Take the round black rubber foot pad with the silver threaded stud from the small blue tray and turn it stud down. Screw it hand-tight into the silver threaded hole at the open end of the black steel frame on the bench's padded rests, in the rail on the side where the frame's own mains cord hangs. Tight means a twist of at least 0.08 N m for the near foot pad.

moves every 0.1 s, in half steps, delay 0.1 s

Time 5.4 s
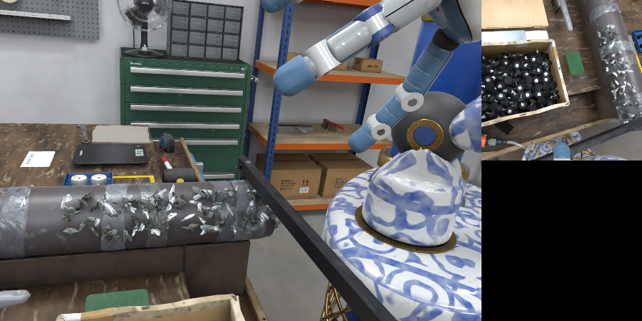C521 R514510327427566519532507595142t500418647i571541647m429541647e632493345

hold
R488504512501496494500t500506500i495497500m505497500
R471510532504488486500t500512500i490494500m510494500
R448516559506478477500t500511500i490494500m510494500
R431520580505470468500t500509499i491495499m509495499
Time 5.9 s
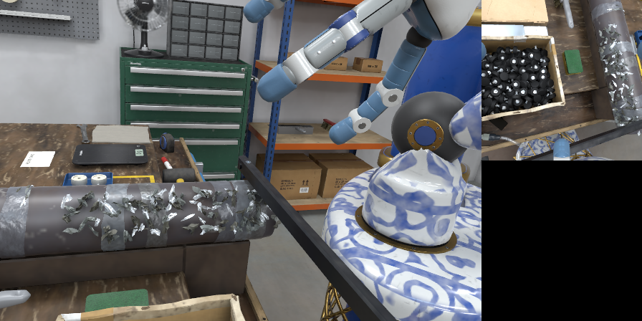C521 R508513333433573515524502597126t500429647i561535647m439535647e627483350

R419524593506464464500t500506500i491495500m509495500
R414528598504460462500t500505500i490495500m510495500
R416530600505458466500t500506500i490494500m510494500
R419530605506458473500t500507500i490494500m510494500
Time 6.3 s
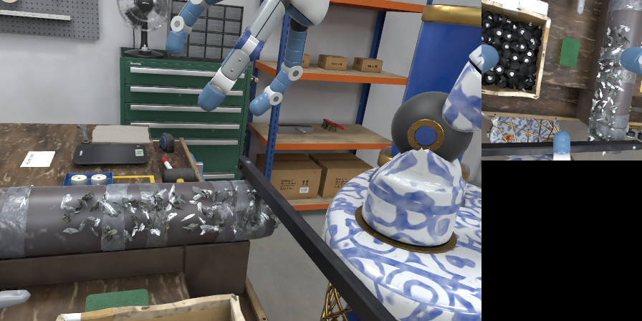C521 R491520354453588501494496600103t500437647i550529647m450529647e601459368

R428530608509456479500t500508500i490494500m510494500
R438532612512456486500t500508500i490494500m510494500
R448532615517458493500t500508500i490494500m510494500
R455532619523458497500t500508500i490494500m510494500
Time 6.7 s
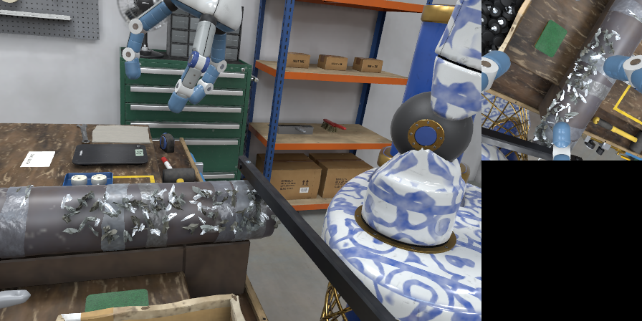C521 R477527378465594496461490591078t500447647i538522647m462522647e579452384

R461532619526458502500t500508500i489494500m511494500
R465532622528458504500t500511500i489494500m511494500
R467532622530460503500t500512500i495497500m505497500
R467532622530460503500t500512500i495497500m504497500
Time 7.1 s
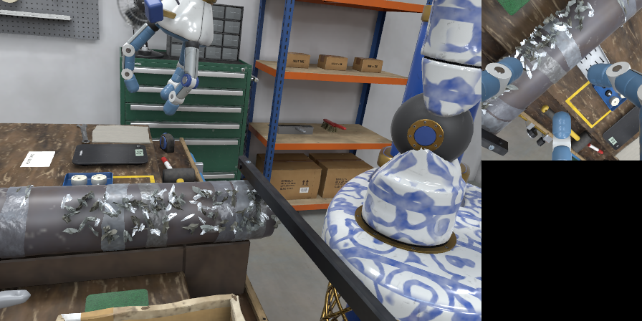C521 R469535405465594503434473570052t500459647i527515647m473515647e568452393

R467532622530458503500t500512500
R467532620530460501500t500504499i492495498m508495498
R466538616528462500500t500515494i479488490m521488490e457514558
R467544610524464502500t500501500i499500500m501500500
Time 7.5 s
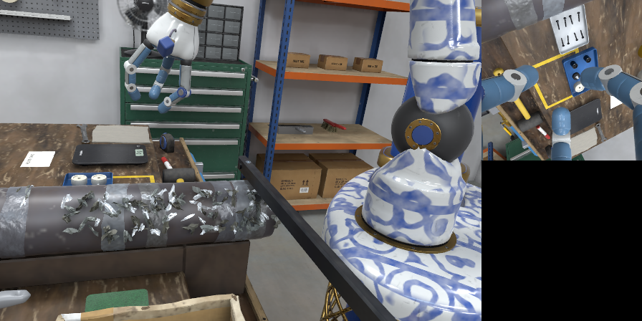C521 R461545434463592512415462536021t500475644i513507642m486507642e557454404

R466552602517466505500t500509498i494496497m507497497
R465560592513470506500t500496503i512507505m489507505
R465566584511474508500i509505503m492505503
R466570574507476509500
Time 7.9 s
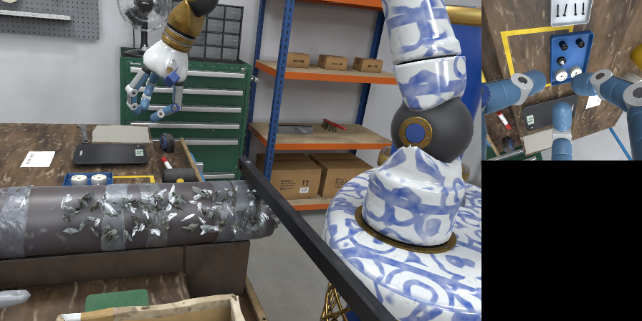C521 R453560454458590510411457513036t500473646i522513646m478513646e547461420

R465574567500478510500
R464580563498480510500
R464582559498480512500e485578599
R465582557498480514500
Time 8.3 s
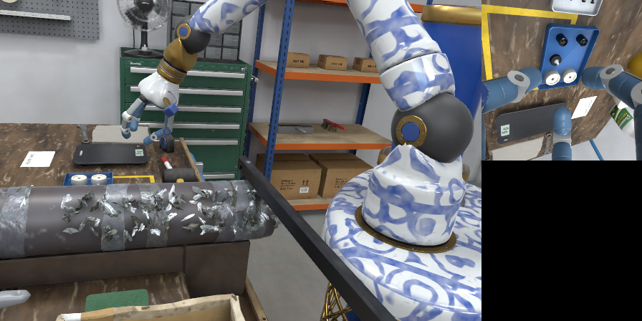C521 R447576465452588503412452501040t500472647i524514647m476514647e541476441

R466580560498482514500
R465580557498482514500
R470568548498486512500
R478548537498490510500
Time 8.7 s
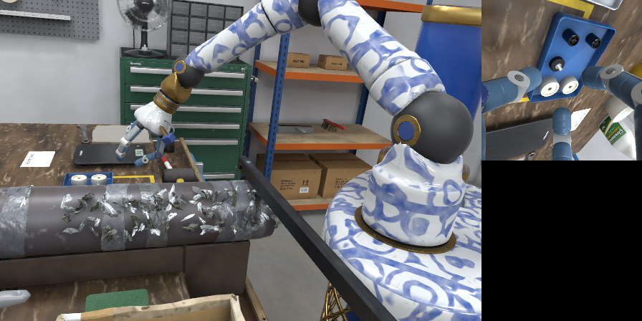C521 R439595478445583493417445489040t500472647i524514647m476514647e539498458

R486524522499494508500
R495506509
hold
hold
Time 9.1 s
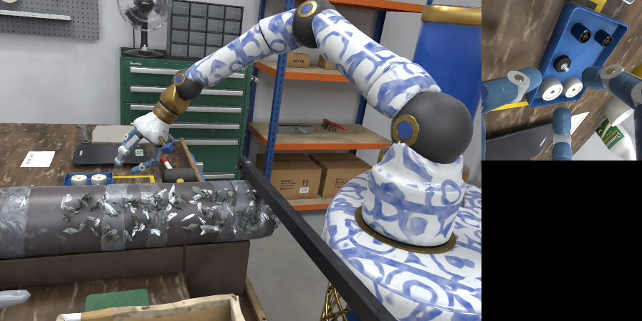C521 R438597480443582492419443488040t500472647i524514647m476514647e539503461

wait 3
R498498500
hold
hold
Rt500502500
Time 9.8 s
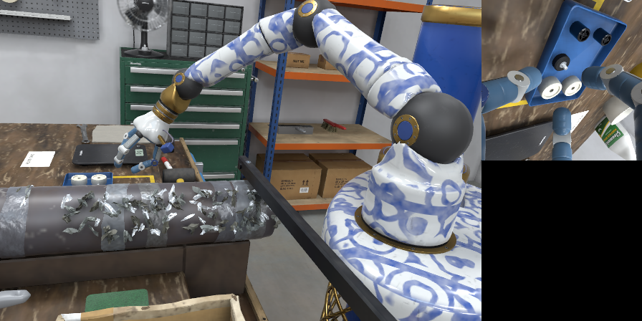C521 R438597480443582492419443488039t500472647i524514647m476514647e539503461

Rt500516501
Rt500526491
Rt500532481
Rt500531475
Rt500524476
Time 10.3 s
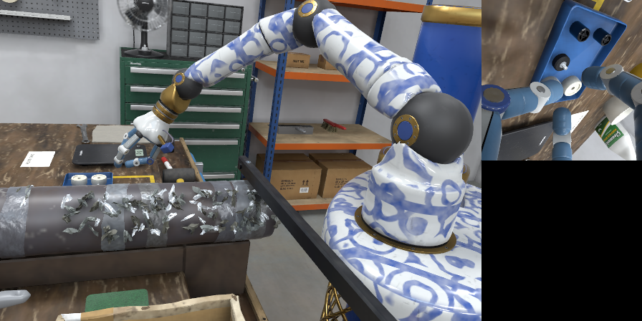C521 R438597480443582492419443488023t500503634i524514647m476514647e539503461

Rt500519480
Rt500513485
Rt500506487
hold
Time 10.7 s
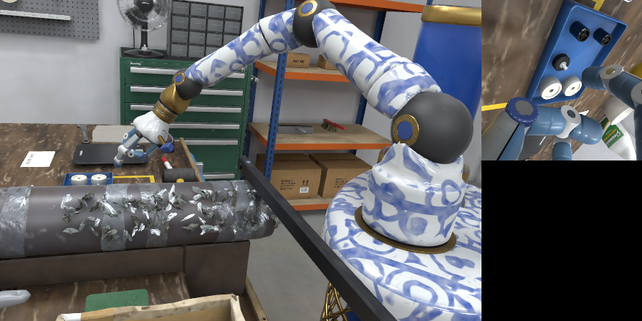C521 R438597480443582492419443488039t500527609i524514647m476514647e539503461

Rt500500495
Rt500499496
Rt500499497
hold
Rt500500499
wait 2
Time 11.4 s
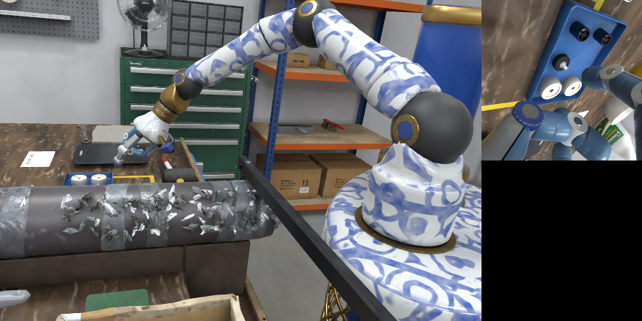C521 R438597480443582492419443488039t500528600i524514647m476514647e539503461

Rt500500501
hold
Rt500501502
hold
Rt500501502
Rt500500501
R500502500
R488516502
R473532506
R460544510
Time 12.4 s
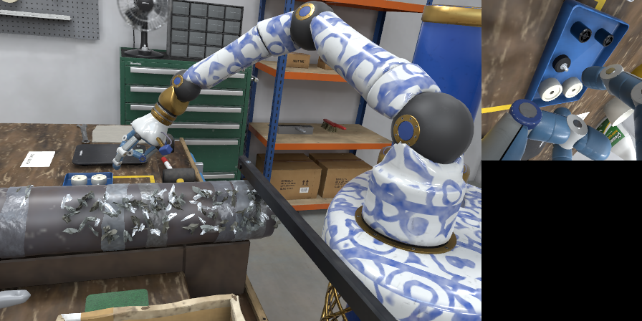C521 R435601480443582492419443488040t500528602i524514647m476514647e536507461

R458548512
R462544508
R471534506
R483518503
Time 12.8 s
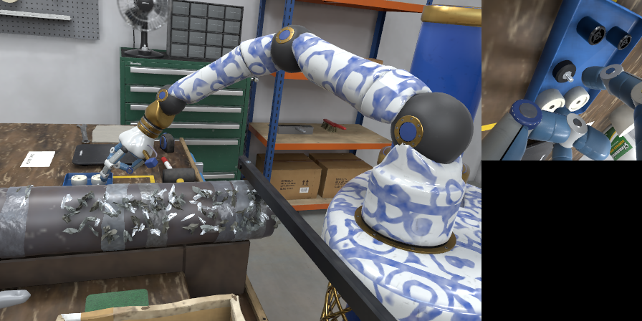C521 R427611482444582491419443488040t500528603i524514647m476514647e529519460

R494506501
hold
hold
hold
hold
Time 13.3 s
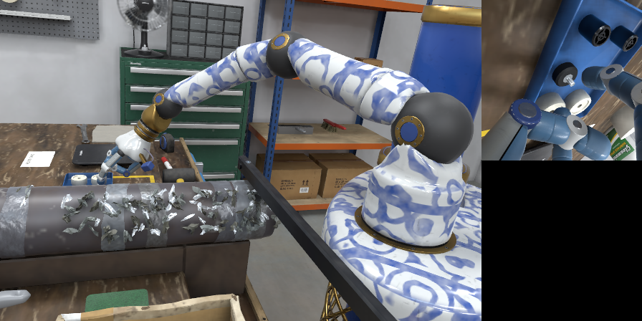C521 R426611482443582492419443488040t500528602i524514647m476514647e528520460

hold
hold
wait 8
R498502500
R492514499
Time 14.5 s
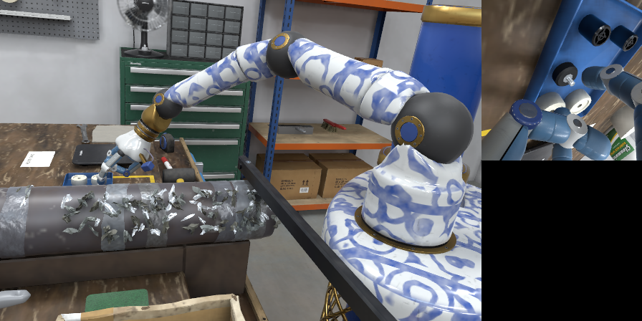C521 R426611482443582492419443488040t500528602i524514647m476514647e528520460

R486526498
R486528498
R488524498
R490518498
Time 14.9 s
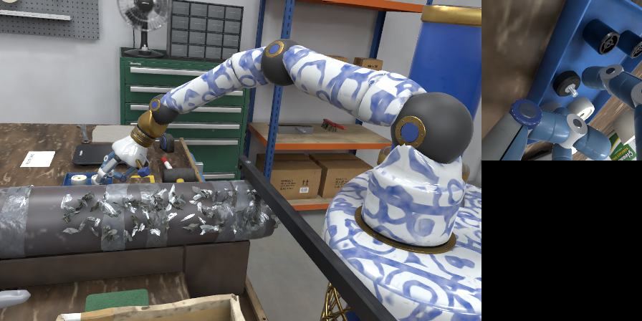C521 R424616482443582492419443488040t500528603i524514647m476514647e525526459

R492514499
R496506499
hold
hold
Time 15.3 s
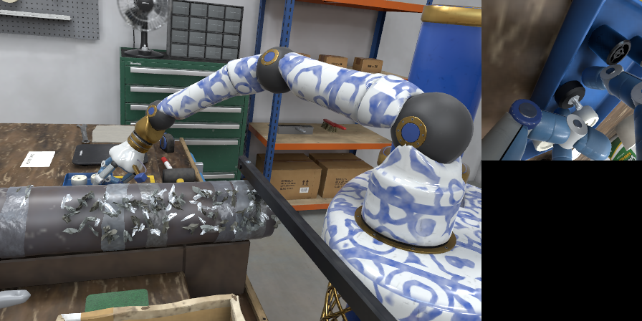C521 R422619482443582492419443488040t500528602i524514647m476514647e524528458

hold
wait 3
Ri491495500m509495500
hold
Ri490494499m509494499
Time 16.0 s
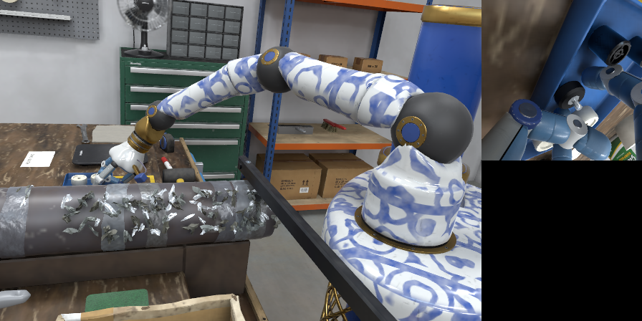C521 R422618482443582492419443488035t500528602i521513647m479513647e524528458

R500502500i487492497m512492497
Ri486491496m514491496
Ri484491495m516491494
Ri481491491m519491491
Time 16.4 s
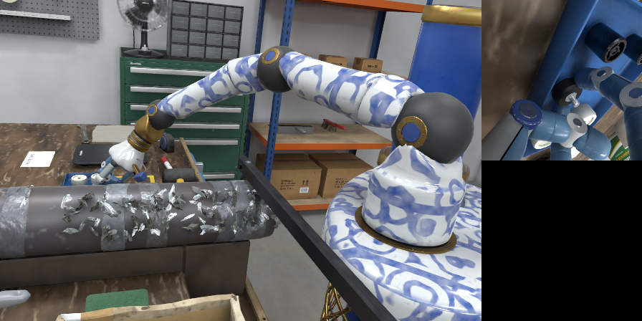C521 R422618482443582492419442488031t500528602i520510649m481509649e524528458

Ri479492490m520492490
Ri478494490m521494490
hold
hold
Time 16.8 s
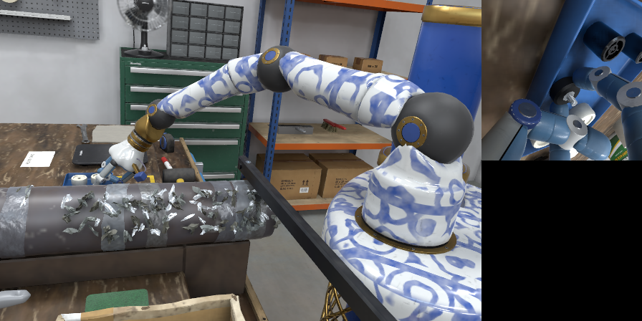C521 R422618482443582492419442488030t500528602i519509649m482508648e524528458

hold
hold
hold
R504492501
R508474501
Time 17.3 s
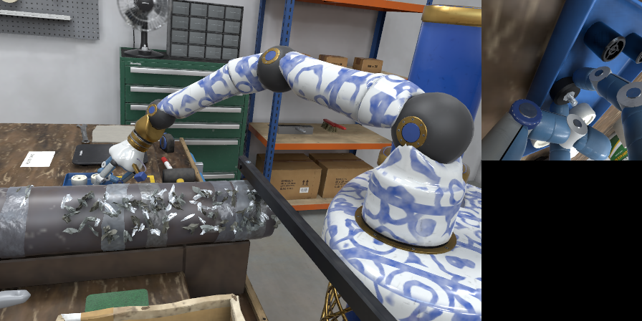C521 R423616482443582492419443488029t500528602i519508649m482506648e524527459

R510454502
R510450500
R506468501
R502488500
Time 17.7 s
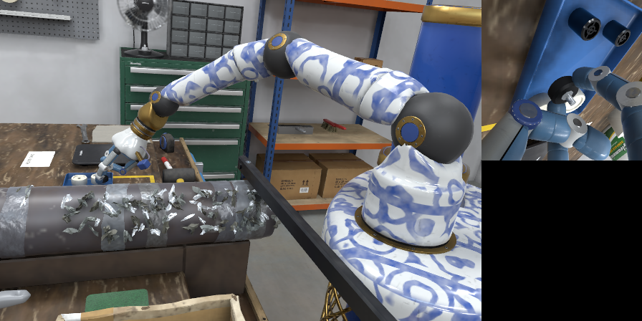C521 R424609482443582492419443488029t500528603i519508649m482505647e527519459

hold
hold
hold
hold
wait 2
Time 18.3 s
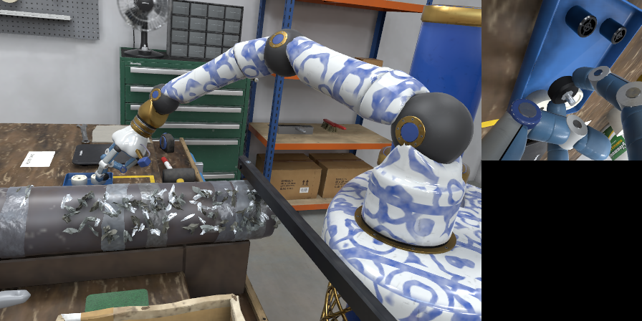C521 R424608482443582492419443488029t500528603i519508649m482505647e527519459

hold
R502500500498502500500
R506496501488516498500
R510490502478534499500
R514484500464552498500
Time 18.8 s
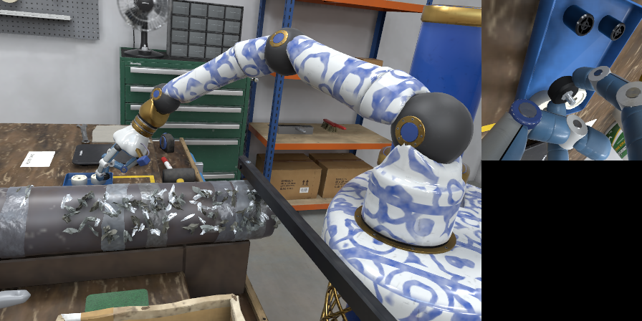C521 R425607482443582492418443504029t500528602i519508649m482505647e527517459

R518480501454564497500
R520480501450570498500
R520480501448570498500
R520480503446570498500
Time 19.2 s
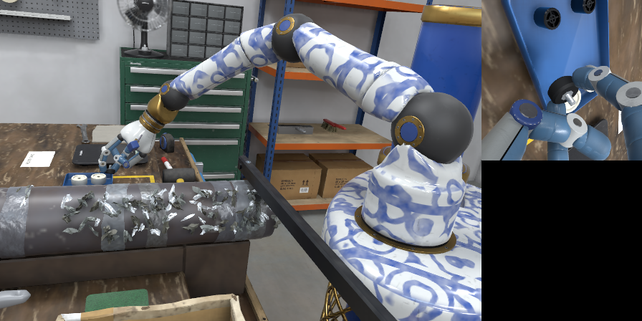C521 R430602483440579492439460569029t500528602i519508649m482504647e530510458

R520484503446570498500
R522490501445568500500
R522496501445568502500
R522504501443568501500
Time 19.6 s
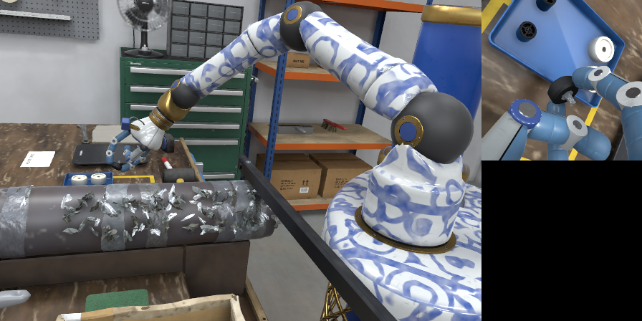C521 R435601483435576493486497599029t500528602i519508649m482504647e534505459

R522508503443566503500
R522512503441564505500e533510523
R522514501441564505500e536516528
R522514501439562505500
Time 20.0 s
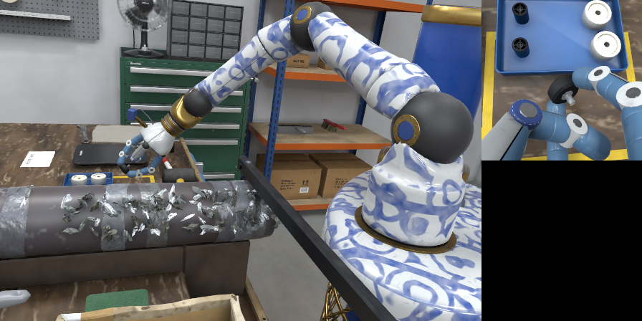C521 R439603484430571493528535589029t500528602i519508649m482504647e540506463

R522516501438560507500
R520516503440556507500
R520516503443552505500
R516516500449544504500
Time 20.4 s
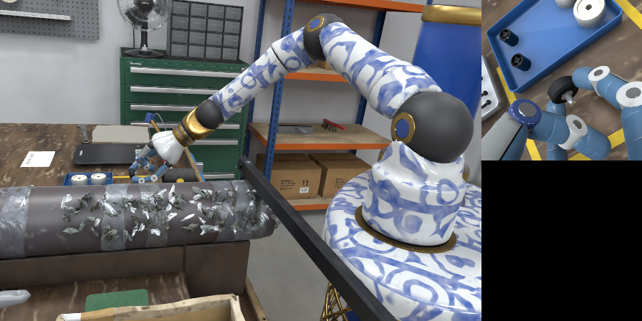C521 R443606484425565494556569545029t500528603i519508649m482504647e548511469

R514518502457536505500
R508524501465528507500
R506530501473522506500
R504528501483514505500
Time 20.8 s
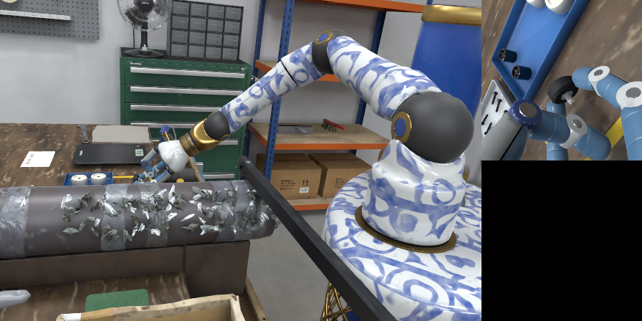C521 R445612484421561494560579510029t500528602i519508649m482504647e554520473

R502522500491506505500
R500518500495502503500
R498512500
R500506500500502500500
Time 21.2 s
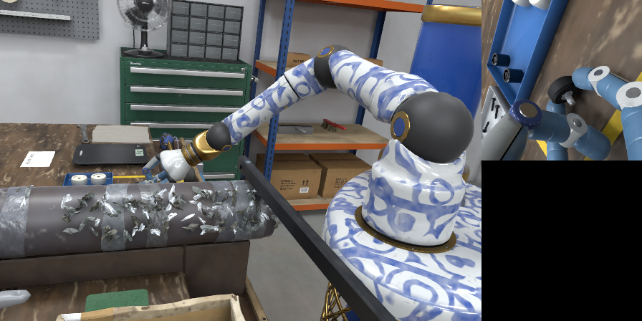C521 R445616484419558494558581505029t500528602i519508649m482504647e556526474

R500502500
hold
hold
Ri512507500m489506499
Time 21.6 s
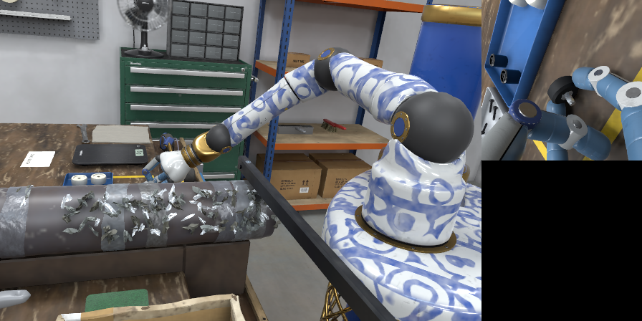C521 R445616484419559494558581504029t500528602i519508649m482504647e557527474

Ri511506499m491505498
Rm491505498
Ri508505499m490507500
Ri506505501m495504502
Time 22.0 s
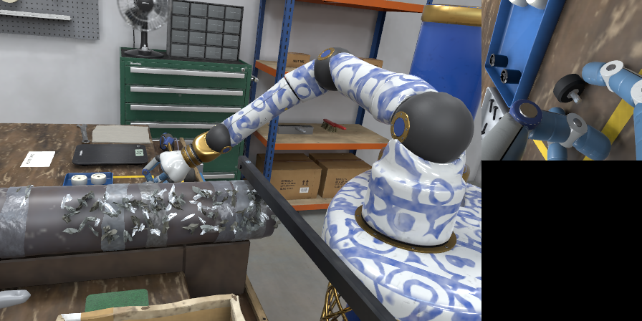C521 R445616484419559494558581504044t500528602i529513647m472510645e557526474

Ri504506502m498502502
Ri501505503m501500501
Ri497504503
Ri494504503
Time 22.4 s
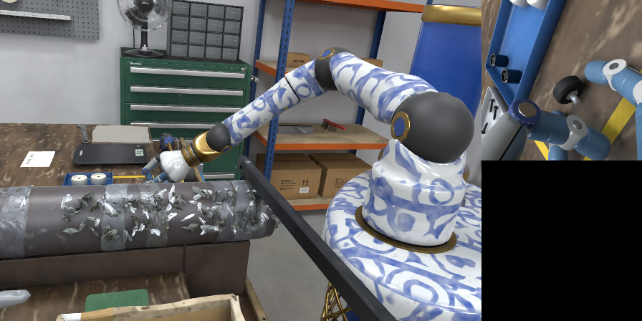C521 R446616484419559495558581504046t500528602i529513649m470512647e557526474

Ri494504502
Ri494505501
Ri496506499
Ri499508497
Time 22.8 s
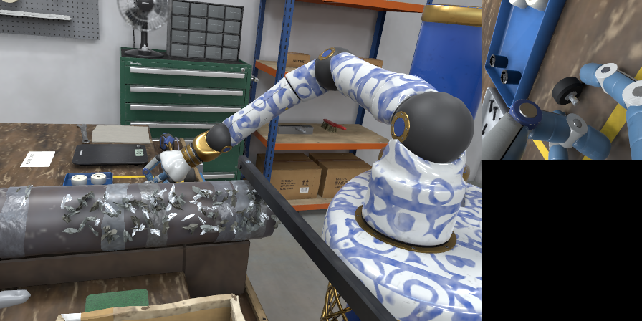C521 R445616484419559495558581505042t500528602i523513649m470512647e557526474

Ri504510497
Rt500496508i502504498m508498500
R504478499499500496500t500463538i496497499m509500499
R510448500500500490500t500445541i500499500m502503499
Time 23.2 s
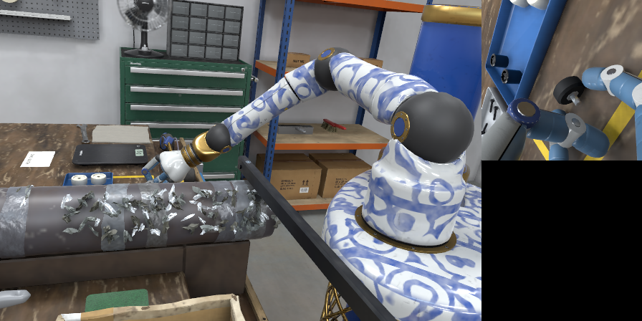C521 R446612484420560494560580504025t500509628i522514646m477512647e556524474

R507454495501498470500t500452529i502500500e411368435
R497478495502498446500m497502500e338364382
R484484500504500434500t500491502e313406347
R481484503505502430500e330468346
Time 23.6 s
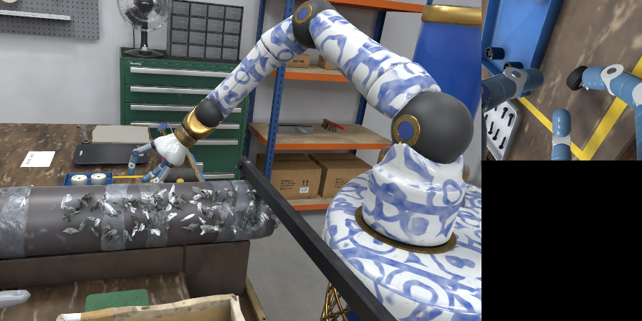C521 R446609484443582494582557506042t500472646i525515646m474515646e530500453

R484486501507502430500t500498500i501500500
R484492500509500431500
R486494500508500438500
R488498498507500453500
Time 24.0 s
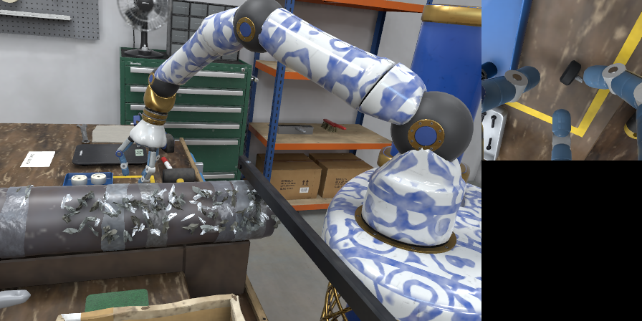C521 R444607485487599497599513507043t500470646i526515647m474515646e507512434

R494502497505500470500
R500504498502500486500
R502502498
hold
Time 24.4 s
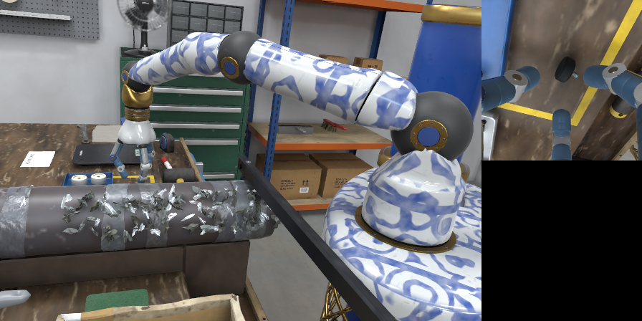C521 R444607484500600499600500507043t500470646i526515647m474515646e504521434

hold
hold
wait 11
R506512503501500506500
R511526506500500510500
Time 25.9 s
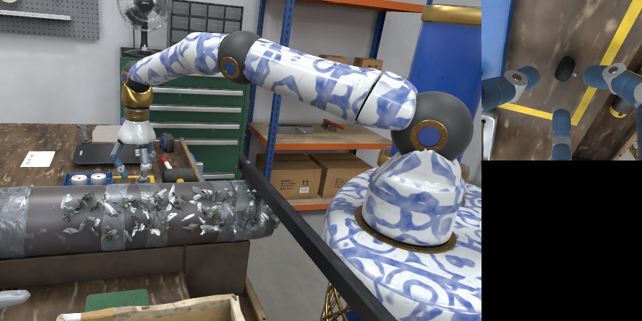C521 R444608484499600500600501507043t500470646i526515647m474515646e504520434

R513528506498500510500
R514526504499502508500
R514518502
R516510500
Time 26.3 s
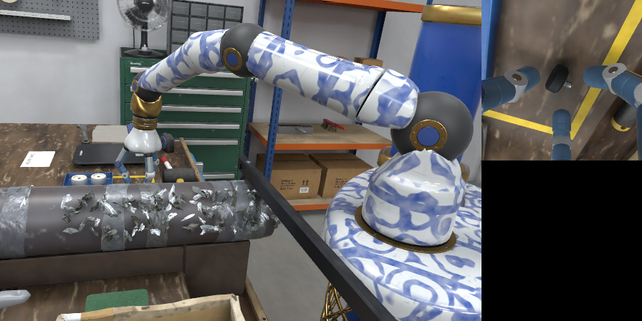C521 R447614485493600499600507507043t500470646i526515647m474515646e505517434

R518504501
R518500501
R518494501
R516490502
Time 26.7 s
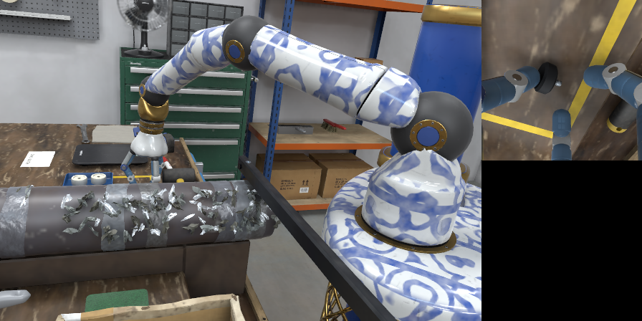C521 R451614485493600499600507507043t500470646i526515647m474515646e506513434

R502478500
R486470498
R472472498
R470480497
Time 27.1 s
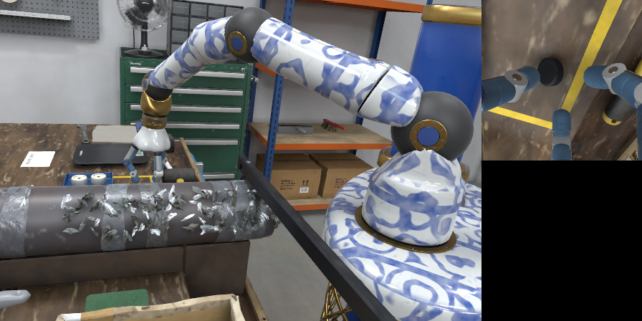C521 R449609486493600499600507507043t500470646i526515647m474515646e506512433

R480492499
hold
hold
hold
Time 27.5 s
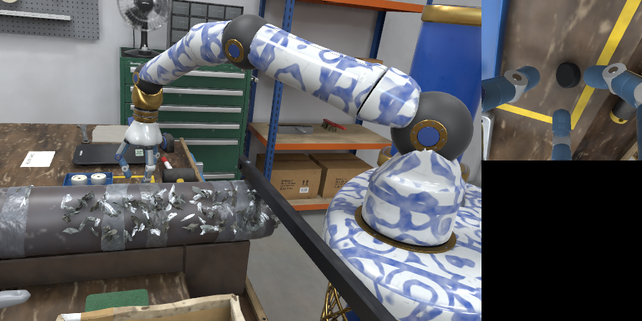C521 R446608485493600499600507507043t500470646i526515647m474515646e505514434

hold
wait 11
R494516499501498494500
R488532498502498490500
R490534500502498490500
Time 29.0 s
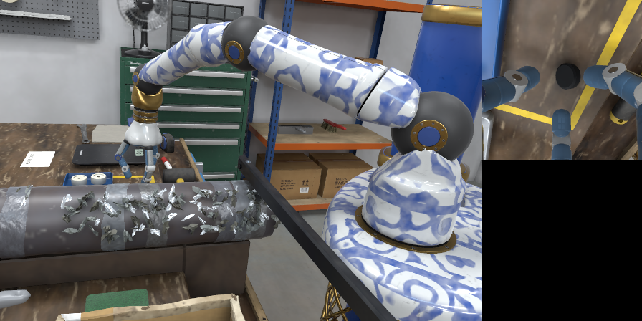C521 R445610485496600499600504507043t500470646i526515647m474515646e504520434

R494528501501498494500
R496522499
R498516500
R500508500500500500500
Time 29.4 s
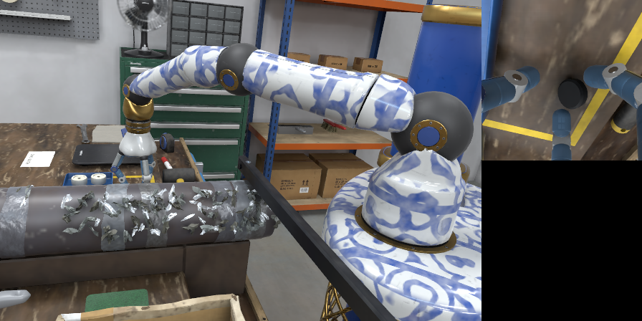C521 R444616485500600500600500509043t500470646i526515647m474515646e504528435

hold
R500500500
hold
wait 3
Ri489494500m511494500
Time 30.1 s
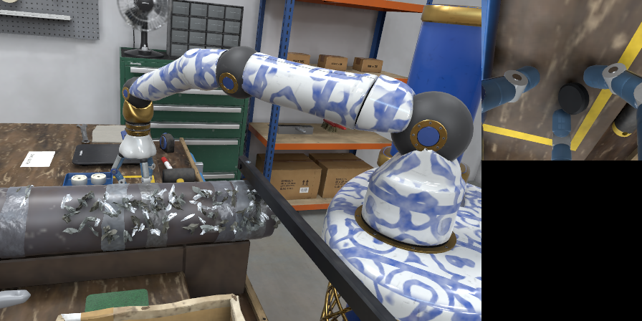C521 R444617485500600500600500509043t500470646i526515647m474515646e504528435

hold
hold
Ri491496499m507496499
Ri487495497m512495497
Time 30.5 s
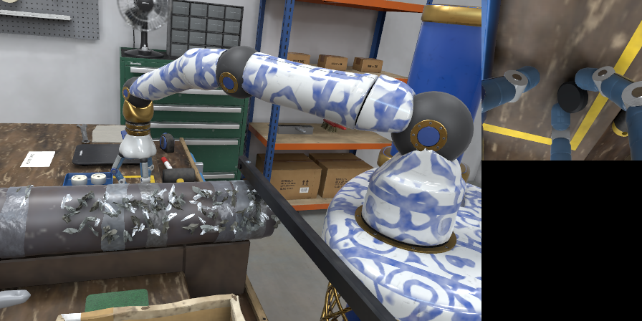C521 R444617485500600500600500509033t500470646i520510648m480510648e504528435

Ri484494495m516494495
Ri481493493m519495494
Ri478494490m522496491
Ri478496490m524498490
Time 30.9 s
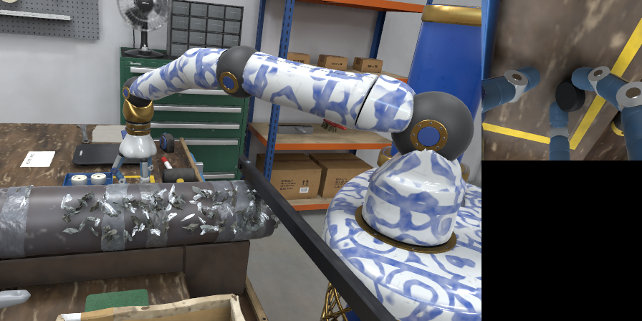C521 R444616485500600500600500509031t500470646i518508648m481508649e504528435

hold
hold
hold
hold
R500486498
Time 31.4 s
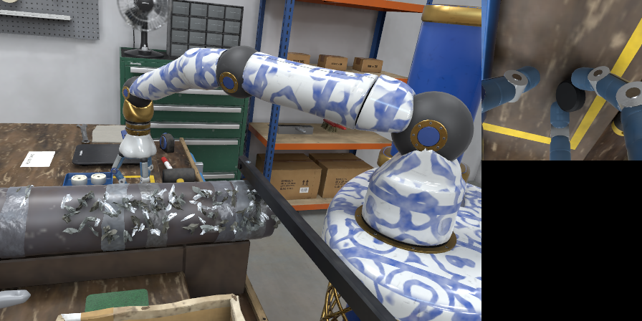C521 R444616485500600500600500509031t500470646i518508648m481509649e504528435

R500468498
R500452500
R500446500
R500464500
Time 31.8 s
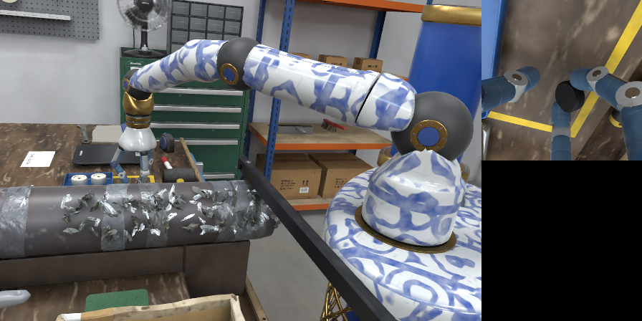C521 R444609485499600500600501509029t500470646i517506648m483510648e504521434

hold
R500498500
hold
hold
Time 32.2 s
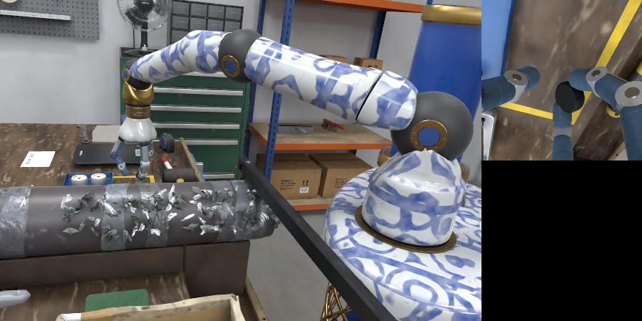C521 R444606485500600500600500509029t500470646i517506647m483510648e504520434

hold
hold
hold
hold
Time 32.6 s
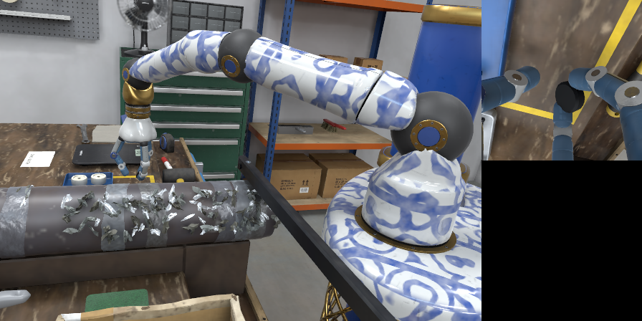C521 R444606485500600500600500509029t500470646i517505647m484511648e504520434

hold
hold
hold
hold
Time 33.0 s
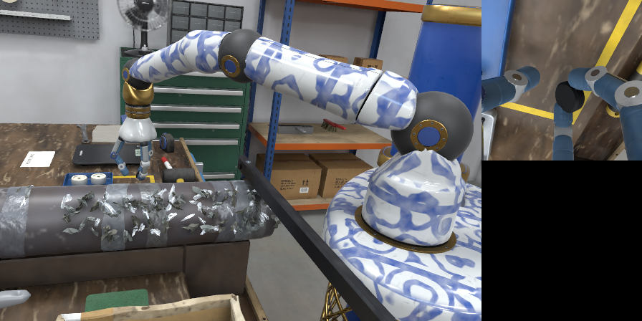C521 R444606485500600500600500509029t500470646i517505647m484511648e504520434

hold
hold
hold
hold
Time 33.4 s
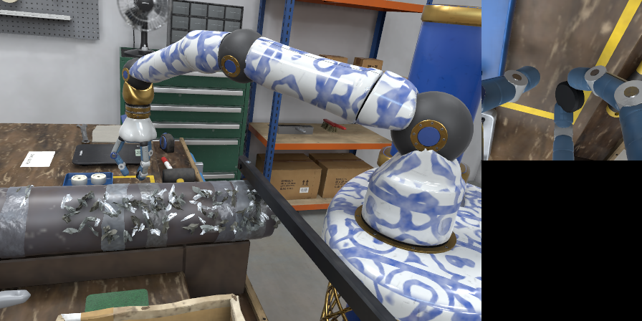C521 R444606485500600500600500509029t500470646i517504647m484512648e504520434

hold
hold
hold
hold
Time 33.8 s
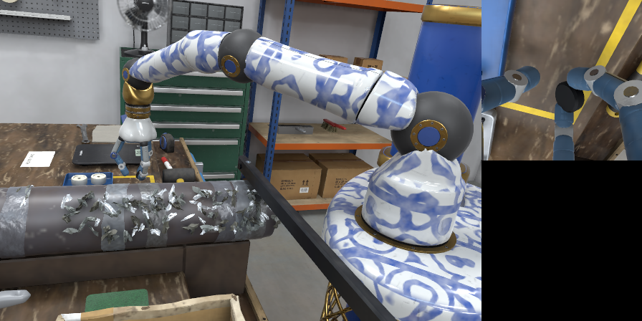C521 R444606485500600500600500509029t500470646i517504647m484512648e504520434

hold
hold
hold
hold
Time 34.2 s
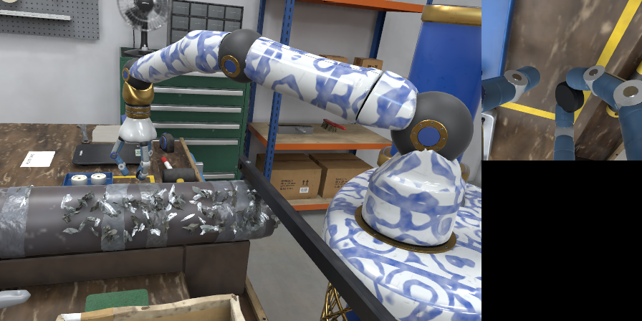C521 R444606485500600500600500509029t500470646i517503647m484513648e504520434

hold
hold
hold
hold
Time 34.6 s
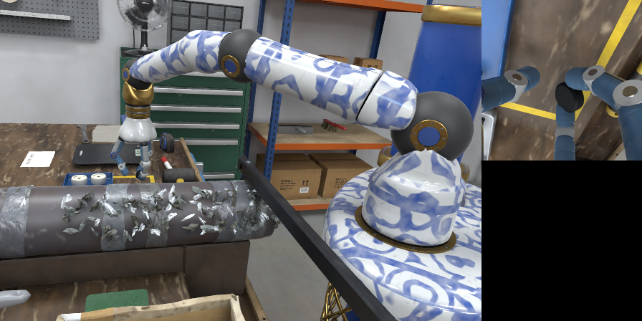C521 R444606485500600500600500509029t500470646i517502646m484514649e504520434

hold
hold
hold
hold
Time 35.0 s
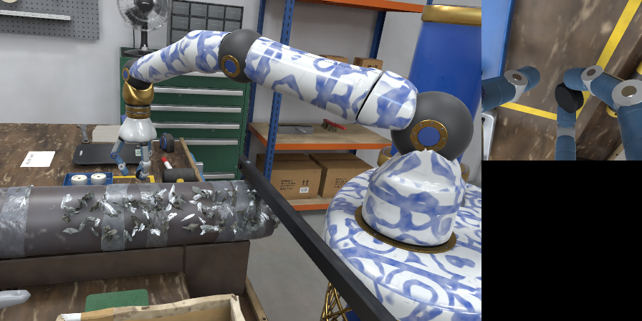C521 R444606485500600500600500509028t500470646i516501646m485515649e504520434

R500518500i499510501m500493498
R500534500i501513501m500494498
R500540500i503514501m502495498
R500536500i500512500
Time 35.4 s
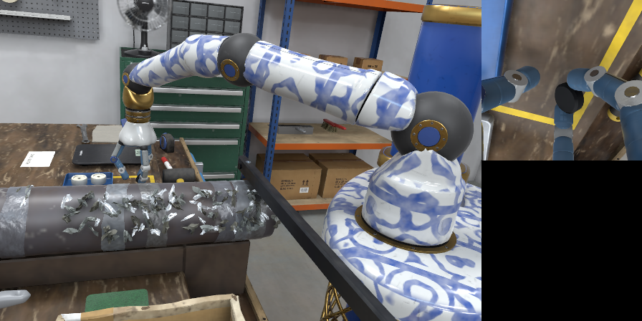C521 R444611485500600500600500509032t500470646i519510647m481511648e504524435

R500528500i494507499
R500518500i489499498
R500508500
hold
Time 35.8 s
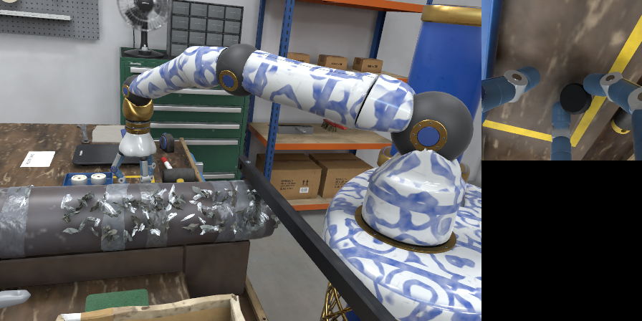C521 R444616485500600500600500509035t500470646i517518648m480510648e503527435

R500500500
Rm505498498
R500498500i493498498m505497498
R500490500m504497498
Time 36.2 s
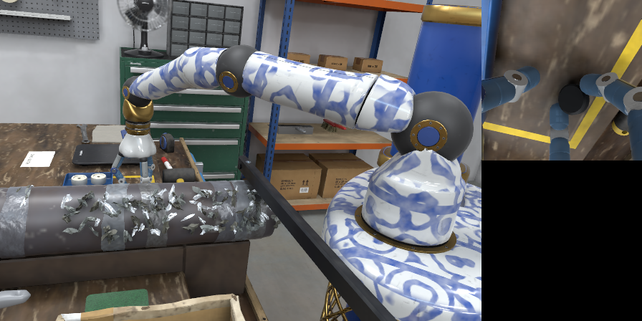C521 R444616485500600500600500509035t500470646i517517648m478508649e503527435

R500482500i494499498m504498498
Rm504499498
hold
R500498500
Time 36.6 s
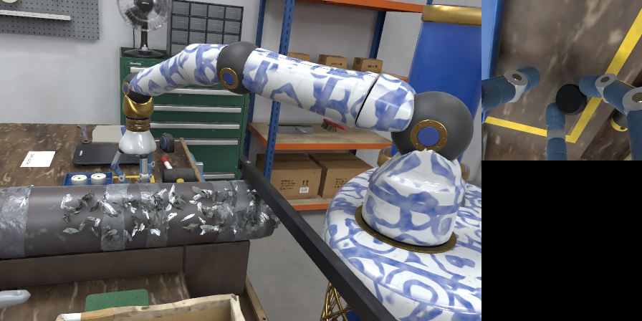C521 R444614485500600500600500509035t500470646i516517648m477506648e504526435

hold
hold
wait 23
R500506500
R500510500
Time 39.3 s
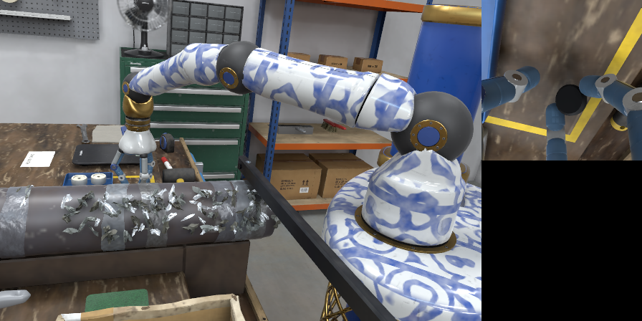C521 R444614485500600500600500509035t500470646i516517648m477506648e504526435

R500512500
R500512500
R500508500
hold
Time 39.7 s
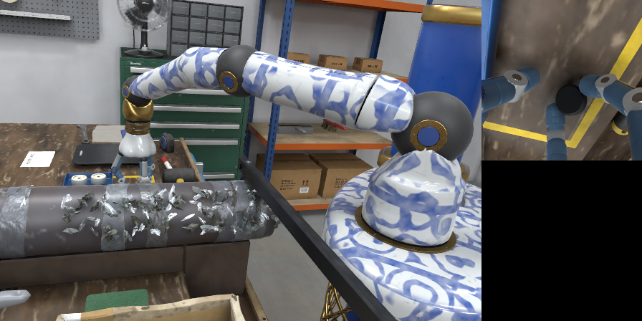C521 R444617485500600500600500509035t500470646i516517648m477506648e504528435

hold
hold
hold
Rm504500499
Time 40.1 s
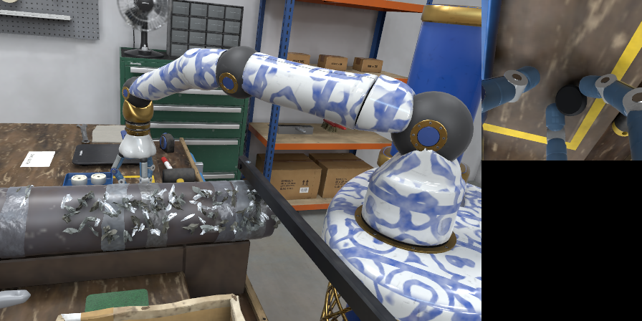C521 R444617485500600500600500509035t500470646i516517648m477506648e503528435

Ri498499499m502500499
Ri501500500m500501500
Rt500499500i501501500m499501500
Rt500498500i501501500m498501500
Rt500497500i502501500m498501500
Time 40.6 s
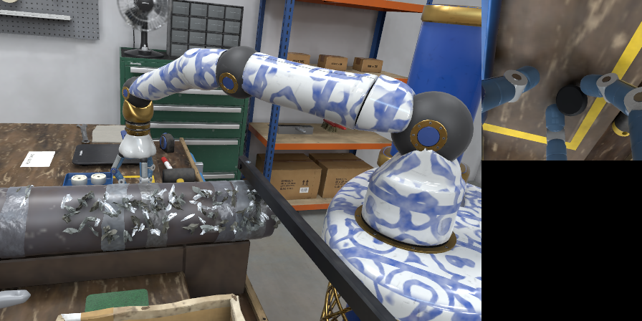C521 R444617485500600500600500509038t500469646i517518648m475507648e503528435

Rt500495500i503502500m497502500
Rt500492500i512503499m492508499
Rt500494500i512501499m494509499
Rt500498500i509499499m497508499
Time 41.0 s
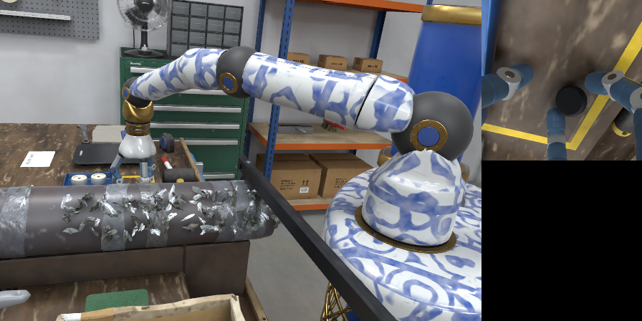C521 R444617485500600500600500509053t500462646i526520647m470513647e503528435

Rt500502500
Rt500503500i502498499
hold
hold
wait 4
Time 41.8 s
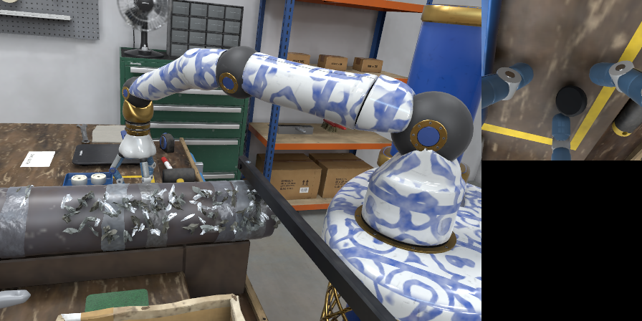C521 R444617485500600500600500509055t500464646i530518646m469517646e503528435

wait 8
R502500500500506500500t500501500i499499500m502500500
R502500500500510500500t500502500i497498500m503499500
R500500498500512500500t500509498i488493497m512493497
R500500498500512500500t500501500i499500500m502499500
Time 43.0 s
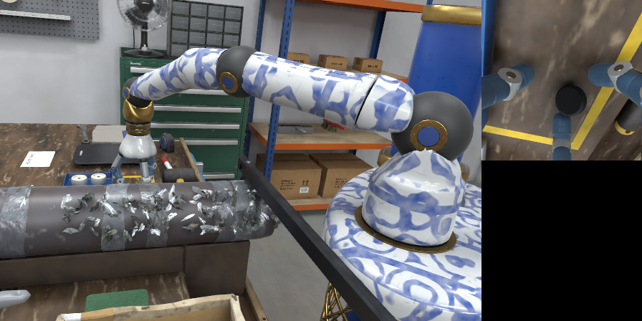C521 R444617485500600500600500501041t500470645i524514645m476514645e503528435

R500500500500512500500t500509498i490494497m511494497
R500500502500512500500t500498501i504503501m495503501
R502500500500512498500
R502500500500512500500i507504502m493504502
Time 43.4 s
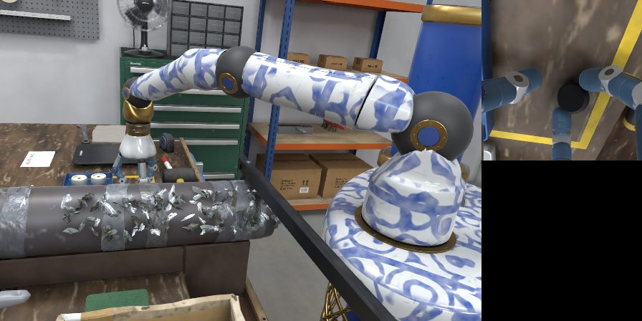C521 R444617485500600500600500492045t500469646i526515646m473515646e503528435

R500500500500512500500t500498501i503502501m497502501
R500498500500512500500
R498500498500512500500
R500500498500512500500
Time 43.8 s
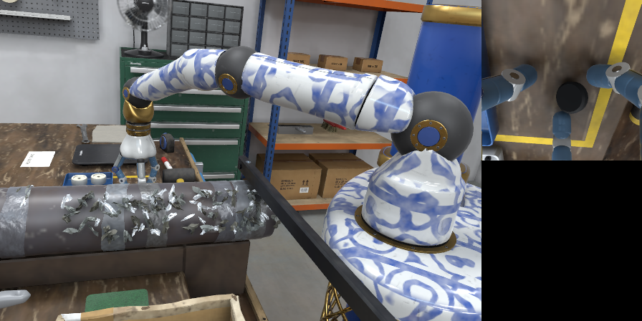C521 R444617485500600500598500483049t500468647i528516646m472516647e503528435

R500500500500512500500
R500498500500512500500
R500500500500512500500
R500500500500510500500
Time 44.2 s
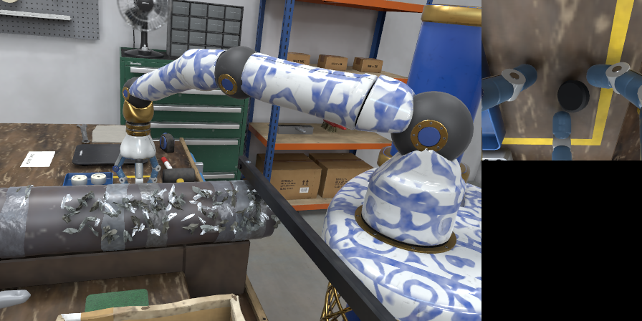C521 R444617485500600500596500474049t500468647i528516646m472516647e503528434

R502500500500510500500
R500498500500510500500
R500498500500506500500
hold
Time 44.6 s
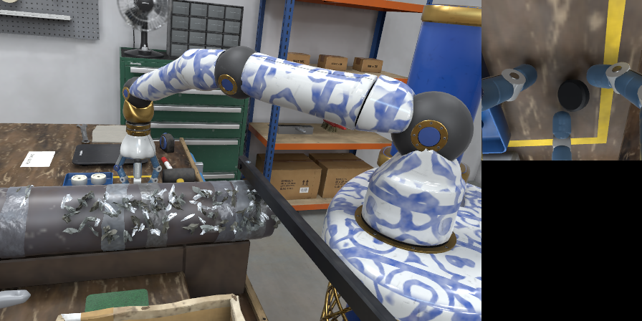C521 R444617485500600500595500468049t500468647i528516646m472516647e503528434

R500500500
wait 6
R500500502
R499500504
hold
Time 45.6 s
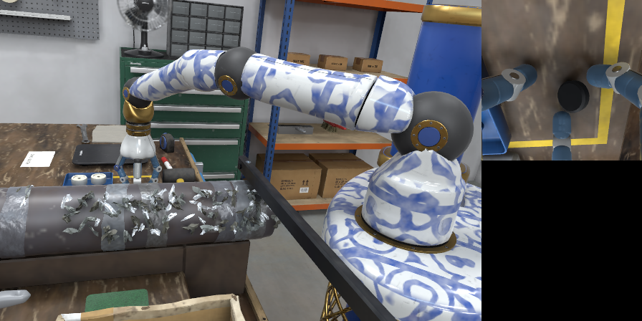C521 R444617486500600500595500468049t500468647i528516646m472516647e503529435

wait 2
Ri494496501m506496501
hold
Ri494496501m507496501
Ri492495499m508495499
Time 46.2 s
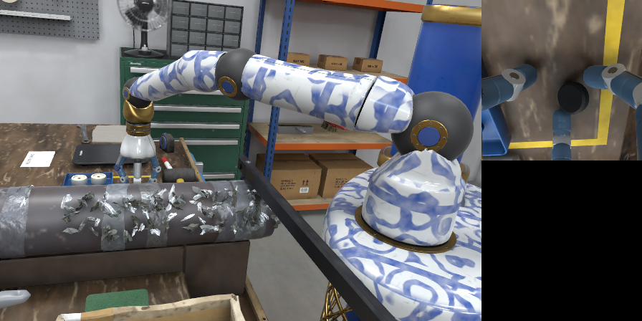C521 R444617486500600500595500468042t500468647i523514647m476513648e503529435

hold
Ri495497499m505497499
Ri492497499m508497498
Ri489498498m511497497
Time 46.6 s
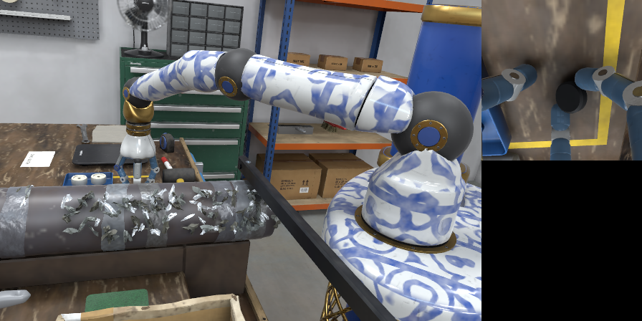C521 R444617486500600500595500468035t500468647i520510648m480510648e503529435

Ri488498497m514497496
Ri485499495m515498494
Ri484500494m516499494
Ri484501494m516501494
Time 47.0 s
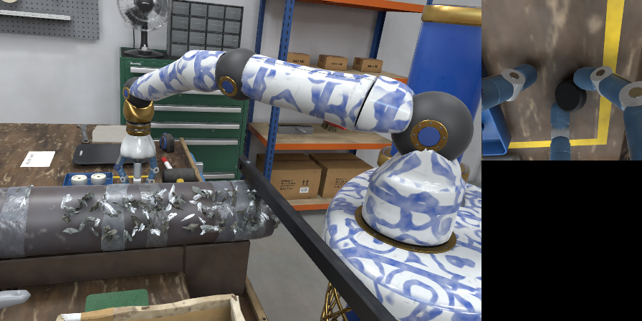C521 R444617486500600500595500468034t500468647i519510648m481509648e503529435

hold
hold
hold
R500484500
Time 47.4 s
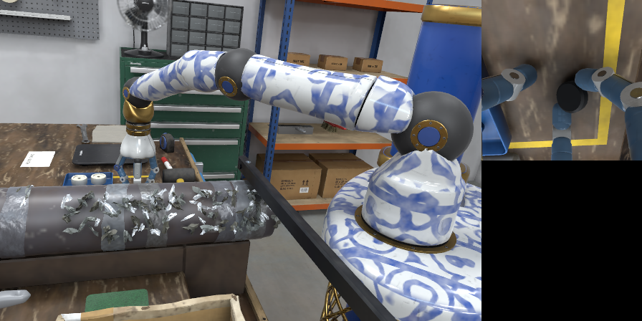C521 R444617486500600500595500468035t500468647i519511648m481511648e503529435

R500464500
R500448500
R502446500
R502466500
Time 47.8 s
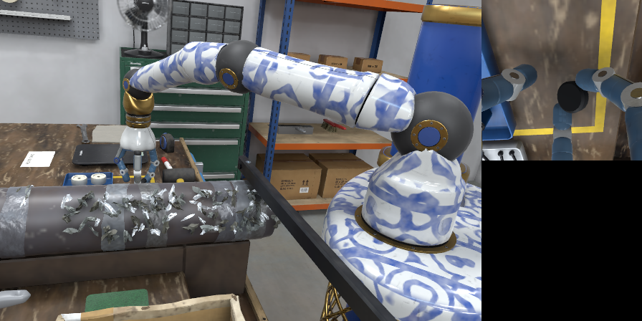C521 R444609486500600500595500468035t500468647i519511648m481512648e504522434

R500488500
hold
hold
hold
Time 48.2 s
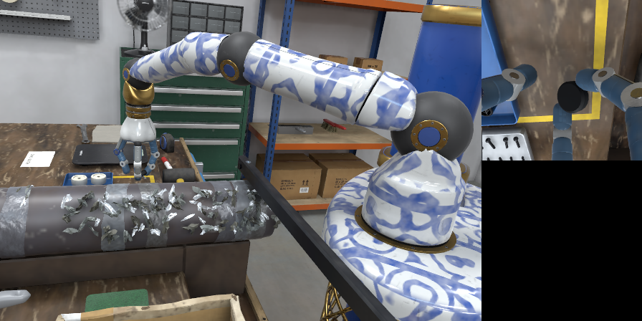C521 R444606486500600500595500468035t500468647i519511648m481512648e504522434

hold
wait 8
R502496498
R511478492496490501500
R525456486490478500500
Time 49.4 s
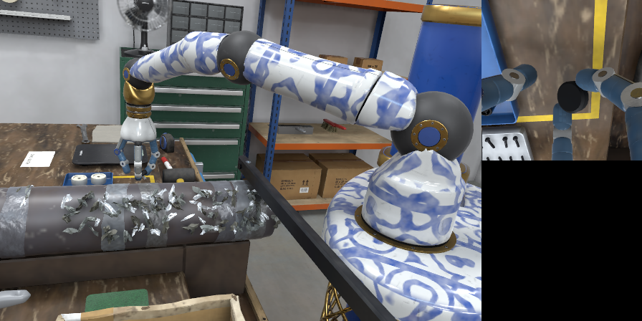C521 R445604485500600499596500471035t500468647i519511648m481512648e504519433

R538432480486466502500
R549416473483456505500
R556406468481450507500
R558406467478448509500
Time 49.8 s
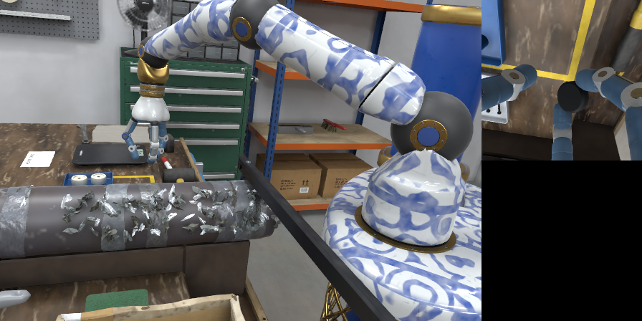C521 R455587479498599487600502502035t500468647i519511648m481512648e511500432

R562410465476446510500
R569414462475442514500e564428508
R576422457475440518500e567432509
R580430454474438522500e568438505
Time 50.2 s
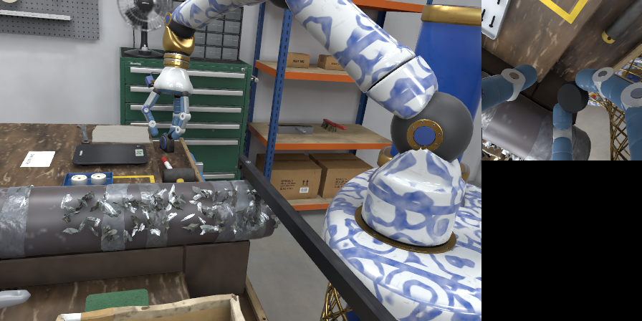C521 R470569471496595469589517541035t500468647i519511648m481512648e524482432

R584438452474436526500
R589446451471436530500
R587454451473440532500
R580462454475444532500
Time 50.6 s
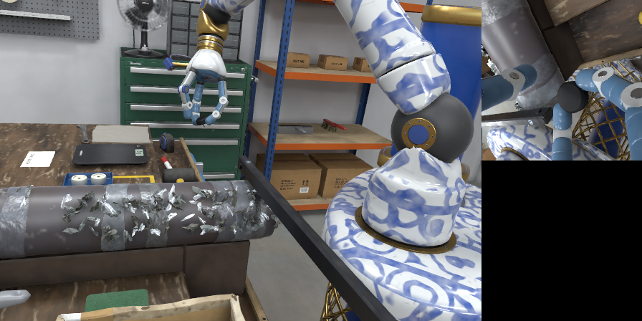C521 R488557459494587450555544571035t500468647i519511648m481512648e539471431

R576472457477450531500
R569484460479458529500
R564498463482464527500
R560508465484470524500
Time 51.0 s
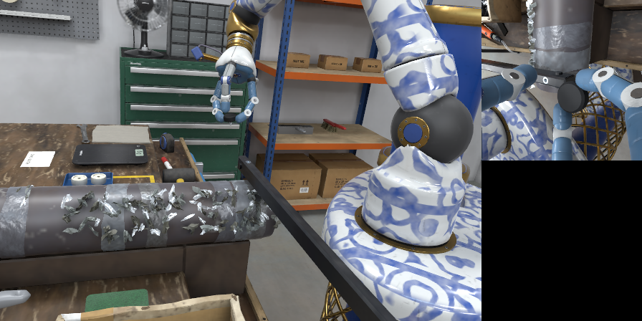C521 R503553450494577437518563575035t500468647i519511648m481512648e548466430

R551512472489476521500
R538510478492482515500
R520506487495490507500e513498508
R507502497e507500507
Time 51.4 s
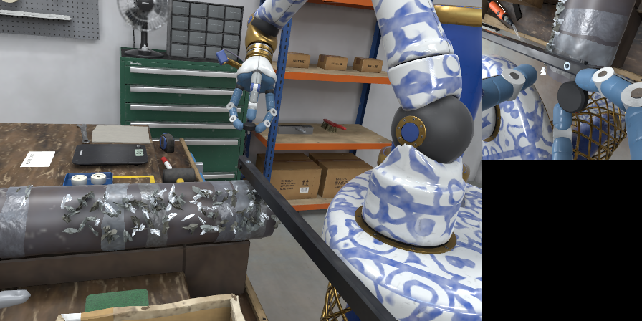C521 R512555445494572431501569572035t500468647i519511648m481512648e553464430

hold
hold
hold
hold
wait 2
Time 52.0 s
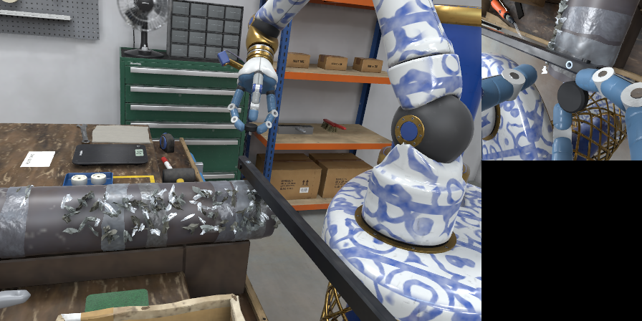C521 R512555445494572431501569572035t500468647i519511648m481512648e553464431

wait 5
R502516490
R503532480
R502534476500500498500
R501528478502500498500
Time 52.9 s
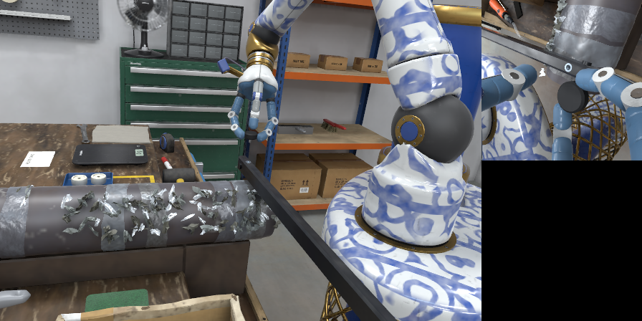C521 R512560442495572431501569572035t500468647i519511648m481512648e552465431

R502516488
R501506496
hold
hold
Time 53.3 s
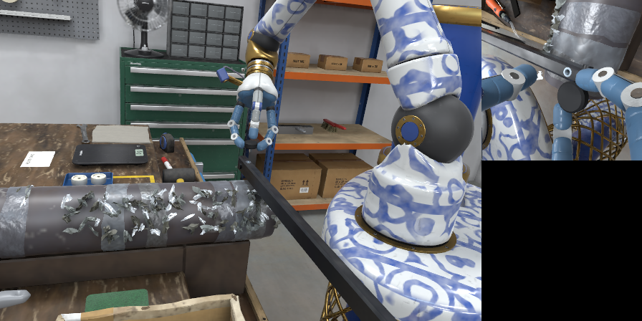C521 R512563440495573432501569573035t500468647i519511648m481512648e551465431

R496500485
R494502473
R493504467
R492504470
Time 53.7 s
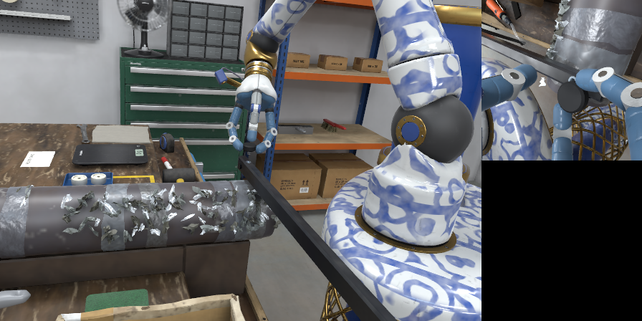C521 R511563435495573432501568573035t500468647i519511648m481512648e551463428

R497506481
R502508490
R505508495
R505506497
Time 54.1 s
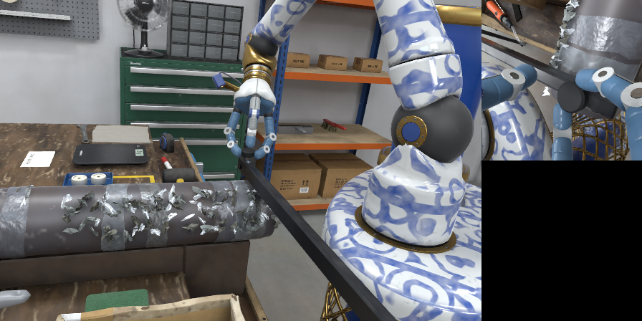C521 R511565432495573432501568573035t500468647i519511648m481512648e551463428

R502506498
R502506498
R502506498
R502506498
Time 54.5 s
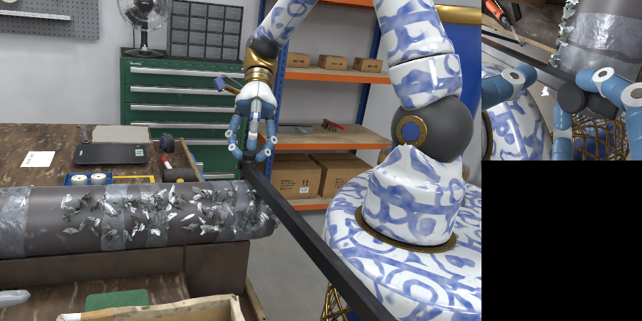C521 R512566432495573432501568573035t500468647i520511648m482512648e551463428

R502506498
R500504498500498498500
hold
hold
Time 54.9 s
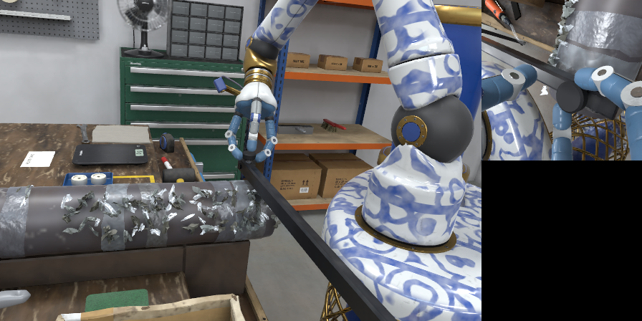C521 R512566432496573432501568573034t500468647i520510648m482511647e551463428

hold
hold
Ri486501496
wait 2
R502502498
R502498502
R502496502
hold
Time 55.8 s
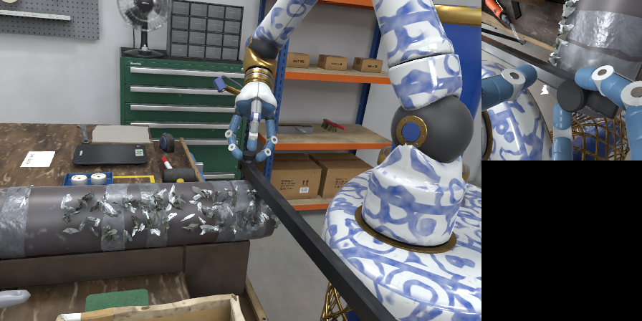C521 R512566432496573432501568573035t500468647i521510648m482512647e551463428

R502498502
hold
Ri487498496m512497495
Ri493500498m506499498
Ri499500500m500501500
Rt500499500i501501500m499501500
Rt500498500m499501500
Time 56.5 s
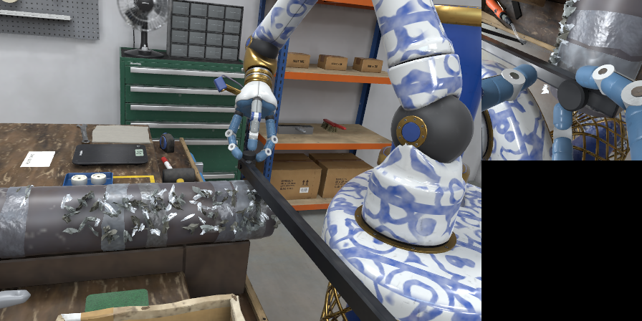C521 R512566433496573432501568573038t500467647i523510649m481512648e551463428

Rt500497500i501502500m498501500
Rt500496500i502503500m497502500
Ri503503499
Rt500500499
Rt500503500i504503499m495503499
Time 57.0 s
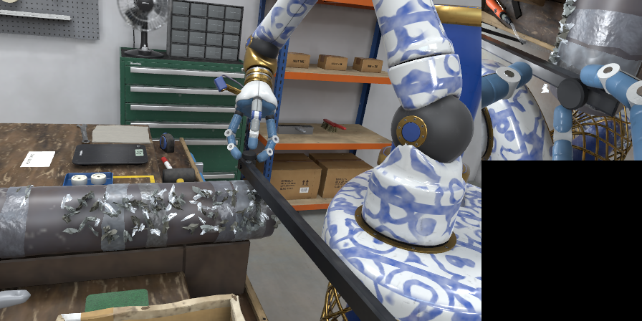C521 R512566433496573432501568573045t500463647i525513648m478514648e551463428

Rt500504500i503503499m495502499
R500494498511494506500t500504500i501502499
R500482498528484513500t500503500
R499480494543466521500m499500500
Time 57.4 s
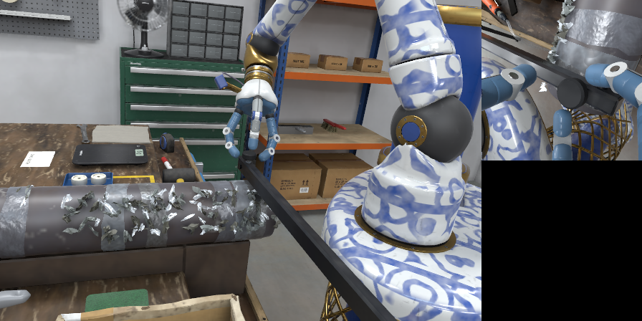C521 R512564433496579439494561579047t500468647i527516647m474516647e553460423

R497488493554444529500
R499492496560426530500
R499494496559416525500
R498496498548408520500
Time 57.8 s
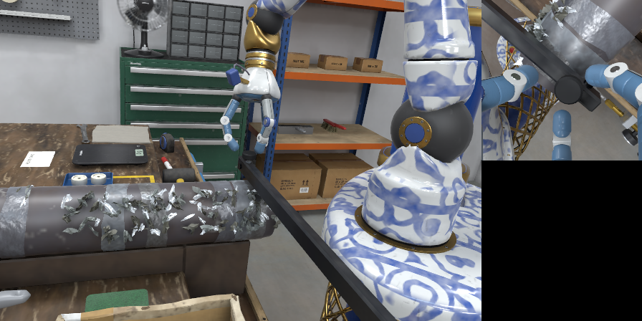C521 R512563433499597476441519579046t500469647i527516647m473516647e563453405

R498498498534400515500
R498500500521396511500
R500502498511396508500
R500504500505394507500
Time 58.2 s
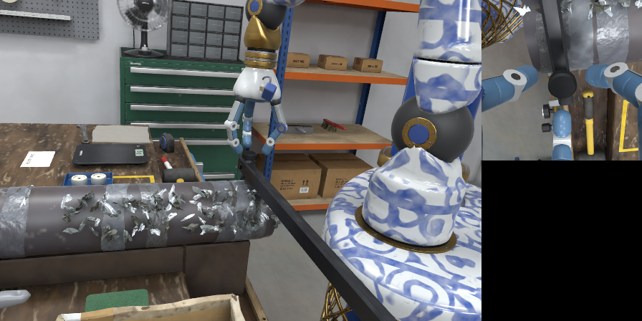C521 R511563433500600494401501516046t500469647i527516647m473516647e566452399

R500502500503392507500
R500502500505392505500
R500504498506392503500
R500504498504392503500
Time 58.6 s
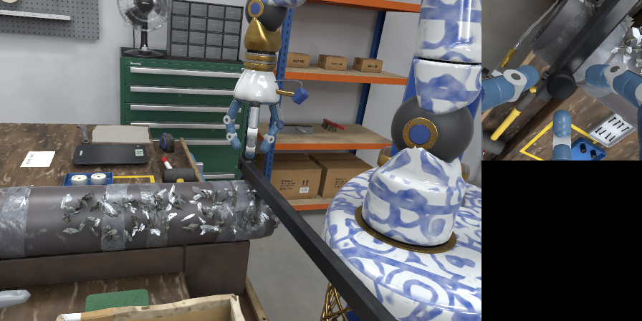C521 R511563433500600497421498438046t500469647i527516647m473516647e567452399

R500502500504394503500
R500504500504392503500
R500506500504392501500
R500510500502394500500
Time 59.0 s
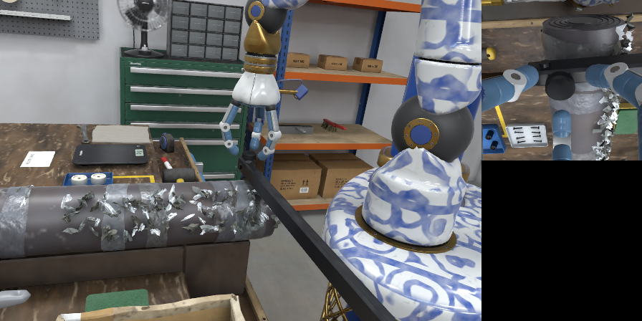C521 R511565433500600500502500400046t500469647i527516647m473516647e567452399

R500512500500396500500
R500510500500410500500
R500508500500430500500
R500506500500456500500
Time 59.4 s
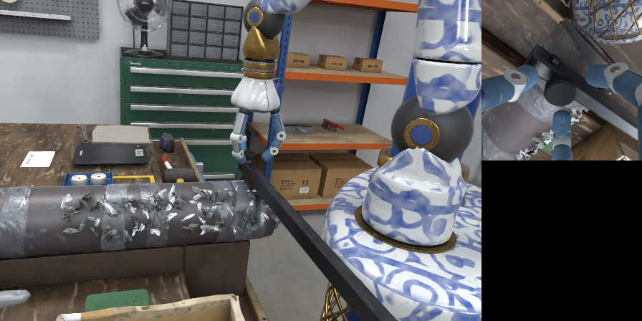C521 R511567433500600500556500417046t500469647i527516647m473516647e565452400

hold
hold
hold
hold
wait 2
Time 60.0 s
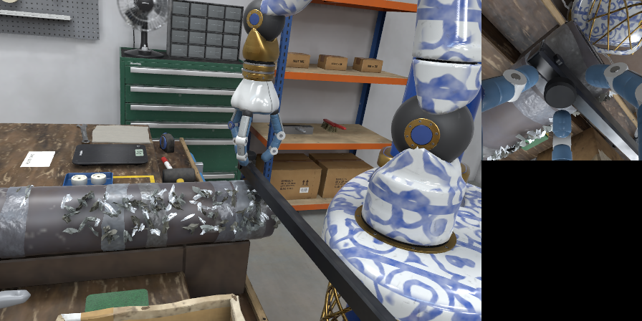C521 R511567433500600500562500421046t500469647i527516647m473516647e565452400

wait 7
Rt500505500i495497500m505497500
Rt500511500i490494500m509494500
Rt500512500i489494500m511493500
Rt500507500i494497500m506497500
Rt500503498i495497497m505497497
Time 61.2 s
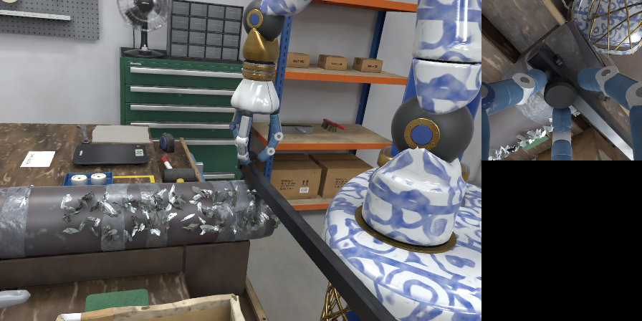C521 R511567433500600500562500421026t500479647i518511647m482510647e565452400

Rt500507496i491494494m510494494
Rt500512494i485491491m515491491
Ri487492493
R500498500500510500500t500510496i490494495m511494494
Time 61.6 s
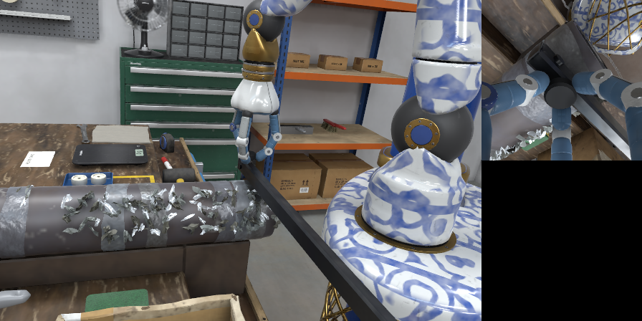C521 R511567433500600500562500421023t500480646i516509645m483509646e565452400

R500498500500532500500t500507497i493496497m508495496
R500498500500562500500i492496496
R500498500500590500500t500508497i491495496m509494496
R500498500500608500500t500510496i490494495m511493495
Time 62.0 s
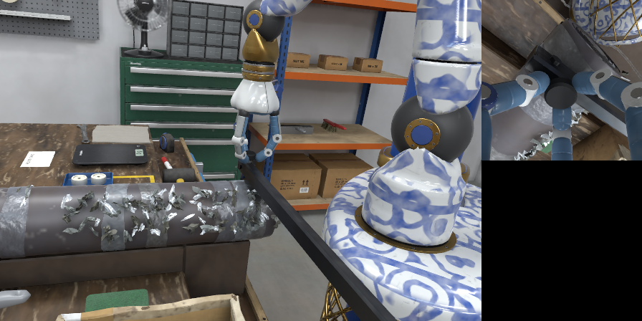C521 R511567433500600500532500405023t500480646i516509646m483510646e565452400

R500498500500614500500t500511495i488493494m512492493
R500498500500614500500i488492493m513491492
R502498500500614500500
R502498500500614500500
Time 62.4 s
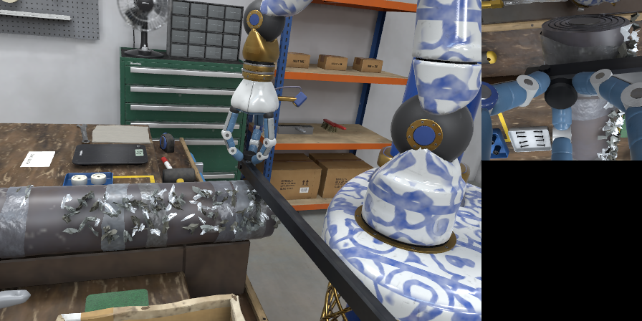C521 R511567433500600500449500414022t500480646i516509645m484510646e565452399

R502498500500616498500
R502496500500616498500
R502496500500614500500
R502498500500614500500
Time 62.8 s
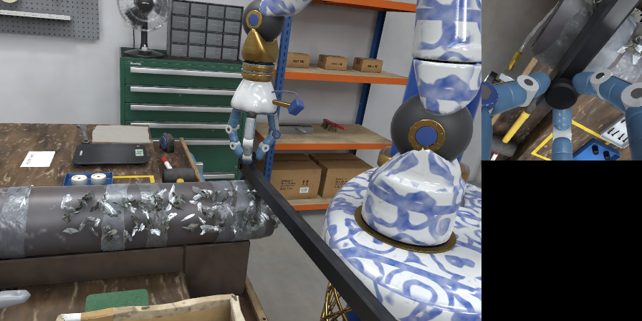C521 R511567433500600500401500484022t500480646i516510645m484510646e565452399

R502498500500614500500
R500496498500614500500
R502496498500614500500
R502496498500614500500
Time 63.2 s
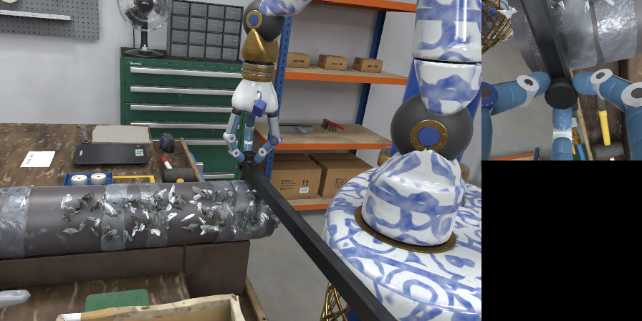C521 R511568433500600500424500565022t500480646i516510645m484510646e564452399

R500496498500616500500
R500496498500616500500i487492493m512490493
R500496498500614500500
R500496498500614500500
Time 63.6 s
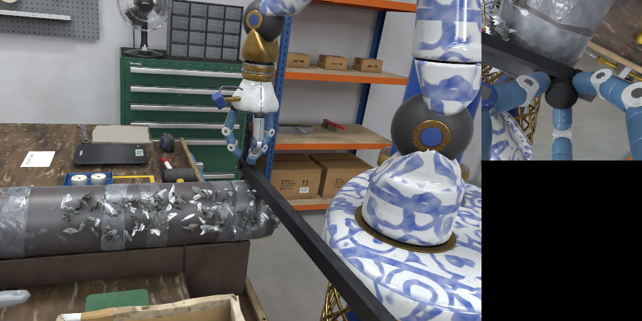C521 R511568433500600500501500600022t500480646i516510646m484510646e564452399

R500496498500614500500
R500496498500614500500
R500496498500614500500
R500496498500616500500
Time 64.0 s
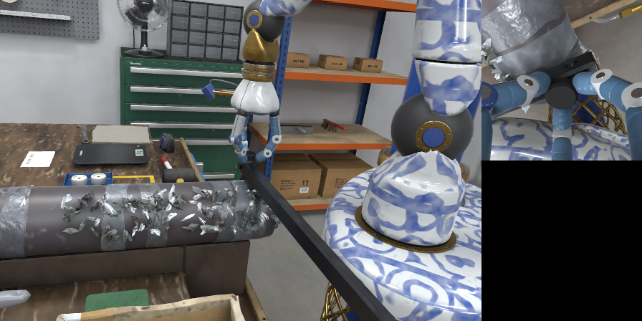C521 R511568433500600500577500564022t500480646i517510646m484510646e564452399

R498496498500614500500
R498496498500606500500
R498496498500588500500t500511495m511489493
R498496500500560500500
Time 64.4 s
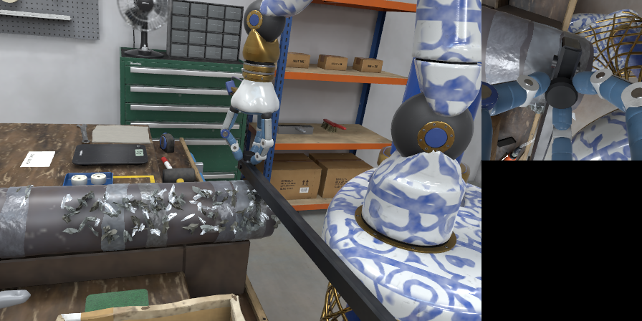C521 R511568433500600500598500481022t500480646i517509646m484510646e564452399

R498496500500528500500
hold
hold
hold
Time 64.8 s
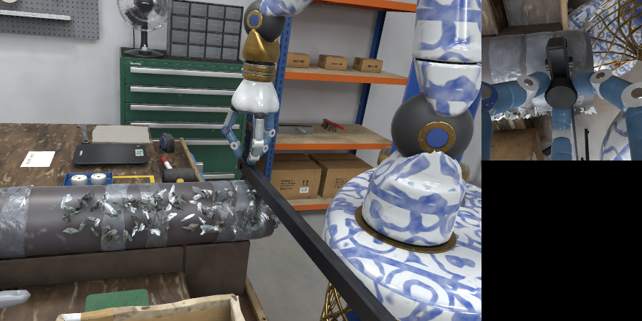C521 R511568433500600500595500468023t500480646i517510646m483510646e564452399

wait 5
Rt500509496i490493495m509492495
Rt500503498i496497498m504497498
Rt500499500i501500500m499500500
Rt500499500i501501500m499500500
Rt500498500i501501500m498500500
Rt500498500i501501500m498501500
Rt500495500i504502500m495503500
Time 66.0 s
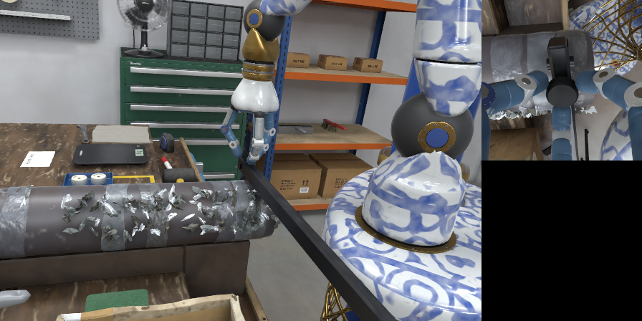C521 R511567433500600500595500469028t500477646i519511646m481510646e564452398

Rt500494500i507503500m494504500
Rt500494500i506503500m495503500
Rm496502500
R500500500500498500500
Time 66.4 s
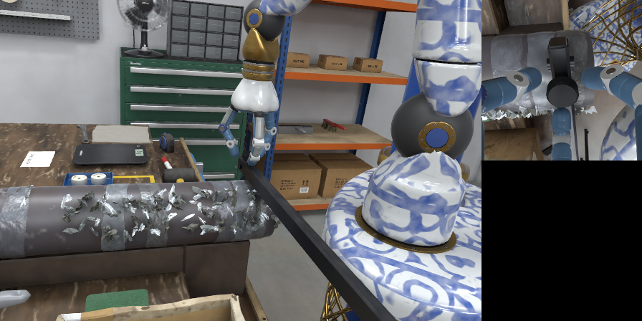C521 R511567433500600500595500469042t500471646i525514646m475514646e564452398

R500500500500478500500t500499501
R500500500500454500500
R500500500500424500500
R500500500500398500500
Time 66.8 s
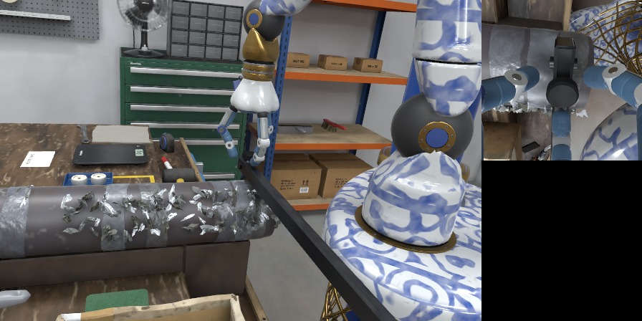C521 R511567433500600500599500512044t500470647i526515646m474515646e564452399

R500498500500388500500
R500498500500386502500
R500500500500386502500
R502500500500386500500
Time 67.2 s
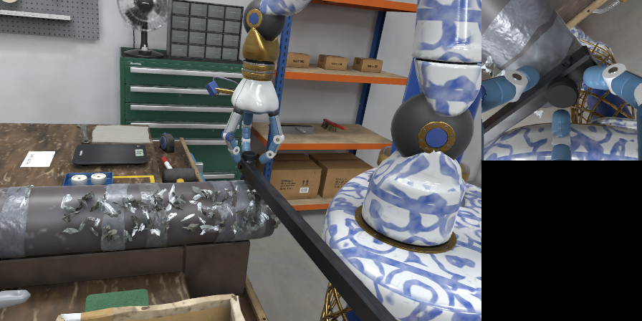C521 R511567433500600500563500577044t500470647i526515646m474515646e564452399

R500500500500386500500
R500500500500384500500
R500500500500386500500
R500498500500386500500
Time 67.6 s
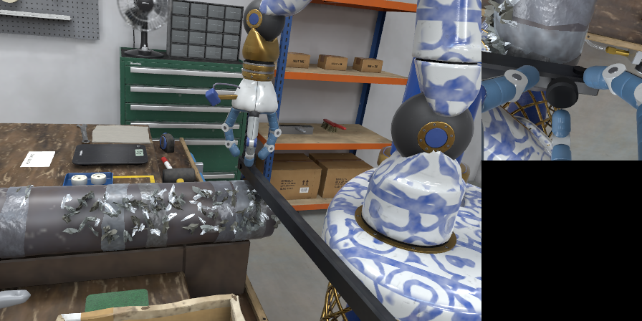C521 R511567433500600500482500598044t500470647i526515646m474515646e564452399

R500498500500386500500
R500500500500386500500
R500500500500384500500
R500500500500386500500
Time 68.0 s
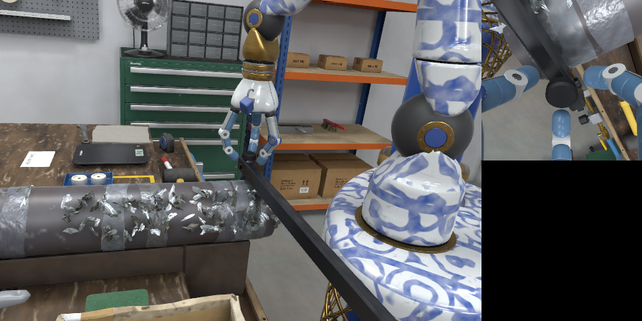C521 R511567433500600500413500549044t500470647i526515646m474515646e564452399

R500500500500386500500
R500500500500386500500
R500500500500386500500
R500500500500386500500
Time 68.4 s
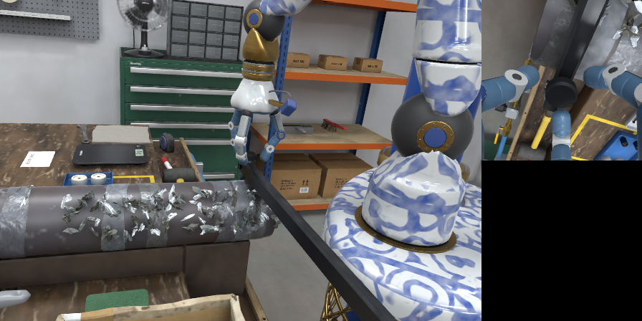C521 R511567433500600500406500466044t500470647i526515646m474515646e564452399

R500500500500384500500
R500498500500384500500
R500498500500386500500
R500500500500386500500
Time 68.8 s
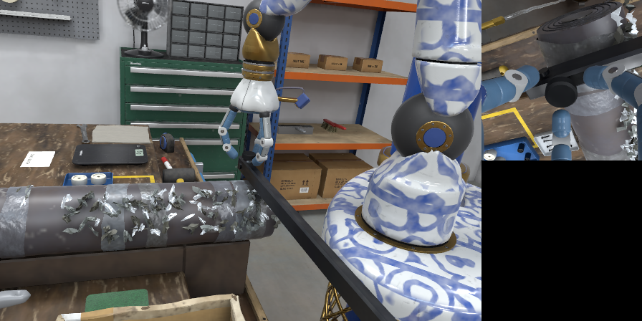C521 R511567433500600500466500406044t500470647i526515646m474515646e564452399

R500500500500386500500
R500500500500388500500
R500500500500402500500
R500500500500424500500
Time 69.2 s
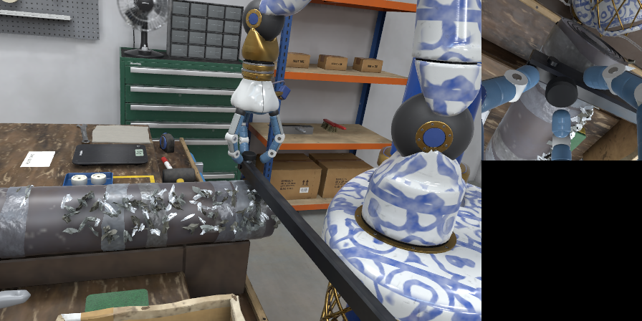C521 R511567433501600500546500411044t500470647i526515646m474515646e564452399

R500498500500456502500
hold
R502500500
hold
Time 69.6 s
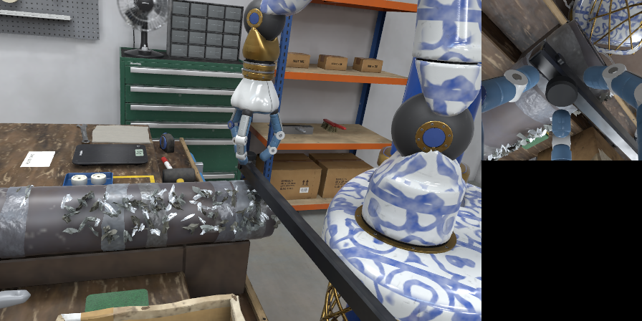C521 R511567433500600500562500421044t500470647i526515646m474515646e564452399

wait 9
Rt500506500i496498501m504498501
Rt500511500i492495501m508496501
Rt500513500i490494500m510495500
Rt500503499i495497499m506497499
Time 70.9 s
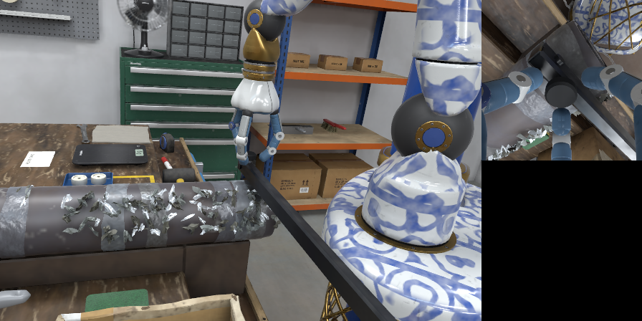C521 R511567433500600500562500421031t500478647i521512647m479512647e565452399

Rt500504498i494497497m506497497
Rt500509496i490494495m510494495
Rt500514494i485491492m515491492
hold
R500498500500510500500t500512494
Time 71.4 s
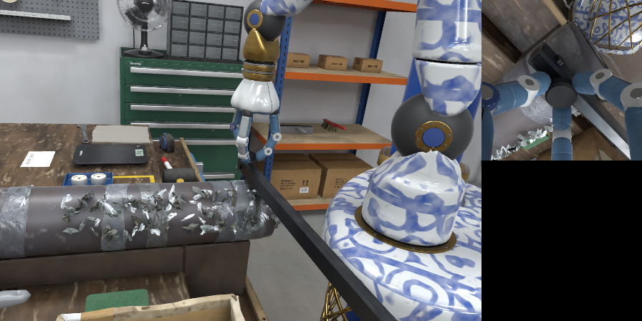C521 R511567433500600500562500421022t500481646i516509646m483510646e564452399

R500498500500534500500
R500498500500562498500
R500498500500590498500
R500498500500608500500
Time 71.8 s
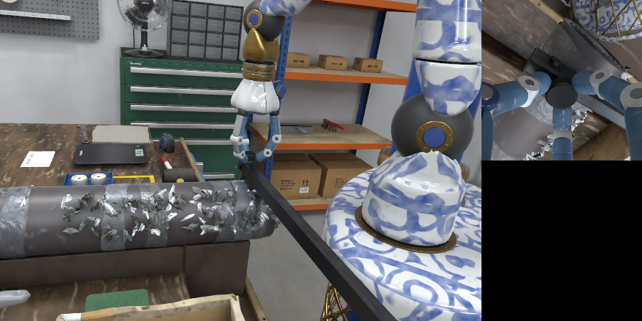C521 R511567433500600500511500401022t500481646i516509646m483510646e564452399

R500498500500614500500
R500498500500614500500
R500498500500614500500m513490493
R500498500500614500500
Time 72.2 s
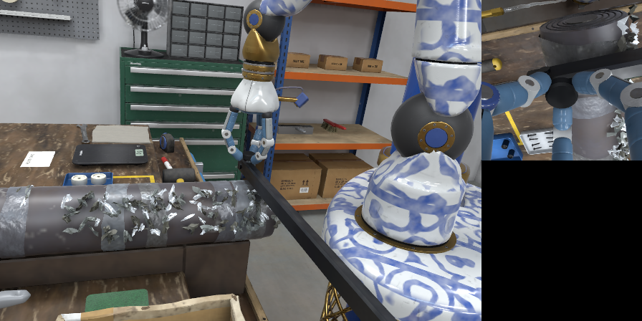C521 R511567433500600500432500427022t500481646i516509646m483510646e564452398

R500498500498614498500
R500498500498616498500
R500498500500614500500
R500498500500614500500
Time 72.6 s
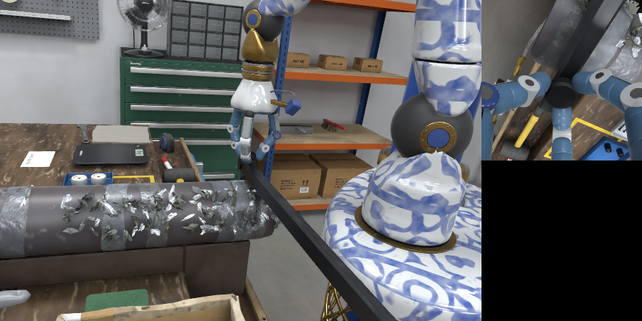C521 R511567433500600500400500505022t500481646i516509646m483510646e564452398

R500498500500614500500
R500498500500616500500
R502498500500616500500
R502498500500614500500
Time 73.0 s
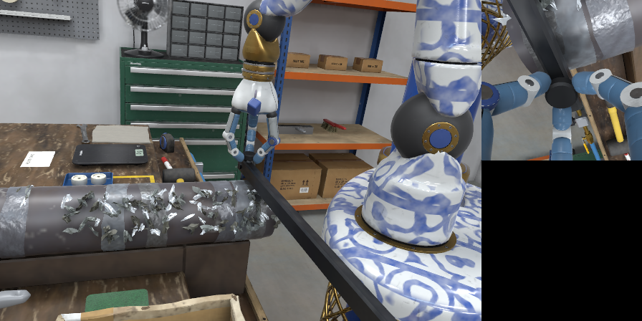C521 R511567433500600500432500573022t500481646i516509646m483510646e564452398

R500498500498614500500
R500498500498614500500
R500498500500614498500i487492493m513489492
R500498498500614498500
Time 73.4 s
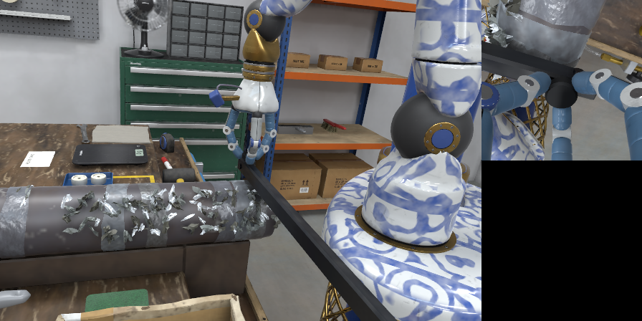C521 R511567433500600500511500599022t500481646i516509646m483510646e563452398

R500498498500614500500
R500498500500616500500
R500498498500614500500
R500498498500614500500
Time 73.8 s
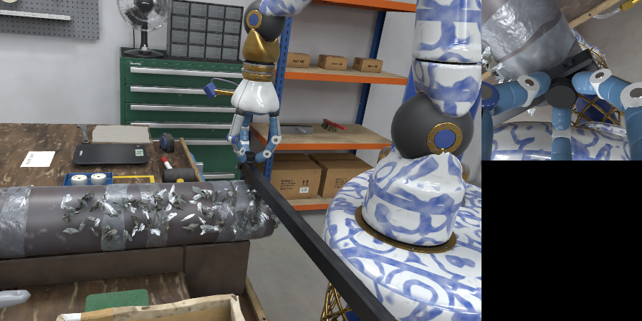C521 R511567433500600500583500555022t500481646i516509646m483510646e563452398

R500498498500614500500
R500498498500606498500
R500498500500588498500
R500498500500562500500
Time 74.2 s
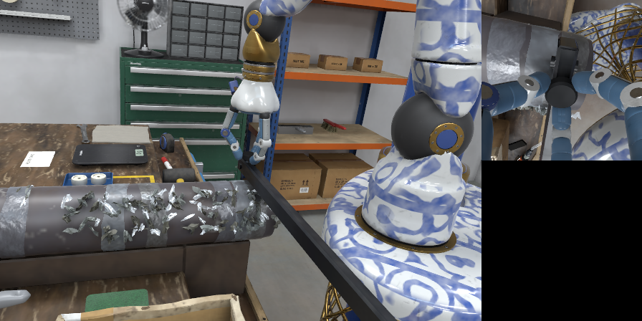C521 R511567433500600500597500475022t500481646i516509646m483510646e563452397

R500498498500528500500
hold
R500498500500500500500
hold
hold
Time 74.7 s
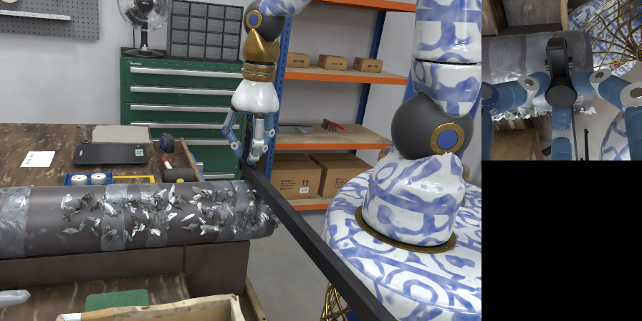C521 R511567433500600500595500468022t500480646i516509646m483509646e563452397

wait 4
Rt500510496i490493494m510491494
Rt500504499i496497498m504497498
Rt500499500i501500500m499500500
Ri501501500m499501500
Rt500498500i501501500m499501500
Rt500498500i502501500m498501500
Rt500495500i505503500m496502500
Rt500493500i507504500m494503500
Ri506504500m495503500
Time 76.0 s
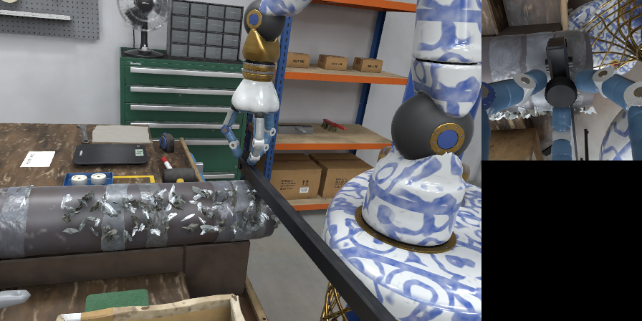C521 R511567433500600500595500468033t500475647i521512646m479512646e563452397

Rm496502500
hold
hold
R500500500500498500500
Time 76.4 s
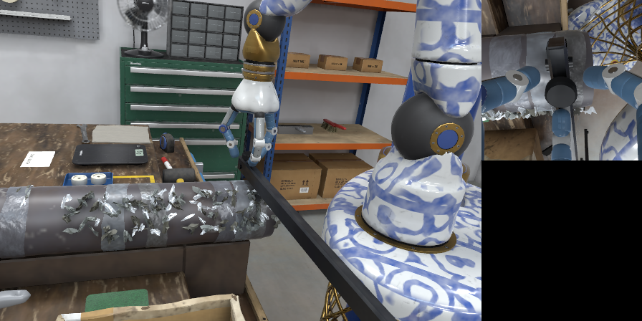C521 R511567433500600500595500469043t500471647i526515646m474514646e563452397

R500500500500478500500m500501500
R500500500500452500500
R500500500500424500500
R500500500500400502500
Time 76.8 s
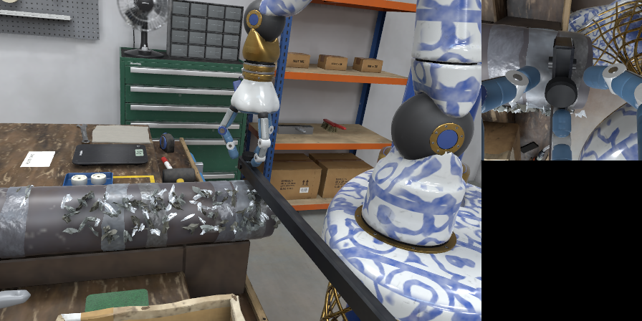C521 R511567433500600500600500503043t500471647i526515646m474515646e563452397

R500498500500388502500
R500498500500386500500
R500500500500386500500
R500500500500386502500
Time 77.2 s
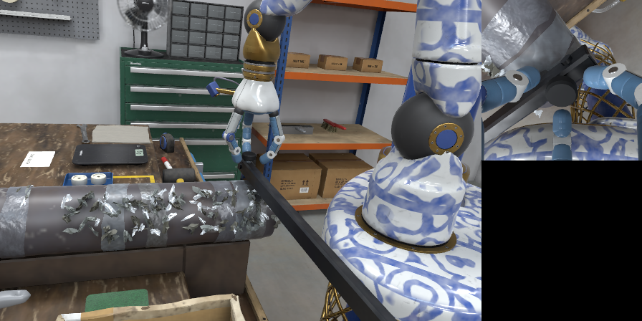C521 R511567433500600500564500577043t500471647i526515646m474515646e564452398

R500500500500384502500
R500500500500384500500
R500500500500386500500
R500500500500386500500
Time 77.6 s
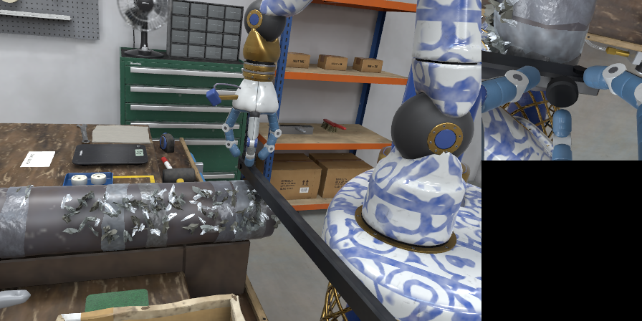C521 R511567433500600500471500596043t500471647i526515646m474515646e564452398

R500498500500386500500
R500498500500386500500
R500500500500386502500
R500500500500386502500
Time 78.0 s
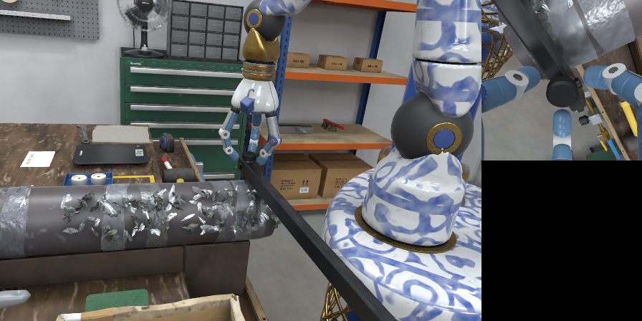C521 R511567433500600500413500549043t500471647i526515646m474515646e564452398

R500500500500386500500
R500500500500384500500
R500500500500386500500
R500498500502386500500
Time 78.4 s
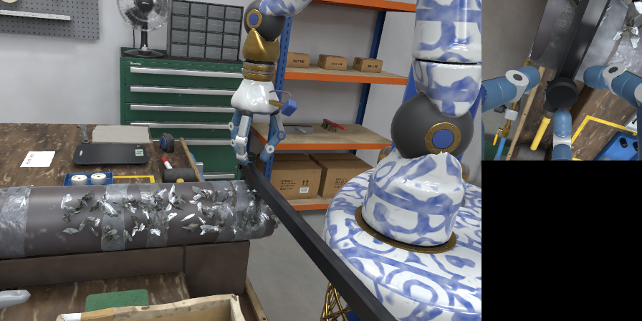C521 R511567433500600499406500466043t500471647i526515646m474515646e563452398

R498498500502386500500
R500500500500386500500
R500500500500386500500
R500500500500386500500
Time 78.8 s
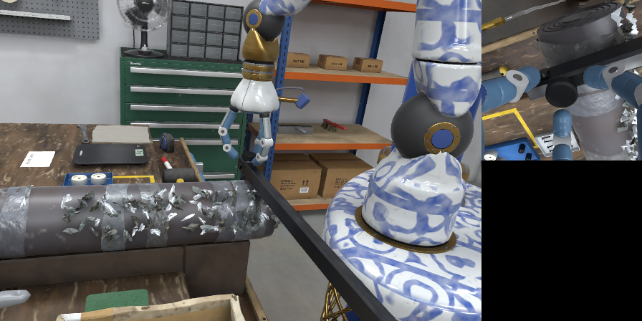C521 R511567433500600500466500406043t500471647i526515646m474515646e564452398

R500500500500386500500
R500500500500386500500
R500500500500402502500
R500498500500424502500
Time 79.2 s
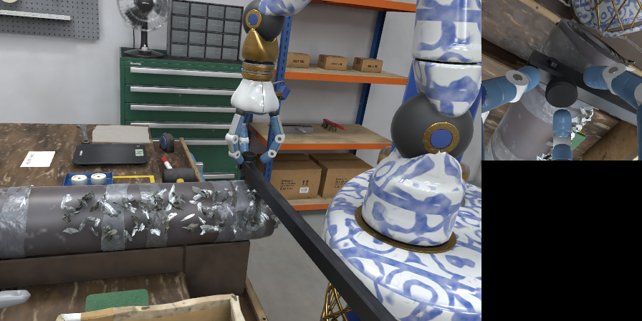C521 R511567433500600500551500414043t500471647i526515646m474515646e564452398

R500498500500456500500
R500500500
hold
hold
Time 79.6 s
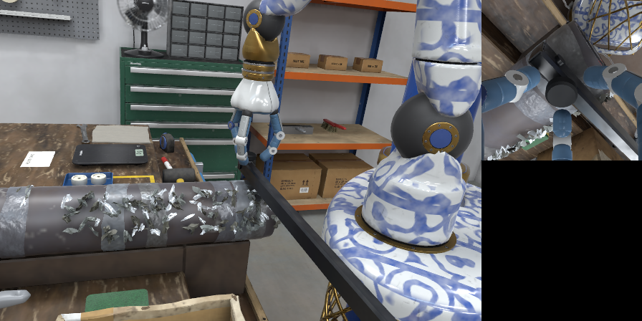C521 R511567433500600500562500421043t500471647i526515646m474515646e564452398

Rt500502500i499499500m501499500
Rt500508500i494497500m506496500
Rt500512500i490495500m509494500
Rt500512500i490495500m510494500
Rt500505500i494497500m506497500
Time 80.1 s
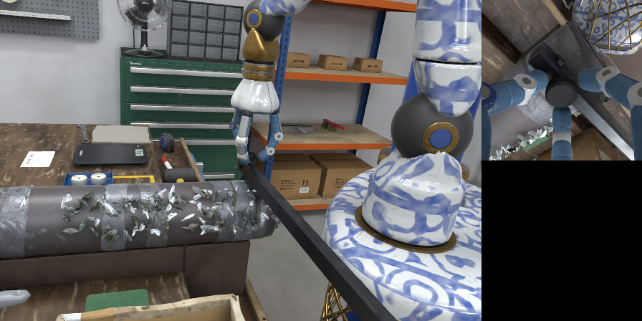C521 R511567433500600500562500421025t500481648i518511647m482510647e564452398

Rt500502499i500499500m501500500
Rt500507497i494496497m506496497
Rt500512494i488493493m512493493
R500500500500502500500t500515493i484490491m517490491
R500500500500522500500
R500498500500546500500i485491492m515491492
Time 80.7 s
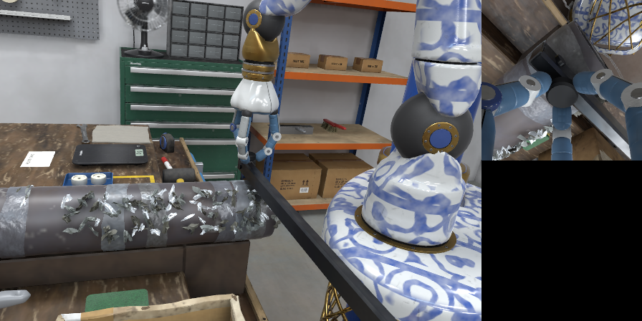C521 R511567433500600500559500420022t500481647i517510646m483510646e564452398

R502498500500576500500
R502500500500602500500m515490492
R500500500500612498500
R500500500500614498500
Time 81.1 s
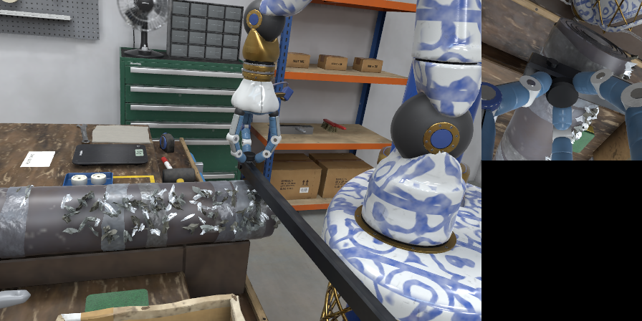C521 R511567433500600500501500400022t500481647i517510646m483510646e563452398

R500500500500614500500
R500498500500614500500
R500500500498616500500
R500500500498614500500
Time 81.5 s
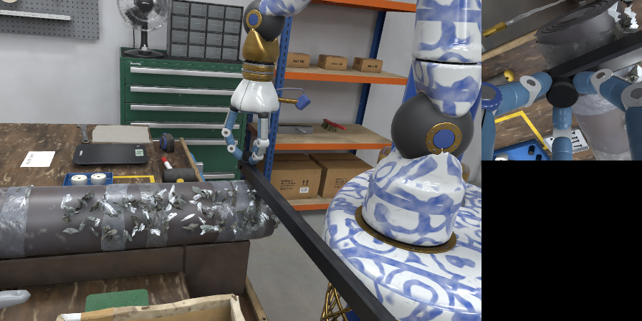C521 R511567433501600500424500435022t500482647i517510646m484510646e563452398

R500500500500614500500
R500500500500614498500
R500500500500614500500
R500500500500616500500
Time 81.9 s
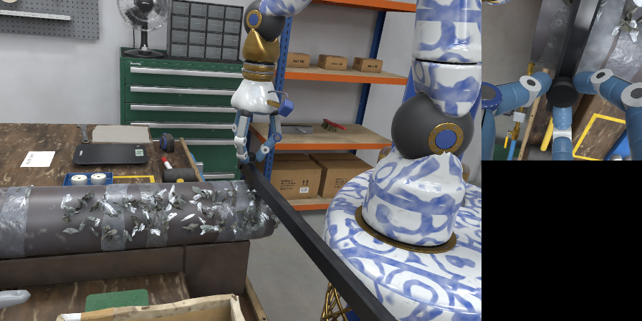C521 R511567433500600500401500516022t500482647i517510646m484510646e563452398

R500500500498616500500
R500500500498614500500
R500500500500614500500
R500500500500616498500
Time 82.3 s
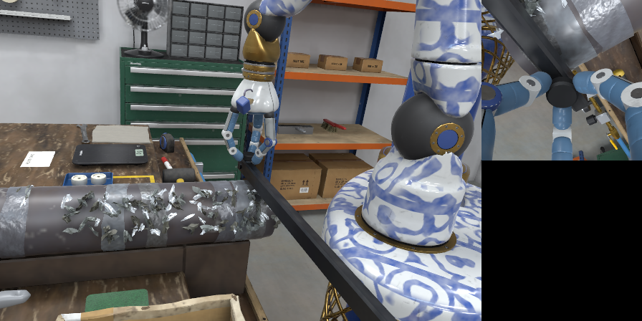C521 R511567433499600500458500591022t500481647i517510646m484510646e563452397

R500500500500614498500
R500500500500614500500m514489492
R500500500500614500500
R500500500500614500500
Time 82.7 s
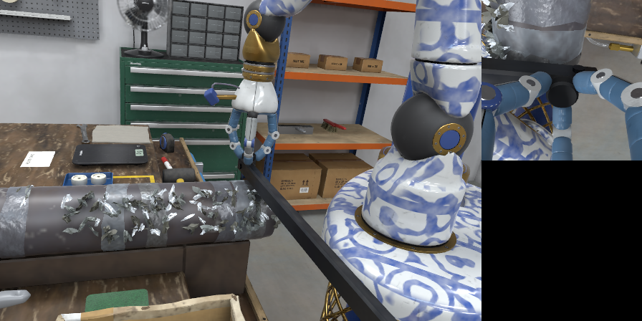C521 R511567433499600500533500595022t500481647i517510646m484510646e563452397

R500500500500614500500
R502500500500616500500
R500500500500616498500
R500500500500612498500
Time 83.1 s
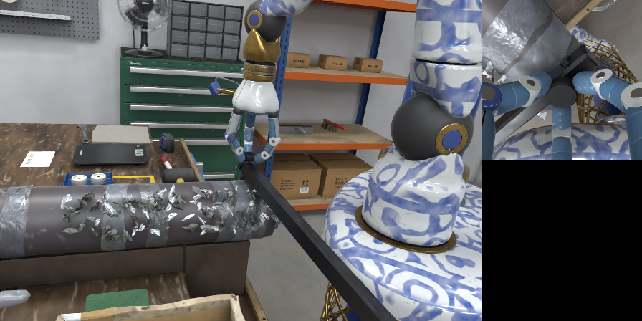C521 R511567433499600501593500536022t500481647i517510646m483509646e563452397

R500500500500596500500
R502500500500576500500
R502500500500544500500
R500500500500516500500
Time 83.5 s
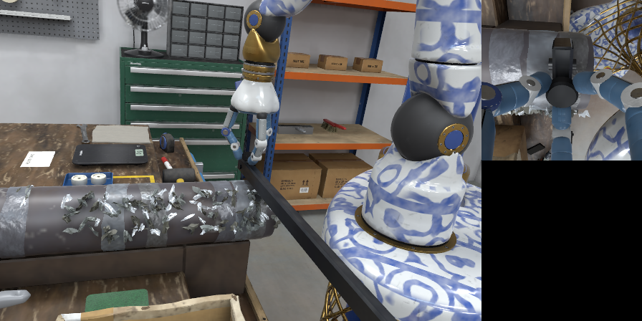C521 R511567433500600501596501471022t500481647i517510646m483509646e563452396

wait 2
Rt500508497i492495496m508494496
Rt500501500i499499500m501499500
Rt500499500i501500500m499500500
Rt500499500i501501500m499501500
Rt500498499i502501499m499501499
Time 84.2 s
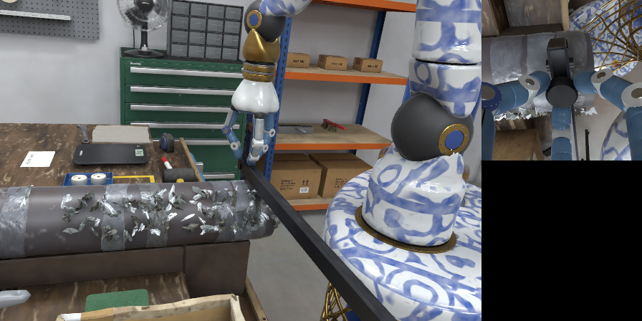C521 R511567433500600501595501468027t500479647i518511646m481511646e563452396

Rt500498500i502501500m498501500
Rt500491499i507504500m493504500
hold
hold
Rt500498500
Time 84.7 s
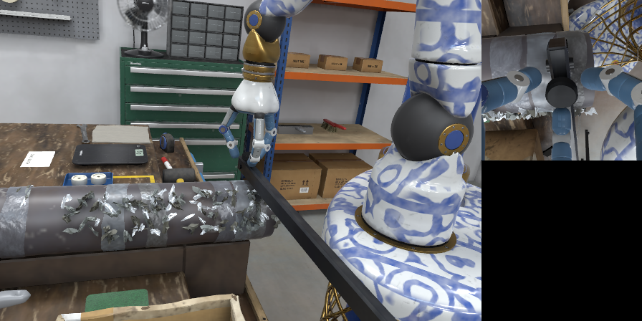C521 R511567433500600501595501468042t500470646i525515646m475514646e563452396

R500500500500488500500m499501500
R500500500500466500500
R500498500500438500500
R500498500500410500500
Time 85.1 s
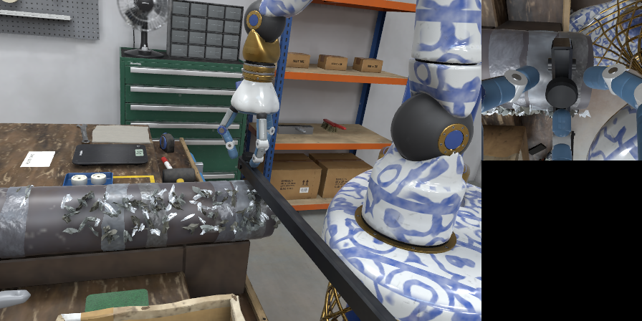C521 R511567433500600501600500494043t500470646i525515646m474515646e563452396

R500500500500392500500
R500500500500386500500
R500500500500386502500
R500500500500386502500
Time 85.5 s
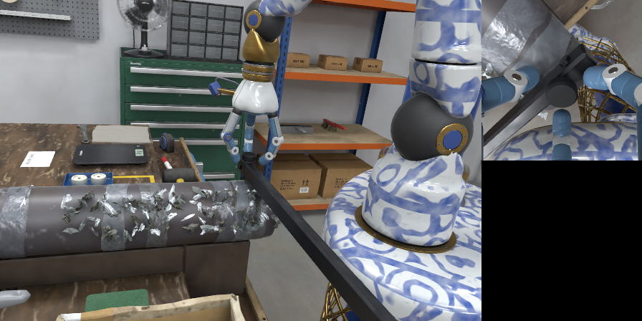C521 R511567433500600500571500570044t500470646i525515646m474515646e563452397

R500500500500386500500
R500498500500386500500
R500498500500386502500
R500500500500386502500
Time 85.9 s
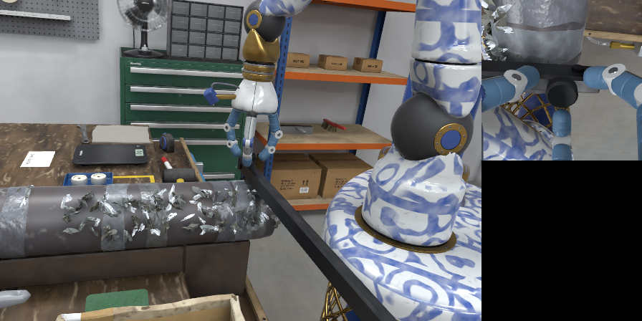C521 R511567433499600500492500600044t500470646i525515646m474515646e563452397

R500500500500386500500
R500500500500384500500
R500500500500384500500
R500500500500386500500
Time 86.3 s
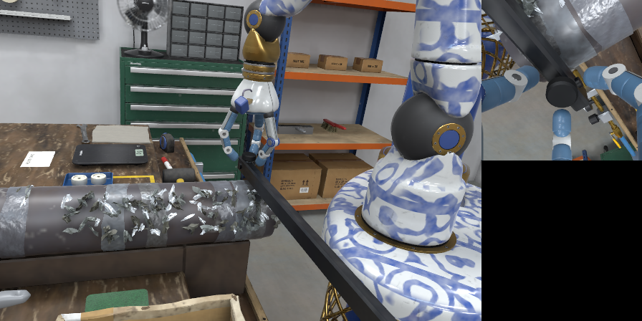C521 R511567433500600500419500558044t500470646i525515646m474515646e563452397

R500498500500386500500
R500498500500386502500
R500500500500386502500
R500500500500386500500
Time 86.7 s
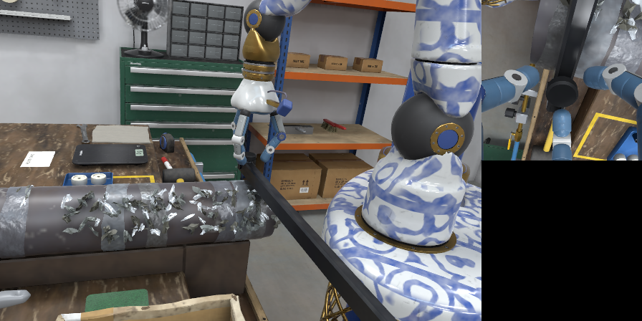C521 R511567433500600499403500476044t500470646i525515646m474515646e563452397

R500500500502386500500
R500500500502386500500
R500500500500386500500
R498500500500386500500
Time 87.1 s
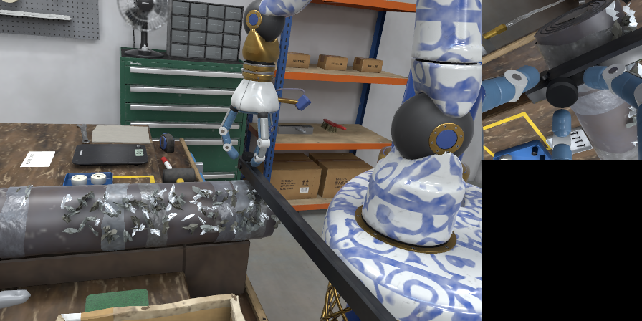C521 R511567433501600500456500410044t500470646i525515646m474515646e563452398

R500500500500386500500
R502498500500386500500
R500498500500394502500
R500500500500412502500
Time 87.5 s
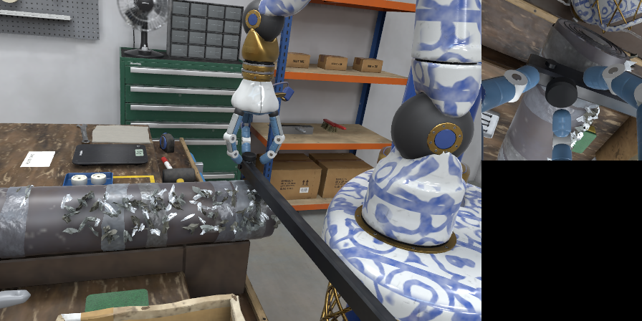C521 R511567433500600500538500407044t500470646i525515646m474515646e563452398

R500500500500438500500
R500500500500472500500
hold
hold
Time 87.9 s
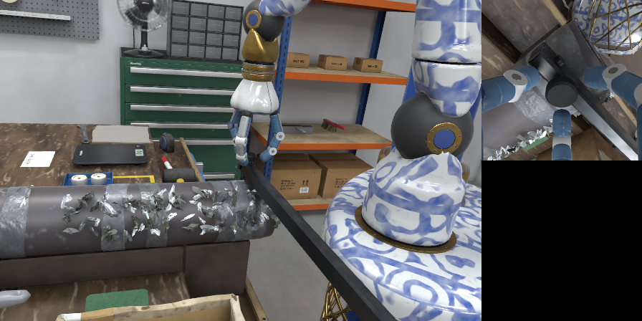C521 R511567433500600500562500421044t500470646i525515646m474515646e563452398

Rt500502500i499499500m502499500
Rt500507500i494496500m507496500
Rt500511500i491494500m510494500
Rt500512500i490494500m510494500
Rt500501499i498499499m502499499
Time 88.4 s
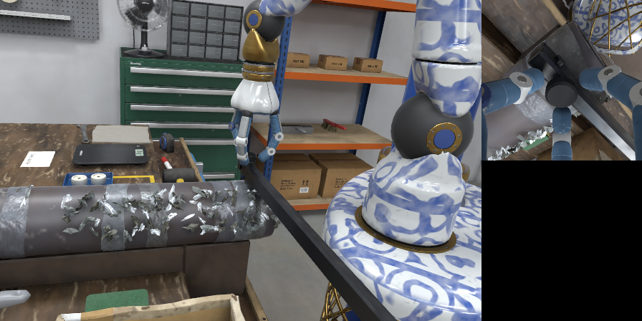C521 R511567433500600500562500421028t500478647i519511646m481511647e563452398

Rt500504497i494497497m507496496
R500500500t500508495i490494494m512493493
Rt500508497i491495496m511493495
R500498500500502500500
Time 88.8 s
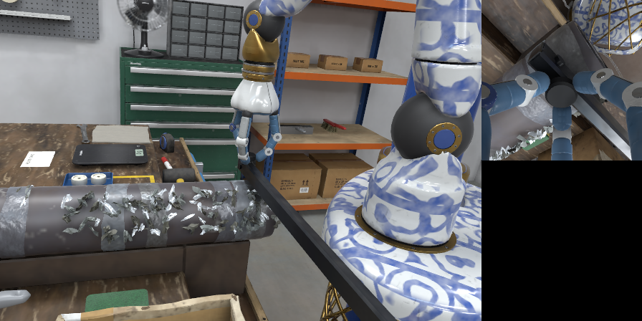C521 R511568433500600500562500421023t500480645i517509645m483510646e563452398

R500498500500520500500
R500498502500546500500
R500498502500578500500
R500498500500602500500t500508497i490495495m511492494
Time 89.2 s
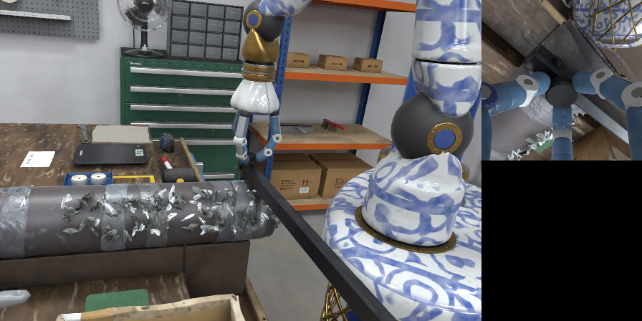C521 R511568433500600500540500408023t500480646i517509646m483510646e563452398

R500498500500612498500t500509496i488493494m513491493
R500500500500614498500t500511496i486493493m514490492
R500500500500614500500t500511495
R500498500500614500500
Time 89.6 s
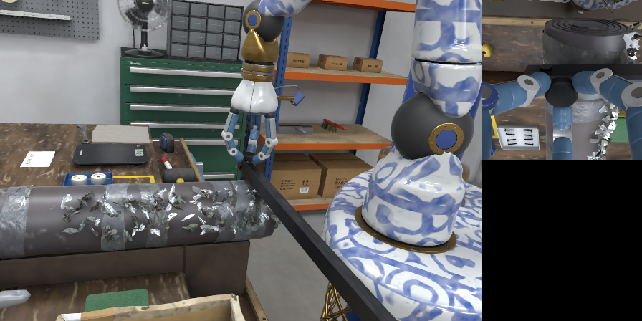C521 R511568433500600500449500414022t500481646i517509645m484510646e563452397

R500498500498614498500
R500498500498614498500
R500500500500616500500
R500500500500616500500
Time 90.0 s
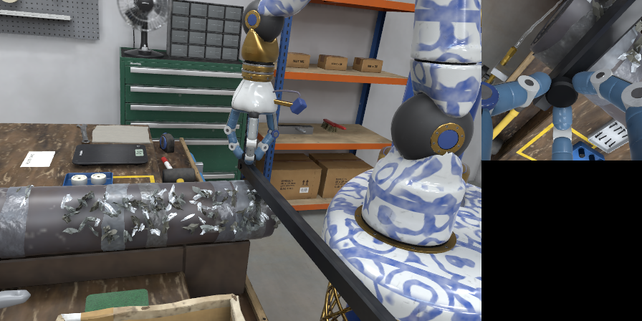C521 R511568433501600500404500473022t500481646i517509645m484510646e562453397

R500498500500614500500
R500498500500614498500
R500500500500614500500
R500500500500614500500
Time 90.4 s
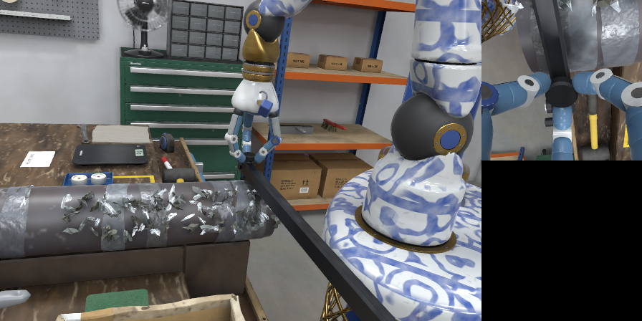C521 R511568433500600500417500556022t500481646i517509645m484510646e562452397

R502498500498614500500m514489492
R500500500498614500500
R500500500500616500500
R500498500500616498500
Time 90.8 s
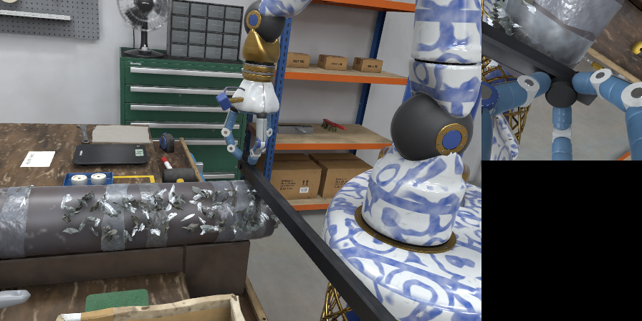C521 R511568433499600500501500600022t500481646i516509645m483510646e562452397

R502500500500614498500
R500500500500614500500
R500498500500614500500e507500505
R500500500500614500500
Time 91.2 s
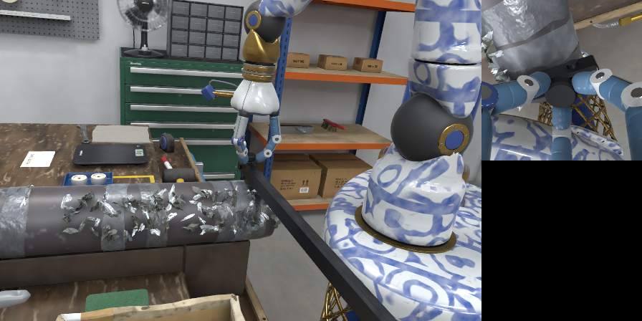C521 R511568433499600500569500572022t500481646i516509645m483510646e563453397

R500500500500614498500
R500498498500614498500
R500500500500598500500
R500500500500576500500
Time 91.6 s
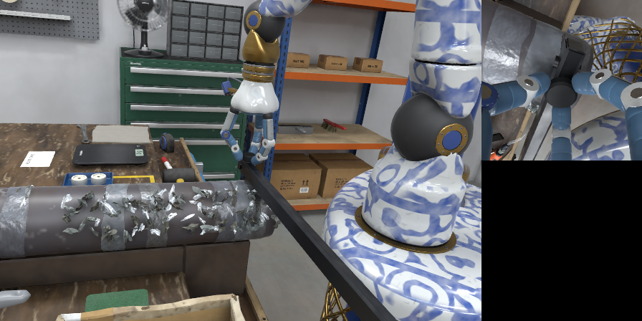C521 R511568433500600501600500495022t500481646i516509645m483509646e563453397

R500498500500544500500
hold
R500500500500502500500t500507497i493496496m509492494
Rm509492495
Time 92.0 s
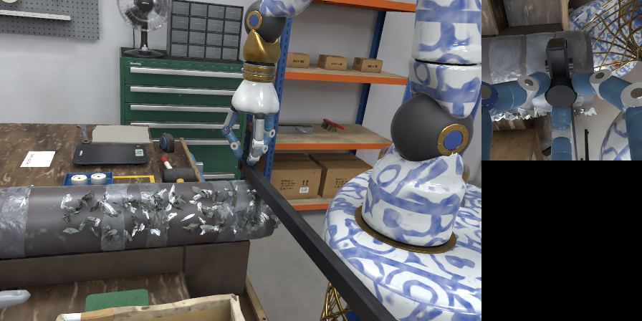C521 R511568433500600501595501469022t500480646i516509645m483509646e563453396

Rt500506498i494496497m508494496
Rt500502499i497498499m503497499
Rt500499500i500500501m500500501
Ri501501500m499501500
Rt500499500i501501500m499501500
Rt500498499i502501499m498501499
Rt500495500i504503500m495503500
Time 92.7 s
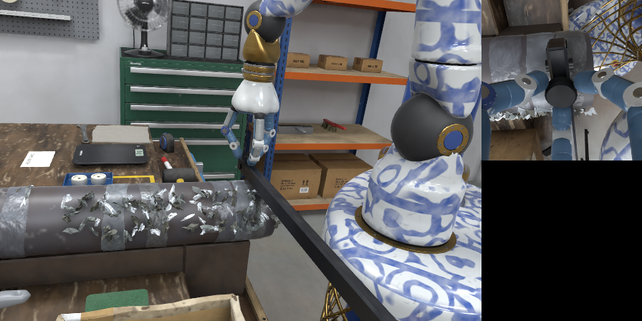C521 R511568433500600501595500469027t500478646i518510646m481511646e563453396

Rt500493501i507504501m493504500
Rt500494501
hold
Ri502501500
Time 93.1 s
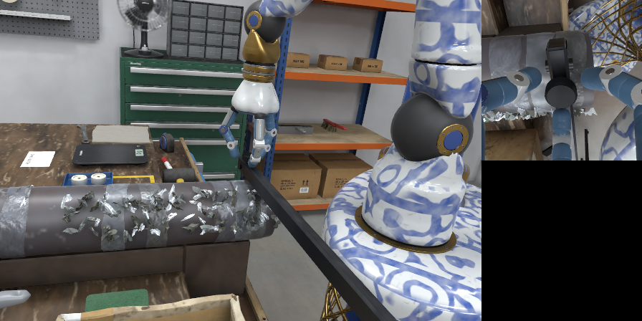C521 R511568433500600501595500469043t500471647i525514646m474515647e563453396

hold
R500498500500498500500
R500498500500478500500
R500500500500454500500
R500500500500424500500
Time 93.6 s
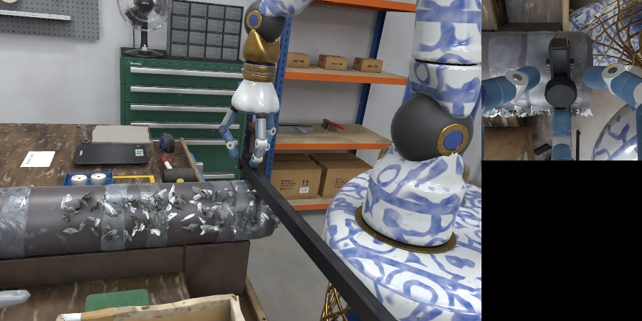C521 R511568433500600500599500485043t500470647i525515646m474515647e563453397

R500500500500398500500
R500500500500388502500
R500500500500386502500
R500498500500386502500
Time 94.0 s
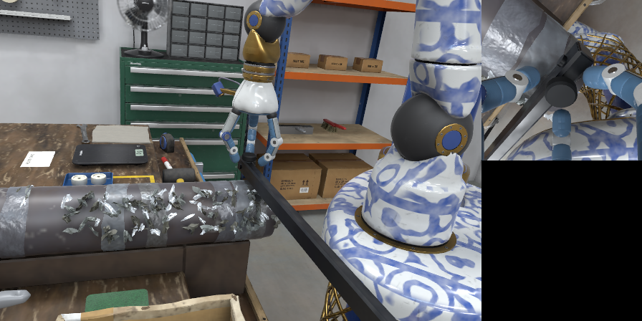C521 R511568433500600500579500562043t500470647i525515646m474515647e563453397

R500498500500386500500
R500500500500384500500
R500500500500384502500
R500500500500386502500
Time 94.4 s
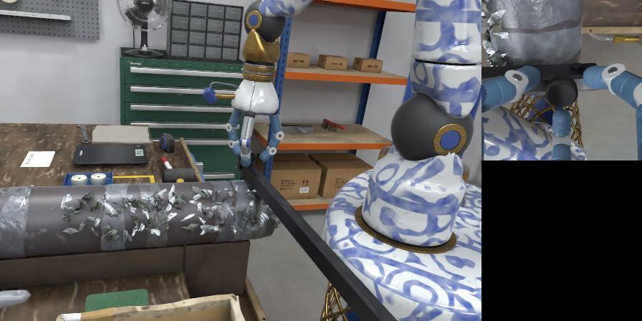C521 R511568433499600500492500600043t500470647i525515646m474515647e563453397

R500500500500386500500
R498500500500386500500
R498500500500386502500
R500498500500386502500
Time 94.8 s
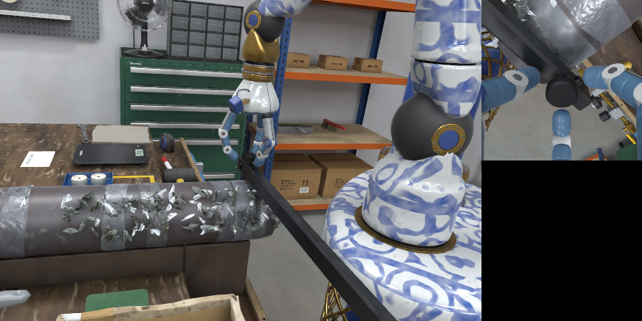C521 R511568433500600499426500567043t500470647i525515646m474515647e563453397

R500498500500386500500
R500500500502384500500
R500500500500386500500
R500500500500386500500
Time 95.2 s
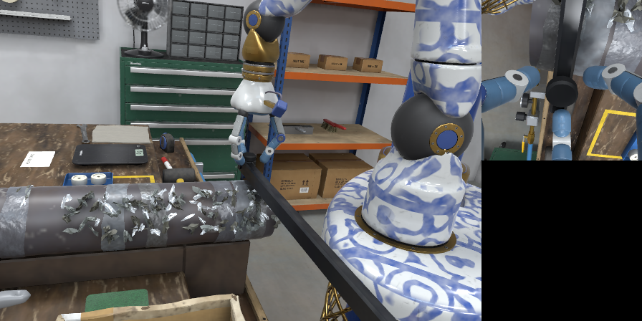C521 R511568433500600500401500486043t500470647i525515646m474515647e563453398

R500500500500386500500
R500500500500384500500
R500500500500386502500
R500500500500386502500
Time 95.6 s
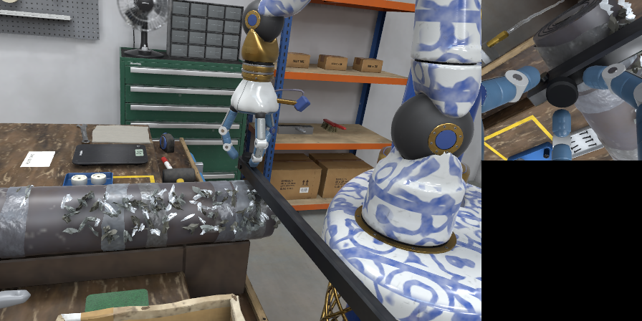C521 R511568433501600500446500416043t500470647i525515646m474515647e563453398

R500498500502386500500
R500498500502386500500
R500500500500388500500
R500500500500404500500
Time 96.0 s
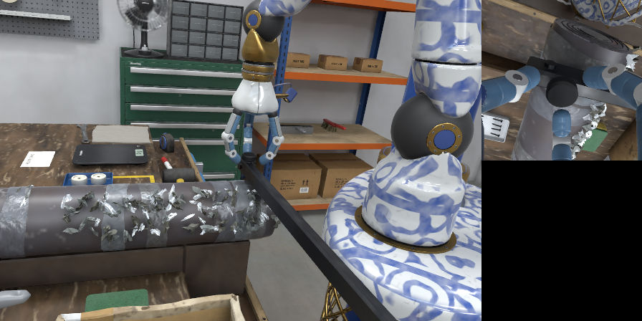C521 R511568433501600500529500404043t500470647i525515646m474515647e563453398

R500500500500424502500
R500500500500456502500
R500500500500484500500
hold
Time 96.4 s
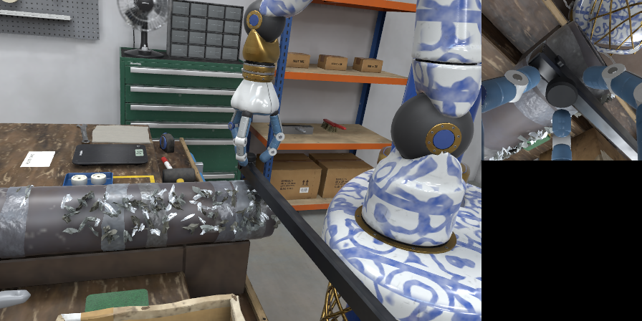C521 R511568433500600500562500422043t500470647i525515646m474515647e563453398

hold
Rt500505500i496498500m504498500
Rt500511500i491495500m509495500
Rt500512500i490494500m510494500
Rt500505500i493496500
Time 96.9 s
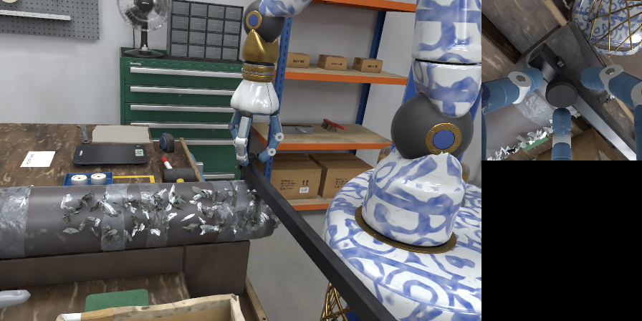C521 R511568433500600500562500421027t500480647i519511647m481511647e563453398

Rt500503498i496498498m505497498
Rt500508496i491495495m509495495
Rt500513494i485491491m515491491
hold
R500498500500510500500
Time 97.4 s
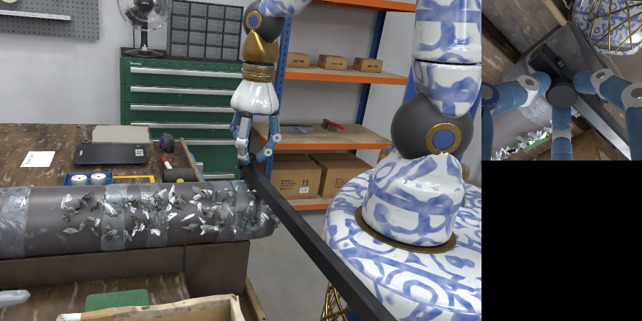C521 R511568433500600500562500421022t500481646i517510646m483510646e563453398

R500498500500534500500
R500498500500562500500
R500498500500590500500
R500498500500608500500
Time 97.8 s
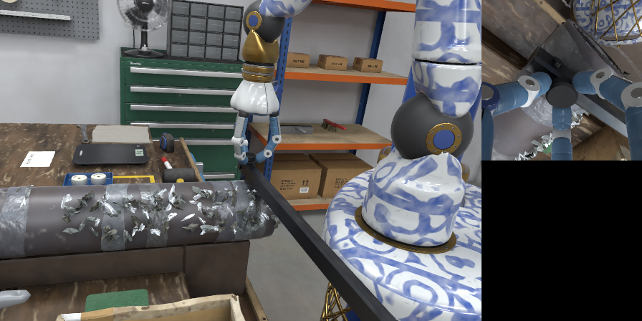C521 R511568433500600500532500405022t500481646i517509646m483510646e563453398

R500498500500614498500
R500498500498614498500
R500498500498614500500
R500498500500614500500
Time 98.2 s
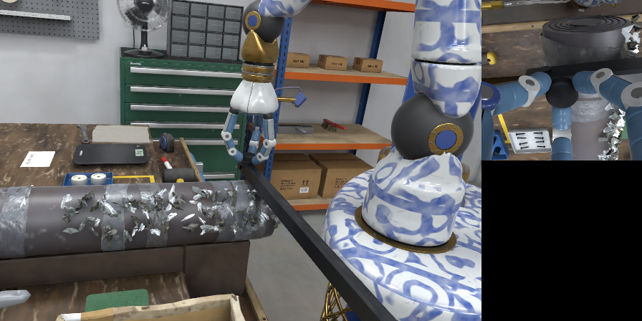C521 R511568433501600500440500420022t500481646i517509646m483510646e563453398

R500498500500616500500
R500498500500616500500
R500498500500614498500
R500498500498614500500
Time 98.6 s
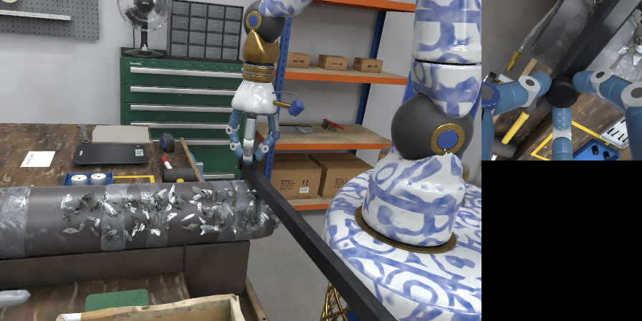C521 R511568433500600500401500484022t500481646i517509646m483510646e562453397

R500498500498614500500
R500498500500614500500
R500498500500614498500
R500498500500616500500
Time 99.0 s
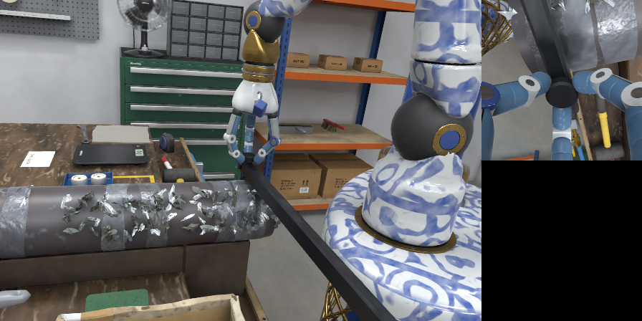C521 R511568433500600500424500565022t500481646i517509646m483510646e562453397

R500498500500616500500
R500498500500614500500
R500498500500614500500
R500498500500614500500
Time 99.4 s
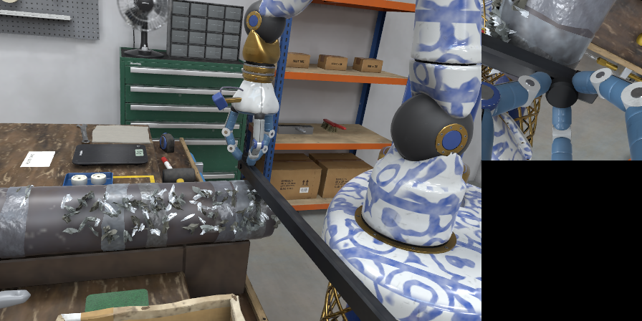C521 R511568433499600500500500600022t500481646i517509646m483510646e563453397

R500498500500614498500
R500498500500616498500
R502498500500616500500m513491492
R502498500500614500500
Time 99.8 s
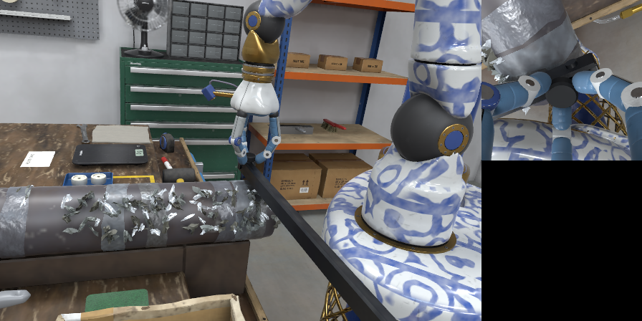C521 R511568433500600501577500564022t500481646i517509646m483510646e562453396

R500498500500614500500
R500498500500606500500
R500498500500588498500
R500498500498560498500
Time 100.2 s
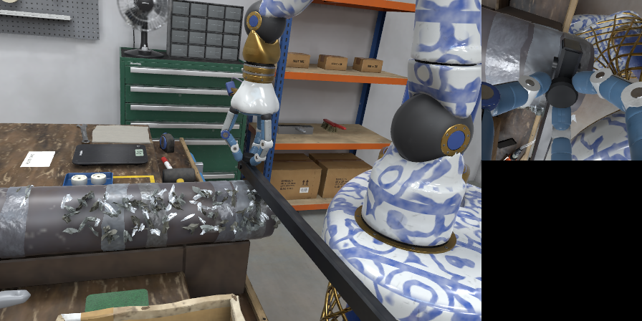C521 R511568433500600501598500481022t500481646i517509646m483509646e562453396

R500498500500528500500
hold
R500498500500500500500
hold
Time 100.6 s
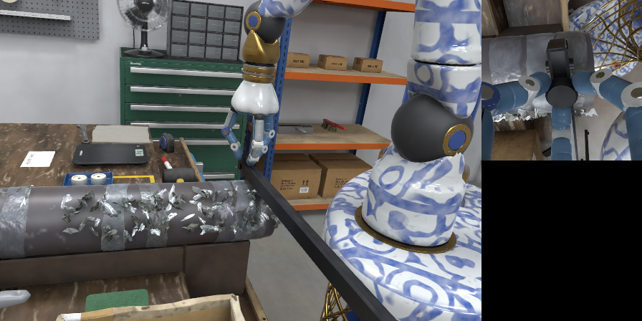C521 R511568433500600501595500468022t500481646i517509646m483509646e562453395

hold
Rt500507497i492496496m507495496
Rt500501500i499500500m501499500
Rt500499500i501500500m499500500
Rt500498500i501500500m499501500
Rt500498499i502501499m499501499
Rt500498500i502501500m498501500
Rt500492500i507504500m494504500
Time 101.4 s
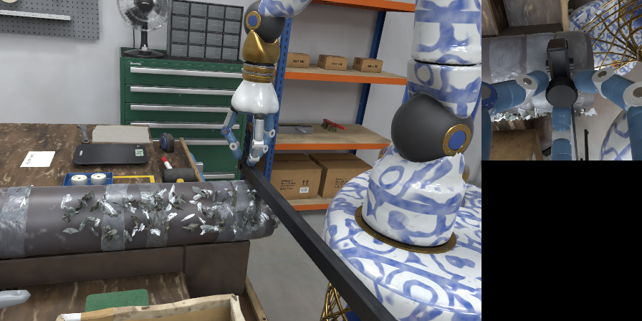C521 R511568434500600501595500469028t500478646i519511646m481511646e562453395

hold
Rm495503500
Rt500498500
R500498500500490500500
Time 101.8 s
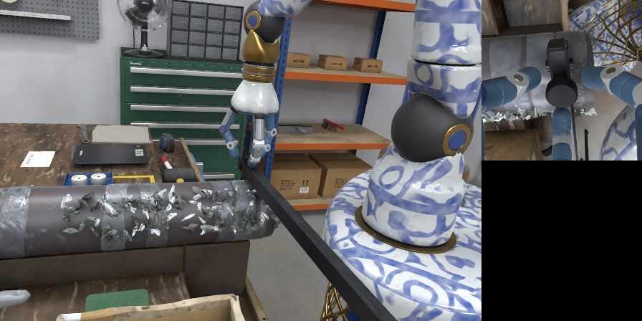C521 R511568434500600501595500469042t500471646i525514646m475514646e562453395

R500498500500466500500
R500500500500438500500
R500500500500410500500
R500500500500392502500
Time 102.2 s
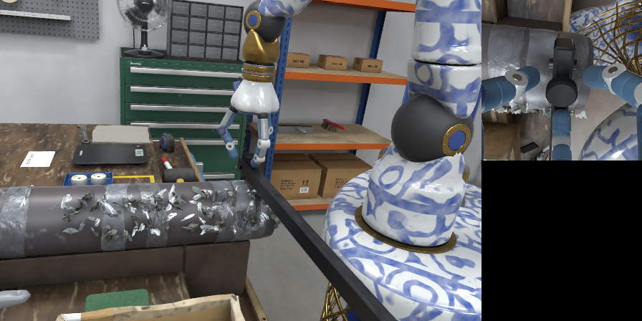C521 R511568433500600501599500513043t500470646i526514646m474515646e562453396

R500500500500388502500
R502500500500386502500
R500498500500384500500
R500498500500386500500
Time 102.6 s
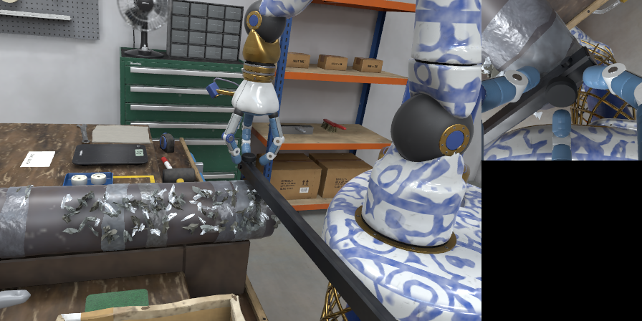C521 R511568433500600500554500584043t500470646i526514646m474515646e563453396

R500500500500386502500
R500500500500386502500
R500500500500386500500
R500500500500386500500
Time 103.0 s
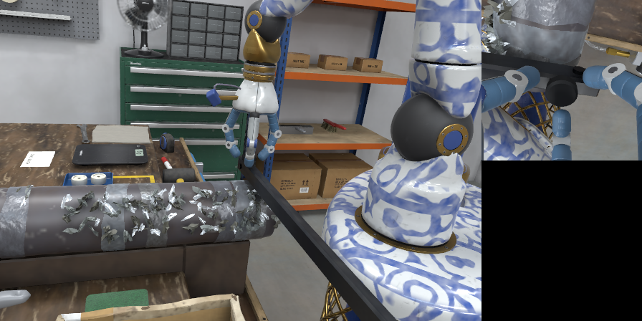C521 R511568433499600500482500598043t500470646i526514646m474515646e562453397

R500500500500384502500
R500498500500384502500
R500498500500386500500
R500500500500386500500
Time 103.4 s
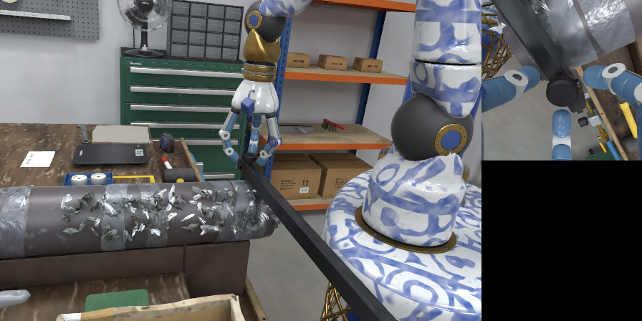C521 R511567433500600499413500549043t500470646i526514646m474515646e563453397

R500500500500386500500
R500500500500386502500
R500500500500386502500
R500500500502386500500
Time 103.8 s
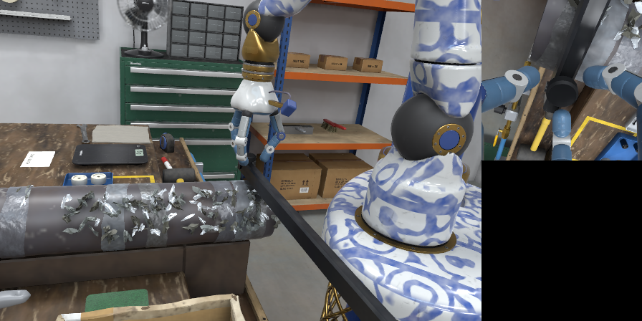C521 R511568433500600499406500466043t500470646i526514646m474515646e562453397

R500498500502384500500
R500498500500386500500
R500500500500386500500
R498500500500386502500
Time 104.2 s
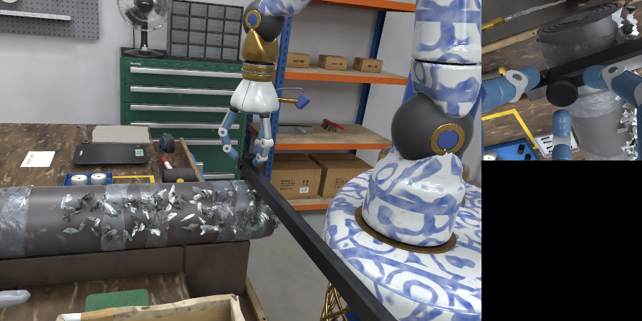C521 R511567433501600500466500406043t500470646i526514646m474515646e563453397

R500500500500386502500
R500500500500394500500
R500500500502412500500
R500500500502440502500
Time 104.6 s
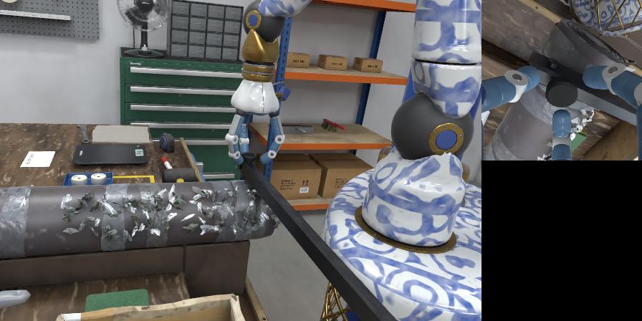C521 R511568433501600500545500411043t500470646i526514646m474515646e563453398

R500498500500472500500
hold
R500500500500500500500
hold
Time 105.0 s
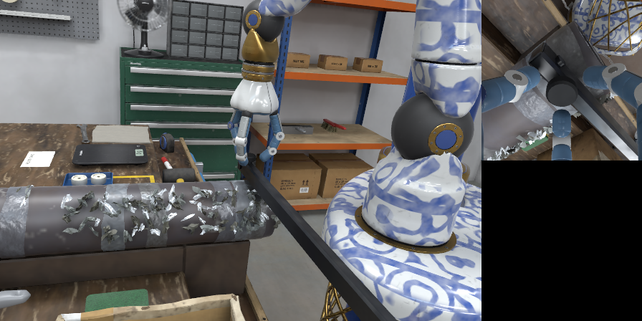C521 R511568433501600501562500422043t500470646i526514646m474515646e563453398

hold
Rt500505500i497498500m503498500
Rt500510500i492496500m508495500
Rt500512500i491495500m510495500
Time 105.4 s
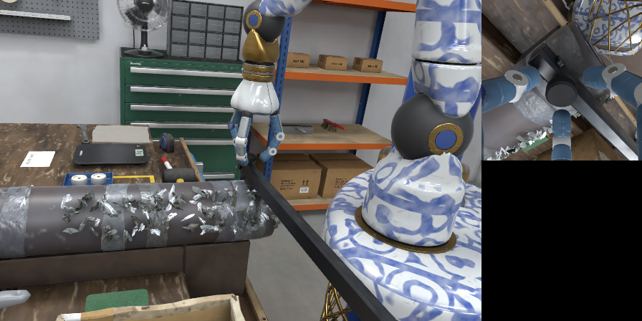C521 R511568433500600501562500422039t500473646i524514646m476514646e563453398

Rt500510500i490495500m510495500
Rt500499500i496498500m504498500
Rt500503499m502498499
Rt500508496i493496496m508495495
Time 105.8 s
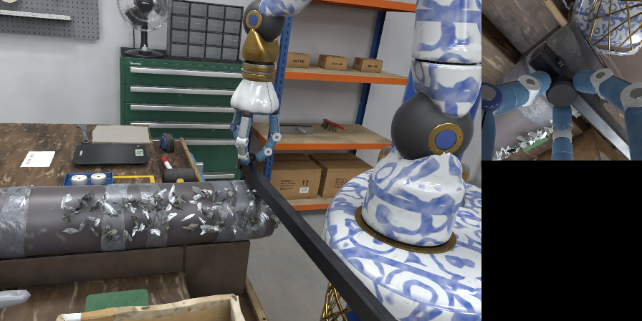C521 R511567433500600501562500421024t500480647i517510647m482510647e563453398

Rt500514494i487493493m514492492
R500500500500510500500t500515493i485491491m517490491
R500500500500534500500
R500498500500562500500t500512495i488493494m513491493
R500498500500590500500t500510496i489494495m511492494
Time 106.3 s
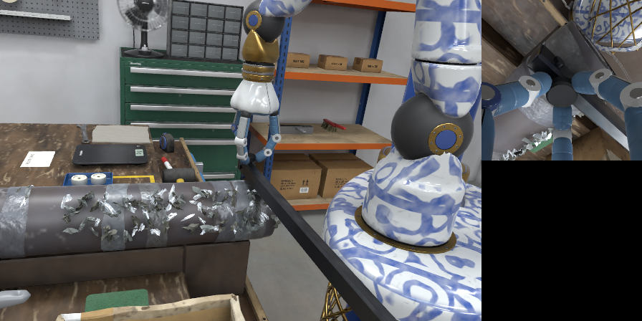C521 R511568433500600501540500408022t500482646i516509646m483511646e563453398

R500500500500608500500t500512495i488493494m513491493
R500500500498614500500t500513494i486492492m515490492
R500498500498614498500i485492492m515489492
R500498500500614498500
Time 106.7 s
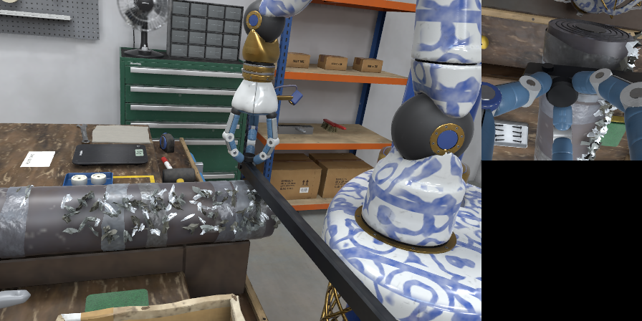C521 R511568433501600500459500409022t500482646i517509646m483511646e563453397

R500500500500614500500
R500498500500616500500
R500498500498616500500
R500500502498614500500
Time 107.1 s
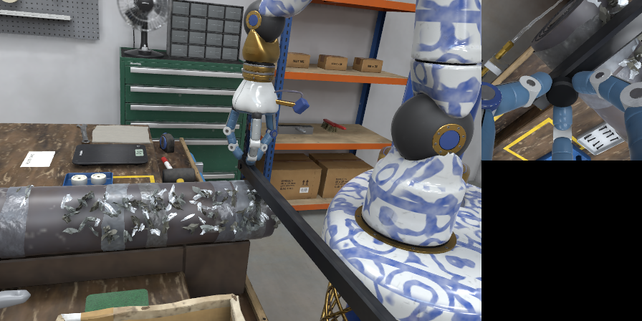C521 R511568433500600500407500463022t500482646i517509646m483511646e563453397

R500498502500614498500
R500498500500614498500
R500500502500614500500
R500498502500614500500
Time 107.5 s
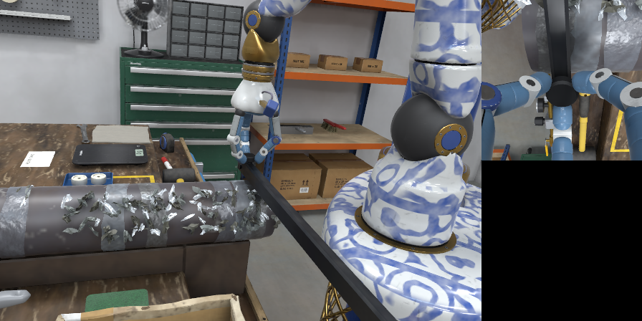C521 R511568433500600500412500547022t500481646i517509646m483510646e562453397

R500498502500614500500
R500500502500616500500
R502498500500616500500
R502498500498614500500
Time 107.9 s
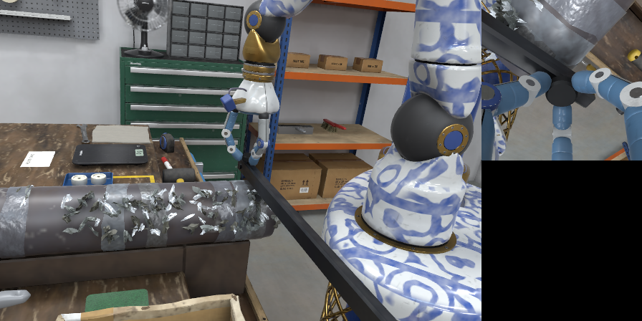C521 R511568433499600500490500600022t500481647i517509646m484510646e563453396

R502500500498614500500
R500498500500614498500i484493492m514489492
R502498500500614498500
R502500500500614498500
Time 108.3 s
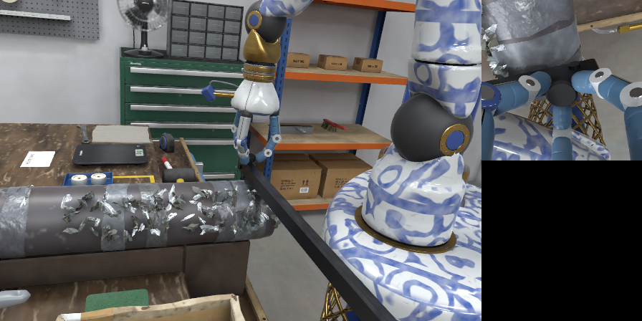C521 R511568433499600500561500579022t500481647i517509646m483510646e562453396

R502498500500614498500
R502498500500616500500
R500500500500606500500
R500498500500588498500
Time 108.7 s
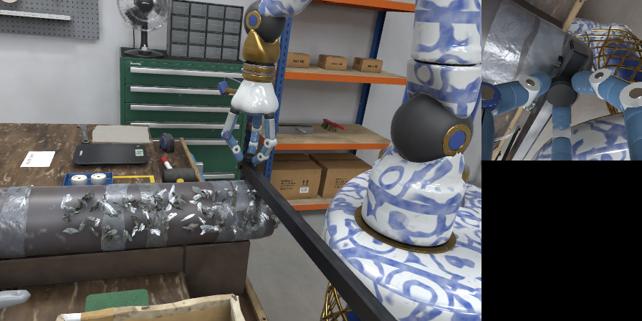C521 R511568434499600501600501496022t500481647i516509646m483510646e562453395

R500498500500560498500
R500498500500528500500
hold
hold
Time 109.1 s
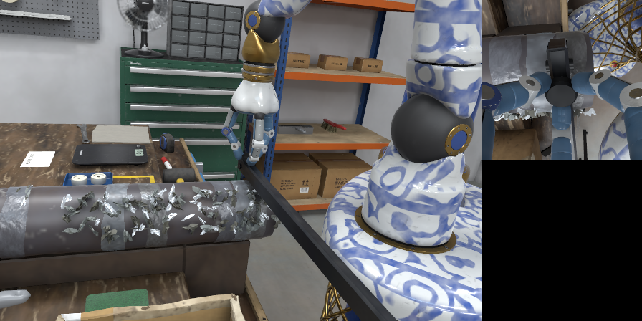C521 R511568434500600501595500469022t500481647i516509646m483510646e561453395

R500498500500500500500t500511495i488494493m512491493
Rt500504498i495497498m505496498
Rt500499500i501500500m499500500
Rt500499500i501501500m499501500
R500500500t500499500i501501500m499501500
Rt500498500i502501500m498501500
Rt500495500i504502500m496502500
Rt500491500i507504500m493504500
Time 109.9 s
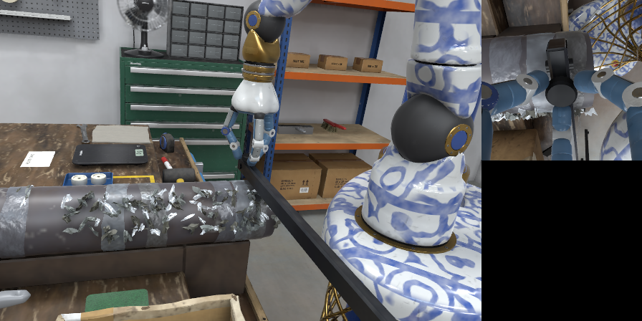C521 R511568434500600501595500468028t500478647i519511646m480511647e561453395

Rt500493500
Rm497502500
Ri502502500
hold
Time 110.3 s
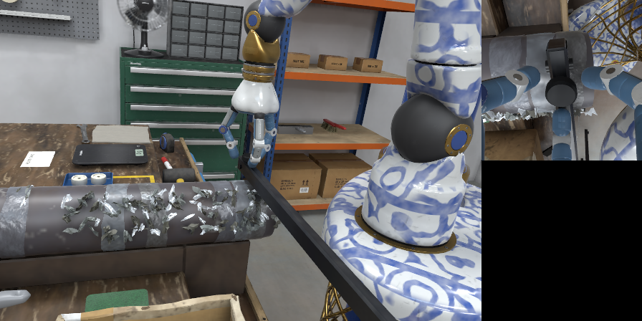C521 R511568434500600501595500468043t500470647i525514646m474515647e561453395

R500500498500498500500
R500500498500478500500
R500498500500452500500
R500498502500424500500
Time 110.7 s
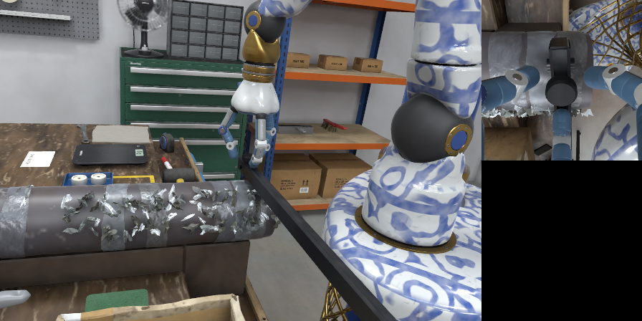C521 R511567433500600501599500486043t500470647i525515646m474515647e562453395

R500500500500400502500
R500500500500388502500
R500500500500384502500
R500500500500384500500
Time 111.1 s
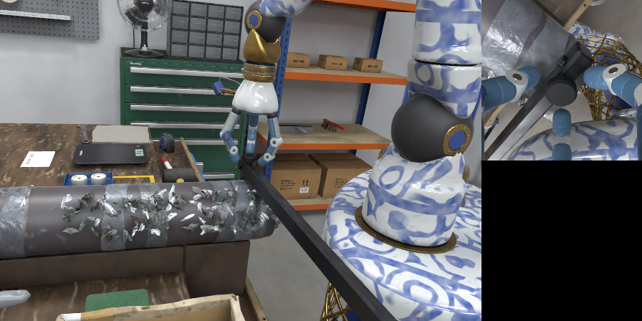C521 R511568433499600500571500570044t500470647i525515646m474515647e562453396

R500500500500386500500
R500500500500386502500
R500500500500386502500
R500498500500386502500
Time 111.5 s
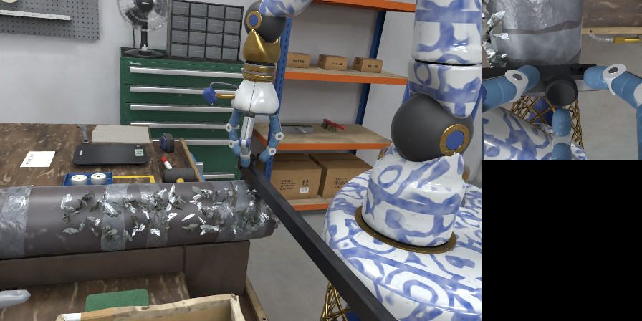C521 R511568433499600500503500600044t500470647i525515646m474515647e562453396

R500498500500386500500
R500500500500386500500
R500500500500386502500
R500500500500384502500
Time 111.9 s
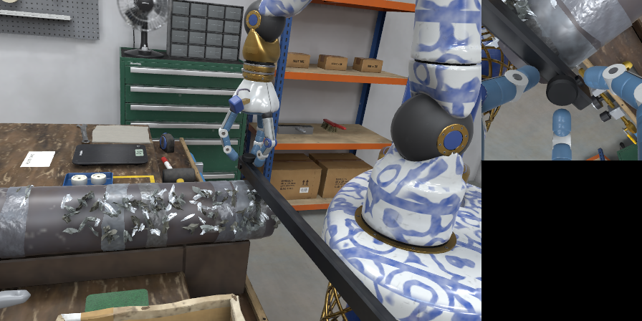C521 R511568433500600499426500567044t500470647i525515646m474515647e562453397

R500500500502384500500
R500500500502386500500
R500500500500386500500
R500498500500386500500
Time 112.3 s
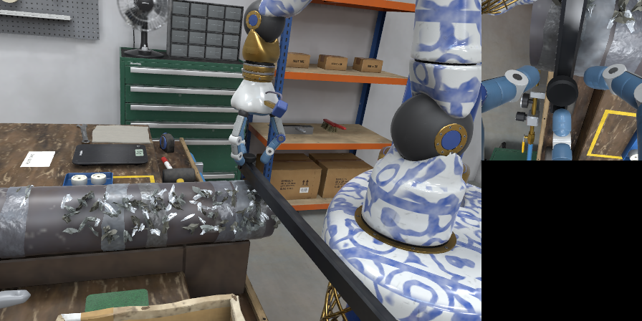C521 R511568433500600500401500486044t500470647i525515646m474515647e562453397

R500498500500386500500
R500500500500386500500
R500500500500386502500
R500500500500386502500
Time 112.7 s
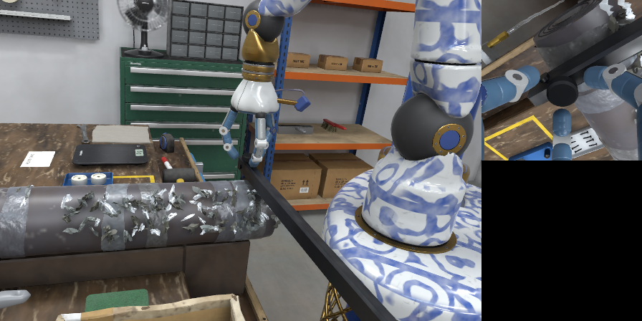C521 R511568433500600500456500410044t500470647i525515646m474515647e563453397

R500500500500386500500
R500500500502386500500
R500500500502388502500
R500498500500402500500
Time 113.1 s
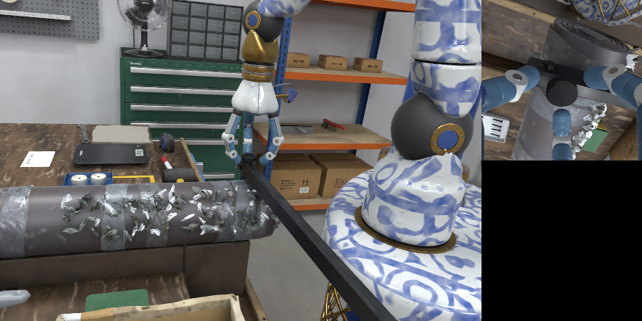C521 R511568433500600501529501404044t500470647i525515646m474515647e563453397

R500500500500424500500
R500500500500456500500
hold
R500500500500498500500
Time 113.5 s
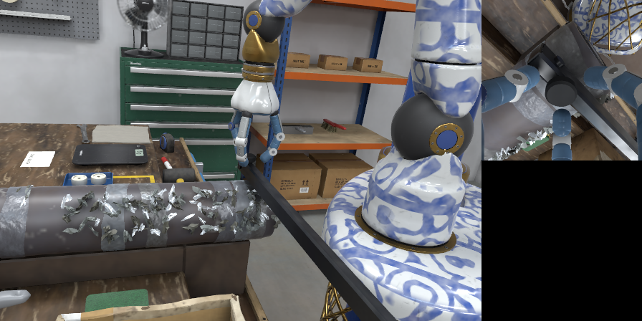C521 R511568433501600501562500422044t500470647i525515646m474515647e563453397

hold
Rt500503500i499499500m503498500
Rt500509500i494496500m507496500
Rt500513500i490494500m511494500
Rt500511499i490494500m510494499
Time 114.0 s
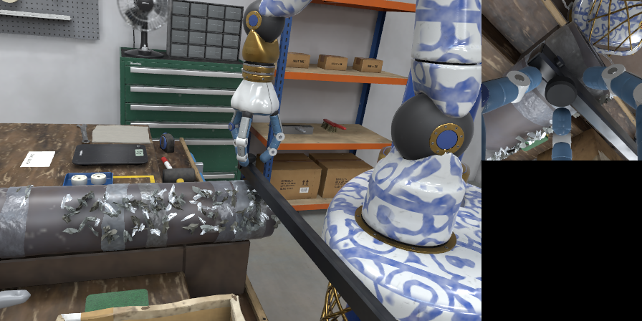C521 R511568433501600501562500421034t500476647i523513647m478513647e563453397

Ri496497500m506497499
Rt500503499m502498499
Rt500507497i494496497m508495496
Rt500512494i487493493m514491492
R500500500500502500500t500516492i483490490m519489489
R500498500500522500500t500515493i484491491m518489490
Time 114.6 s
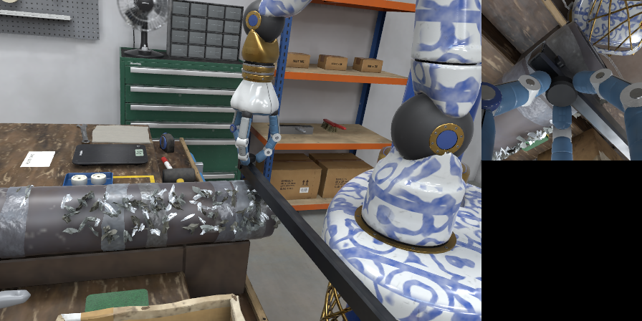C521 R511568433501600501562500421023t500481647i517510646m483510647e563453397

R500498500500548500500
R500498500500576500500t500512495i487493493m515490492
R500498500500600500500t500514494i485492492m517489491
R500498500500612500500i484491491
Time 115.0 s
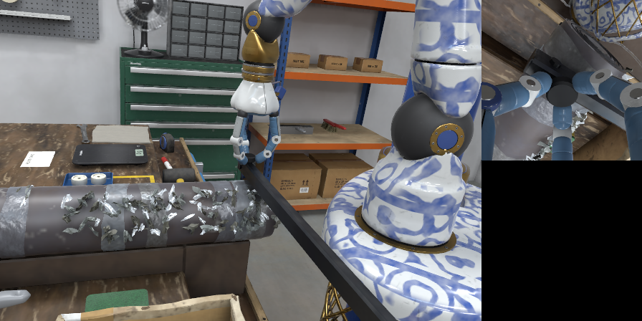C521 R511568433500600500522500402022t500481647i517510646m483510647e563453397

R500498500500614498500m517489490
R500498500500614498500
R500498500500616500500
R500498500500614500500
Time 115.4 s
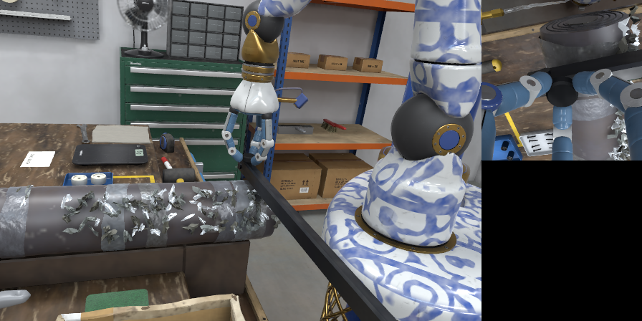C521 R511568433501600500440501420022t500482647i517510646m483511647e562453397

R500498502498614500500
R500498502498616500500
R500498500500614500500
R500498500500614498500
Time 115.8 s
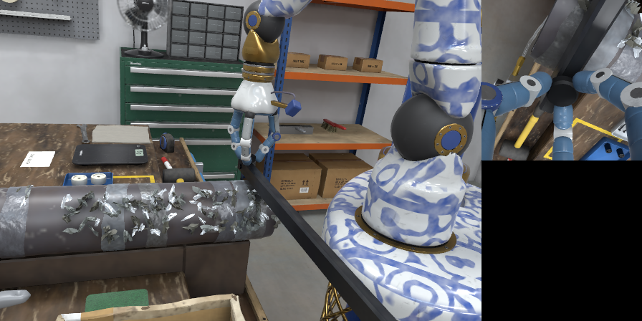C521 R511568433500600500400500505022t500482647i517509646m484511646e562453397

R500498502500614498500i483492491m516488491
R500498502500614500500
R500498502500614500500
R500498500500614500500
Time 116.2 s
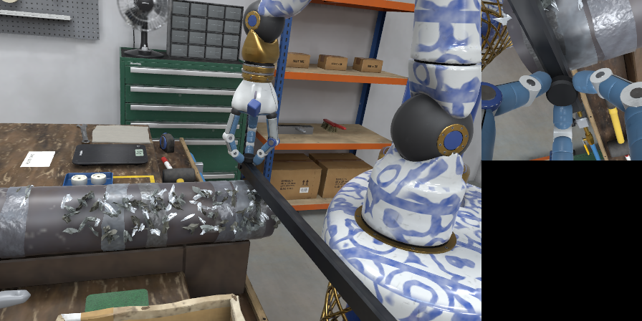C521 R511568433500600500431500572022t500481647i517509646m484510647e562453396

R500498500500616500500
R500498502500616500500
R500498502500614500500
R500498502500614500500
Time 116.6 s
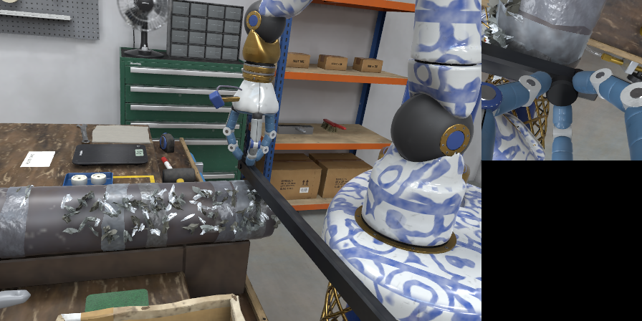C521 R511568433499600500522500598022t500481647i517509646m484510647e562453396

R500498500500614500500e505500505
R502498500500614498500
R502498500500616498500
R500498500500614500500
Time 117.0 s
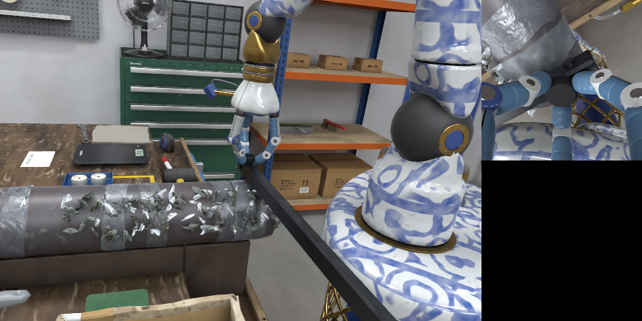C521 R511568433500600500583500555022t500481647i517509646m483510647e562453396

R500498500500612500500t500515493m515486491
R500498500500598500500t500511495i488496495m507484494
R500498500500576498500t500513494i487494493m508484493
R500498500500546500500t500514493i486493492m511483492
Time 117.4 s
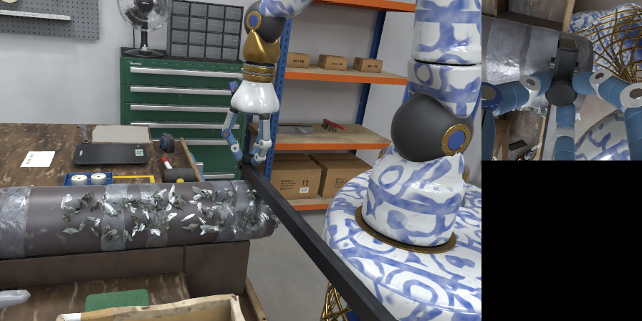C521 R511568434500600501597500475022t500480647i515510646m484512647e562453396

R498498500500516500500t500516493i485492492m514484491
Ri486492492
hold
Rt500513494i489493494m513489493
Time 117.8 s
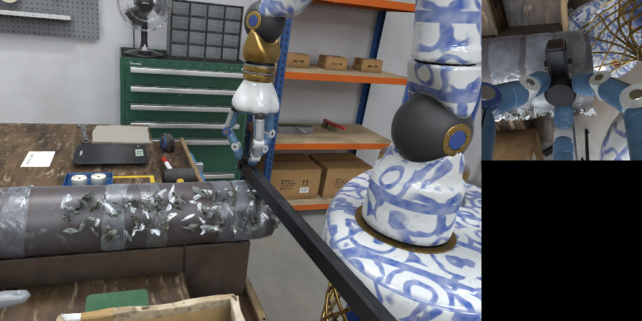C521 R511568434500600500595500468023t500480647i515510646m484512647e562453395

Rt500505498i496497498m504495498
Rt500499500i501500500m499500500
Rt500499500i501501500m499500500
Rt500498500i501501500m498500500
Rt500498500i501501500m498500500
Rt500495499i504502499m496502499
Rt500491499i509504499m492503499
Rt500493499i508503500
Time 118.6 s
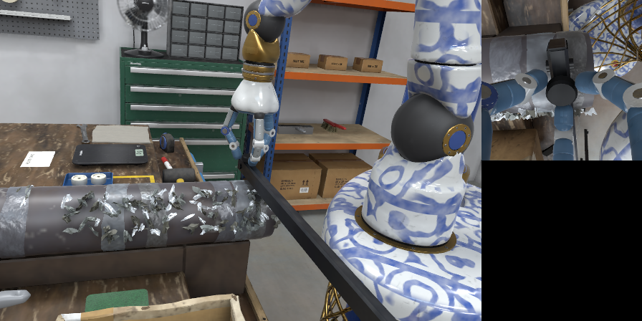C521 R511568434500600501595500469035t500474647i521513646m479514646e562453395

Rt500496500i505502501m495501500
R500500500500498500500
R500500500500478500500
R500500500500454500500
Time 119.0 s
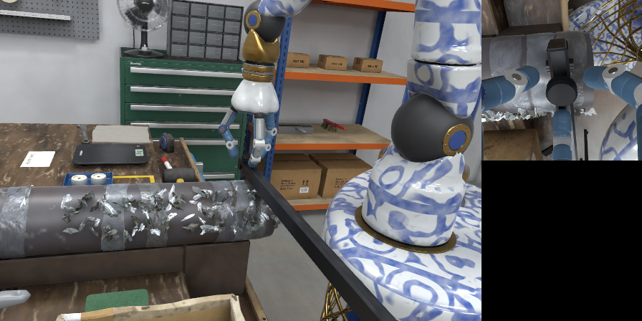C521 R511568434500600501596500471044t500470647i526515647m474515646e562453396

R500500500500424500500
R500500500500398502500
R500498500500388502500
R502498500500386502500
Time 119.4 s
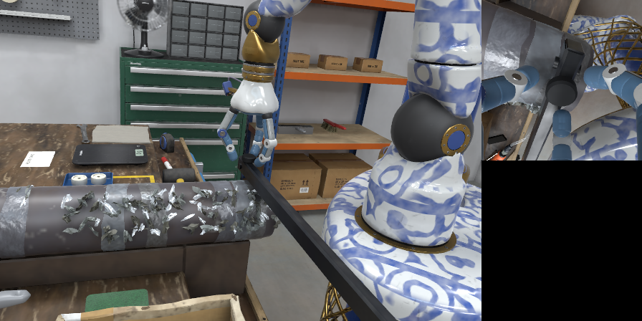C521 R511568434499600500594500534044t500470647i526515647m474515646e562453396

R500500500500386500500
R500500500500386500500
R500500500500386502500
R500500500500386502500
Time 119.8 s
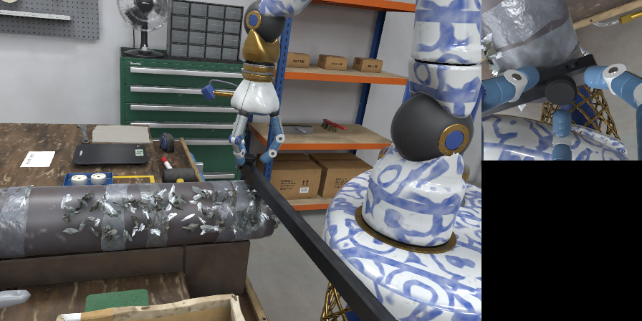C521 R511568434500600500535500594044t500470647i526515647m474515646e562453396

R500500500500386502500
R500500500500386500500
R500500500500384500500
R500500500500384502500
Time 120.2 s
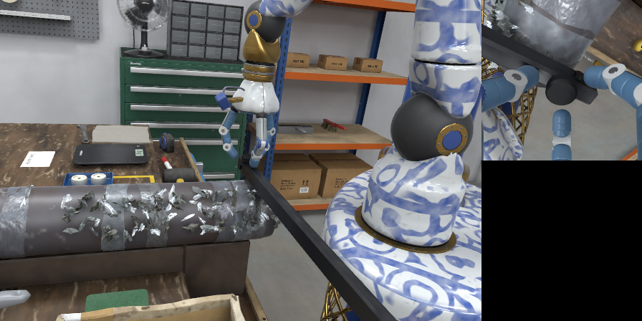C521 R511568434500600499451500587044t500470647i526515647m474515646e562453397

R500498500500386502500
R500498500500386500500
R500500500502386500500
R500500500502386500500
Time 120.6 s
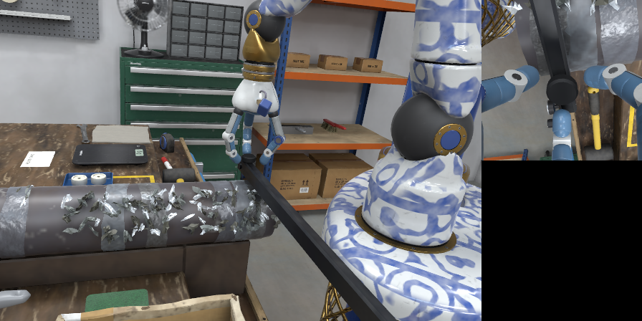C521 R511568434500600500400500508044t500470647i526515647m474515646e562453397

R500500500500386500500
R498500500500386500500
R500500500500386502500
R500500498500386502500
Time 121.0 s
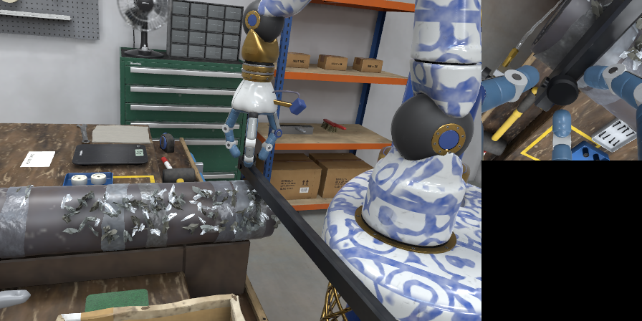C521 R511568434501600500422500437044t500470647i526515647m474515646e563453397

R500500498500386500500
R500500500500384500500
R500500500500386500500
R500500500502388502500
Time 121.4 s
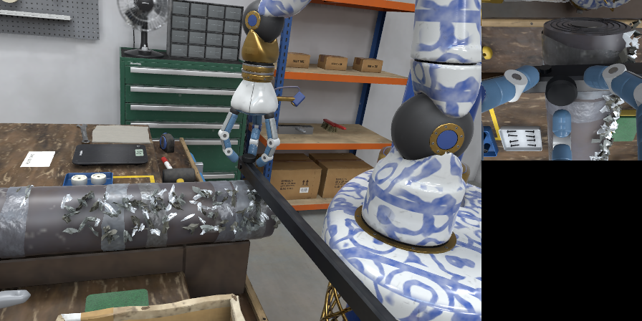C521 R511568433501600500509500400044t500470647i526515647m474515646e563453398

R500500500502402502500
R500498500500424500500
R500498500500456500500
hold
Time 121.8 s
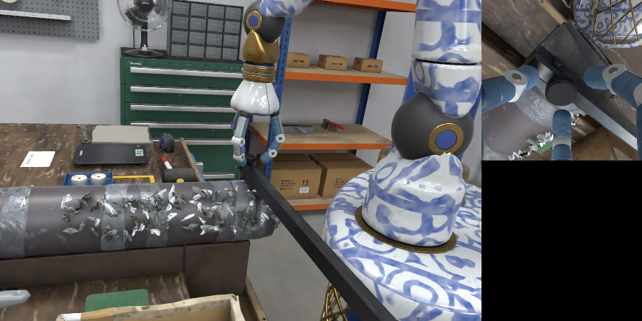C521 R511568433500600500560500420044t500470647i526515647m474515646e563453398

hold
Rt500502500i498498500m501499500
Rt500508500i493496500m506496500
Rt500512500i489494500m510494500
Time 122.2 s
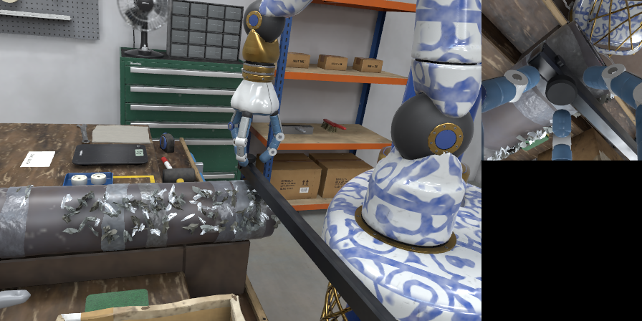C521 R511568433500600501562500421039t500472647i524514647m476514646e563453398

Rt500512500i489494500m510494500
Rt500502499i497498499m502499499
Rt500505497i494496496m505497497
Rt500510494i488492492m511493493
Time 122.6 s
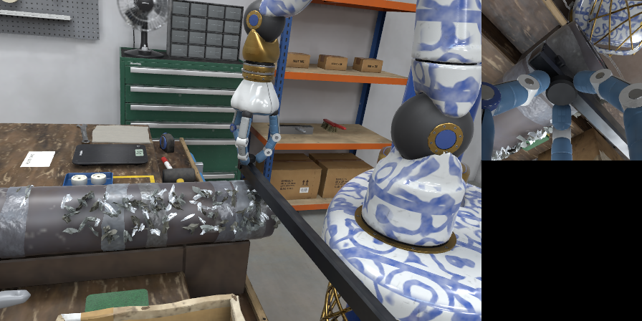C521 R511568433500600501562500421025t500479647i517510647m482510646e563453398

R500500500t500513494i485491491m515492492
R500498500500502500500m514492493
R500498500500522500500
R500498500500546500500t500507497i491494496m508495497
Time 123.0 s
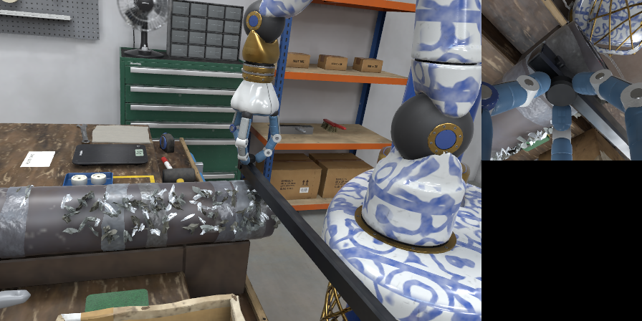C521 R511568433500600501552500415022t500481646i516510646m483510645e563453398

R500498500500576500500
R500498500500602498500t500509496i489493494m510494495
R500498500500612498500t500510496i487492493m512492494
R500498500500614500500t500511495i486491492m513491493
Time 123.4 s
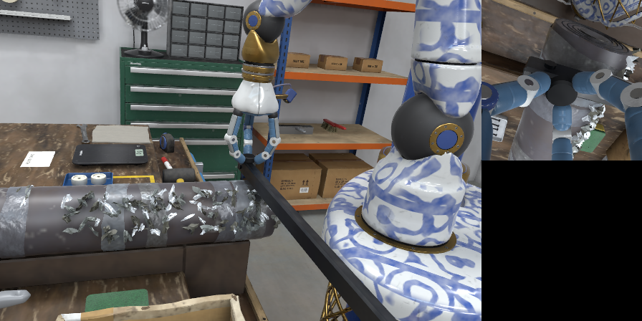C521 R511568433501600501490501401023t500481646i516510646m483510646e563453397

R500498500500614500500
R500498500498614500500
R500498500498614500500t500511495
R500498500500616498500
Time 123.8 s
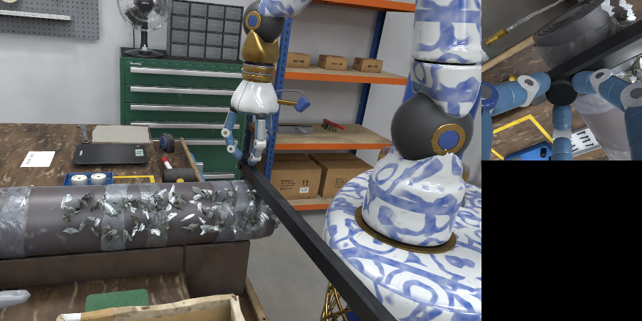C521 R511568433500600500417500444022t500481646i517509646m483510646e562453397

R500498500500614498500
R500498500500614500500
R502498500500614500500
R502498500498614500500
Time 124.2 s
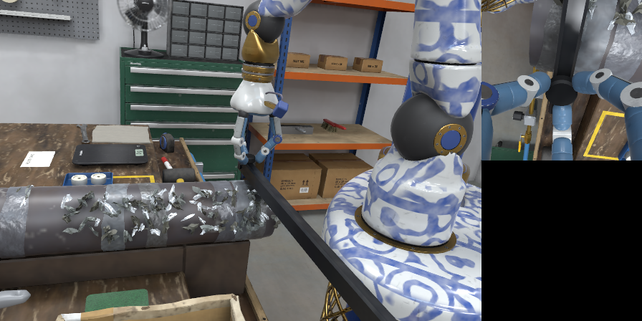C521 R511568433500600500404500527022t500481646i517509646m484510646e562453397

R500498500498614500500
R500498500500616498500
R500498500500616498500
R502498500500614500500
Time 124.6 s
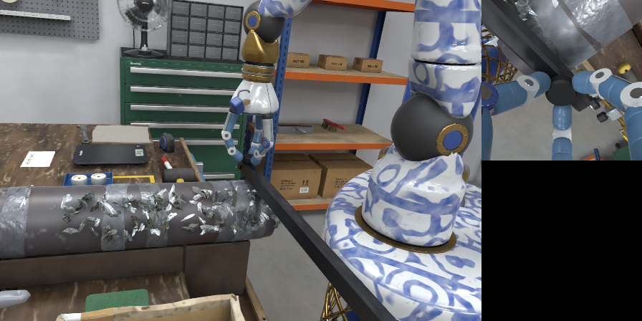C521 R511568433500600500459500591022t500480646i517509646m484510645e562453396

R502498500500614500500i485493492m511490493
R500498500500614500500
R500498500500614500500
R502498500500614500500
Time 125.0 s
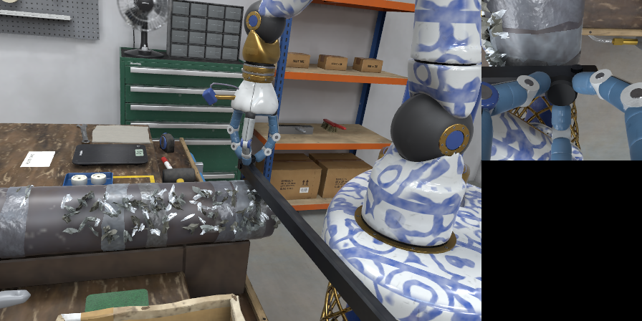C521 R511568434499600500552500585022t500480646i516510646m483509645e562453396

R500498500500614498500
R500498500500616498500
R500498500500614500500
R500498500500612500500i487491493
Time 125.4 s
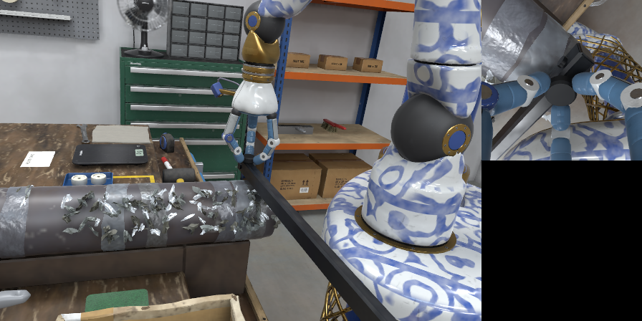C521 R511568434500600501599500515022t500480646i516510646m483509645e562453395

R500498500500598500500
R500498500500576500500e505500505
R500496500500544500500
hold
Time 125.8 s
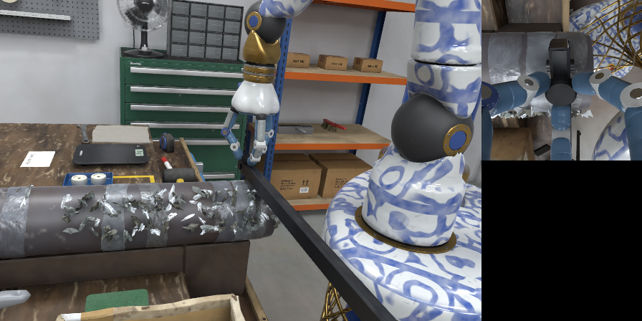C521 R511568434500600501595501469022t500480646i516509646m483509645e562453396

R500498500500502500500t500510496i489493494m510493495
Rt500508496i492494495m508495496
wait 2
Rt500505498i495497498m504497498
Rt500501500i499500500m501500500
Rt500499500i501500500m499500500
Rt500498500i501500500m499500500
Rt500498500i502501500m498501500
Rt500498500i502501500m498501500
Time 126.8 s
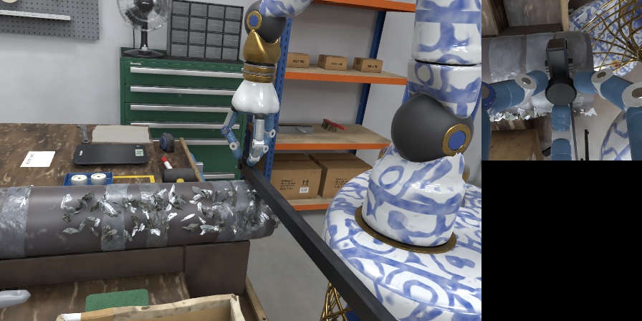C521 R511568434500600501595501469029t500477646i519511646m480511646e562453396

Rt500494500i507504500m494504500
Rt500494500i507504500
Rt500495500
hold
R500500500500490500500
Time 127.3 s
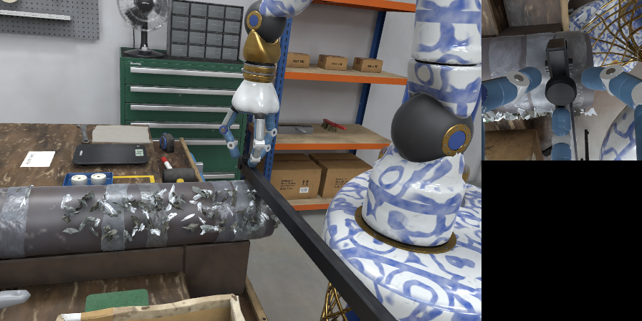C521 R511568434500600501595501469042t500471646i525515646m475514646e562453396

R500500500500466500500m499501500
R500498500500438500500
R500498500500410500500
R500500500500392500500
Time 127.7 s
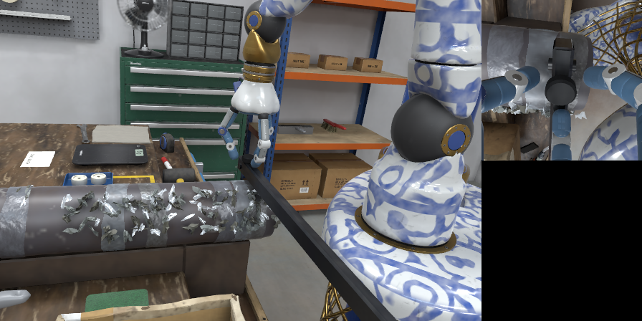C521 R511568434500600501599500513043t500470646i525515646m474515646e562453396

R500500500500386502500
R500500500500386502500
R500500500500386502500
R500500500500386500500
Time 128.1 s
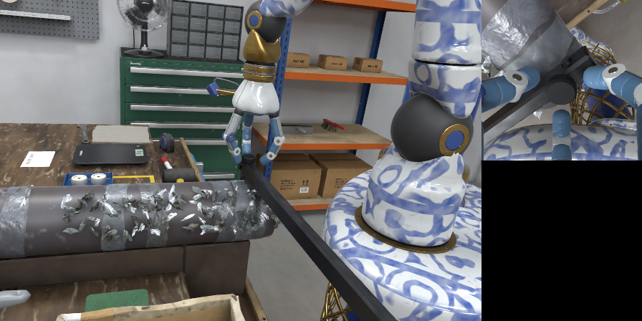C521 R511568434499600500563500577043t500470646i525515646m474515646e563453396

R500498500500386500500
R500498500500386502500
R500500500500386502500
R500500500500386502500
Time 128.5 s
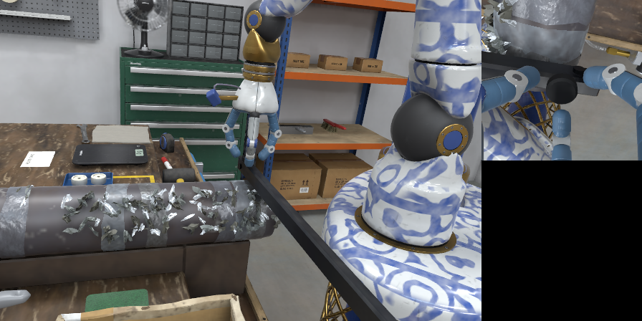C521 R511568433499600499482500598043t500470646i525515646m474515646e563453397

R498500500500384500500
R500500500502386500500
R500500500500386500500
R500498500500386500500
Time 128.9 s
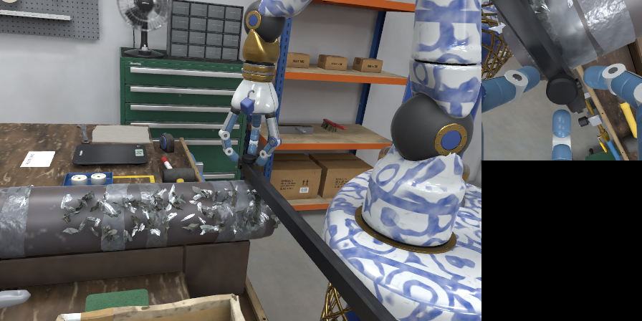C521 R511568433500600500413500550043t500470646i525515646m474515646e562453397

R498498500500386502500
R500500500500386502500
R500500500500386500500
R500500500502386500500
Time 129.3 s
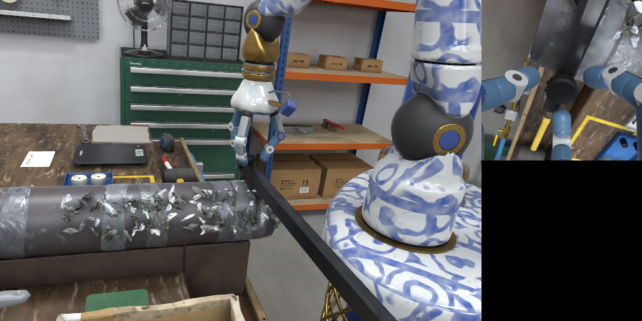C521 R511568433500600499406500466043t500470646i525515646m474515646e562453397

R500500500502384500500
R500500500500384500500
R500500500500386500500
R500500500500386500500
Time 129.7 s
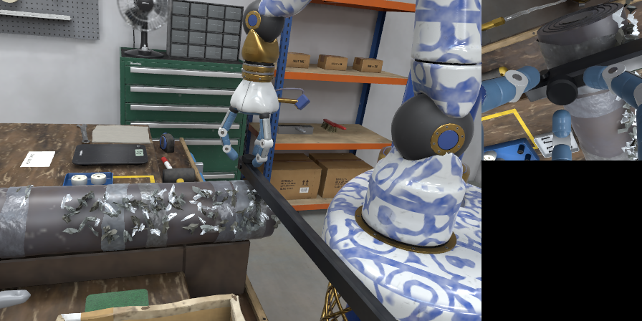C521 R511568434501600500466500406043t500470646i525515646m474515646e563453397

R500498498500386502500
R500498500500396502500
R500500500500412500500
R500500500500438500500
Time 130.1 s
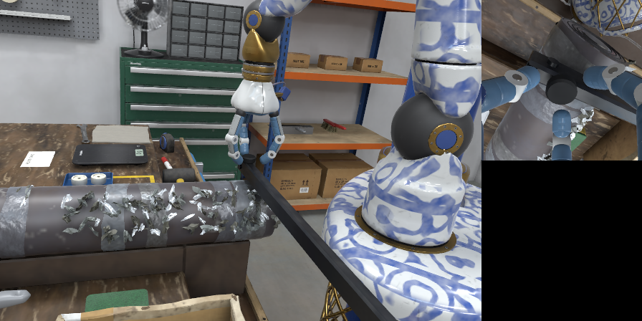C521 R511568433501600500552500414043t500470646i525515646m474515646e563453398

R500500500500472500500
hold
hold
Rt500502500i499499500m501499500
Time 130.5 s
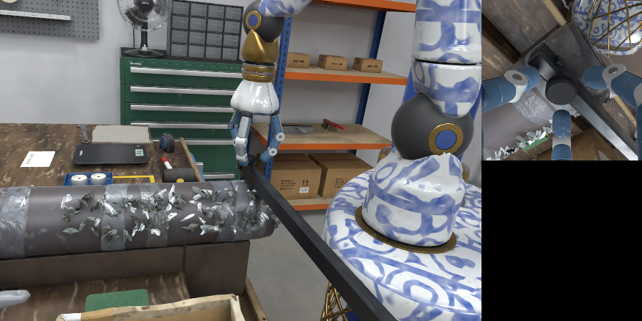C521 R511568433501600500562500421043t500470646i525515646m474515646e563453398

Rt500507500i494496500m506497500
Rt500511500i490494500m510495500
Rt500511500i490494500m510494500
Rt500501500i498499500m503498500
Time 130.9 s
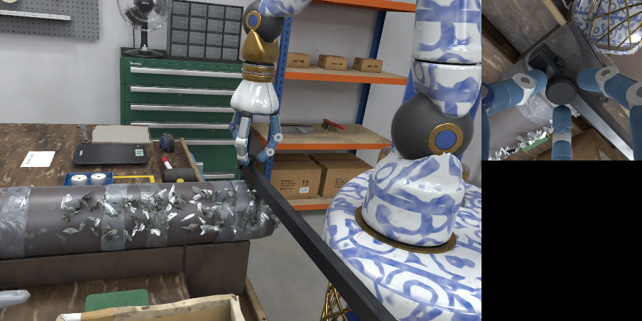C521 R511568433501600500562500421025t500480647i518510647m482511647e563453398

Rt500506496i492495495m508495495
Rt500515492i482490489m517490489
Rt500521489i476486484m524486484
R500498500500502500500t500519490i477487485
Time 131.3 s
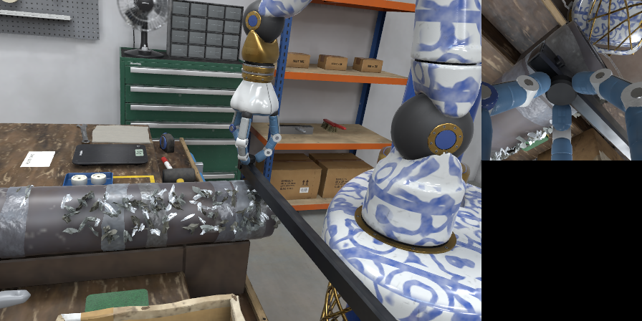C521 R511568433501600500562500421022t500481645i516509645m483510645e563453398

R500498500500522500500
R500498500500546500500m522487486
R500498500500576500500
R500498500500602500500
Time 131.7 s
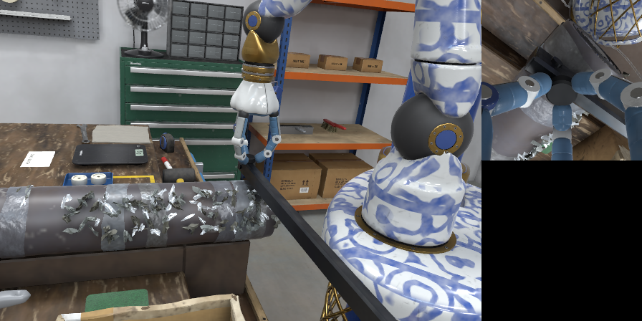C521 R511568433500600500522500402022t500481645i516509645m483510645e563453398

R500496500500614500500
R500496500500616498500
R500498500500614498500
R500498500500614500500
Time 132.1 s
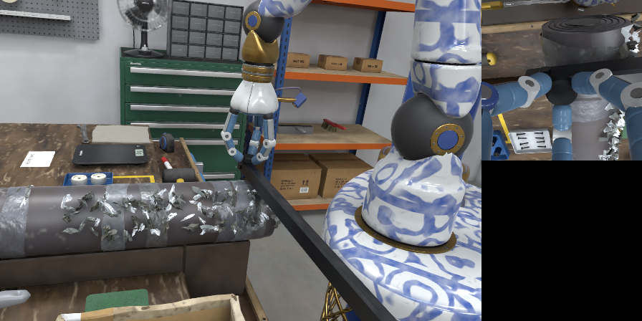C521 R511568433501600500440501420022t500482645i516509645m484510645e562453397

R500496500500614500500
R500496500498616500500
R500498502498616500500
R500496502500614498500
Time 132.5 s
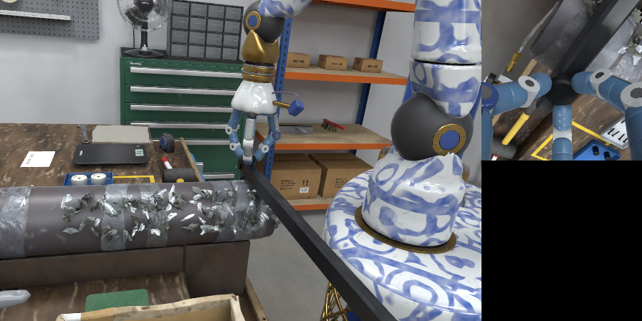C521 R511568433500600499401500485021t500482645i516509645m484510645e562453397

R500496500500614498500
R500496500500616500500
R500496500500616500500
R500496500500614500500
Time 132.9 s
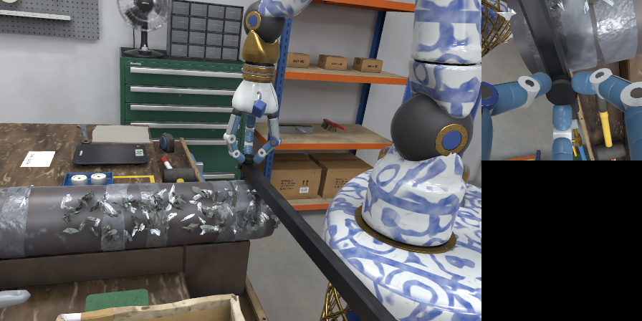C521 R511568433500600500425500566021t500481645i516509645m484510645e562453397

R500496500500614500500
R502496500498616500500
R502496500498616500500
R500496500500616498500
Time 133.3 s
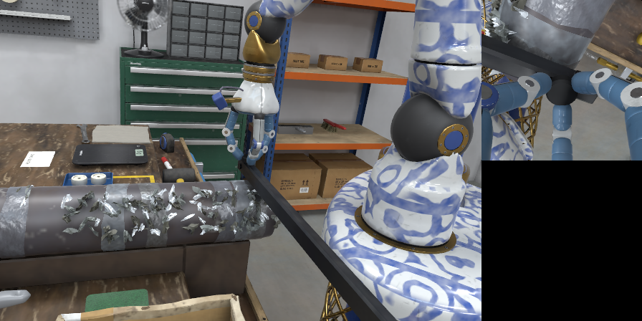C521 R511568433499600500513500599021t500481645i516509645m484510645e562453396

R500496500500614498500
R502496500500614500500t500518491m521486486
R502496500500616500500
R500496500500614500500
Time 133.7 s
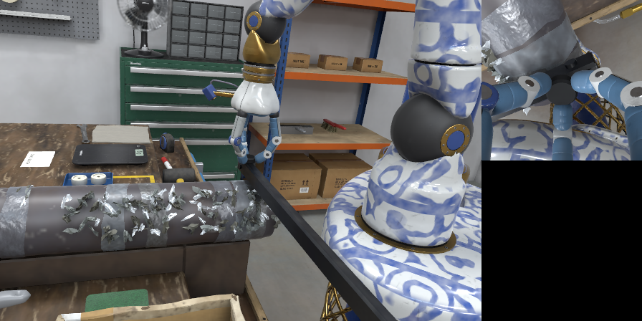C521 R511568433499600501584500554022t500481645i518507645m485511645e562453396

R500496500500598498500i475491485m519485486
R500496502500578500500i473493485m517482487
R500496502500546500500i472496485m515479487
Ri472498485m513476487
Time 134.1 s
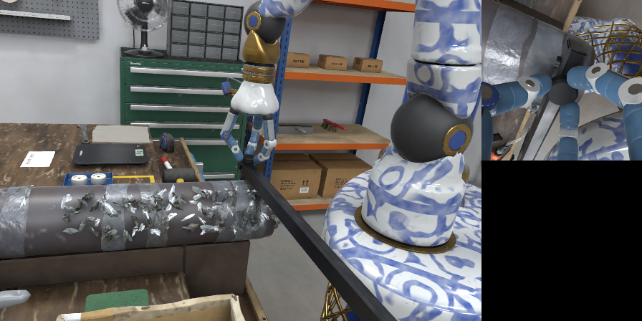C521 R511568433499600501599501511021t500481645i519502645m489516644e562453395

Ri472500485m512474486
hold
Rt500515493i477499489m511478489
Rt500506498i492499497m505493497
Rt500499500i501500500m500501500
Rt500499500i501501500m499500500
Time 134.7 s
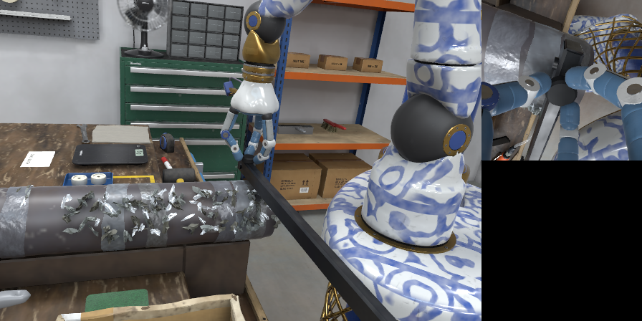C521 R511568434500600501600500510025t500480646i520502645m488517645e562453395

Rt500499500i501502500m498500500
Rt500499500i501502500m498500500
Rt500495499i504504500m495501500
Rt500487500i509510501m488502501
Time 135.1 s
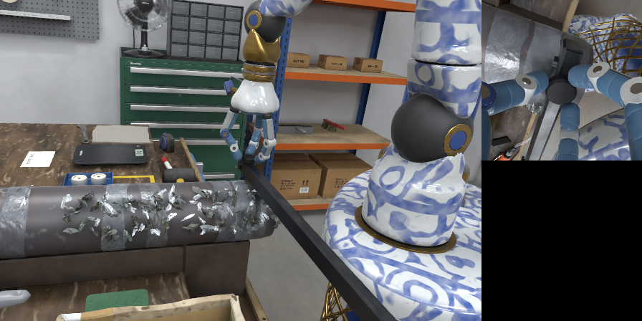C521 R511567434500600501600500510029t500477646i521504645m485517645e562453395

Rt500485500i512513501m483503501
Rt500489501i509511501m486502501
hold
Ri502503500m496500500
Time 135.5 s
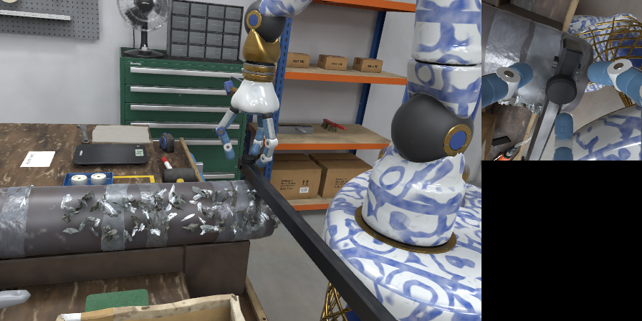C521 R511567434500600501600500510057t500463647i532517646m469519646e562453395

R500498500
R500478500
R500456500
R491438507503500507500i500501500
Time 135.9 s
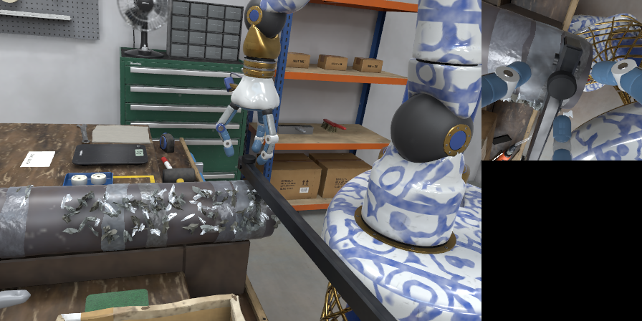C521 R511563434499600501600501510059t500462647i533518646m467519646e567452397

R477428515508500511500
R462428524513500520500e553500510
R451436531516500527500e542500505
R455450529514500525500
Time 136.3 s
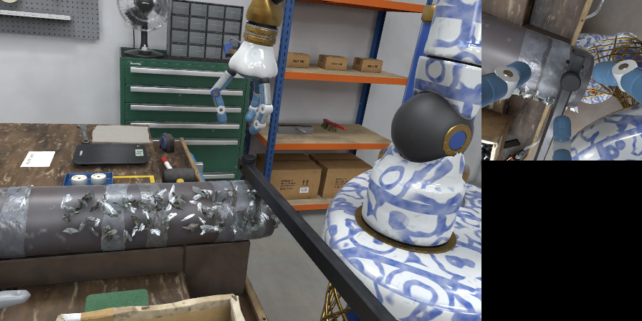C521 R502546439482598511598517511059t500462647i532519646m467519646e579452400

R466464521511500518500
R482480511507502509500
R493492503503500505500
hold
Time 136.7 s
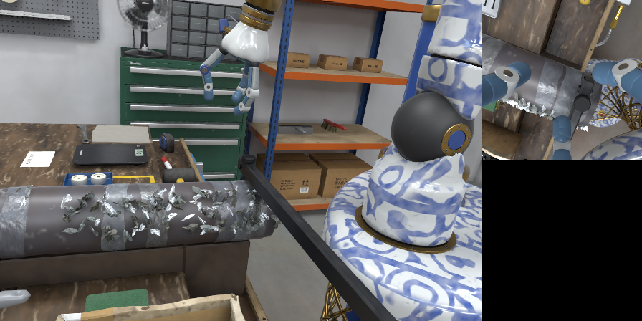C521 R498542442476596515597522511059t500462647i532519646m467519646e582452400

R500500500500500500500
hold
hold
hold
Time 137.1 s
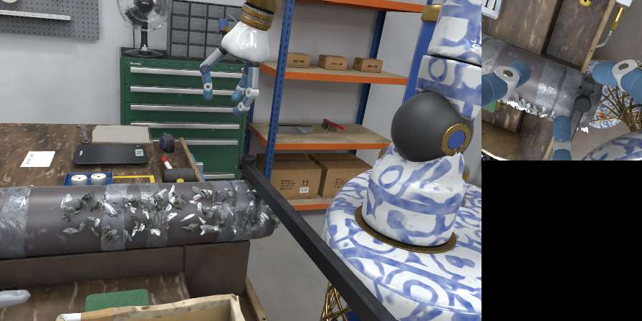C521 R498542442476596515597522511059t500462647i532519646m467519646e582452400

hold
hold
hold
hold
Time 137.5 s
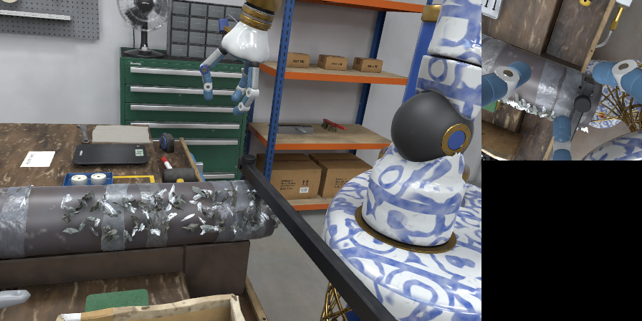C521 R498542442476596515597522511059t500462647i532519646m467519646e582452400

R500500500
hold
hold
hold
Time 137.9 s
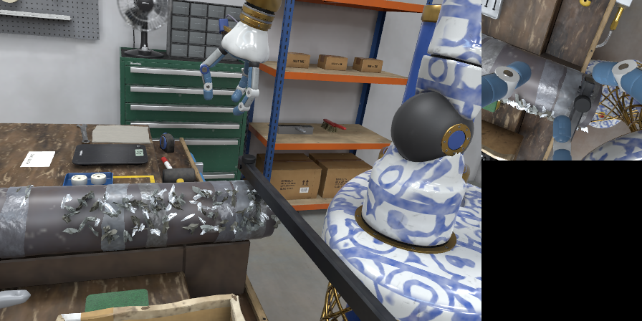C521 R498542442476596515597522511059t500462647i532519646m467519646e582452400

done
